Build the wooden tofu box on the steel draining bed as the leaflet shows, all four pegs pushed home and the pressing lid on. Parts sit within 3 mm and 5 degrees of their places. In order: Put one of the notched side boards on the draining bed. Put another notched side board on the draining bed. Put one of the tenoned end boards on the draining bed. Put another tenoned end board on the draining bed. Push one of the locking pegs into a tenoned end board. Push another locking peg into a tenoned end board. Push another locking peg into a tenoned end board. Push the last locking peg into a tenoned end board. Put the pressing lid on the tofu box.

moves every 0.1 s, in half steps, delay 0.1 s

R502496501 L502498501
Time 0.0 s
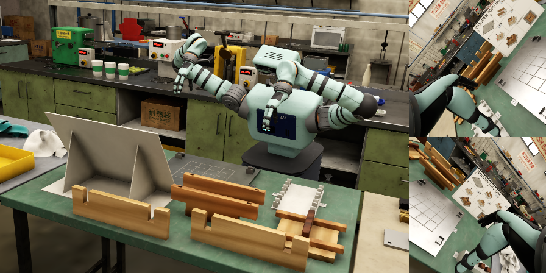C519 R486593660500600500450500414081t513490603i518589604m503590605e479579746 L566605597500600500550500586081t513510603i518411604m503410605e647585600

B501501496
B504504487
B507508475
R503498499 L503498499 B511512463
B515515452
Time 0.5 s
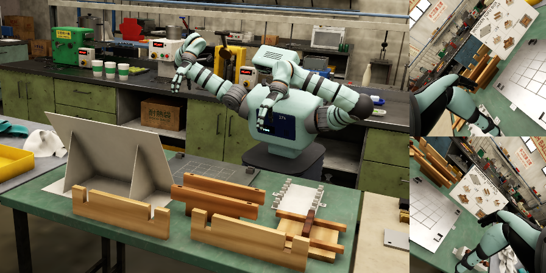C519 R484593664500600500445500417081t513490603i518589604m503590605e480579749 L560605597500600500555500584081t513510603i518411604m503410605e643585597

B518518442
B520520434
B522521428
B523522425
B523523425
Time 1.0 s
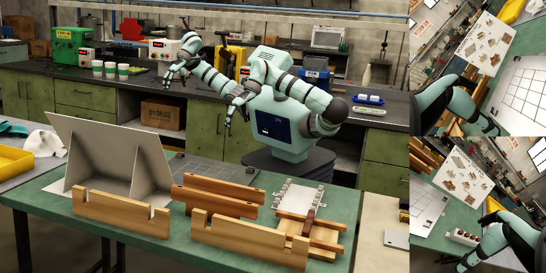C519 R475593681500600500427500432081t513490603i518589604m503590605e491579764 L533605598500600500573500568081t513510603i518411604m503410605e615585579

B522523426
B521521429
B520520434
B518518443
B515515452
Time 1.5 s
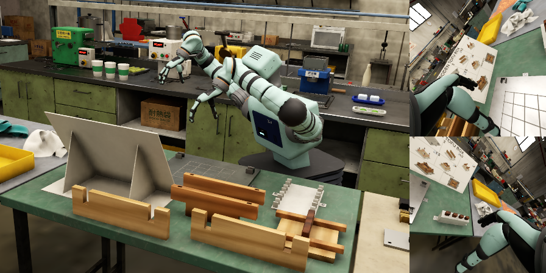C519 R471593702500600500411500454081t513490603i518589604m503590605e509579778 L505605606500600500589500546081t513510603i518411604m503410605e578585566

B511511463
B507508475
B503504488
hold
hold
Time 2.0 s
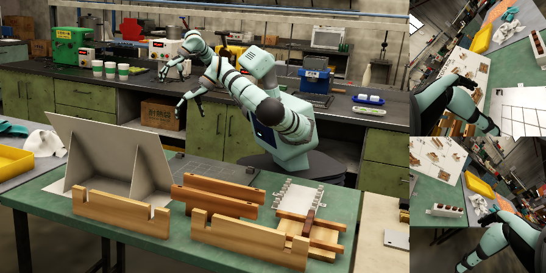C519 R471593710500600500407500463081t513490603i518589604m503590605e518579783 L495605611500600500593500537081t513510603i518411604m503410605e560585564

hold
hold
hold
hold
hold
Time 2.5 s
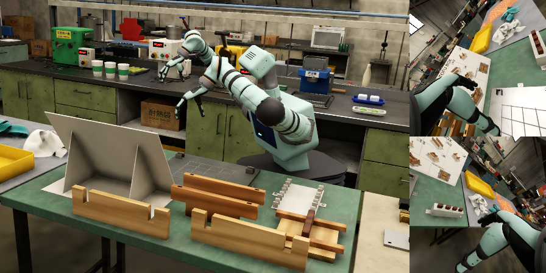C519 R470593710500600500407500463081t513490603i518589604m503590605e518579782 L495605611500600500593500537081t513510603i518411604m503410605e560585564

L511502479498496499500t500497501i500503501m500504500
L519508451497492497500t500491501i500509501m500509500
L526512429495488496500t500488501i500511501m500512500
L531516413493484495500t500488500i500512500m500512500
L534518406492484492500t500489500i500511500m500512500
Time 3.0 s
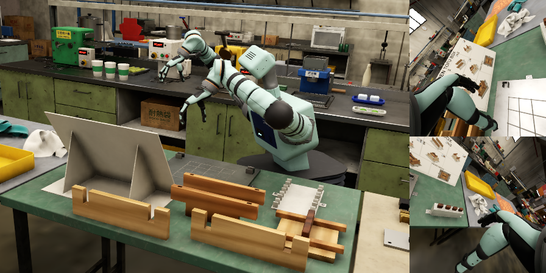C519 R470593710500600500407500463081t513490603i518589604m503590605e518579783 L499608600503600498590499544067t513500605i518421606m503421605e566586560

L535518404492484492500t500489500i500511500m500512500
L535518404492482492500t500488500i500511500m500511500
L535518404491482492500i500503500m500502500
L535518404491482492500t500500499i500501500m500501500
L535518404492482492500t500498500i500502500m500503500
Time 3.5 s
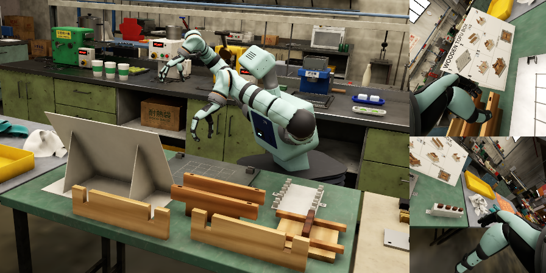C519 R471593710500600500407500463081t513490603i518589604m503590605e518579783 L508614573511599492582496558038t513485605i518435606m503434605e582590552

L533518403492484494500t500491499i500509499m500505499
L535518404492484494500t500499500i500503500m500502500
L535518404492482492500t500494499i500504499m500503499
L534518406491482492500t500503500i500497500m500500501
L532518405490484493500i500498500
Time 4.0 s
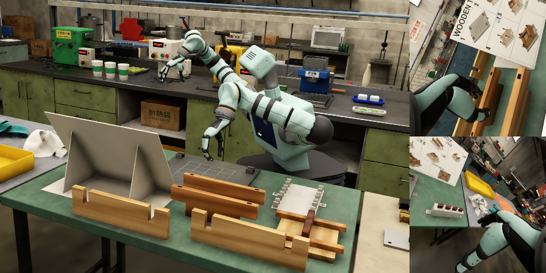C519 R471593710500600500407500463081t513490603i518589604m503590605e518579783 L518620546519597488571495571029t513481604i518440605m504438605e595594549

L533518403492484494500m500499500
L535518404492482494500
L534518406490482493500
L532518405490484493500
L532520405492484494500
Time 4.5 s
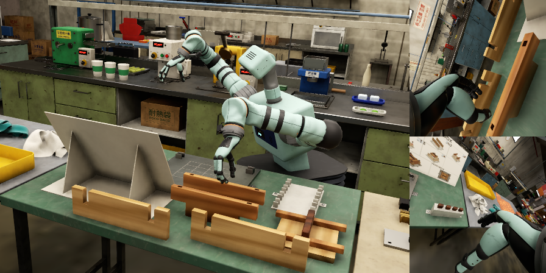C519 R471593710500600500407500463081t513490603i518589604m503590605e518579782 L527626519528595484558496581034t513484604i518438605m504437605e602597548

L532520405492482494500
L532522405490484493500
L530524411490484493500
L528526421492486494500
L520526443495490496500
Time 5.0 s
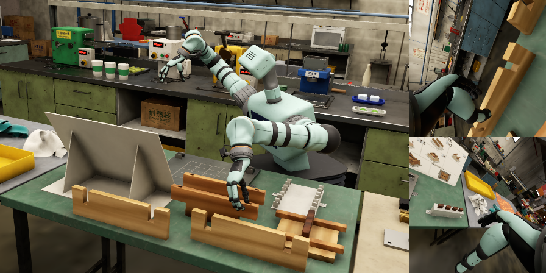C519 R471593710500600500407500463081t513490603i518589604m503590605e518579782 L536632493537592483544499590034t513484604i518438605m504437605e601600547

L512522468496494498500
L506512487496498500500
L501502498
hold
hold
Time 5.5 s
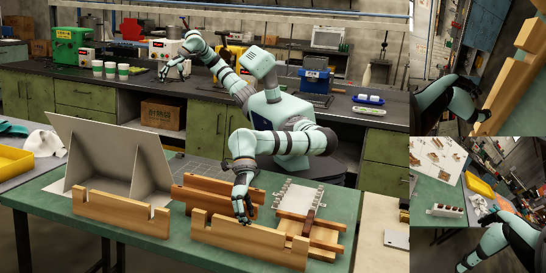C519 R471593710500600500407500463081t513490603i518589604m503590605e518579783 L538637486539591483541500591034t513484604i518438605m504437605e599602547

hold
hold
L501494503
L502492505
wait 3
L501520503t500495500i500505500m500504500
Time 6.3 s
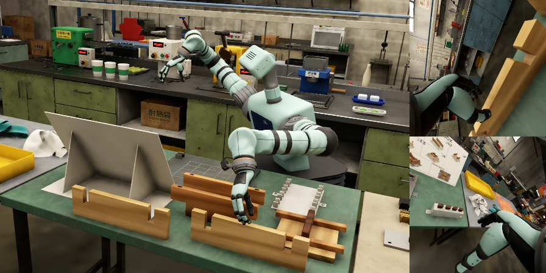C519 R471593710500600500407500463081t513490603i518589604m503590605e518579782 L538636486539591482541500591034t513484604i518438605m504437605e599602547

L501544503
L502548501i500505500m500504500
L502540501t500497500i500505500m500504500
L501522503t500497500i500505500m500504500
Li500505500m500504500
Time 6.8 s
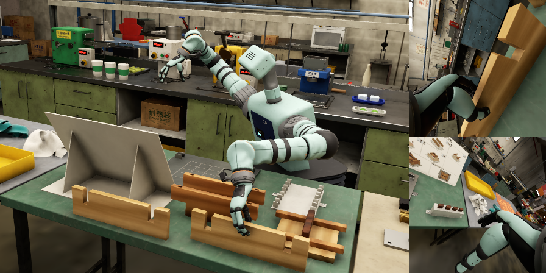C519 R471593710500600500407500463081t513490603i518589604m503590605e518579782 L538646486539591482541500591024t513479604i518444605m504442605e600604546

Lt500497500i500505500m500504500
Lt500497500i500500499m500504500
Lt500497500i500499500m500504500
Lt500502500m500504500
Lt500498500i500502500m500500499
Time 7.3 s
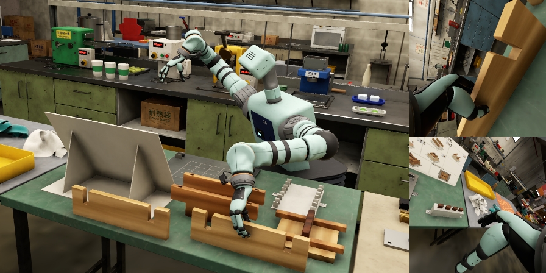C519 R471593710500600500407500463081t513490603i518589604m503590605e518579782 L538647487539591482541500591016t513476604i518447605m504448605e600604546

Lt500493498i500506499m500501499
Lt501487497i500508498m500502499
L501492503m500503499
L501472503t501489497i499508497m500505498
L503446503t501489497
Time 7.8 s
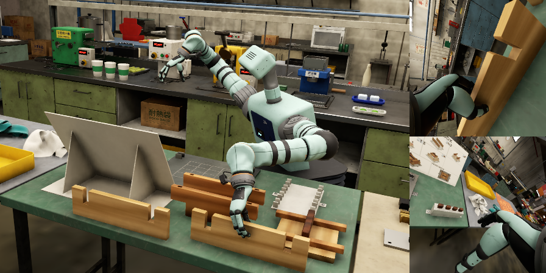C519 R471593710500600500407500463081t513490603i518589604m503590605e518579782 L538647487539591482541500591014t513474604i518448605m503448605e600604546

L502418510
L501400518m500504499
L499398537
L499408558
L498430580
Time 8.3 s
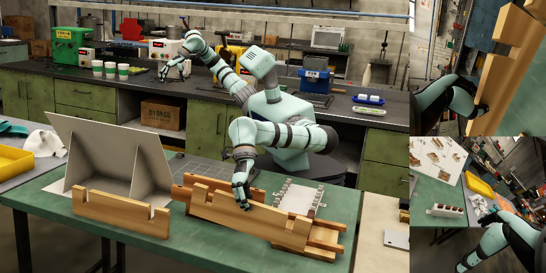C519 R471593710500600500407500463081t513490603i518589604m503590605e518579783 L538627490538591482541500591014t514475604i517449605m503449605e599600547

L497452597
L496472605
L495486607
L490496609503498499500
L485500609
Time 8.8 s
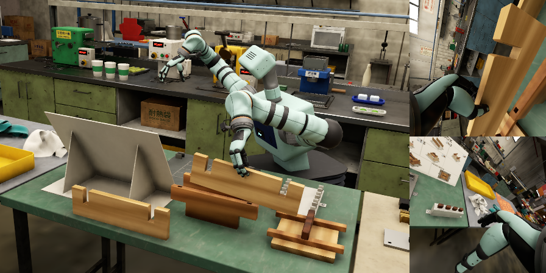C519 R471593710500600500407500463081t513490603i518589604m503590605e518579782 L537616515538591481541501591014t514475604i517449605m503449605e602596548

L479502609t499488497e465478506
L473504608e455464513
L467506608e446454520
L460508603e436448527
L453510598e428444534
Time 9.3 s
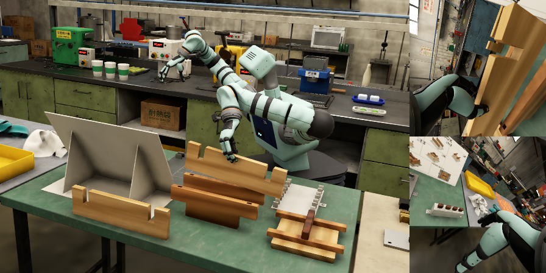C519 R471593710500600500407500463081t513490603i518589604m503590605e517579782 L530618544538591482541501591014t513475605i517449605m503448605e594588551

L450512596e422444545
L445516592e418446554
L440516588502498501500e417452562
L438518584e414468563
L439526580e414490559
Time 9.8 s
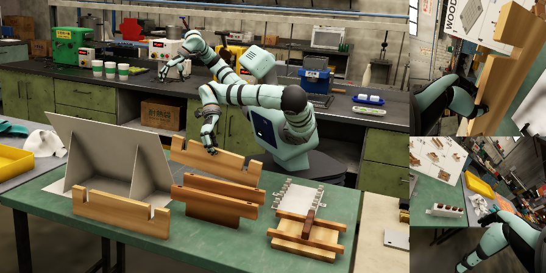C519 R471593710500600500407500463081t513490603i518589604m503590605e518579782 L515622569539590483540500592014t513475605i517449605m503448605e574573564

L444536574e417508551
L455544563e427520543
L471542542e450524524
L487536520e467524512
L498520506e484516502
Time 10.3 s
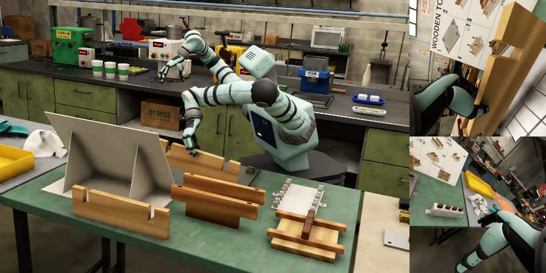C519 R470593710500600500407500463081t513490603i518589604m503590605e518579782 L501633587539590483539500592014t513475605i517449605m503448605e555573577

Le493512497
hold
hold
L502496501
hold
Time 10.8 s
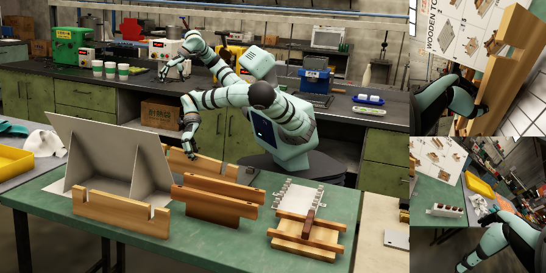C519 R471593710500600500407500463081t513490603i518589604m503590605e518579783 L500636588539591483540500592014t513475605i517449605m503448605e553575577

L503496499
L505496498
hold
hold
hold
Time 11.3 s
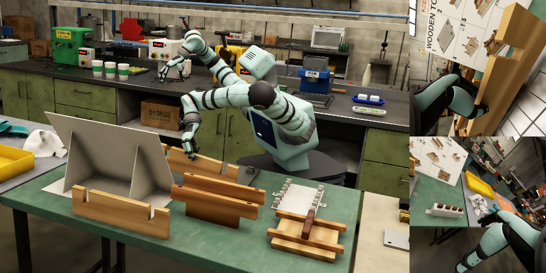C519 R470593710500600500407500463081t513490603i518589604m503590605e518579783 L501636588539591483540500592014t513475605i517449605m503448605e554575576

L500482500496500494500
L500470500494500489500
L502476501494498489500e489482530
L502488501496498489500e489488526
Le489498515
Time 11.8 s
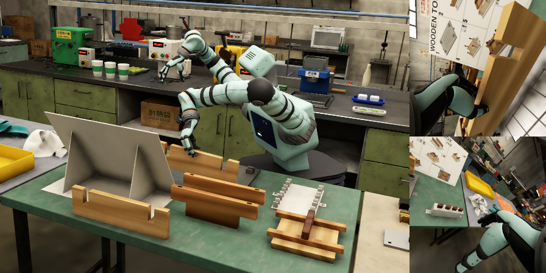C519 R470593710500600500407500463081t513490603i518589604m503590605e518579782 L501633588545587481539500592014t513475605i517449605m503448605e552572580

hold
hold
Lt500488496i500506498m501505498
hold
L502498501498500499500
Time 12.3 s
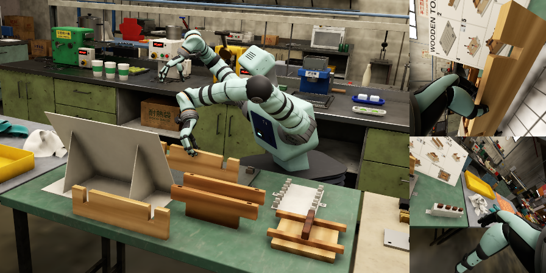C519 R470593710500600500407500463081t513490603i518589604m503590605e518579782 L500632588547586480539500592014t513475605i517449605m503448605e552571582

L500506500498500495500
L499514502498500495500
L500520500
L503524499
L503528499
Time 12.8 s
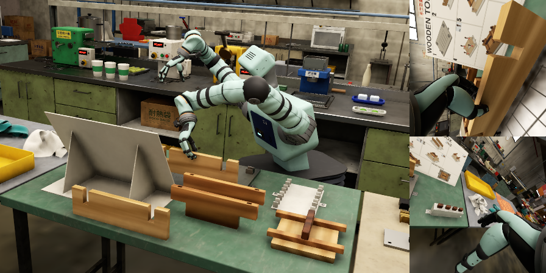C519 R470593710500600500407500463081t513490603i518589604m503590605e518579783 L500636588549584479539500592014t513475604i518449605m504448605e549573583

L502522501
L504510500
hold
L503496499
hold
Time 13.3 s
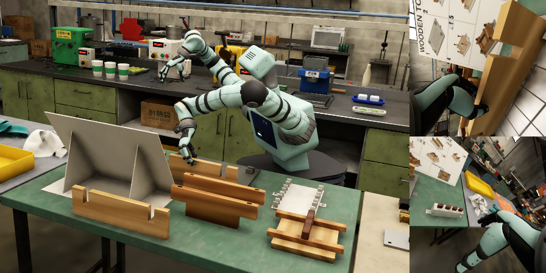C519 R471593710500600500407500463081t513490603i518589604m503590605e518579783 L500641588549584479539501592014t513475604i518449605m504448605e548575583

Lt500494499i500503500m500503499
Lt501500500i500501500m500501500
Lt500501500i500499500m500499500
Lt500501500i500498500m500498500
L503498499t500501500i500497500m500497500
Lt500502500i500497500m500497500
Lt500508500i500492500m500491500
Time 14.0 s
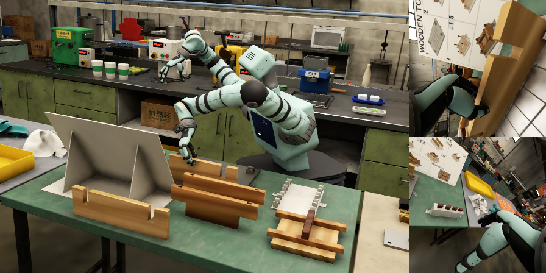C519 R470593710500600500407500463081t513490603i518589604m503590605e518579783 L500641588549584479539500592019t513477605i518446605m504446606e548575583

Li500492500
Lt500505500
hold
hold
Lm499500500
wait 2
L503484499
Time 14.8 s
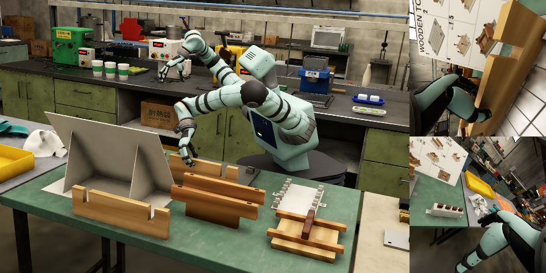C519 R470593710500600500407500463081t513490603i518589604m503590605e518579782 L500641588549584479539500592034t513484605i518438605m503437606e548575583

L503462499
L501450483502500505500
L495450452507500514500
L489464424510500522500e541522435
L487484405511500529500e545542421
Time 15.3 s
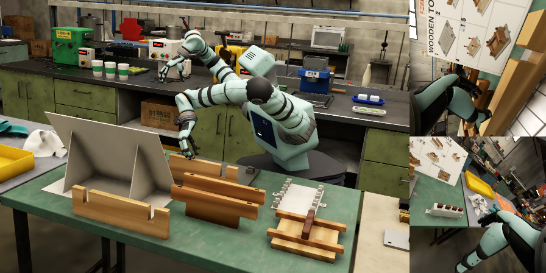C519 R470593710500600500407500463081t513490603i518589604m503590605e518579783 L499632583545587481539500592034t513484605i518438605m503437606e553572580

L486496396511500531500
L486498396513500532500
L485500398513500532500
L483500397513500532500
L484500395512500533500
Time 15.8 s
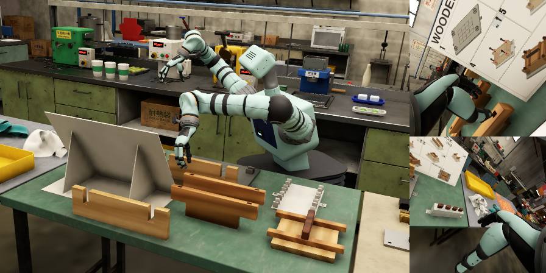C519 R471593710500600500407500463081t513490603i518589604m503590605e518579783 L493631556520598492538500592034t513484605i518438605m503437606e567583561

L484500395512500533500
L483500397512500533500
L485500398512500533500
L485500398512500533500
L483500399512500533500
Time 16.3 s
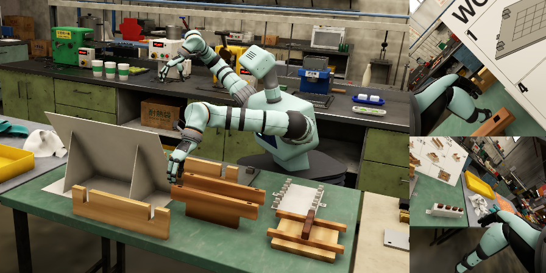C519 R471593710500600500407500463081t513490603i518589604m503590605e518579783 L488631528491599505538499593034t513484605i518438605m503437606e577593553

L482502401512500533500
L484506406511500531500
L489512425509500525500
L492522457504500517500
L495520481500500509500
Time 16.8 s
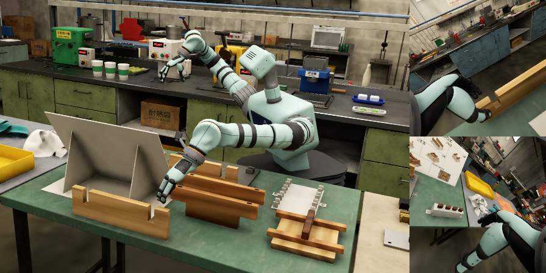C519 R471593710500600500407500463081t513490603i518589604m503590605e518579783 L483633503465592516538499592034t513484605i518438605m503437606e574601551

hold
hold
hold
hold
L501498503
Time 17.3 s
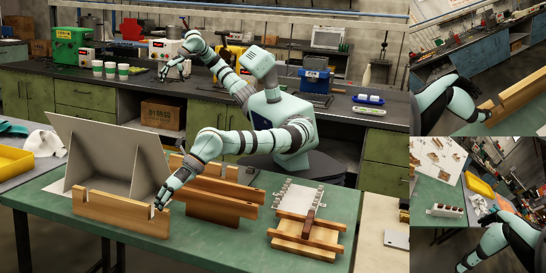C519 R471593710500600500407500463081t513490603i518589604m503590605e518579783 L482636500461591516538500592034t513484605i518438605m503437606e573603551

hold
L500498504
hold
hold
hold
L503520503t500494500i500505500m500506500
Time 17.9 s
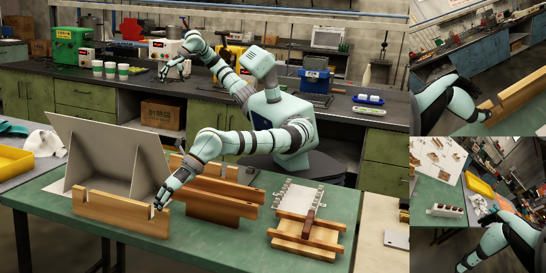C519 R471593710500600500407500463081t513490603i518589604m503590605e518579783 L481636500461591516538500592034t513484605i518438605m503437606e573603551

L503542503
L503548503t500494500i500505500m500506500e496514498
L502540501t500495500i500505500m500506500
L503520503t500495500i500505500m500506500
L503504503t500495500i500506500m500506500
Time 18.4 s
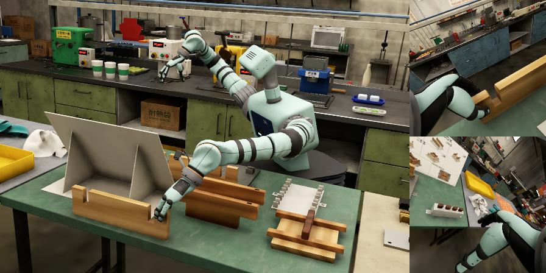C519 R471593710500600500407500463081t513490603i518589604m503590605e518579783 L481646500461591516538500592021t513478605i518444605m503445606e574606550

Lt500495500i500506500m500501500
Lt499500500i500506500m500500499
Lt500494498i500503499m501504498
Lt500489497i500505498m501506498
Lt501485495i499507497m500506498
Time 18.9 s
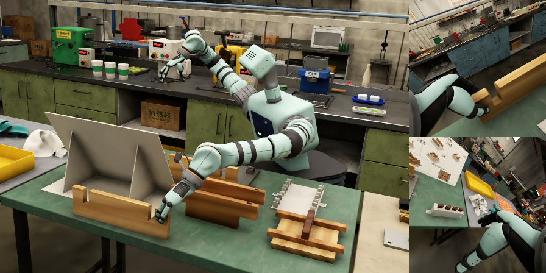C519 R471593710500600500407500463081t513490603i518589604m503590605e518579783 L481647500461591516538500592015t513476605i518449606m503448605e574606550

hold
hold
L506496501t501487496
L522496494
L543496486
L562496477
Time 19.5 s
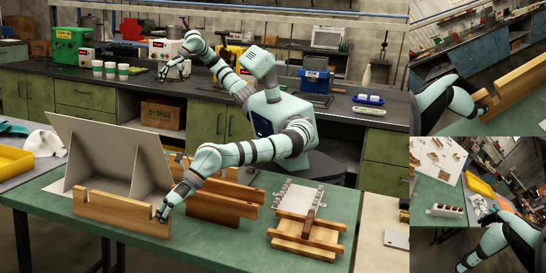C519 R470593710500600500407500463081t513490603i518589604m503590605e518579783 L483647500461591516538500592013t513474605i517449606m503449605e576606550

L573496473
L575494472
L575496472502500501500
L575496472
L578494471
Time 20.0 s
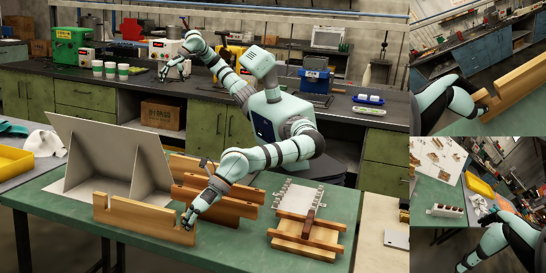C519 R471593710500600500407500463081t513490603i518589604m503590605e518579783 L501647492461591516538500592013t513474605i517449606m503449605e591605546

L575494472
L575494472
L575496472
L575496472
L575494472
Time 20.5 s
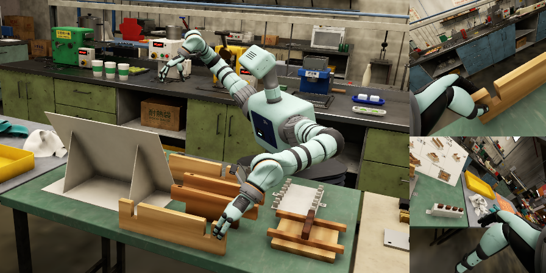C519 R471593710500600500407500463081t513490603i518589604m503590605e518579783 L522647484461590516538500592013t513474605i517449606m503449605e605602547

L570494474
L557494479
L540494487
L522494494
L507496499
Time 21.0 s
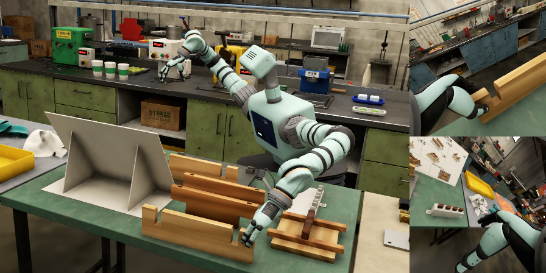C519 R471593710500600500407500463081t513490603i518589604m503590605e518579783 L538647477461591516538500592013t513474605i517449606m503449605e612601548

hold
hold
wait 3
L503492503
hold
hold
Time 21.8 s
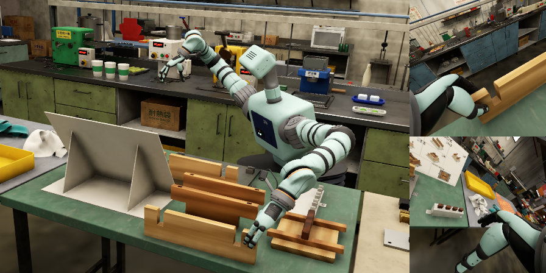C519 R471593710500600500407500463081t513490603i518589604m503590605e518579783 L539647476461591516538500592013t513474605i517449606m503449605e613601548

hold
Lt500493498i500504498m500503499
Lt499500500i500501500m500501500
Lt500501500i500499500m500499500
Lt500501500i500498500m500498500
Lt501501500i500497500m500497500
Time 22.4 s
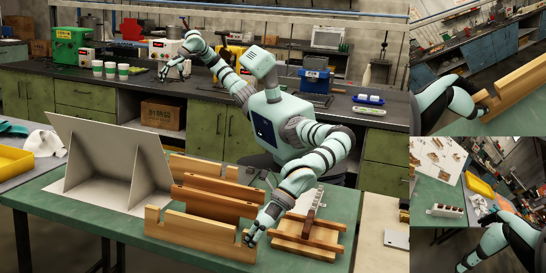C519 R471593710500600500407500463081t513490603i518589604m503590605e518579783 L539647476461591516538500592017t513477605i517447606m503447606e613600548

Lt501502500i500497500m500497500
Lt500508500i500491500m500491500
hold
Lt500505500
Lm501498500
hold
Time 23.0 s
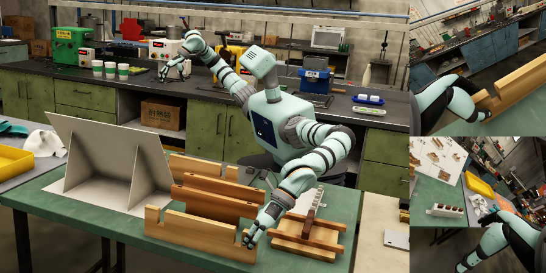C519 R471593710500600500407500463081t513490603i518589604m503590605e518579783 L539647476461591516538500592033t513484605i517438606m503438606e613600548

L501496503
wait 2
L501484503
L501462503
L498436504
L493414506
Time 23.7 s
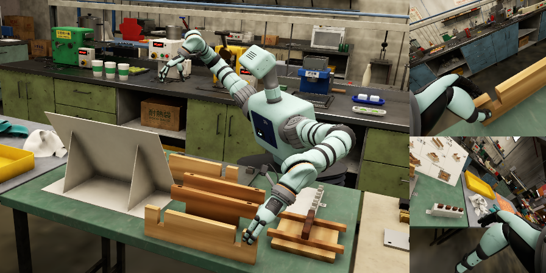C519 R471593710500600500407500463081t513490603i518589604m503590605e518579783 L539642476461591516538500592034t513484605i517437605m504438606e613600548

L472422514
L440454528500498500500
L417484536
L407500538e445506496
L410510537
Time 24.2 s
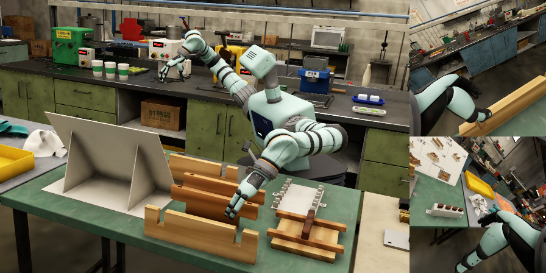C519 R471593710500600500407500463081t513490603i518589604m503590605e518579782 L525629482461591516537499593034t513484605i517437605m504438606e606599547

L416512538497498501500
L435518531
L463522519
L485520509
hold
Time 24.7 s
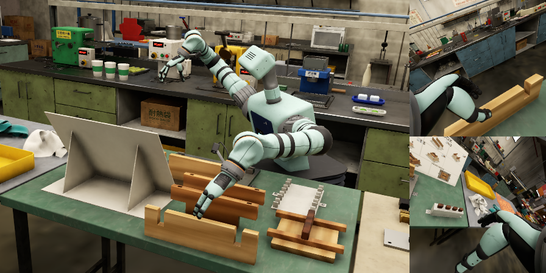C519 R471593710500600500407500463081t513490603i518589604m503590605e518579782 L507635489461591515536500593034t513484605i517437605m504438606e595601547

L501500503
hold
hold
L503520503t500493500i500506500m500506500
L503544503
L503548503t500493500i500506500m500506500
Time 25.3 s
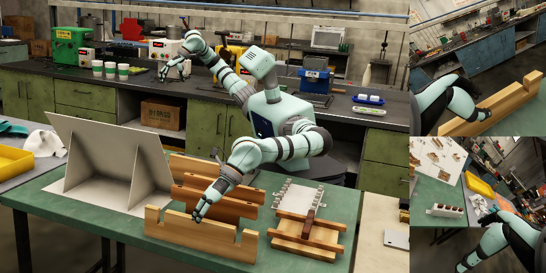C519 R471593710500600500407500463081t513490603i518589604m503590605e518579782 L507639490461591515537500593028t513481605i517440606m504441606e595602547

L503538503t500494500i500506500m500506500
L503520503502500501500t500495500i500506500m500506500
Lt500495500i500506500m500506500
Lt500499499i500503499m500502499
Lt500493498i500503499m500502498
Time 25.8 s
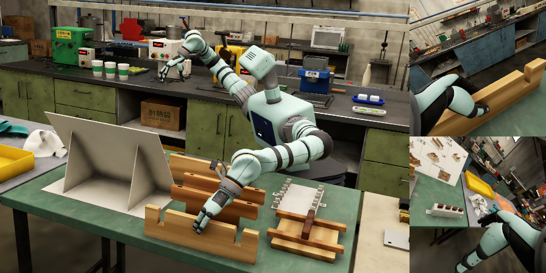C519 R471593710500600500407500463081t513490603i518589604m503590605e518579782 L507647490460590516537500593015t513475605i517448606m504448606e596605546

Lt500488496i500505498m500503498
Lt501485495i500507497m500505498
Lt501487496i500508497
hold
hold
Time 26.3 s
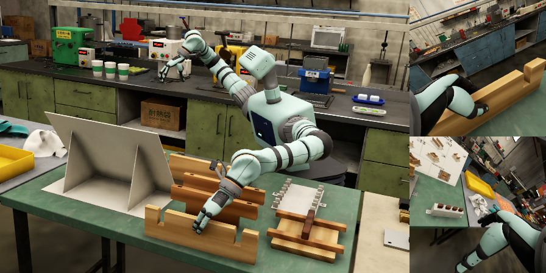C519 R471593710500600500407500463081t513490603i518589604m503590605e518579782 L507647490461591516537500593013t513474604i518448605m503447606e596605546

L503490503
L503472503
L502448505
L511428520
L523414538
L536420559
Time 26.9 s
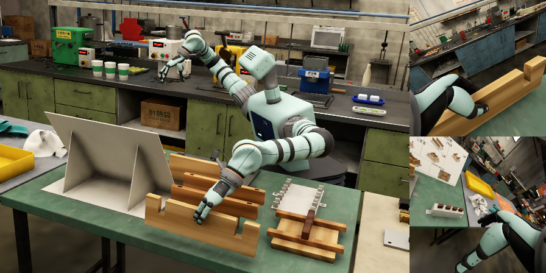C519 R471593710500600500407500463081t513490603i518589604m503590605e518579782 L508638491460590516536500593013t513474604i518448605m503447606e597602547

L544434576
L547448583
L547456588
L546462590
L546466594
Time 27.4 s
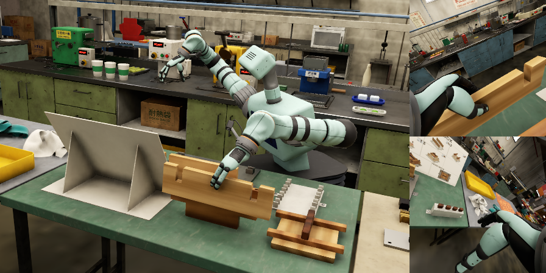C519 R471593710500600500407500463081t513490603i518589604m503590605e518579782 L519622511460590515536501593013t513474604i518448605m503447606e615595550

L546472596
L543476597
L540482598e537500516
L540490600e531504513
L538502599501502498500
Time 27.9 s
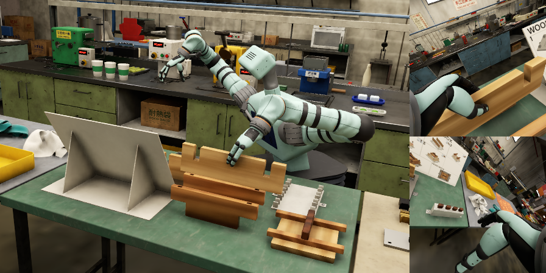C519 R471593710500600500407500463081t513490603i518589604m503590605e517579782 L530616536460590515536501593013t513474604i518448605m503447606e630593556

L534514598
L530536583
L524552565
L516552539
L508538517
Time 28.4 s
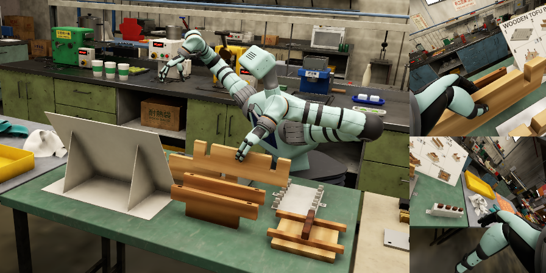C519 R471593710500600500407500463081t513490603i518589604m503590605e517579782 L538624559460591515536501593013t513474604i518448605m503447606e638593561

L505520504
hold
hold
hold
hold
hold
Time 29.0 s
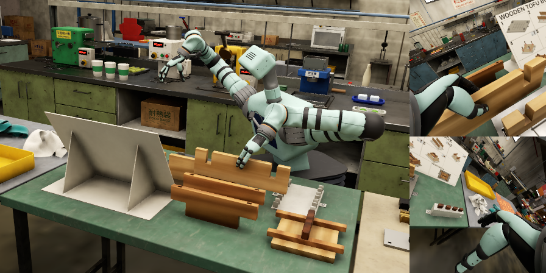C519 R471593710500600500407500463081t513490603i518589604m503590605e518579782 L539630561461591515537500593013t513474604i518448605m503447606e639592561

L503496499
hold
L502496501
hold
L502496501
hold
R504488502e498494499 L504486502e498486499
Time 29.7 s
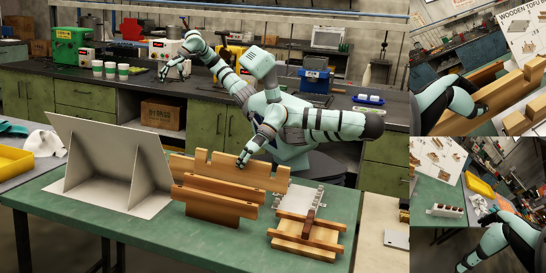C519 R471593710500600500407500463081t513490603i518589604m503590605e517579782 L539630561461591515537500593013t513474604i518448605m503447606e639592561

R506474502499500502500e498482499 L506474502499500502500t502488497m500506498e500462504
R507462505e502468501 L506462502e501438507
R508454506e506456501 L506452502e498428506
R505448504e505450498 L505444504e497432503
R502446501e504452495 L504444502e496440498
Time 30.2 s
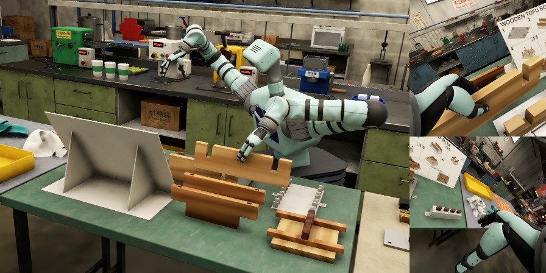C519 R472585710499600500407499463081t513490603i518589604m503590605e518573783 L540623561460590515537501593013t514474605i518448605m503448606e640581563

R502454501e503454497 L502452501e495448496
R502458501e506454501 L500456500499500502500e496452494
R502458501499500502500e507454499 L502456501e495454491
R502454501e507452499 L504452502e495454491
R501454503e507452499 L504452502e493458491
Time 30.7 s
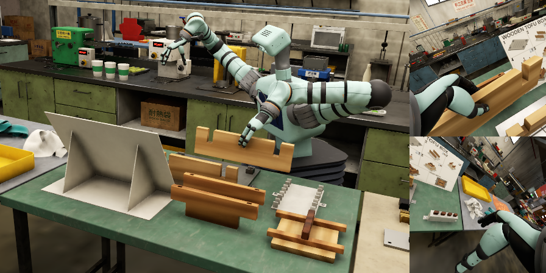C519 R472573710499600500407499463081t513490603i518589604m503590605e520559782 L540610561460590515537501593013t514474605i518448605m503448606e640566563

R501456503e505452498 L502454501e493462491
R500460500e503454497 L500456500e493464491
R500460500500500500500e503456497 L500458500e493464491
R499458502e503454497 L502456501e493466491
R501456503e504454495 L502454501e493468491
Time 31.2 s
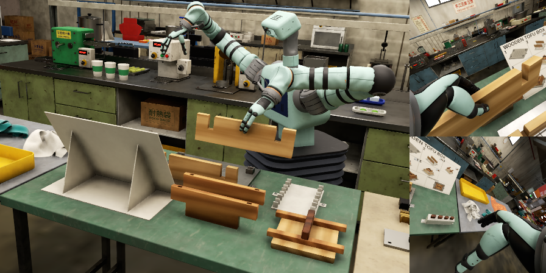C519 R472561710499600500407499463081t513490603i518589604m503590605e522546782 L539598561460590515537501593013t514474605i518448605m503448606e640554561

R501456503500500500500e502456494 L501454503501500498500e493470491
R500458500e501460494 L501456503e492472492
R500462500e500464496 L502460501e495474491
R499470502e501466498 L500468500e495478491
R499482502500500500500e498474499 L500478500t500487496e493484491
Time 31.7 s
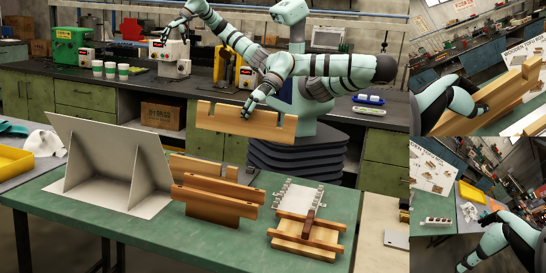C519 R471550710500600500407500463081t513490603i518589604m503590605e523535781 L539587561460591515537500593013t514474605i518448605m503448606e639546559

R499492502e494492498 Le493496495
hold
L501496503500500500500
R502494501500500500500
hold
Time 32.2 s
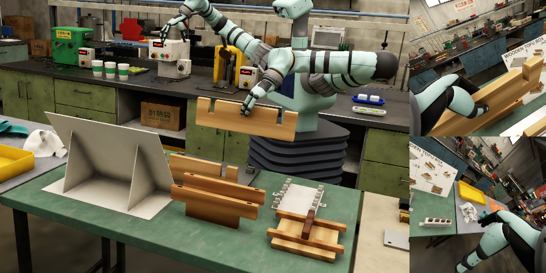C519 R470549710500600500407500463081t513490603i518589604m503590605e523532781 L539585561461591515537500593013t513474605i518448605m503448606e638544558

B500500501
B501497509
B503493523
B505488539
B507484552
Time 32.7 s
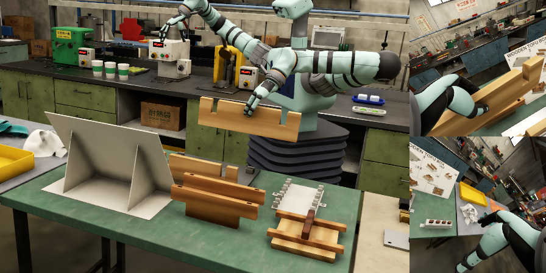C519 R469548706500600500408500460081t513490603i518589604m503590605e518532779 L543585559460590514534500594013t513474605i518448605m503448606e641544560

B508481561
B509480566
B509479568
B508481563
B507484554
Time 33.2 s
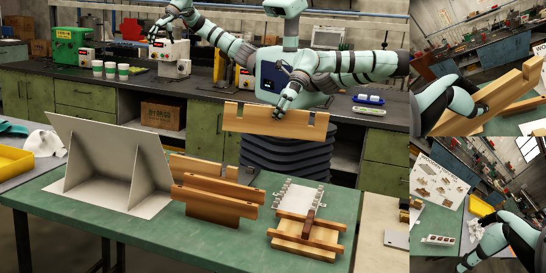C519 R460549681500600500420500440081t513490603i518589604m503590605e492532763 L564585555458591505511500599013t513474605i518448605m503448606e661544578

B505487542
B503491527
hold
hold
hold
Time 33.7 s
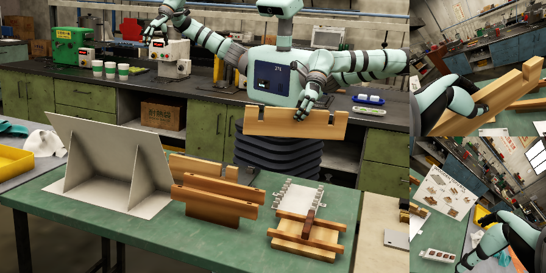C519 R457549666500600500429500430081t513490603i518589604m503590605e478532752 L578585555458591499498500600013t513474605i518448605m503448606e671544591

hold
hold
hold
hold
hold
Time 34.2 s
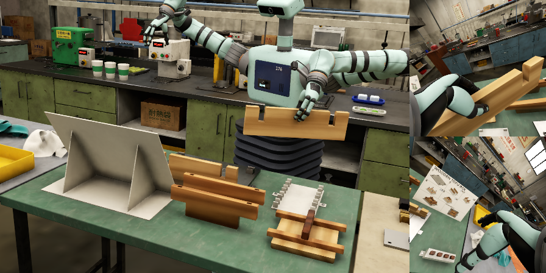C519 R457548666500600500428500430081t513490603i518589604m503590605e478532752 L578585555458591499498500600013t513474605i518448605m503448606e670544591

hold
L500498504
L490506518500502500500
L476516535500506500500
L463526551500508500500
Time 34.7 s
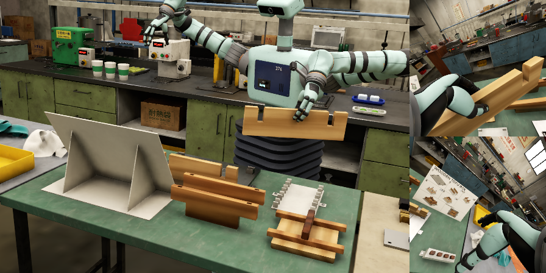C519 R458548666500600500428500430081t513490603i518589604m503590605e478532752 L577586556458591499499500600013t513474605i518448605m503448606e670545590

L454534565500510500500
L449538572500512500500
L447540573500512500500
L446542575500512500500
L448542575502512501500
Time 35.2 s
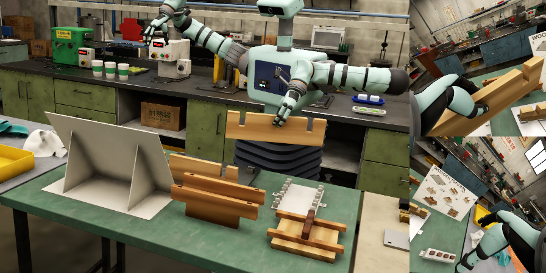C519 R457548666500600500428500430081t513490603i518589604m503590605e478532752 L564597573458591503508500600013t513474605i518448605m503448606e657561578

L448540575502512501500
L448540575500512500500
L446540575499512502500
L446542575499512502500
L449542574500512500500
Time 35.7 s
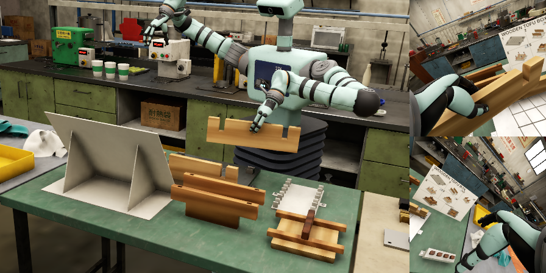C519 R457548666500600500428500430081t513490603i518589604m503590605e478532752 L549609593458591508519500598013t513474605i518448605m503448606e633577572

L449540574502512501500
L449540574502512501500
L450540574500512500500
L449542572500512500500e428566541
L449542572502512501500e444592559
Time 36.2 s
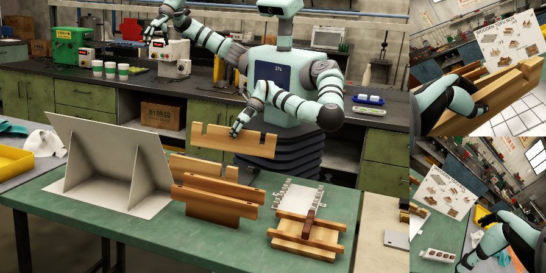C519 R457548666500600500428500430081t513490603i518589604m503590605e478532752 L534622613460591512530500595013t513474605i518448605m503448606e609592577

L454542567502512501500e460604572
L459540559499510502500e475594574
L473534543499506502500e487570560
L484524526501504503500e498542540
L495512511e503520519
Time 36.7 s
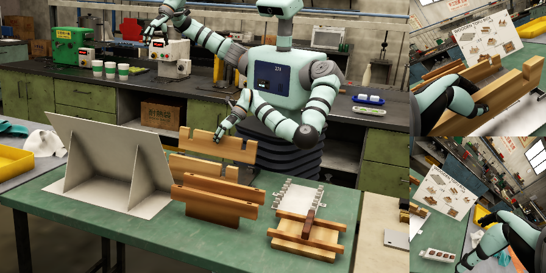C519 R457548666500600500428500430081t513490603i518589604m503590605e478532752 L521634630461591516539500592013t513474605i518448605m503448606e598615594

hold
hold
L503496499500500500500
hold
L503502499499502497500
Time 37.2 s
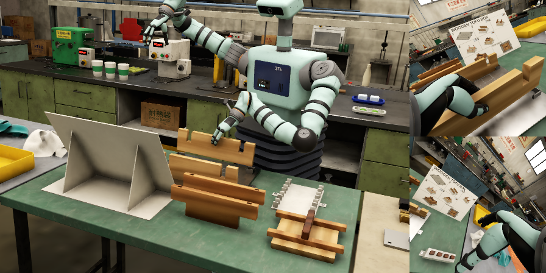C519 R457548666500600500428500430081t513490603i518589604m503590605e478532752 L520636631461591517540500592013t513474605i518448605m503448606e598618597

L503508499501506494500e505506504
L503516499500504496500e511514509
L504522500e511514509
L504526500
L503526499500500500500
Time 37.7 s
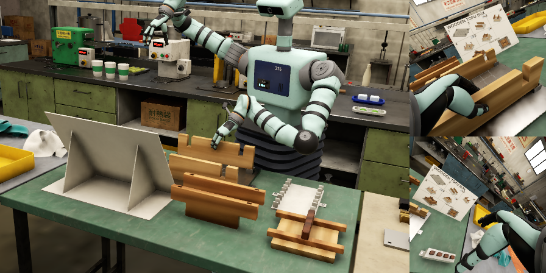C519 R457548666500600500428500430081t513490603i518589604m503590605e478532752 L520641631464592517542499591013t513474605i518448605m503448606e600620598

L504516500
hold
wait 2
L502498501t500490497i499506499m501504498
Lt500497499i500502499m500501499
Lt500501500i500499500m500499500
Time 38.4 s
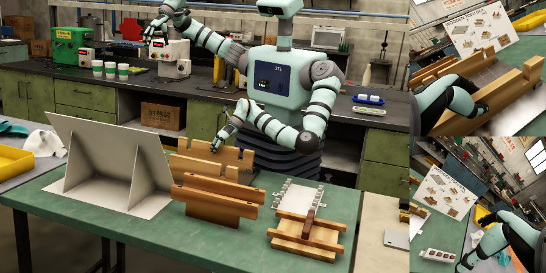C519 R457548666500600500428500430081t513490603i518589604m503590605e478532752 L520644631464592517542499591015t513475605i518448605m503447606e601621598

Lt500501500
Lt500502500i500498500m500498500
Lt500502500i500498500m500498500
Lt500506500i500494500m500494500
Lt500508500i500491500m500491500
Li500494500
Li500497500m500496500
Lt499501500i500499500
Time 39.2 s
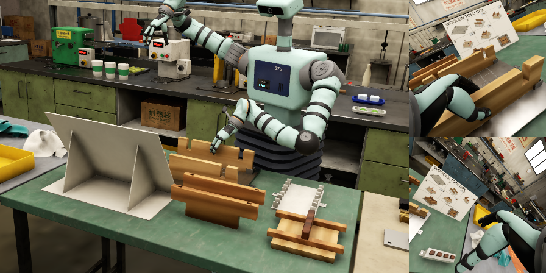C519 R457548666500600500428500430081t513490603i518589604m503590605e478532752 L520644631464592517542499591032t513483605i518438605m503438606e601621598

hold
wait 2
L503494499
L503474499
L504448500
L503424497e476492505
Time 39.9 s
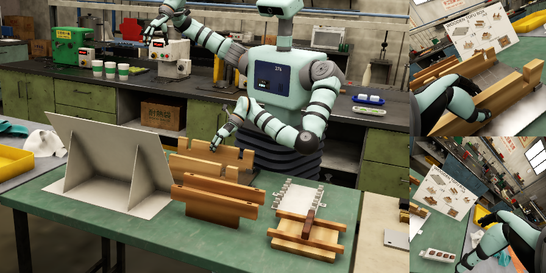C519 R457548666500600500428500430081t513490603i518589604m503590605e478532752 L520641631464592517542499591034t512484605i518437605m503437606e601621598

L503410488499500497500e471486503
L504428456496500494500
L505458424495500491500
L506484405494498489500
L507502398493498486500
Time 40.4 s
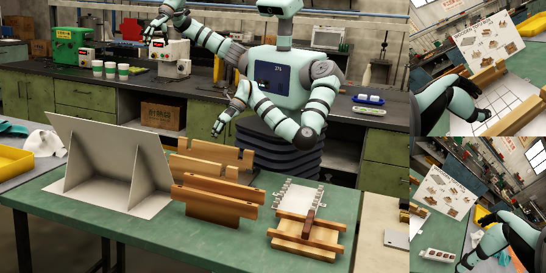C519 R457548667500600500428500430081t513490603i518589604m503590605e478532752 L521624619469594515542499591034t512484605i518437605m503437606e598617595

L506508396493500486500
L506508396492500488500
L508508397492498488500
L508510397493498486500
L506510396493500486500
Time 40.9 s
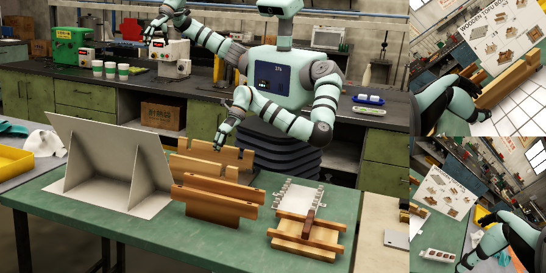C519 R457548666500600500428500430081t513490603i518589604m503590605e478532752 L522628590482598509541499591034t512484605i518437605m503437606e607609586

L508510397492500488500
L508510397492498488500
L507510398492498488500
L505512402492500488500
L505514413493500491500
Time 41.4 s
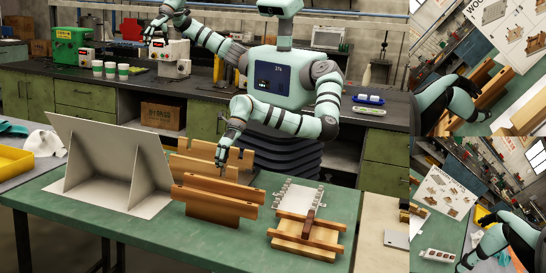C519 R457548666500600500428500430081t513490603i518589604m503590605e478532752 L524631561495600503540499592034t512484605i518437605m503437606e610602581

L506520441494500493500
L505526469
L502516490
hold
hold
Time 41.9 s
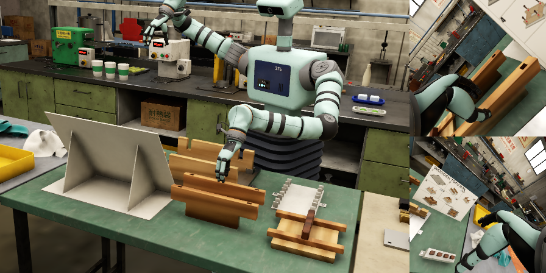C519 R457548666500600500428500430081t513490603i518589604m503590605e478532752 L525637550500600500540500591034t512484605i518437605m503437606e609600580

hold
L502520501t500496500i500503500m500504500
L502542501t500493500i500505500m500506500
L502544501498498499500i500505500m500506499
L502536501t500494499i500505500m500506499
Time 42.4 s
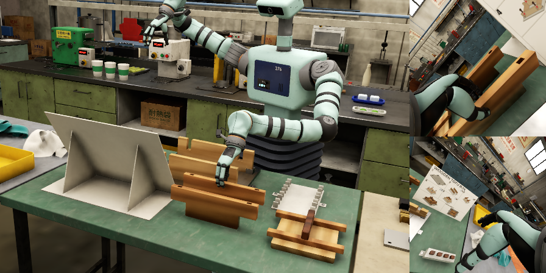C519 R457548666500600500428500430081t513490603i518589604m503590605e478532752 L525643550500600500540500592026t513480605i518441605m503441606e609602581

L502520501500500500500t500495500i500505500m500506500
Lt500496500i500505500m500505500
Lt500497500i500505500m500505500
Lt500501500i500505500m500500499
Lt500496499i500501499m500501499
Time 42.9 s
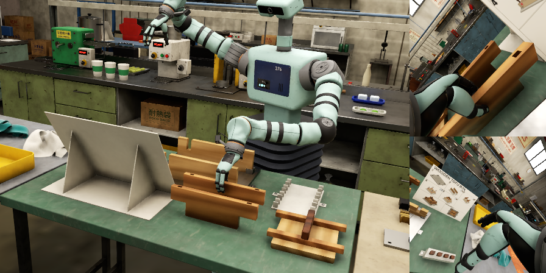C519 R457548666500600500428500430081t513490603i518589604m503590605e478532752 L525647550500600500540500592016t513475605i518447606m503447606e609604582

Lt501491498i500503499m500502499
Lt501486496i499505498m500504499
Lt501486496i499508498m500505499
Lm501506498
L502492501t501488496i500508497
L502472501e497486492
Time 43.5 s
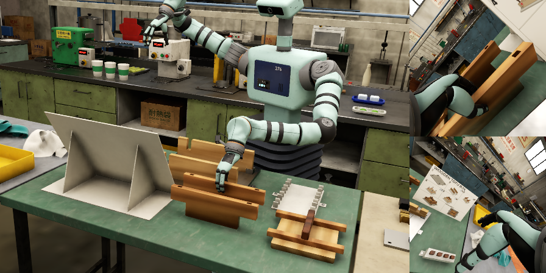C519 R457548666500600500428500430081t513490603i518589604m503590605e478532752 L525647550500600500540500592013t513474605i517448605m503447606e609604582

L498448504500502500500e497476488
L481436518500514500500
L462432532500528500500
L452436540500534500500
L449444543500536500500
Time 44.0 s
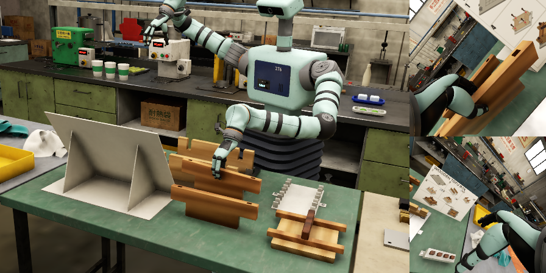C519 R457548666500600500428500430081t513490603i518589604m503590605e478532752 L520635553500600500550500587013t513474604i518448605m504448605e606599580

L449450543502538501500
L450450544502538501500
L452452545500536500500
L452456547499536502500
L455458548501538503500
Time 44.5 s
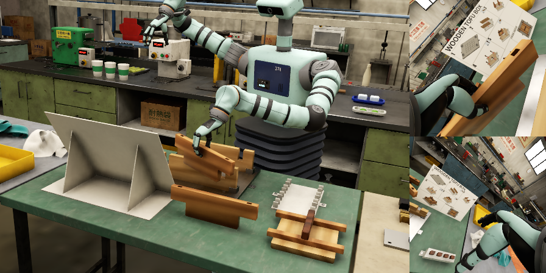C519 R457548666500600500428500430081t513490603i518589604m503590605e478532752 L506622565501600500576500565013t513474604i518448605m504448605e597593581

L459460550502538501500
L464466554500536500500
L467468556499536502500
L472472560500538500500
L475476563502538501500
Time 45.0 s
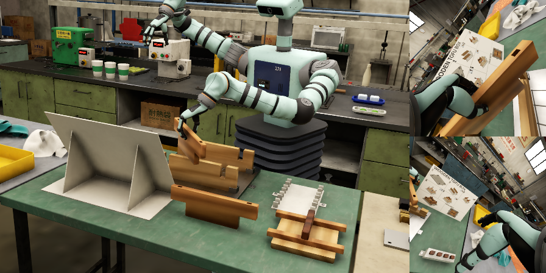C519 R457548666500600500428500430081t513490603i518589604m503590605e478532752 L494613579500600500594500534013t513474604i518448605m504448605e588588584

L480480567502538501500
L484486572500538500500
L490490574500536500500
L493494577502536501500
L495500578502538501500
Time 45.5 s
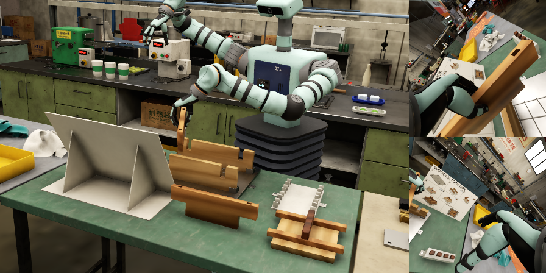C519 R457548666500600500428500430081t513490603i518589604m503590605e478532752 L488609597500600499600500499013t513474604i518448605m504448605e581587588

L496506579500538500500
L495518576500534500500
L497528568502532501500
L500532546502522501500
L503532523500510500500t502488496i500506498m500506497
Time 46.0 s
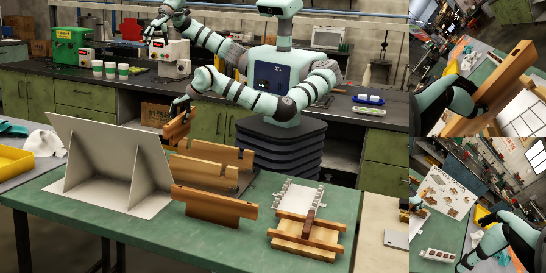C519 R457548666500600500428500430081t513490603i518589604m503590605e478532752 L485614618500600500594500465013t513474604i518448605m504448605e575591595

L503520508
hold
hold
hold
hold
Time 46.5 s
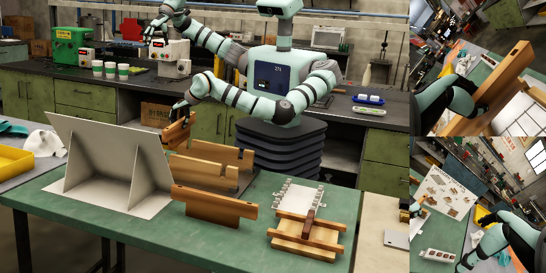C519 R457548666500600500428500430081t513490603i518589604m503590605e478532752 L485619621500600500592500461013t514474604i518448605m504448605e575594596

hold
L505496498
hold
hold
hold
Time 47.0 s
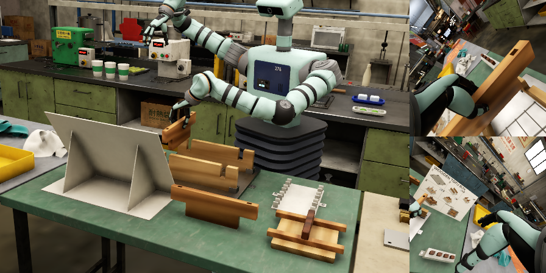C519 R457548666500600500428500430081t513490603i518589604m503590605e478532752 L485619621500600500592500461013t514474604i518448605m504448605e575594596

L506502501499506502500
L506510501497512501500
L505512498
L503516499t500488496i499507498
L504526502
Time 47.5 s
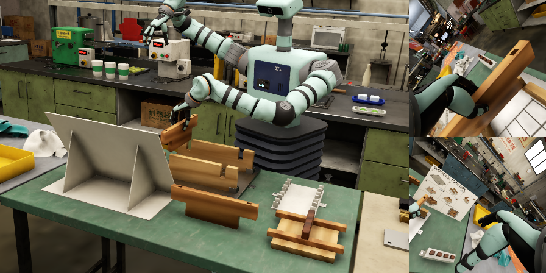C519 R457548666500600500428500430081t513490603i518589604m503590605e478532752 L486621621500600499590499456013t514474604i518448605m504448605e576595596

L504534502
L504536502
L504530500
L504516500
hold
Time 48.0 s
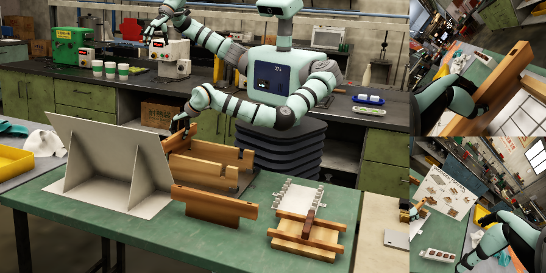C519 R457548666500600500428500430081t513490603i518589604m503590605e478532752 L486630621500600499590499456013t514474604i518448605m504448605e577600598

hold
Lt499488497
hold
L502498501499502502500
L500502500497504501500
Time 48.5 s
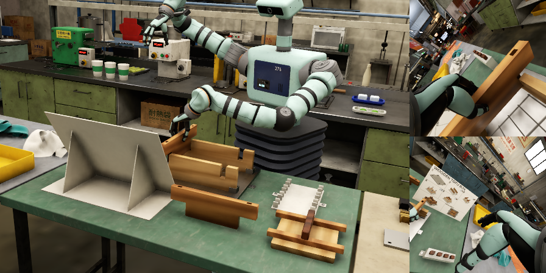C519 R457548666500600500428500430081t513490603i518589604m503590605e478532752 L486631621500600499590499456013t513474605i518448605m504448605e577600598

L503508499
L504514500
L504530500
L504548500
L503550499
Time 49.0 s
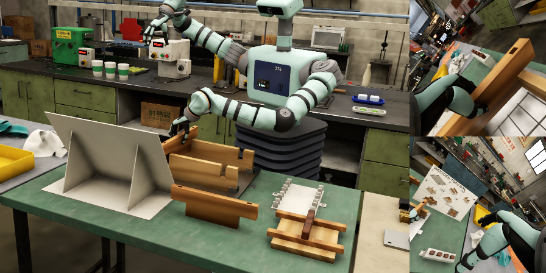C519 R457548667500600500428500430081t513490603i518589604m503590605e478532752 L486635621499600498589500455013t512474605i518448605m504448605e577602599

L503542499
L504526500
hold
hold
hold
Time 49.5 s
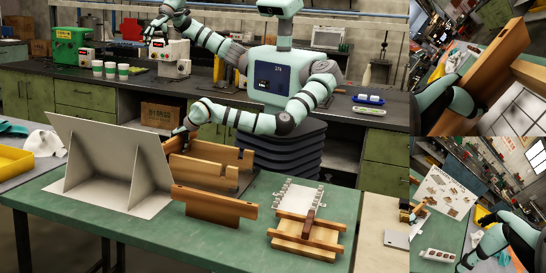C519 R457548666500600500428500430081t513490603i518589604m503590605e478532752 L486643621499600498589499455013t512474605i518448605m504448604e578606601

L504492500
L504484500
L503484499t502487496
hold
L504494502
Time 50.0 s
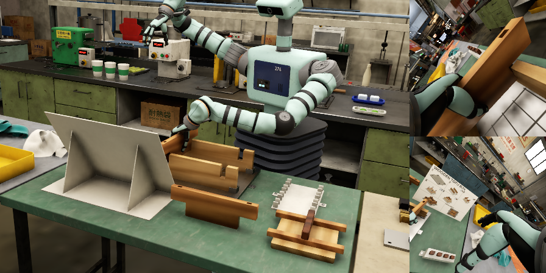C519 R457548666500600500428500430081t513490603i518589604m503590605e478532752 L486642621500600498589499455013t512474605i518448605m504448605e578605601

hold
hold
L504498502498496499500
L504500502498492499500
L504504502498494499500
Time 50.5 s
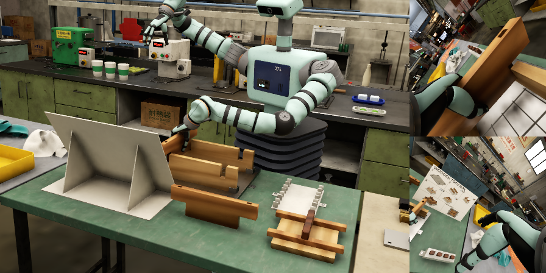C519 R457548666500600500428500430081t513490603i518589604m503590605e478532752 L486642621500600497590499457013t512474605i518448605m504448605e578605601

L504506502
L504506502
L503506499
L503502499
hold
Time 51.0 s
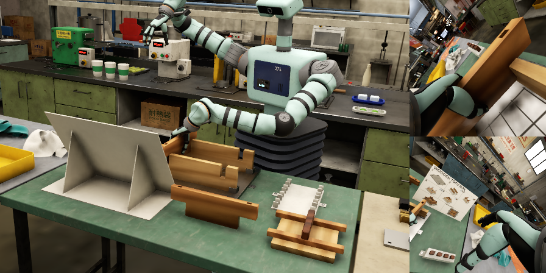C519 R457548666500600500428500430081t513490603i518589604m503590605e478532752 L486644621501600496591498458013t512474605i518448605m504448605e578606601

L504496502
hold
L504500502
L503518499
L503536499503500499500
L504540502
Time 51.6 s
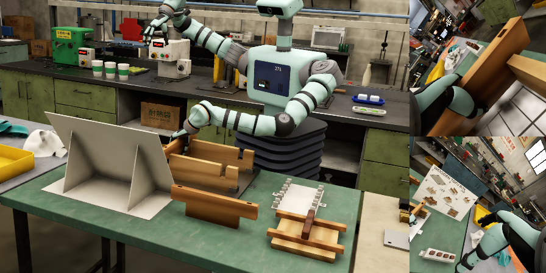C519 R457548666500600500428500430081t513490603i518589604m503590605e478532752 L486648621501600496591498458013t512474605i518448605m504448605e578607602

L504534502
L504518500
hold
hold
Lt503487496
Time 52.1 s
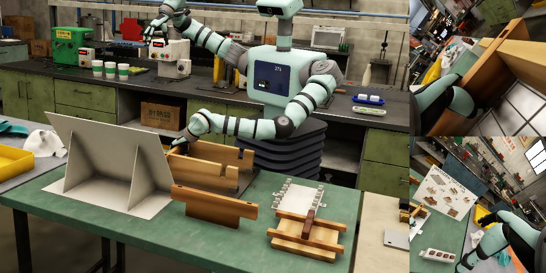C519 R457548666500600500428500430081t513490603i518589604m503590605e478532752 L486654621501600497591498458013t512474605i518448605m504448605e578610604

L502498501t502490498i500505499m500504499
Lt501497499i500502499m500501499
Lt499500500i500499500m500499500
Lt500501500i500498500m500499500
Lt500502500i500498500m500498500
Lt500502500i500497500m500497500
Lt500506499i500494500m500494500
L504496500t500508499i500492500m500492500
hold
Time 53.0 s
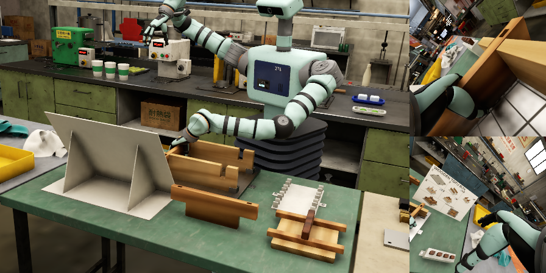C519 R457548666500600500428500430081t513490603i518589604m503590605e478532752 L486655621501600497591498458022t512478605i518444605m504444605e578610605

Lt501503500
hold
hold
L503492499
L503474499
L504450502
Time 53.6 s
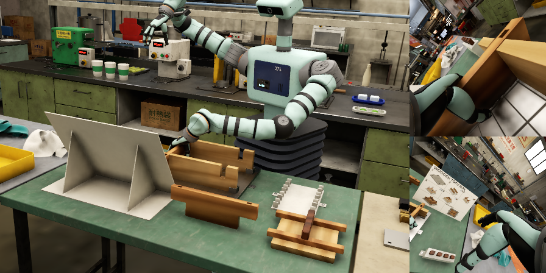C519 R457548666500600500428500430081t513490603i518589604m503590605e478532752 L486654621501600497591498458034t513484604i518437605m504438605e578609604

L504422502
L502406494500498500500
L502418475504488502500
L502440451507480503500
L502466431509472504500
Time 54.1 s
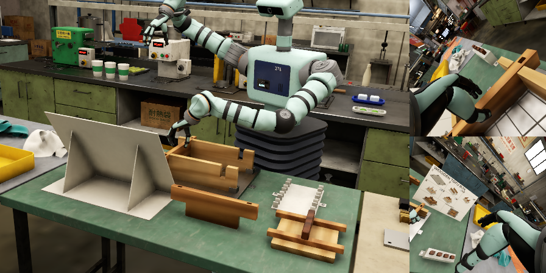C519 R457548666500600500428500430081t513490603i518589604m503590605e478532752 L486635619500600498592499462034t513484604i518437605m504438605e578602599

L501488422509468504500
L503496418509466504500
L503498418511464505500
L503498418511464505500
L503496418508466506500
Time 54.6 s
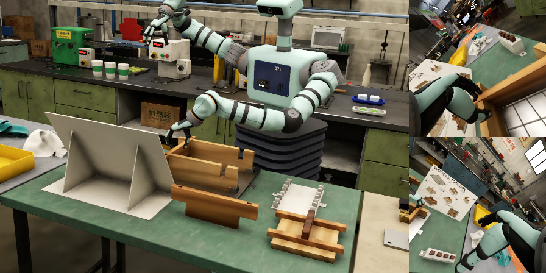C519 R457548666500600500428500430081t513490603i518589604m503590605e478532752 L485631598496600507600504491034t513484604i518437605m504438605e582600593

L503496418508466506500
L504498419508466506500
L510498422508466506500
L516496422509464504500
L524498425509464504500
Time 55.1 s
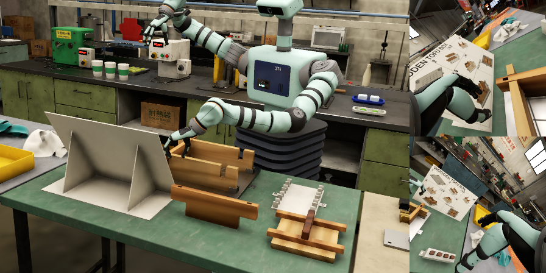C519 R457548666500600500428500430081t513490603i518589604m503590605e478532752 L486631576488598514597508524034t513484604i518437605m504438605e585599590

L530498430508466506500
L538498432508466506500
L546498433509466504500
L550498434509466504500
L551500437509464504500
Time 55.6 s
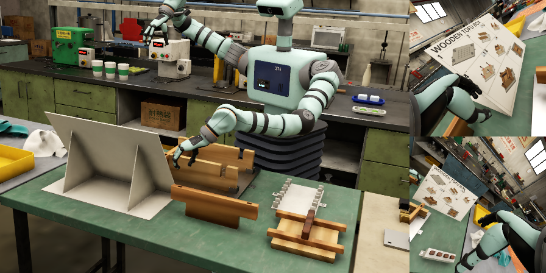C519 R457548666500600500428500430081t513490603i518589604m503590605e478532752 L494632556479596518583508555034t513484604i518437605m504438605e592599586

L551498437510464507500
L554498436511466505500
L553498438509466504500
L553500438509466504500
L550502441509466504500
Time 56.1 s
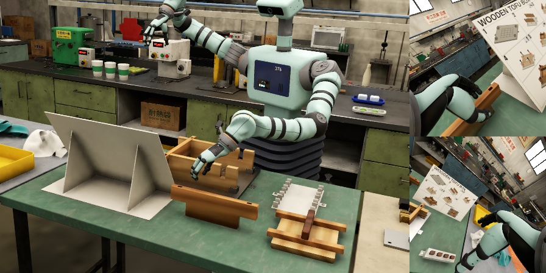C519 R457548666500600500428500430081t513490603i518589604m503590605e478532752 L507632538468593519560504580034t513484604i518437605m504438605e601600583

L545506446507470503500
L532514461506478502500
L520520478502488501500
L510514491500494500500
hold
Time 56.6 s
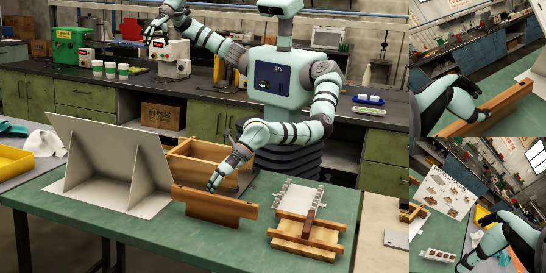C519 R457548666500600500428500430081t513490603i518589604m503590605e478532752 L517636526462591517540500592034t513484604i518437605m504438605e605601581

hold
hold
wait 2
L500496504
hold
hold
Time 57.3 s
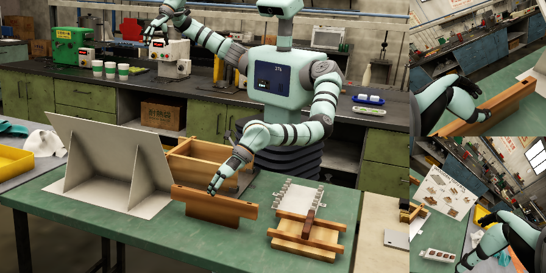C519 R457548666500600500428500430081t513490603i518589604m503590605e478532752 L517636525461591516539500592034t513484604i518437605m504438605e605601582

hold
R502506501500508500500t500505501i500495501m500494500 L504520502t500495500i500504500m500504500
R500516500500518500500t500511501i500489501m500489500 L504542502
R500524500500526500500t500511501i500488501m500488500 L501544503t500495500i500504500
R500530500500530500500t500512500i500489500m500488500 L501538503t500496500i500504500m500504500
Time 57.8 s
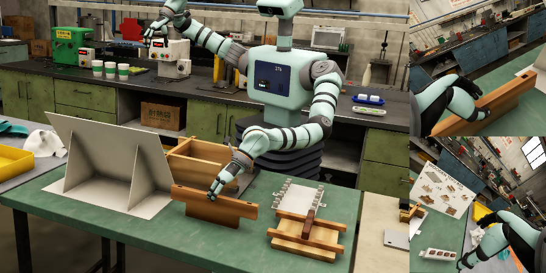C519 R457551666500600500422500437071t513497605i518581606m503582605e478532752 L517642526461591516539500592027t513480604i518441605m504441605e605603583

R500534500499534502500t500511500i500489500m500488500 L504520502t500496500i500504500
R501536498499536502500t500511500i500489500m500488500 L504504502i500504500m500504500
R501536498500536500500t500512500i500489500m500489500 Lt500497500i500504500m500504500
R500536500500536500500t500504500i500499500m500499500 L501496503t500497500i500504500m500504500
R500536500500536500500t500499500i500498500m500499500 Lt500496500i500504500m500504500
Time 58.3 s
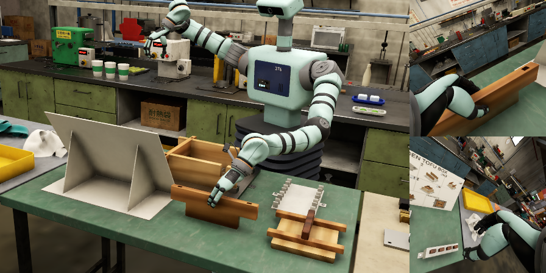C519 R456562666500600500406500466038t513514605i518564606m503564605e477533748 L517647526461591516539500592017t513476604i518446605m504446605e604604584

R498534499502536501500t500503500i500498500m500497500 Lt500499500i500501500m500499500
R500536500502536501500t500503499i500495499m500497499 Lt500495499i500503499m500500499
R500536500500536500500t500501500i500498500m500498500 Lt501490497i499505498m500502499
R500536500500536500500t500501500i500498500 Lt501488496i499507497m500503499
R498536499500536500500t500506500i500496500m500498500 L502492501
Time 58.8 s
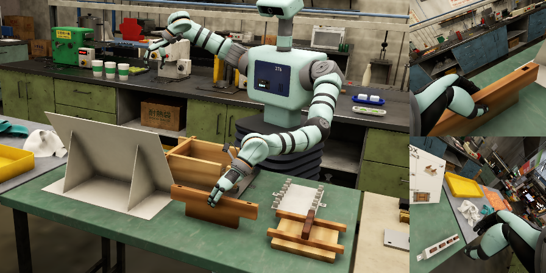C519 R456572665500600500400500500034t513515604i518562605m503563605e475533741 L517647526461591516539500592014t513474604i518448605m504447605e604604584

R498536499499536502500t500502500i500499500m500499500 L502472501t501489497i500508498m500504499
R500536500500536500500i500501500 L503446503499504502500
R502534501500536500500 L502422505500514500500
R500534500500536500500e500498461 L504408506500524500500
R499536502500536500500i500501500e501496461 L505410513502532501500
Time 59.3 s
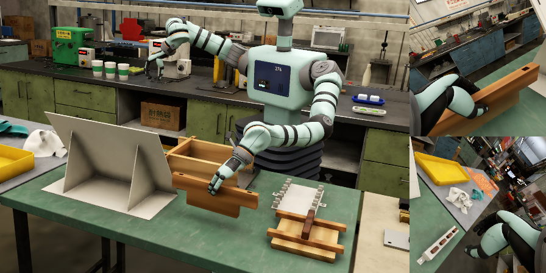C519 R455583664500600500406500534031t513517604i518561605m503562605e473535733 L517635526463591519545500589014t513474604i518448605m504447605e605601582

R499536502500536500500e501500463 L507424518502538501500
R500536500502536501500 L509444530500538500500
R498536499500536500500 L511458544500538500500
R497536501499536502500e500512461 L514470554500538500500
R499534502499536502500 L516476559500538500500
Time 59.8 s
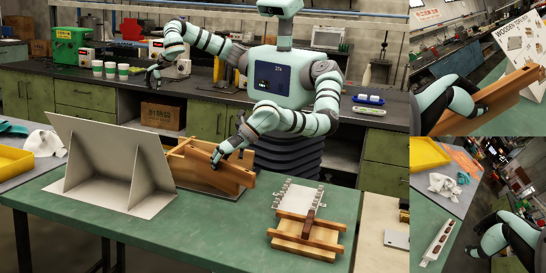C519 R454594664500600500423500564032t513517604i518562605m503562605e473536723 L519619534471591530572500569014t513474604i518448605m504447605e608595578

R500534500500536500500 L518482564502538501500
R499536502500536500500 L518486569502540501500
R497536501499536502500 L517488571503540499500
R497536501500536500500 L519490571503538499500
R499536502500536500500e501522468 L518492573502538501500
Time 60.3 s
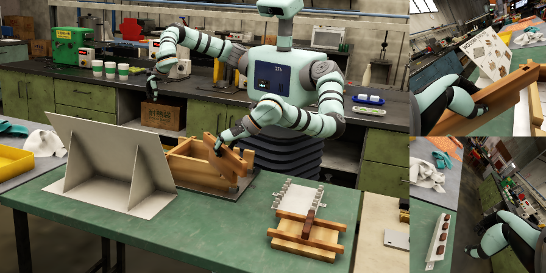C519 R453605664500600500450499587032t513517604i518562605m503562605e473541715 L524616552483591538592500540014t513474604i518448605m504447605e614598578

R499536502499536502500e500524470 L519494576500538500500
R498536499499536502500e498536475 L519494576501538498500
R498536499498536499500 L519494576503538499500
R499538502498536499500 L519498578503540499500
R499538502500536500500 L519498578502540501500
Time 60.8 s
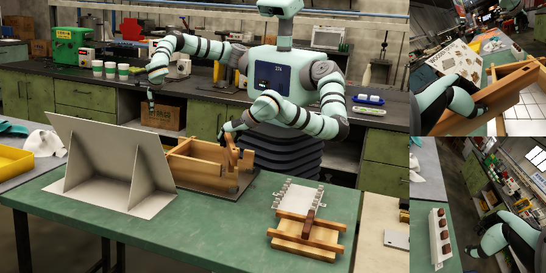C519 R453615663500600500483500599032t513517604i518562605m503562605e472549709 L529616572497591542600500506014t513474604i518448605m504447605e618601579

R497538501499536502500 L519498578502538501500
R499538502499536502500 L519498578503538499500
R500538500500534500500 L518500575501536498500
R497540501500534500500 L516502570501534498500
R499542502499534502500 L514506554503526499500
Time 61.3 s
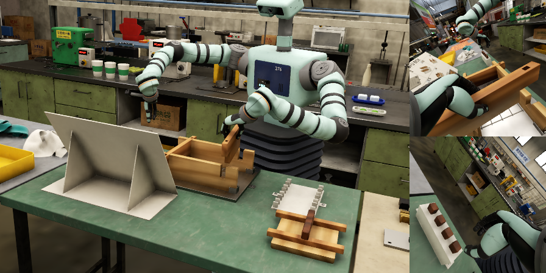C519 R452627663500600501517499598032t513517604i518562605m503562605e472560704 L534616592512591540596500472014t513474604i518448605m504447605e618602580

R500540500497532501500 L508508536502518501500
R500534500498524499500 L505504519
R499526502500516500500
R502514501
R504502502499502502500
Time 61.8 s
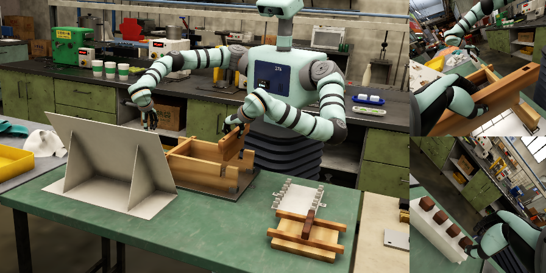C519 R451637662501600501540499592032t513517604i518562605m503562605e473570702 L536618599516591539592500461014t513474604i518448605m504447605e617604580

L503496503500502500500
hold
L501496503500500500500
hold
hold
R503496503 L502496501
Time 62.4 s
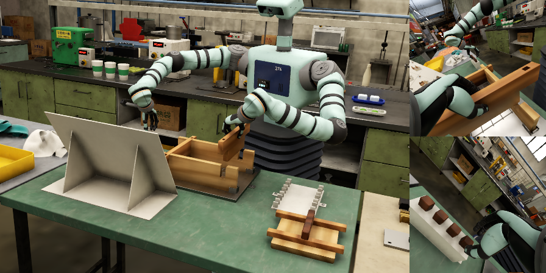C519 R451637662500600500540500592032t513517604i518562605m503562605e473570702 L536618599517591539592500461014t513474604i518448605m504447605e617604580

R503494503
R503494503
hold
hold
L502502501499498502500
L503508499496496505500
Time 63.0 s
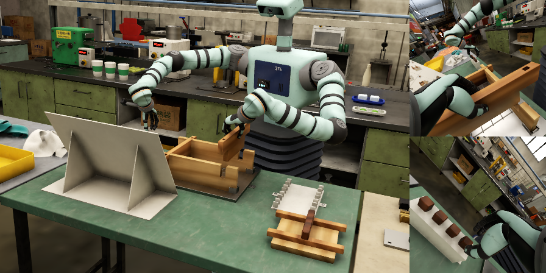C519 R451637662500600500540500592032t513517604i518562605m503562605e473570702 L536618599517591539592500461014t513474604i518448605m504447605e617604580

L503512499
L504516502
L501526503
L501536503
L501538503
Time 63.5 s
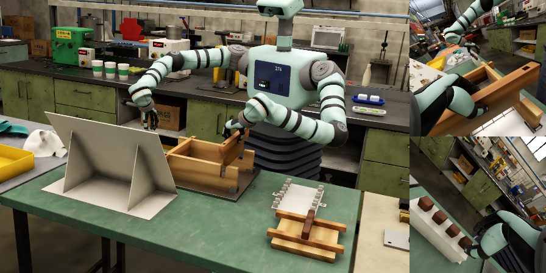C519 R451637662500600500540500592032t513517604i518562605m503562605e473570702 L536624598514591538593502462014t513474604i518448605m504447605e619607582

L501530503
L502516501
hold
hold
hold
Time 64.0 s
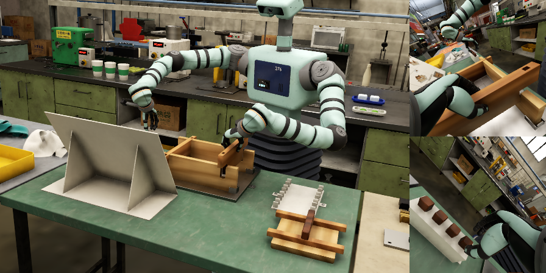C519 R451637662500600500540500592032t513517604i518562605m503562605e473570702 L536631598514591538593501462014t513474604i518448605m504447605e619611584

L502500501
L502504501499498502500
L501510503
L501516503e495516511
L501530503e495520515
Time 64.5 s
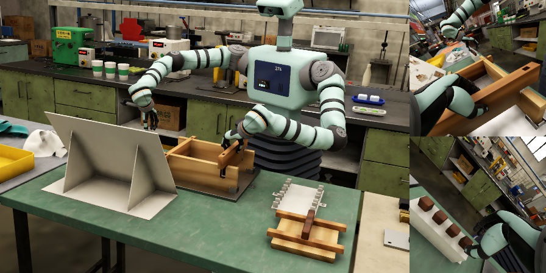C519 R451637662500600500540500592032t513517604i518562605m503562605e473570702 L536633598513592538593502463014t513474604i518448605m504447605e620612585

L501542503e497522518
L504542502498500499500e497520518
L502532501
L502518501
hold
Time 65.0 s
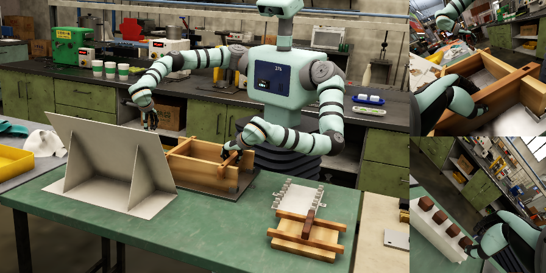C519 R451637662500600500540500592032t513517604i518562605m503562605e473570702 L536643598514592537593501463014t513474604i518448605m504447605e620618590

hold
R501514503t500503500i500497500m500497500 Lt502491497i500506498
R501530503t500505500i500494500m500495500 Lt501497499i500502499m500501499
R502532501t500505500m500495500 Lt500501500i500499500m500499500
R502526501t500505500i500494500m500495500 L501494503t500501500i500499500m500498500
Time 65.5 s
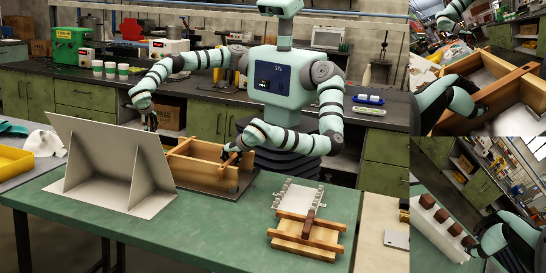C519 R451640663500600501540499592027t513519604i518559606m503559605e473572701 L536644598513592537593501463014t513474604i518448605m504447605e620618590

Rt500504500i500494500m500495500 L503478503t500502500i500498500m500498500
R504500502t500504500i500494500m500495500 L504454502t500502500i500497500m500497500
Rt500504500i500494500m500495500 L503430499t500505500i500494500m500494500
Rt500504500i500494500m500495500 L507416494t500507500i500492500m500493500
R501498503t500499500i500499500m500497500 L524418480
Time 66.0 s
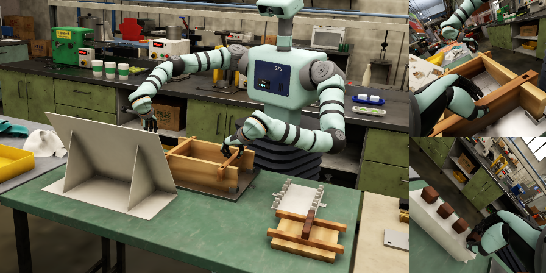C519 R451644662500600500540500592014t513525605i518551606m504552605e474575701 L536635598513592537593501463022t513478604i518444605m504443605e620613586

Rt500506498i500496498m500499499 L543432462
Rt501512496i499493497m500498498 L557456444e538472482
Rt501516495i499491496m500497498 L567478435
L570486434
R501492503i500490497 L570488434
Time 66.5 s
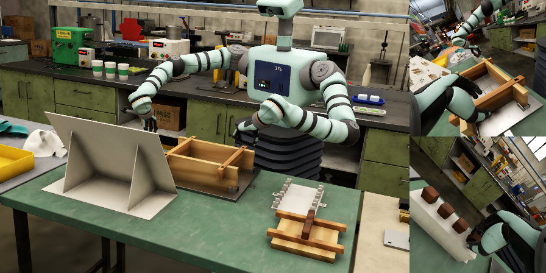C519 R451644662500600500540500592012t513526604i517549606m503551605e474575701 L548620586513592537593502463033t513483604i518438605m504438605e629604580

R501472503t502514496 L566488437
R503448503 L560488443
R503422503 L544490458
R506404502500496500500e494444508 L529494473
R518408508500486500500 L516494487
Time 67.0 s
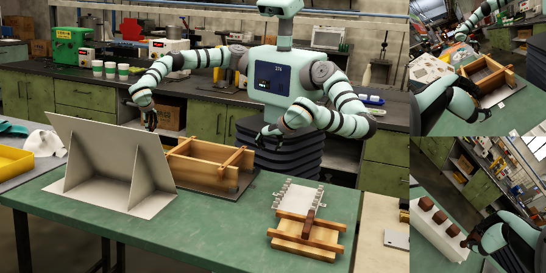C519 R451634662500600500540500592011t512526604i518549606m503551605e472568703 L564618570513592537593502463033t513483604i518438605m504438605e640597578

R534422512501476498500
R543446516501468498500
R547470516501464498500
R547484516501462498500
R546490515501462498500
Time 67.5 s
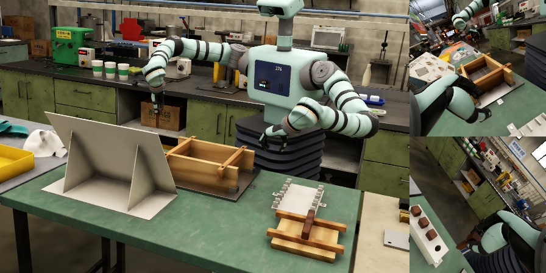C519 R460617665499600500517500599011t512526604i518549606m503551605e471554710 L566617568513592537593502463033t513483604i518438605m504438605e641596578

R546496514501464498500
R546498509501464498500
R543496506500464500500
R543496501500464500500
R541498496501464498500
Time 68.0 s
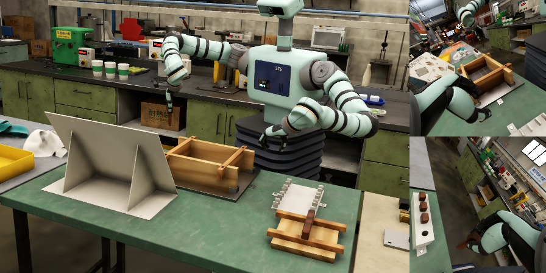C519 R472616667499600500482500598011t512526604i518549606m503551605e471550713 L566618568513592537593501463033t513483604i518438605m504438605e641596578

R538498492501464498500
R536498487501464498500
R534498482500464500500e508496475
R534496478500464500500e509500474 Le493508501
R531496474499464497500 L501498503
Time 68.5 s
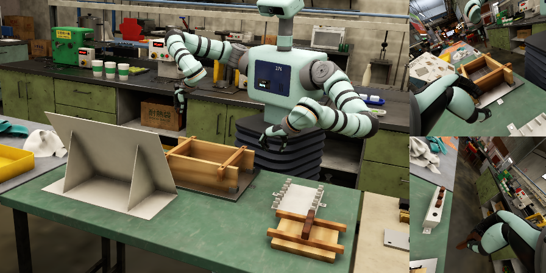C519 R483616664499600500449500586011t512526604i518549606m503551605e473548708 L566617568513592537593501463033t513483604i518438605m504438605e641596578

R529498469499464497500
R528496464500462500500
R528500464500462500500
R527500464498464499500
R526500465498466499500
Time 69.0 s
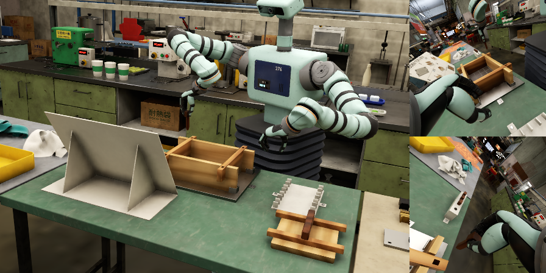C519 R491616655500600501422500563011t512526604i518549606m503551605e476546699 L566618568513592537593501463033t513483604i518438605m504438605e641597578

R522504468500468500500t503514496i499490496
R517508475498476499500
R512508483498484499500
R507504494
hold
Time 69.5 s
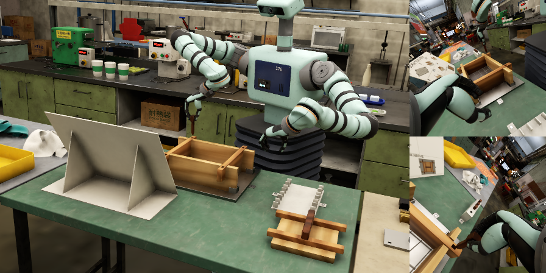C519 R496618646500600501409500541011t513526604i518549606m503551605e480546693 L566618568513592537593501463033t513483604i518438605m504438605e641597578

R500498504497498501500
hold
R498496504500500500500
hold
R501498503
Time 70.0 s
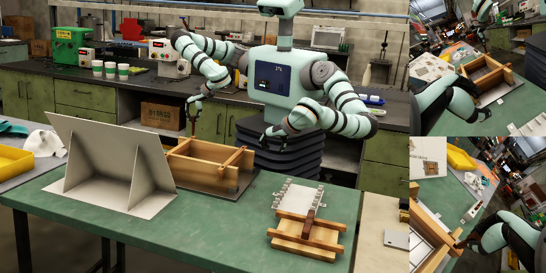C519 R496618646500600500408500539011t513526604i518549606m503551605e480546693 L566618568513592537593501463033t513483604i518438605m504438605e641597578

R501498503
hold
R498498504 L498496504
hold
R498498504
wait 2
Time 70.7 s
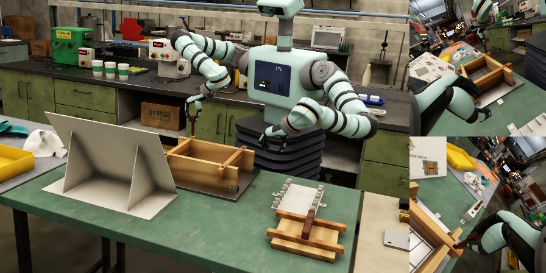C519 R496618646500600500408500540011t513526604i518549606m503551605e480546693 L566618568513592537593501463033t513483604i518438605m504438605e641597578

R501502503500502504500
R499508502501502507500
R498516504
R500524504
R501532503
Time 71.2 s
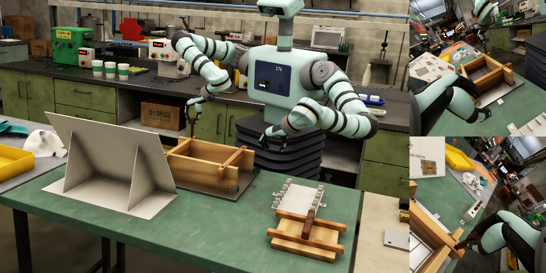C519 R496621646497600501409497540011t513526604i518549606m503551605e481547691 L566618568513592537593501463033t513483604i518438605m504438605e641597578

R501538503
R500542504
R500540504
R499534502
R499526502
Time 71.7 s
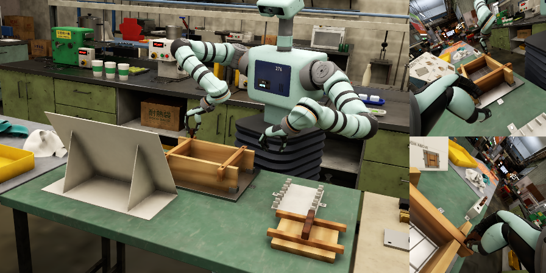C519 R496632646497600501409497540011t513526604i518549606m503551605e480555689 L566618568513592537593501463033t513483604i518438605m504438605e641597578

R500514504
hold
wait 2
Rt501507498i499495498m500498499
Rt500501500i500500501m500499500
Rt500499500i500501500m500501500
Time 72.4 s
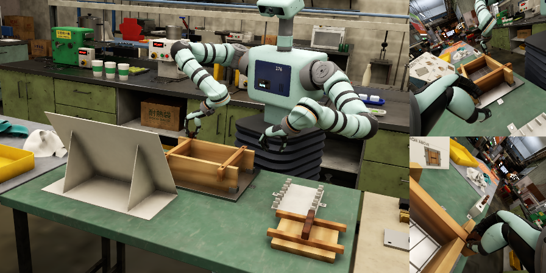C519 R496635646497600501409497540012t513526604i518550606m503551605e480558688 L566618568513592537593501463033t513483604i518438605m504438605e641597578

Rt500498500i500501500m500502500 L500496504
Rt500498500i500502499m500503500
R501496503t500498500i500503500m500503500
Rt500493500i500510500m500508500
Rt500493500i500511500m500509500
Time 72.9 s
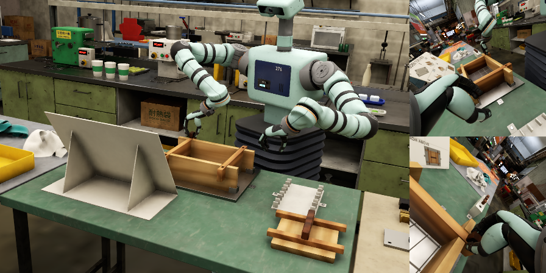C519 R496635646497600501409497540019t513522605i518553606m503554605e480558688 L566618568513592537593501463033t513483604i518438605m504438605e641597578

hold
hold
Ri499501500
hold
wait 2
R499490502
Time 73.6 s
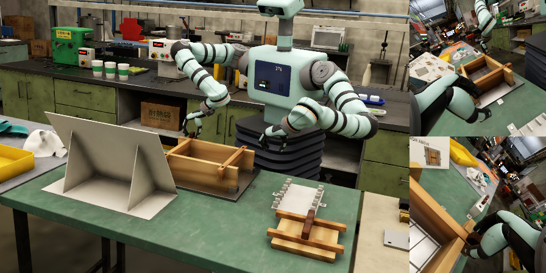C519 R496635646497600501409497540034t513516605i517563606m503562605e480558688 L566618568513592537593501463033t513483604i518438605m504438605e641597578

R499474502
R501460503
R500450504
R500450504
R501462503
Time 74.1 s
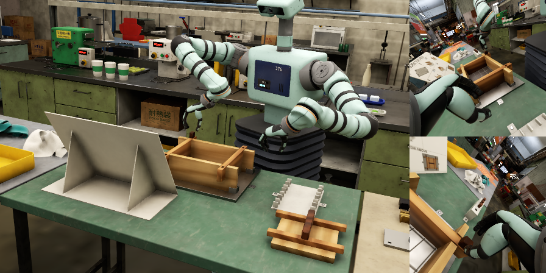C519 R496626646497600500409497540034t513516605i517563606m503562605e480552689 L566618568513592537593501463033t513483604i518438605m504438605e641597578

R501476503
R499488502
hold
hold
hold
B502502505
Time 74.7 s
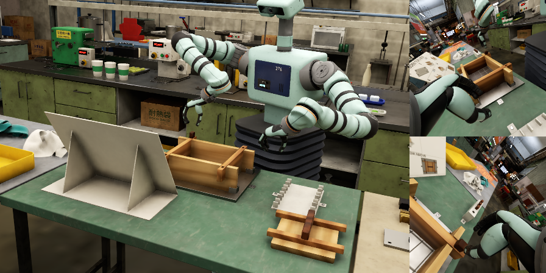C519 R496622646497600501409497540034t513516605i517563606m503562605e481548690 L566618568513592537593501463033t513483604i518438605m504438605e641597578

B506506518
B511512535
B516517550
B519521558
B519521559
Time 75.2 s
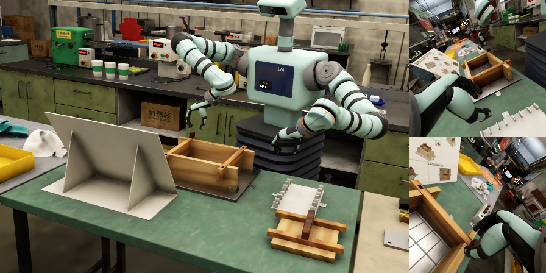C519 R501622631497600500405497531034t513516605i517563606m503562605e482548673 L578617561510592538596501472033t513483604i518438605m504438605e652597577

B517518552
B513514539
B507508522
hold
hold
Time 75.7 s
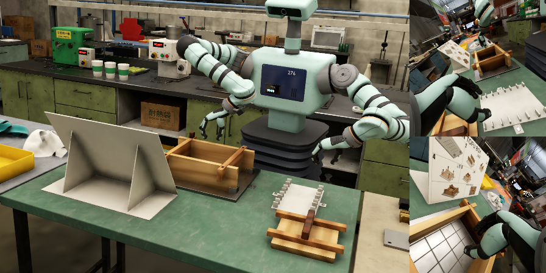C519 R516622604497600500401497515034t513516605i517563606m503562605e489548644 L604618547503592540599502488033t513483604i518438605m504438605e673597577

hold
hold
hold
hold
hold
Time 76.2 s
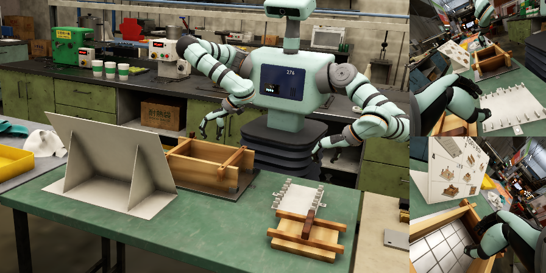C519 R515622604497600500401497515034t513516605i517563606m503562605e489548643 L603618548503592539599501488033t513483604i518438605m504438605e673597577

hold
hold
R498498506500502500500
R488500512500508500500
R475502522500518500500
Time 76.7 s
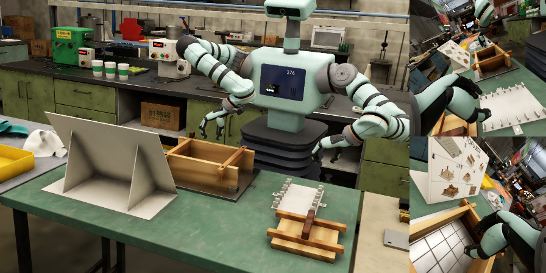C519 R515622605497600500401497516034t513516605i517563606m503562605e489548643 L603618548503592539599501488033t513483604i518438605m504438605e673597577

R462502533498526499500
R453504543498532499500
R449504548500536500500
R447506547500538500500
R448506545500538500500
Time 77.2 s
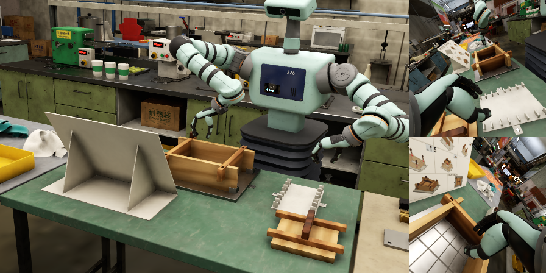C519 R505624614497600500408498540034t513516605i517563606m503562605e481549651 L603618548503592539599501488033t513483604i518438605m504438605e673597577

R448506545500538500500
R448504545500538500500e466518548
R449504548500538500500e467518551
R447506547500536500500e476510546
R447506547500536500500e478510547
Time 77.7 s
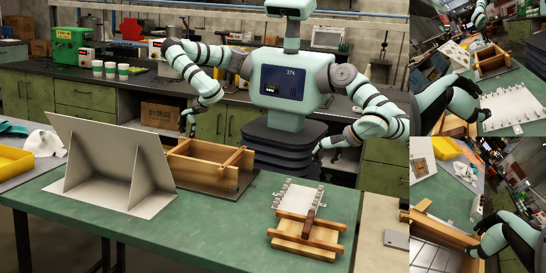C519 R490626625498600500429498570034t513516605i517563606m503562605e472553664 L603618548503592539599501488033t513483604i518438605m504438605e673597577

R449504548500538500500
R449508548500538500500
R449504543500538500500
R448506545500536500500
R449506548500536500500
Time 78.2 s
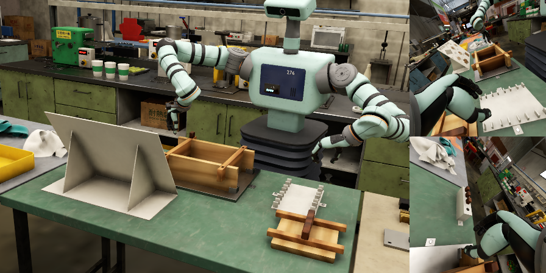C519 R476628637499600501458499591034t513516605i517563606m503562605e466555679 L603618548503592539599501488033t513483604i518438605m504438605e673597577

R449504548500538500500
R450504546500538500500
R449506543499536502500
R449506543499536502500
R450506546500538500500
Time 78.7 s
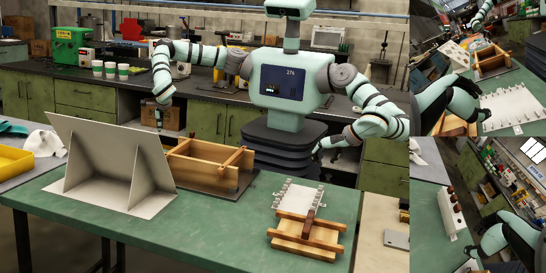C519 R461630650499600501492499600034t513516605i517563606m503562605e463556691 L603618548503592539599501488033t513483604i518438605m504438605e673597577

R449506548498536499500
R450508546498536499500
R452512545500536500500
R457516540499532502500
R468516530499524502500
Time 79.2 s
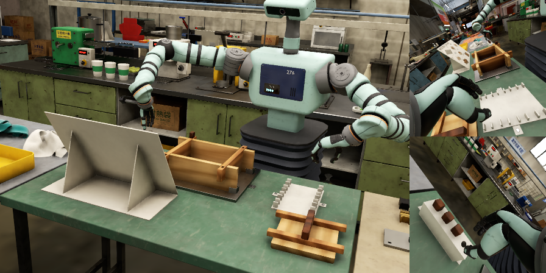C519 R447633662500600500527500596034t513516605i517563606m503562605e463558700 L603617548503592539599501488033t513483604i518438605m504438605e673597577

R479516519500516500500
R491510511500508500500
hold
hold
R502496501
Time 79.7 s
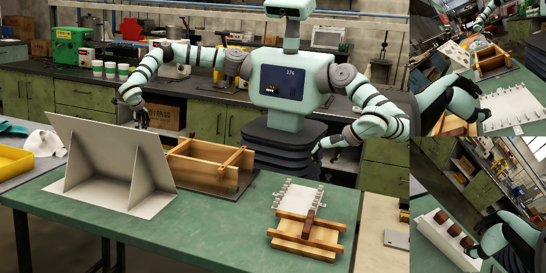C519 R442637666500600500540500592034t513516605i517563606m503562605e463561702 L603618548503592539599501488033t513483604i518438605m504438605e673597577

R502500501t500504500i500495500m500497500
R502514501t500506500i500493500m500495500
R501528503i500493500
R502530501499498502500t500505500i500493499m500495500
R502524501t500505500i500493499m500495500
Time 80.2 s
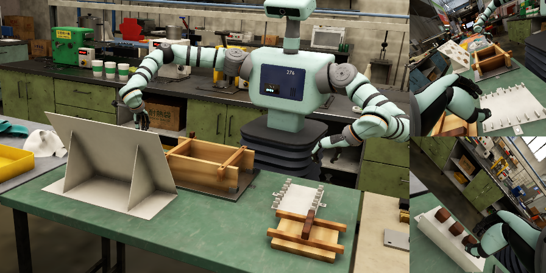C519 R442641666500600500540500592024t513521605i517557606m503558605e463563701 L603618548503592539599501488033t513483604i518438605m504438605e673597577

R501512503i500494500m500495500
Rt499504500i500495500m500495500
Rt499500500i501500500m500495500
R502496501i500501500m500495500
Rt500504499i500497499m500499500
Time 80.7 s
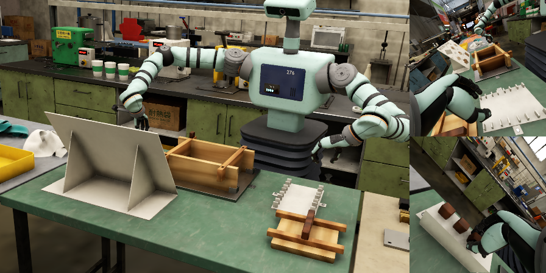C519 R442645666500600500539500592014t513524605i518550606m503552605e462565700 L603617548503592539599501488033t513483604i518438605m504438605e673597577

Rt501511497i499493498m500499499
Rt501515495i499490497m500498498
Rt502516495i499490497m500496498
Rt502514496
R502494501
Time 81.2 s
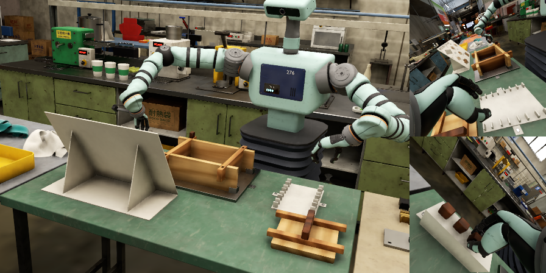C519 R442645666500600500539501592011t512526604i517550606m503551605e462564700 L603618548503592539599501488033t513483604i518438605m504438605e673597577

R502474501
R502450501
R501424503
R507410499501498498500
R523418477501488498500
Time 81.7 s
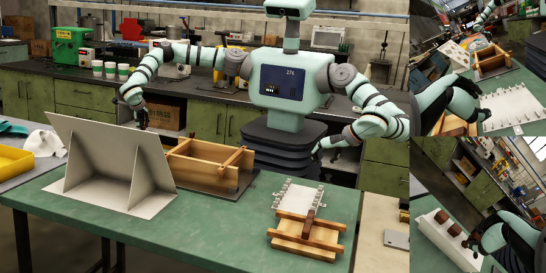C519 R442635666499600499539501592011t512526604i517550606m503551605e463559703 L603618548503592539599501488033t513483604i518438605m504438605e673597577

R542438453502478501500
R558460436502470501500
R565478430501466498500
R566486428501464498500
R566488428500464500500
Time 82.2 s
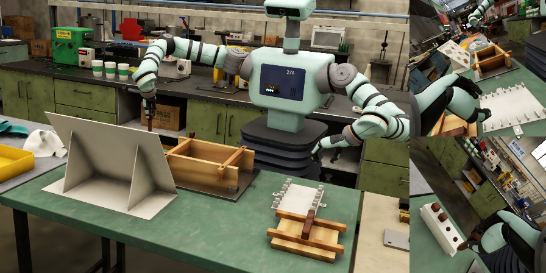C519 R453620653499600500518500598011t512526604i517550606m503551605e464552696 L603618548503592539599501488033t513483604i518438605m504438605e672597577

R566486428498466499500
R568486429499466497500
R566486428500464500500
R566486428500464500500
R566486428498466499500
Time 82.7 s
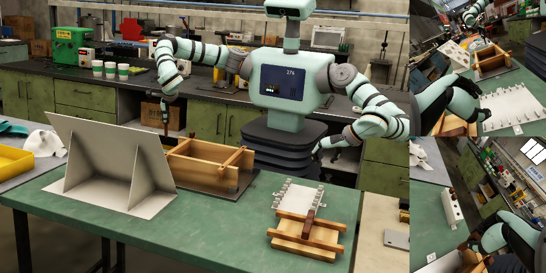C519 R471618633499600500484500599011t512526604i517550606m503551605e467551677 L603618548503592539599501488033t513483604i518438605m504438605e673597577

R565488430498466499500
R565486430498464499500
R565486430498464499500e545496426
R565486430500464500500e551496426
R563486429500464500500e557496429
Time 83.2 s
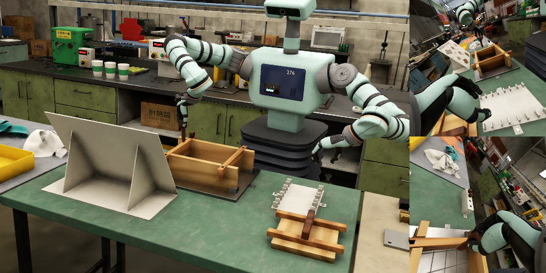C519 R489615613500600500452500588011t512526604i517550606m503551605e477548657 L603618548503592539599501488033t513483604i518438605m504438605e673597577

R563486429498464499500
R565486430498466499500
R565488430498466499500
R563486429498464499500
R562486431498464499500
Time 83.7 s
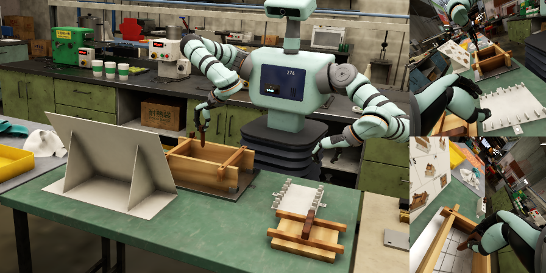C519 R507612592500600501426499567011t512526604i517550606m503551605e495546639 L603618548503592539599501488033t513483604i518438605m504438605e673597577

R562490431496464498500t501513496i500489496
R555508439496468498500
R545526452498474499500
R525534472498484499500
R508534491e509538489
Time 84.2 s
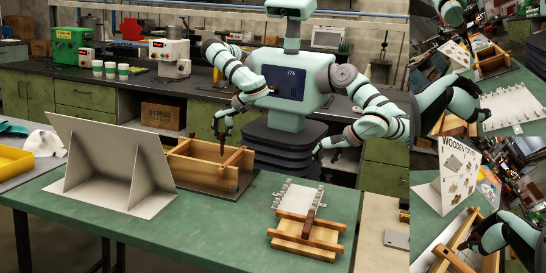C519 R524613575500600501409500542011t512526604i517550606m503551605e514548628 L603618548503592539599501488033t513483604i518438605m504438605e673597577

R499520502
R497504503
hold
hold
R499500502498500504500
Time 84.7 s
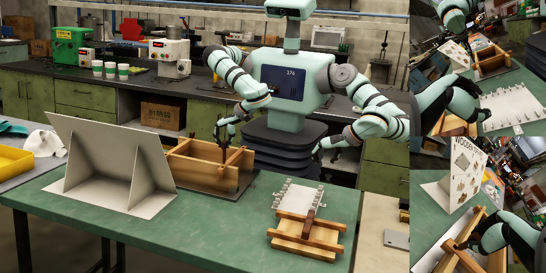C519 R525618573500600500408500539011t512526604i518550606m503551605e515553627 L603618548503592539599501488033t513483604i518438605m504438605e673597577

R499504502497500507500
R499504502499500508500
R499506502499500508500
R499512502
R499522502
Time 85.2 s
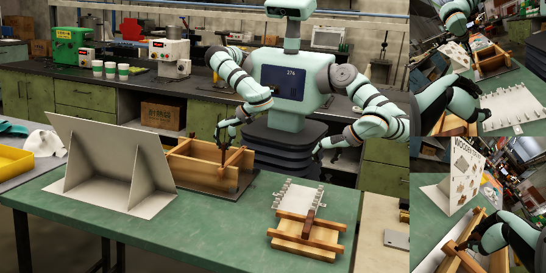C519 R524620572495600499408495539011t512526604i518550606m503551605e517554626 L603618548503592539599501488033t513483604i518438605m504438605e673597577

R498532504
R498538504
R498540504
R500540504
R500534504
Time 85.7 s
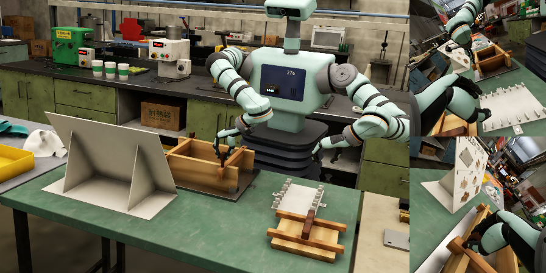C519 R524629572494600499408495539011t512526604i518550606m503551605e517560625 L603618548503592539599501488033t513483604i518438605m504438605e673597577

R500526504
R498512504
hold
hold
hold
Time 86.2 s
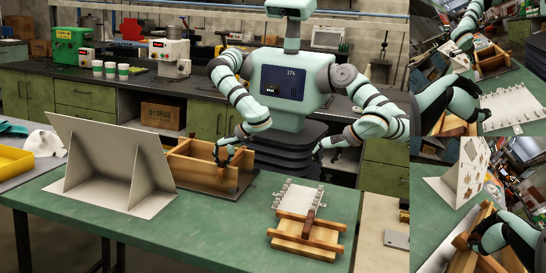C519 R524635572494600499408495539011t512526604i518550606m503551605e518565625 L603618548503592539599501488033t513483604i518438605m504438605e673597577

Rt501510497i500492497m501497498
Rt500503499i500497499m500499499
Rt500499500i500501500m500501500
Rt500499500i500502500m500502500
Rt500499500i500502500m500502500
Rt500498500i500502500m500503500
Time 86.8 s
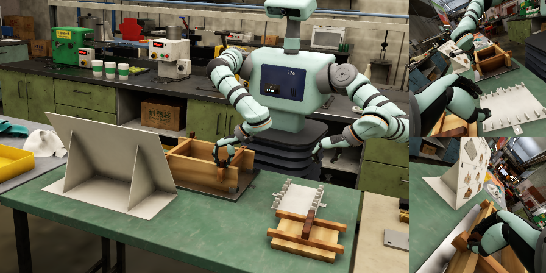C519 R524636572494600499408495539014t512524604i518551606m503552605e518565625 L603618548503592539599501488033t513483604i518438605m504438605e673597577

Rt500495500i500507500m500506501
Rt501492500i500510500m500509501
Rt501494500m500507500
Rt501497500
hold
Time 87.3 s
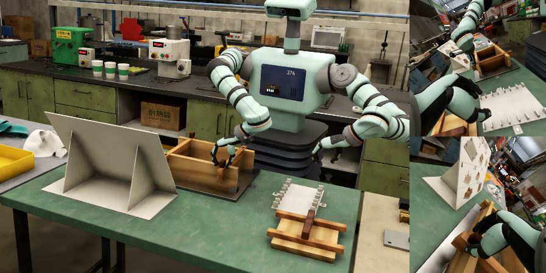C519 R524636572494600499408495539030t512518605i518560606m503560606e518565625 L603618548503592539599501488033t513483604i518438605m504438605e673597577

hold
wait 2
R499494502
R499474502
R497454507500502500500
R479448528500512500500
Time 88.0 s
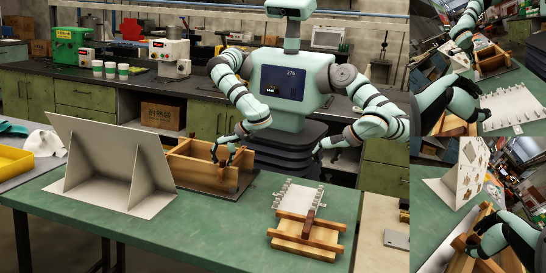C519 R524632572494600499408495540032t513517604i518562606m503562605e518563625 L603618548503592539599501488033t513483604i518438605m504438605e673597577

R457452549500522500500
R439468565500528500500e427478534
R430488576501532498500
R428500580501536498500
R428504580501538498500
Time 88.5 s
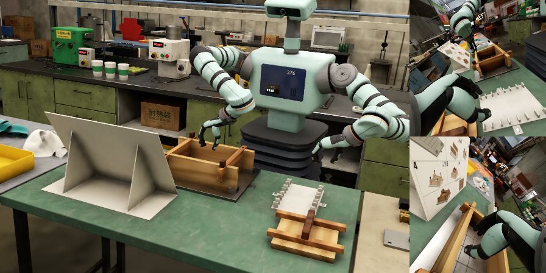C519 R510624587494600499420496560033t513517604i518562606m503562605e502555632 L603618548503592539599501488033t513483604i518438605m504438605e673597577

R429506578501536498500
R431506579501536498500
R430506581501536498500
R428508580501536498500
R426508579501536498500e446512568
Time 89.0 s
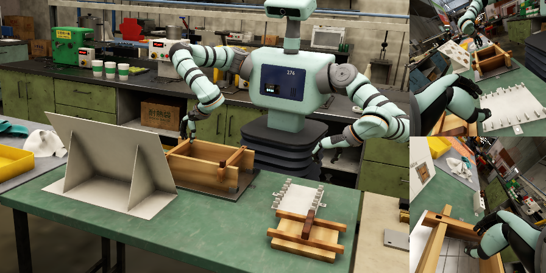C519 R491626608496600500444498583033t513517604i518562606m503562605e482555648 L603618548503592539599502488033t513483604i518438605m504438605e673597577

R428506580501536498500e451512573
R428506580500536500500e457510575
R429508578500534500500e463508576
R432506577501534498500e470508570
R432506577501534498500
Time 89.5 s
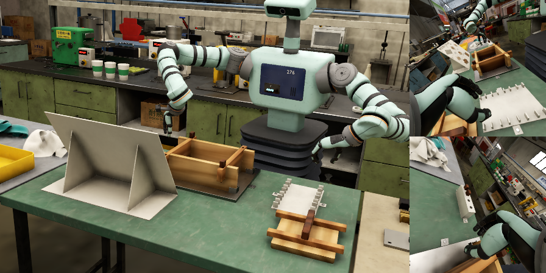C519 R472629629497600500474499597033t513517604i518562606m503562605e469557670 L603618548503592539599501488033t513483604i518438605m504438605e673597577

R430506576500534500500
R430504576500534500500
R432506577500536500500
R432506577500536500500
R432506577500534500500
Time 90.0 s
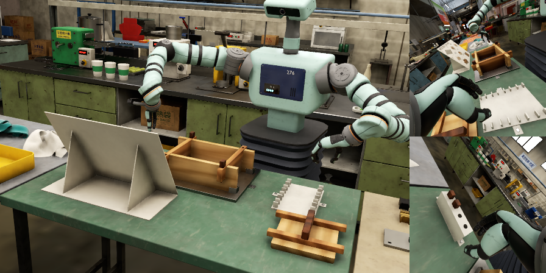C519 R452631649498600500508500600033t513517604i518562606m503562605e463558689 L603617548503592539599501488033t513483604i518438605m504438605e673597577

R433508575498532499500
R437512571500532500500
R442516564500528500500
R460518548500520500500
R477516527500512500500
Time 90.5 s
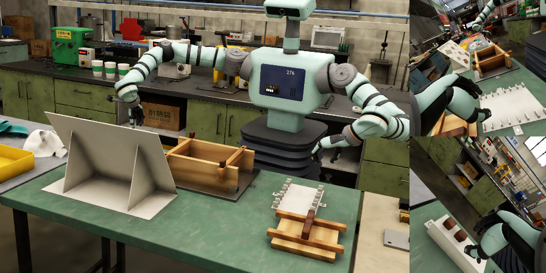C519 R435635668500600500536500593033t513517604i518562606m503562605e463560700 L603617548503592539599501488033t513483604i518438605m504438605e673597577

R490508513499506502500
hold
hold
hold
R502498501
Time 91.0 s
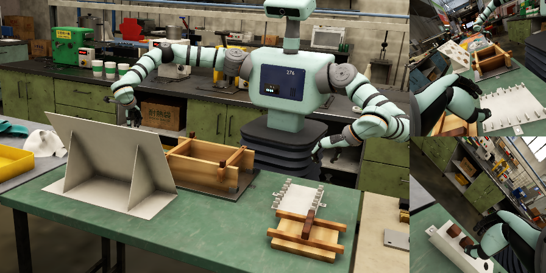C519 R433637670500600500540500592033t513517604i518562606m503562605e463561701 L603617548503592539599501488033t513483604i518438605m504438605e673597577

hold
R503498499
R505498498
hold
hold
hold
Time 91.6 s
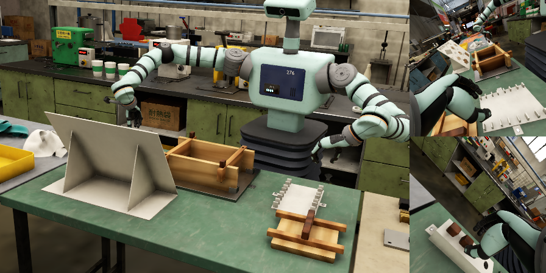C519 R433637670500600500540500592033t513517604i518562606m503562605e463561701 L603618548503592539599501488033t513483604i518438605m504438605e673597577

R501514503t500506500i500494500m500495500
R501528503
R501530503500498500500t500506500i500493500m500495500
R501524503t500505500i500493500m500495500
R501512503t500504500i500493500m500495500
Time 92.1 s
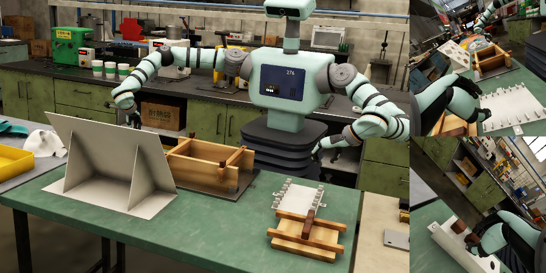C519 R433643670500600500539500592021t513523605i518555606m503557605e462564700 L603618548503592539599501488033t513483604i518438605m504438605e673597577

R502502501t500504500i500493499m500495500
Rt500504500i500493499m500495500
Rt500499500i500499499m500495500
Rt500503499i500498499m501500500
Rt501509497i499495498m500499499
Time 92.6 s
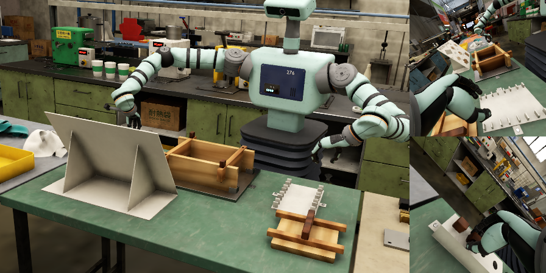C519 R433645670500600500539500592014t513524605i518550606m503550606e462566699 L603617548503592539599501488033t513483604i518438605m504438605e673597577

R501498503t501515496i499492498m500498499
Rt501516495i499490497m500496498
hold
R502494501t501514496
R502474501
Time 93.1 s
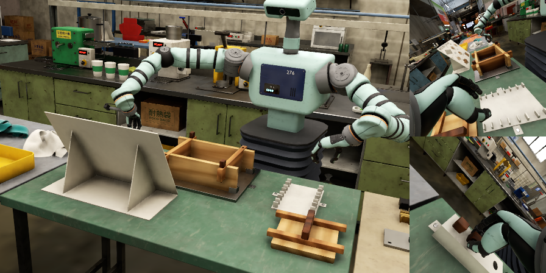C519 R433645670500600500539500592011t513526604i518550606m503551605e462566699 L603618548503592539599501488033t513483604i518438605m504438605e673597577

R502450501t502514496
R502424501
R507408499500498500500
R528414481501488498500
R551432463501478498500
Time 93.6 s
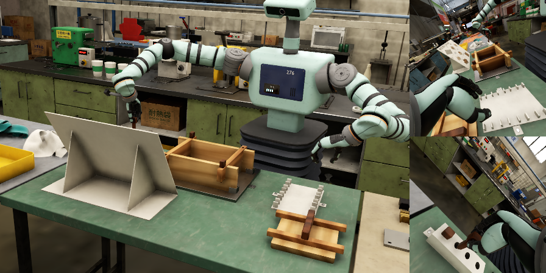C519 R434627669499600500537501593011t513526604i518550606m503551605e463557703 L603617548503592539599501488033t513483604i518438605m504438605e673597577

R568452449500470500500
R577468442502466501500
R581476439503466499500
R581476439501466498500
R581476439499464497500
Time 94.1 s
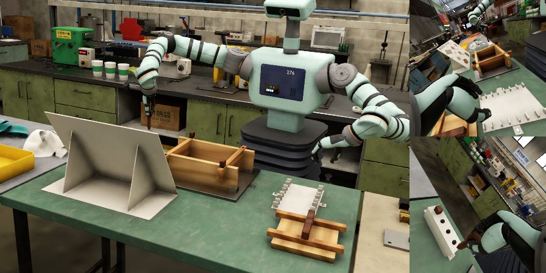C519 R453617654499600500509500600011t513526604i518550606m503551605e464550699 L603618548503592539599501488033t513483604i518438605m504438605e672597577

R581476439499464497500
R580476441501464498500
R580478441500464500500
R582480446500464500500
R585482454499466497500e517498435
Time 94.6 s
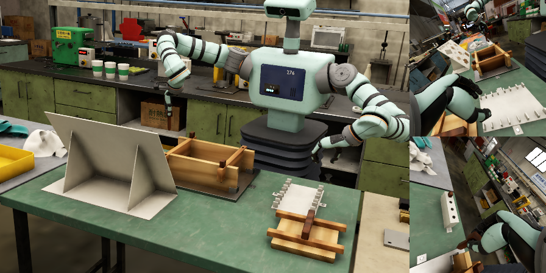C519 R475611638499600500474499597011t513526604i518550606m503551605e466547684 L603618548503592539599501488033t513483604i518438605m504438605e673597577

R589486465499466497500e517504440
R594490475501464498500e523500438
R597492481500464500500e530488435
R600494486498466499500e535490434
R601498489499464497500
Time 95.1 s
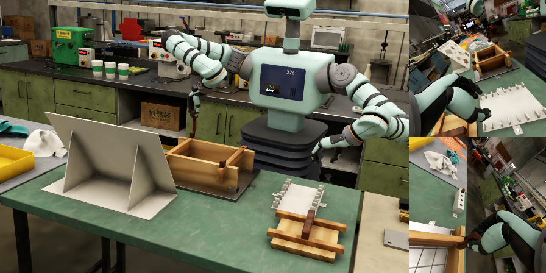C519 R500609629499600500443499582011t513526604i518550606m503551605e473545666 L603617548503592539599501488033t513483604i518438605m504438605e673597577

R602500492501464498500
R600498491501466498500
R600498491499466497500
R602498492499464497500
R599502493501466498500e572512433
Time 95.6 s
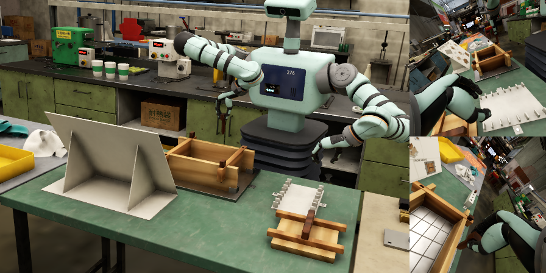C519 R528609626499600500419499559011t513526604i518550606m503551605e486545647 L603618548503592539599501488033t513483604i518438605m504438605e673597577

R588518492501470498500
R570536495499476497500
R540540498499486497500
R515536500499494497500
R501520503
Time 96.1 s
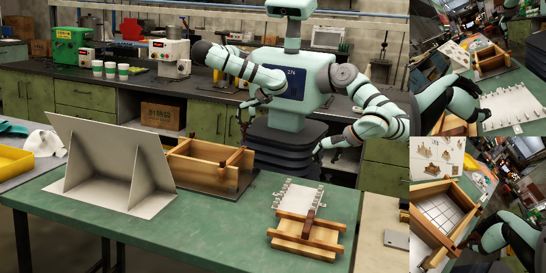C519 R547616624499600500408499540011t513526604i518550606m503551605e503550633 L603618548503592539599501488033t513483604i518438605m504438605e672597577

R498506504
hold
hold
hold
hold
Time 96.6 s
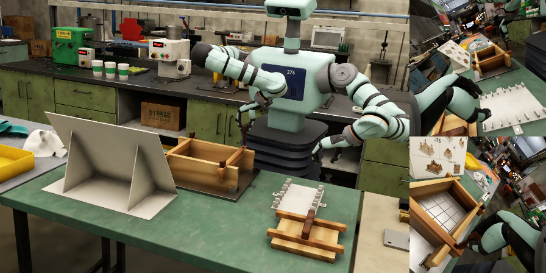C519 R547618624500600500408500539011t513526604i518550606m503551605e503553632 L603618548503592539599501488033t513483604i518438605m504438605e672597577

R497496503
R496496505
hold
hold
hold
R501504503498500506500
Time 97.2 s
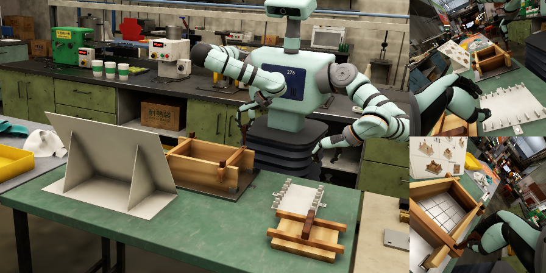C519 R547618624500600500408500539011t513526604i518550606m503551605e503553632 L603618548503592539599501488033t513483604i518438605m504438605e672597577

R501510503497500512500
R499516502
R500522504
R498532504
R498538504
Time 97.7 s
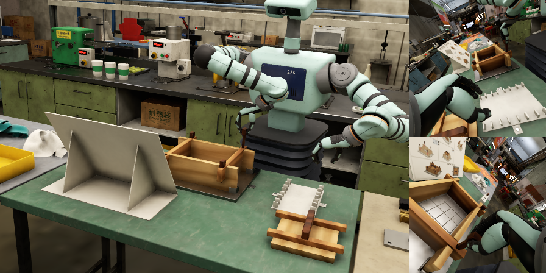C519 R547622624495600499408495539011t513526604i518550606m503551605e506555630 L603618548503592539599501488033t513483604i518438605m504438605e672597577

R498542504
R501540503
R501534503
R498526504
R498512504e505504498
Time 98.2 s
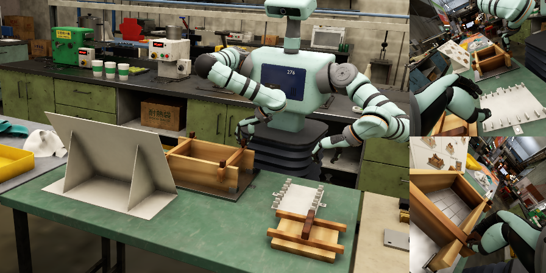C519 R547634624495600499408495539011t513526604i518550606m503551605e507563629 L603618548503592539599501488033t513483604i518438605m504438605e672597577

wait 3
Rt501510497i500492497
Rt500503499i500497499m500499499
Rt500499500i500501500m500501500
Rt500499500i500502500m500502500
Rt500498500i500502500m500502500
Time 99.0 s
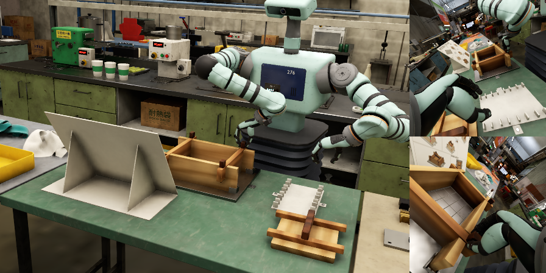C519 R547635624495600499408496539014t513525605i518551606m503552605e507563629 L603618548503592539599501488033t513483604i518438605m504438605e672597577

Rt500498500i500502500m500503500
Rt500495500i500507500m500505500
Rt500493500i500510500m500508500
hold
hold
Rt500499500i500501499
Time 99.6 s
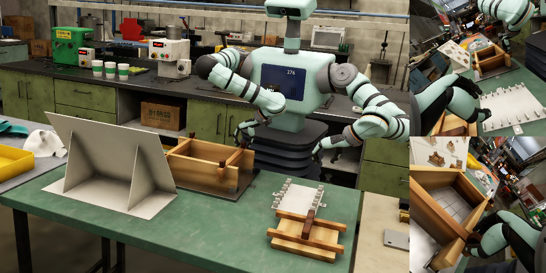C519 R547635624495600499408496539030t513518605i518561606m503560605e507563629 L603618548503592539599501488033t513483604i518438605m504438605e672597577

hold
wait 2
R499494502
R499474502
R493452506499502502500
R464446517500514500500
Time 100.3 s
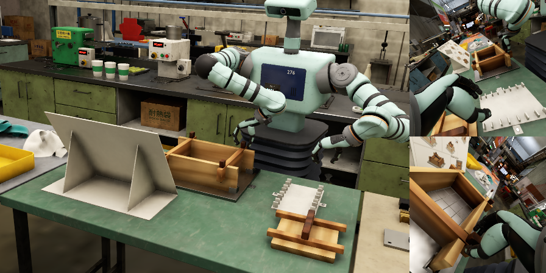C519 R547633624495600499408496539032t512517605i518562605m503561605e507561629 L603618548503592539599501488033t513483604i518438605m504438605e672597577

R432454532500526500500
R409474539500532500500
R399492543500536500500e403502574
R396502544501538498500
R398506545500538500500
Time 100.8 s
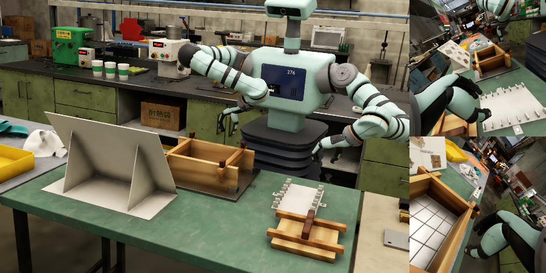C519 R528624631495600499420497559032t512517605i518562605m503561605e488555642 L603618548503592539599501488033t513483604i518438605m504438605e672597577

R398508545500538500500
R398508545500538500500
R397508547500538500500
R397508547500538500500
R396508544500538500500
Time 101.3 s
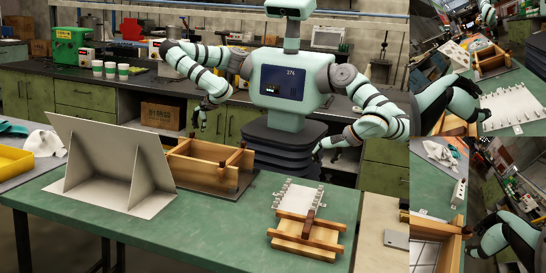C519 R500626643497600500445498584032t512517605i518562605m503561605e469554669 L603618548503592539599502488033t513483604i518438605m504438605e673597577

R396508544499538502500
R398506545499538502500
R398506545500538500500
R398508545500538500500
R396508544500538500500
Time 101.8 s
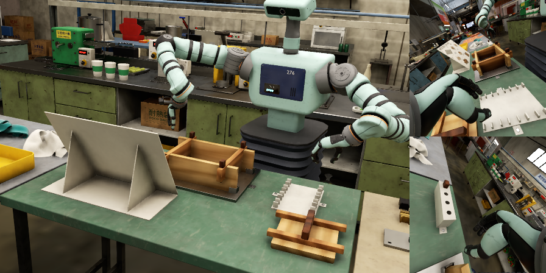C519 R472629654498600500479499598032t512517605i518562605m503561605e464552693 L603618548503592539599501488033t513483604i518438605m504438605e673597577

R396508544500538500500
R396508544499536502500
R398508545499536502500
R398508545499538502500
R403512543499536502500
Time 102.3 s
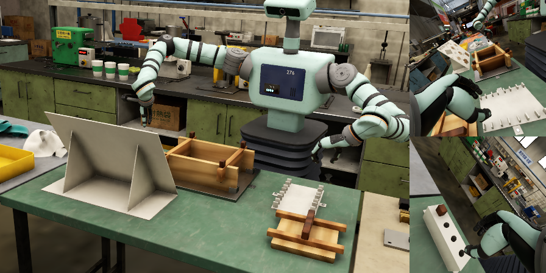C519 R444631665500600500514500599032t512517605i518562605m503561605e464554702 L603618548503592539599501488033t513483604i518438605m504438605e673597577

R411516540500532500500
R435520531499524502500
R462520518499514502500
R483512510501506503500
hold
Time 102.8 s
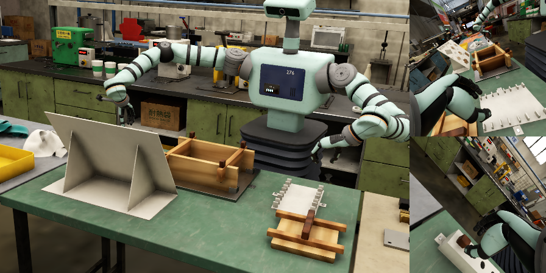C519 R424637674501600500539500592032t512517605i518562605m503561605e463561697 L603617548503592539599501488033t513483604i518438605m504438605e673597577

hold
hold
hold
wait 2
R504496500
hold
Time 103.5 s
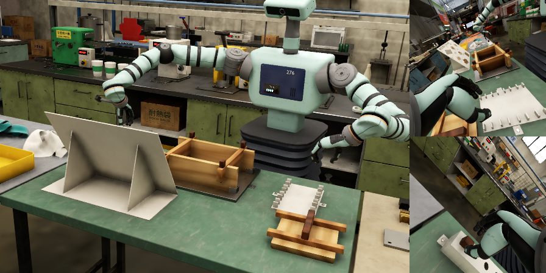C519 R423637674500600500540500592032t512517605i518562605m503561605e463561697 L603618548503592539599501488033t513483604i518438605m504438605e673597577

hold
hold
R501514503t500506500i500496500m500495500 L497504492493502501500
R501530503 L492512479485504504500
R502532501t500506500m500495500 L484518467478506506500
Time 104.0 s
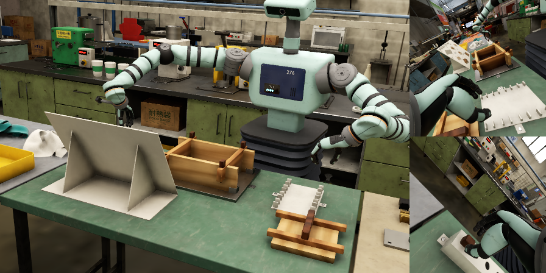C519 R424640674500600500540500592027t513520605i518560605m503559605e463562697 L602619546503593536599502487033t513483604i518438605m504438605e672597576

R502526501t500505500i500496500m500495500 L481522459471508507500
R502512501t500504500m500495500 L479526454466508507500
Rt500504500i500497500m500495500 L479528454466508507500
Rt500505500i500496500m500495500 L480528455466508507500
Rt500505500m500495500 L480528455466508507500
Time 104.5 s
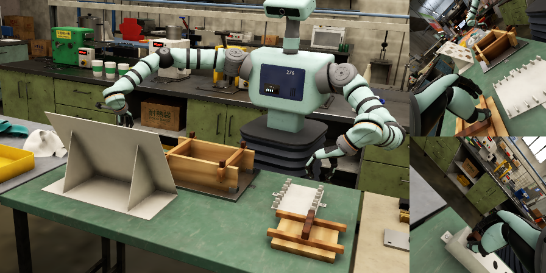C519 R423645674500600500540500592015t513526605i518555605m503552605e462566695 L596626533499599510598504479033t513483604i518438605m504438605e664603576

R501498503t500500499i500496501m500500499 L479530454464510508500
Rt500506498i500499500m500498499 L477530453464510508500
R502498501t501512496i499496498m500497498 L479532452465508506500
Rt501516495i499493497m500495498 L479534454466508507500
L480534456466508507500
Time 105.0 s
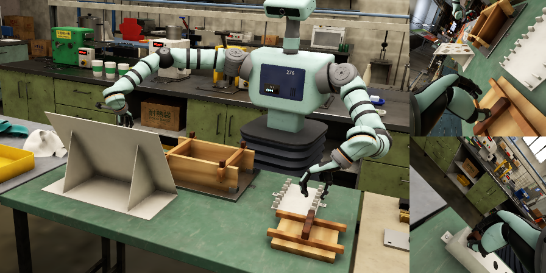C519 R423645674500600500540500592012t513528604i518553605m503551605e462566695 L590636519491597480595502470033t513483604i518438605m504438605e654610577

R504492502t501513496m501494498 L483534460469506506500
R502470501 L489532471476504505500
R502446501 L495526482485504504500
R504418502 L499512493492502503500
R504400500500498500500 L501502498
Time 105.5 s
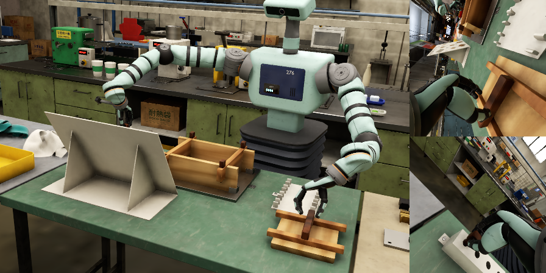C519 R423637674500600500539500592011t513528604i517553605m504551605e463562697 L585645510485591461593500464033t513483604i518438605m504438605e648614579

R513398484500490500500
R525412467500480500500
R535446450501472498500
R541478439501466498500
R544492434501462498500
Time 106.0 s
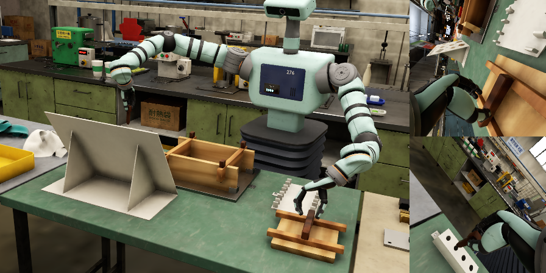C519 R429616665500600500523500597011t513528604i517553605m504551605e464549699 L585645510485591461593500464033t513483604i518438605m504438605e647614579

R544496434500462500500 L502496501
R546496435500462500500
R545496437500464500500
R545496437500464500500
R543498436498462499500
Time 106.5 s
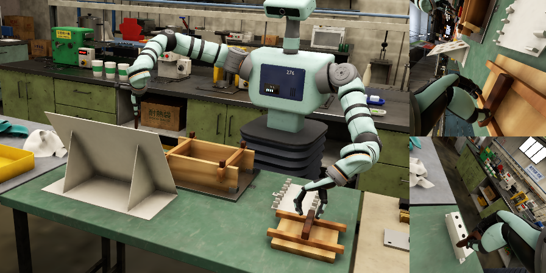C519 R441616647499600500488500599011t513528604i517553605m504551605e465547690 L585645510485591461593500464033t513483604i518438605m504438605e648614579

R544496434498462499500
R544496434500462500500
R543496436500462500500
R543496436498464499500e512506453
R545496437498464499500
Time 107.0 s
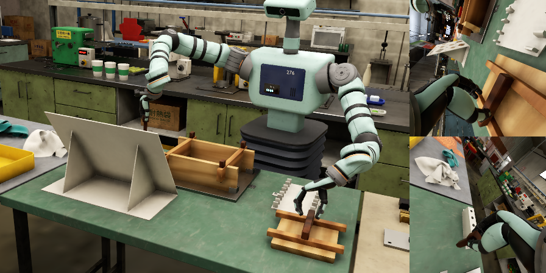C519 R452616629500600500453500588011t513528604i517553605m504551605e468546678 L585645510485591461593500464033t513483604i518438605m504438605e648614579

R542496438500462500500
R543496436500462500500
R543498436498462499500
R543496436498462499500
R542496438500464500500
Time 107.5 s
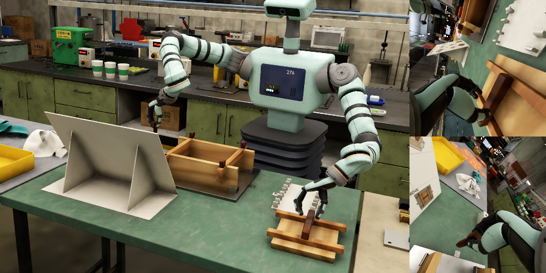C519 R464616610500600500425500566011t513528604i517553605m504551605e473546665 L585645510485591461593500464033t513483604i518438605m504438605e648614579

R541498439500464500500t500512496
R537500444498466499500
R528506460498476499500
R517512475498484499500
R509508489
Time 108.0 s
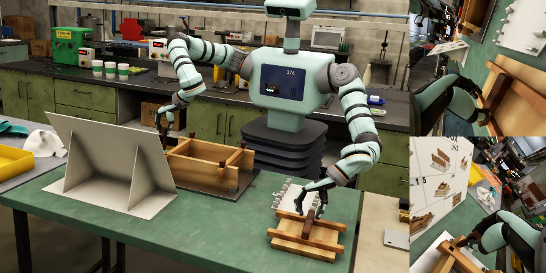C519 R474617595500600501409500542011t513528604i517553605m504551606e479547654 L586645510485591461593500464033t513483604i518438605m504438605e648614579

hold
hold
hold
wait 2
R498498504 L502496501
hold
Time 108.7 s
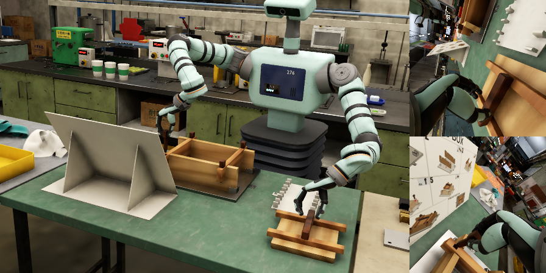C519 R474618594500600500408500540011t513528604i517553605m504551606e480548653 L586645510485591461593500464033t513483604i518438605m504438605e648614579

hold
hold
R502502501504496502500
R504510500507492503500
R504518502
R501524503
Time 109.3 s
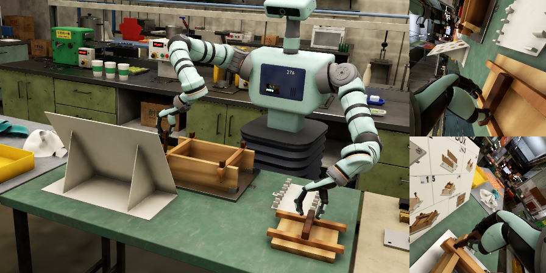C519 R474620594499600503407498537011t513528604i517553605m504551606e481548652 L586645510485591461593500464033t513483604i518438605m504438605e648614579

R501530503
R501538503500500500500e500536491
R498542504
R498540504
R501534503
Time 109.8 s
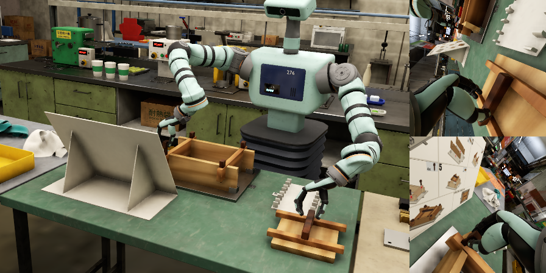C519 R474629594499600504407497537011t513528604i517553605m504551606e480555650 L586645510485591461593500464033t513483604i518438605m504438605e648614579

R501526503
R501514503
hold
hold
Rt500509497i500494498m500495498 L501514503t500497500i500503500m500502500
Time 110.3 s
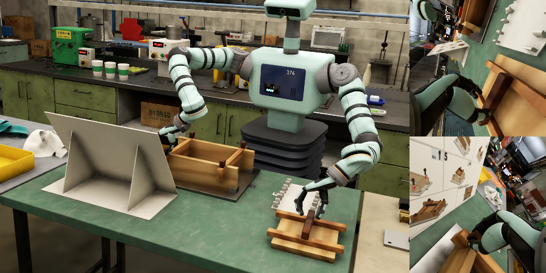C519 R475635594499600504407498537011t513528604i517553605m504551606e481559649 L586645510485591461593500464033t513483604i518438605m504438605e648614579

Rt500503499i500498499m500498499 L499530502t500494500i500505500m500504500e483512508
Rt500499500i500501500m500501500 L498532504m500504500
R498494504t500499500i500502500m500502500 L500526504t500495500i500505500m500504500
R499472502t500498500i500502500m500502500 L501514503t500496500i500505500m500504500
R497450507t500498500i500503500m500502500 Lt499496500i500505500m500504500
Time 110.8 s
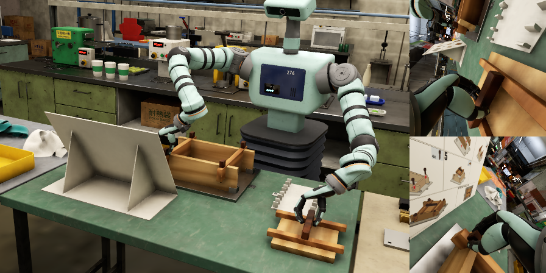C519 R474635594499600504407498537014t513526605i517554605m504553606e481559649 L586652510484591461593500464023t513478604i518443605m504442605e646617581

R482446538t500494500i500506500m500506500 Lt499496500i500505500m500504500
R465454572t500491500i500508500m500509500 Lt500501500i499500500m500504500
R453464589 Lt500497499i499503499m500501500
R448472595i500502501 Lt501490497i499507498m500502499
R447476597 Lt502484495i500511497m500503498
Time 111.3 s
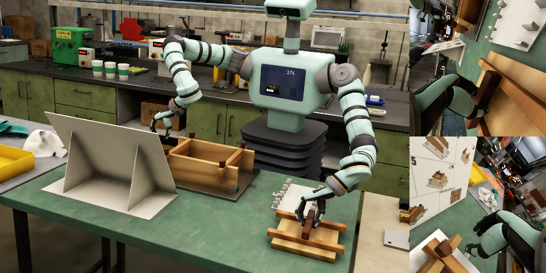C519 R468624607499600503407498537031t512518605i518562605m504561606e474549662 L586652510485591461593500464018t513476605i518446606m504446605e646617581

R447480597e470488596 Lt502483495i500510497m500504498
R451480594 Li500511496m500504498
R454482587i500500499 Lt501484495
R464486567
R476490544 L501492503
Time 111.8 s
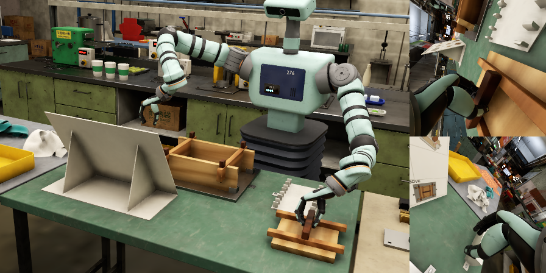C519 R454619632499600503407498537033t512517604i517562606m504563606e466544689 L586652510485591461593500464015t513475604i518447605m504446605e645617581

R490492522 L501472503
R499494508 L500446504
L497422518500506500500
L490408537500514500500
L479422563500524500500
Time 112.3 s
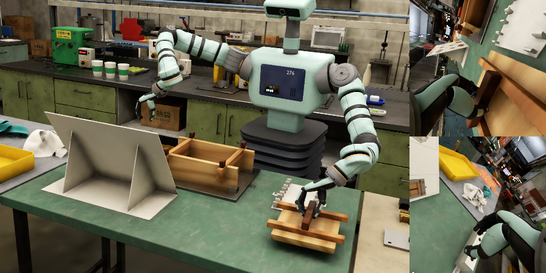C519 R450617637499600504407498537034t512516604i518562605m504563606e466543695 L585643511484591461593500463015t513475604i518447605m504446605e648615580

L471444583500534500500
L468458593500538500500
L467464597502538501500
L465464596502538501500
L465464596502538501500
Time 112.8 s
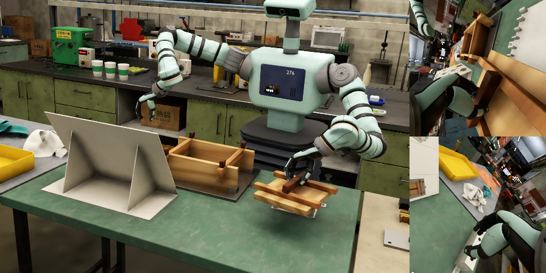C519 R450617637499600504407498537034t512516604i518562605m504563606e466543695 L577629533474590466578499438015t513475604i519447605m504446605e652614579

L467464597502540501500e485494495
L467464597502540501500e477494492
L463466595502538501500
L458468593503538499500
L450472585502540501500
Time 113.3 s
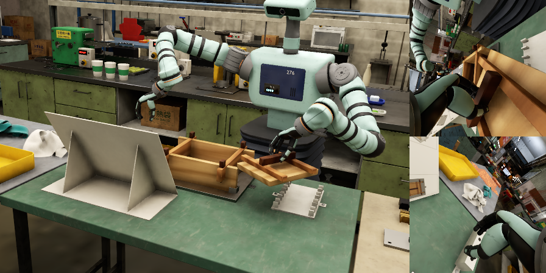C519 R450618638499600504407498537034t512516604i518562605m504563606e466543695 L567620559464590477552499414015t513475604i519447605m504446605e649612578

L442478579502540501500
L433484575502538501500e418490497
L425490572502538501500
L420494570502538501500
L419494565499538502500
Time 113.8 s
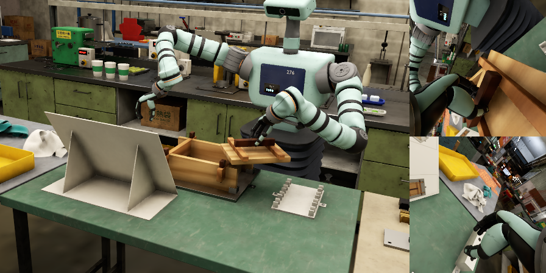C519 R450617637499600504407498537034t512516604i518562605m504563606e466543695 L549616580459591492518500402015t513475604i519447605m504446605e631609576

L419492565499538502500
L419494565499536502500e398476530
L419494565499536502500e396472538
L420496564499536502500
L425504561499534502500
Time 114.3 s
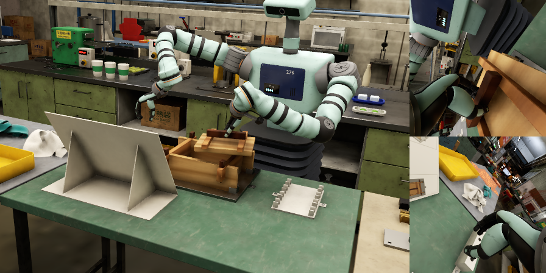C519 R450618638499600504407498537034t512516604i518562605m504563606e466543695 L526617598459591507482500402015t513475604i519447605m504446605e604602582

L436516553501530503500
L462526533499518502500
L485530515499506502500
L500518504
L504502500499500502500
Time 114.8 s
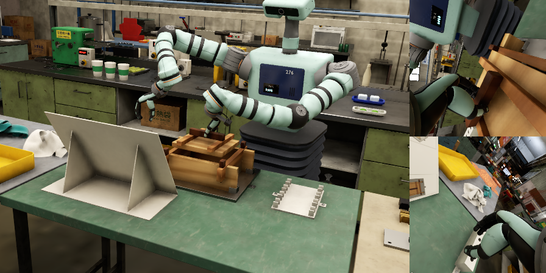C519 R450618638499600504407498537034t512516604i518562605m504563606e466543695 L511623610462591517461500408015t513475604i519447605m504446605e587596593

hold
hold
L504502502503496503500
L503508499507492505500
L503508499505492504500
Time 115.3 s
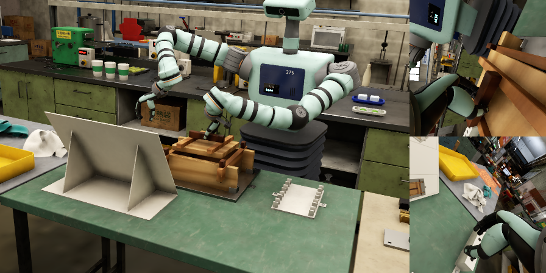C519 R450618638499600504407498537034t512516604i518562605m504563606e466543695 L511625610460590517462500408015t513475604i519447605m504446605e587598593

L504508500
L506510502502500501500e501500498
L506514502t502484495e502496496
L504516502e501498498
L504516500
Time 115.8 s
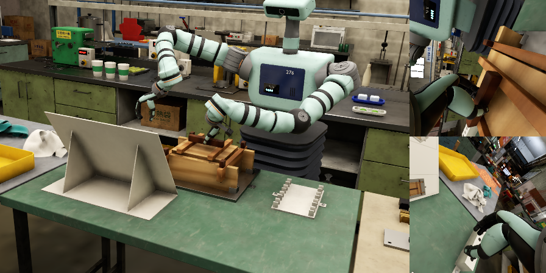C519 R450618638499600504407498537034t512516604i518562605m504563606e466543695 L511629610458589518465502406015t513475604i519448605m504446605e589600593

L504508500
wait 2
L504500502t502487496i499508498m500503499
Lt501496499i500503499m500501500
Lt500501500i500499500m500499500
L502498501t500501500i500499500m500498500
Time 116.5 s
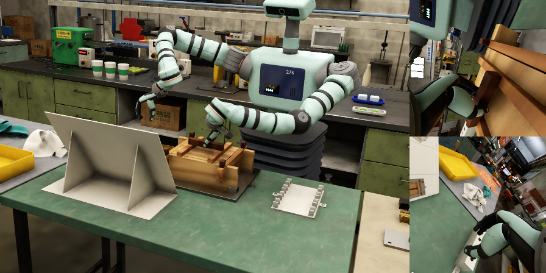C519 R450618638499600504407498537034t512516604i518562605m504563606e466543695 L511632610458589518465502406016t513475604i518447605m504446605e589601593

Lt500501500i500498500m500498500
Lt500502500i500498500m500497500
Lt500506500i500494500m500494500
Lt500511500i500489500m500489500
Lt500514500i500486500m500487500
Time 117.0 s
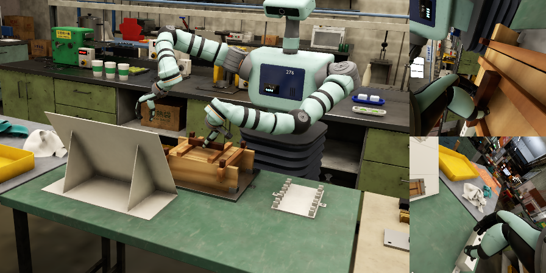C519 R450618638499600504407498537034t512516604i518562605m504563606e466543695 L511632609458589518465502406026t512480605i519442605m504440605e589601594

Li499490500m500491501
Lm500496500
Lm500499500
Li500499500
hold
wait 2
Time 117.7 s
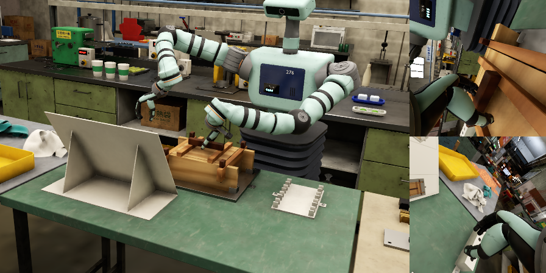C519 R450618638499600504407498537034t512516604i518562605m504563606e466543695 L511632609458589518465502406050t512492605i518430605m504430605e589601594

L504494502
L504474502
L509454500
L530446496
L558448492
L582460487
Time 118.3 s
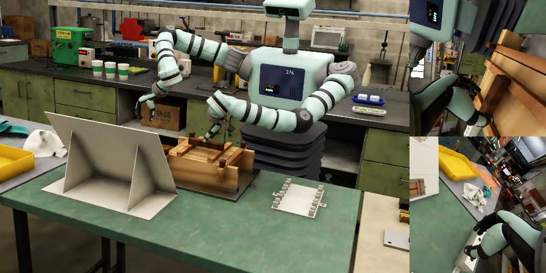C519 R450618638499600504407498537034t512516604i518562605m504563606e466543695 L514624609458589518465502406050t512492605i518430605m504430605e591599590

L598472486
L602480485
L601484487
L600484486501502498500
L600484486
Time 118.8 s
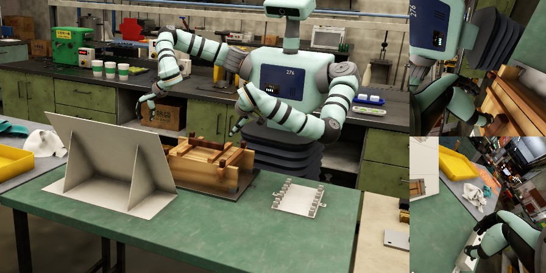C519 R450618638499600504407498537034t512516604i518562605m504563606e466543695 L538617605457589517465501406050t512492605i518430605m504430605e613603578

L602486485
L602486485
L600484485
L600484485e590490493
L595486487
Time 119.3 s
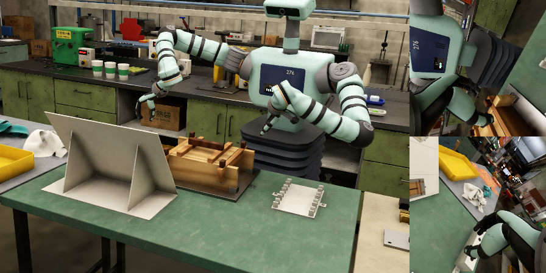C519 R450618638499600504407498537034t512516604i518562605m504563606e466543695 L565613601457589517465501406050t512492605i518430605m504430605e639602571

L586488487
L567490492
L545492496
L523494497
hold
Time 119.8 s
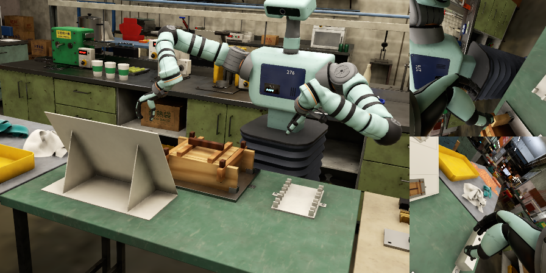C519 R450617638499600504407498537034t512516604i518562605m504563606e466543695 L585610598457589517465501406050t512492605i518430605m504430605e659599572

hold
hold
hold
hold
hold
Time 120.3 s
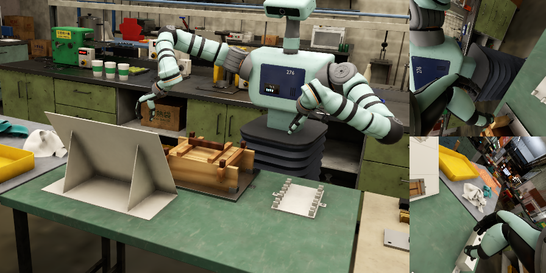C519 R450618637499600504407498537034t512516604i518562605m504563606e466543695 L586610598458589518465502406050t512492605i518430605m504430605e659598572

hold
hold
hold
hold
hold
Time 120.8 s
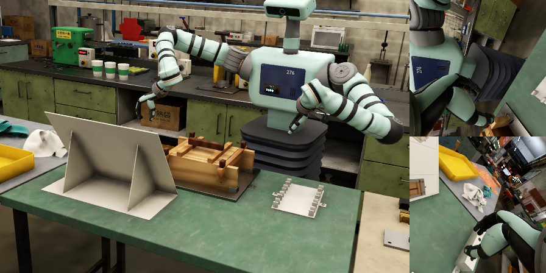C519 R450618638499600504407498537034t512516604i518562605m504563606e466543695 L586610598458589518465502407050t512492605i518430605m504430605e659598572

done
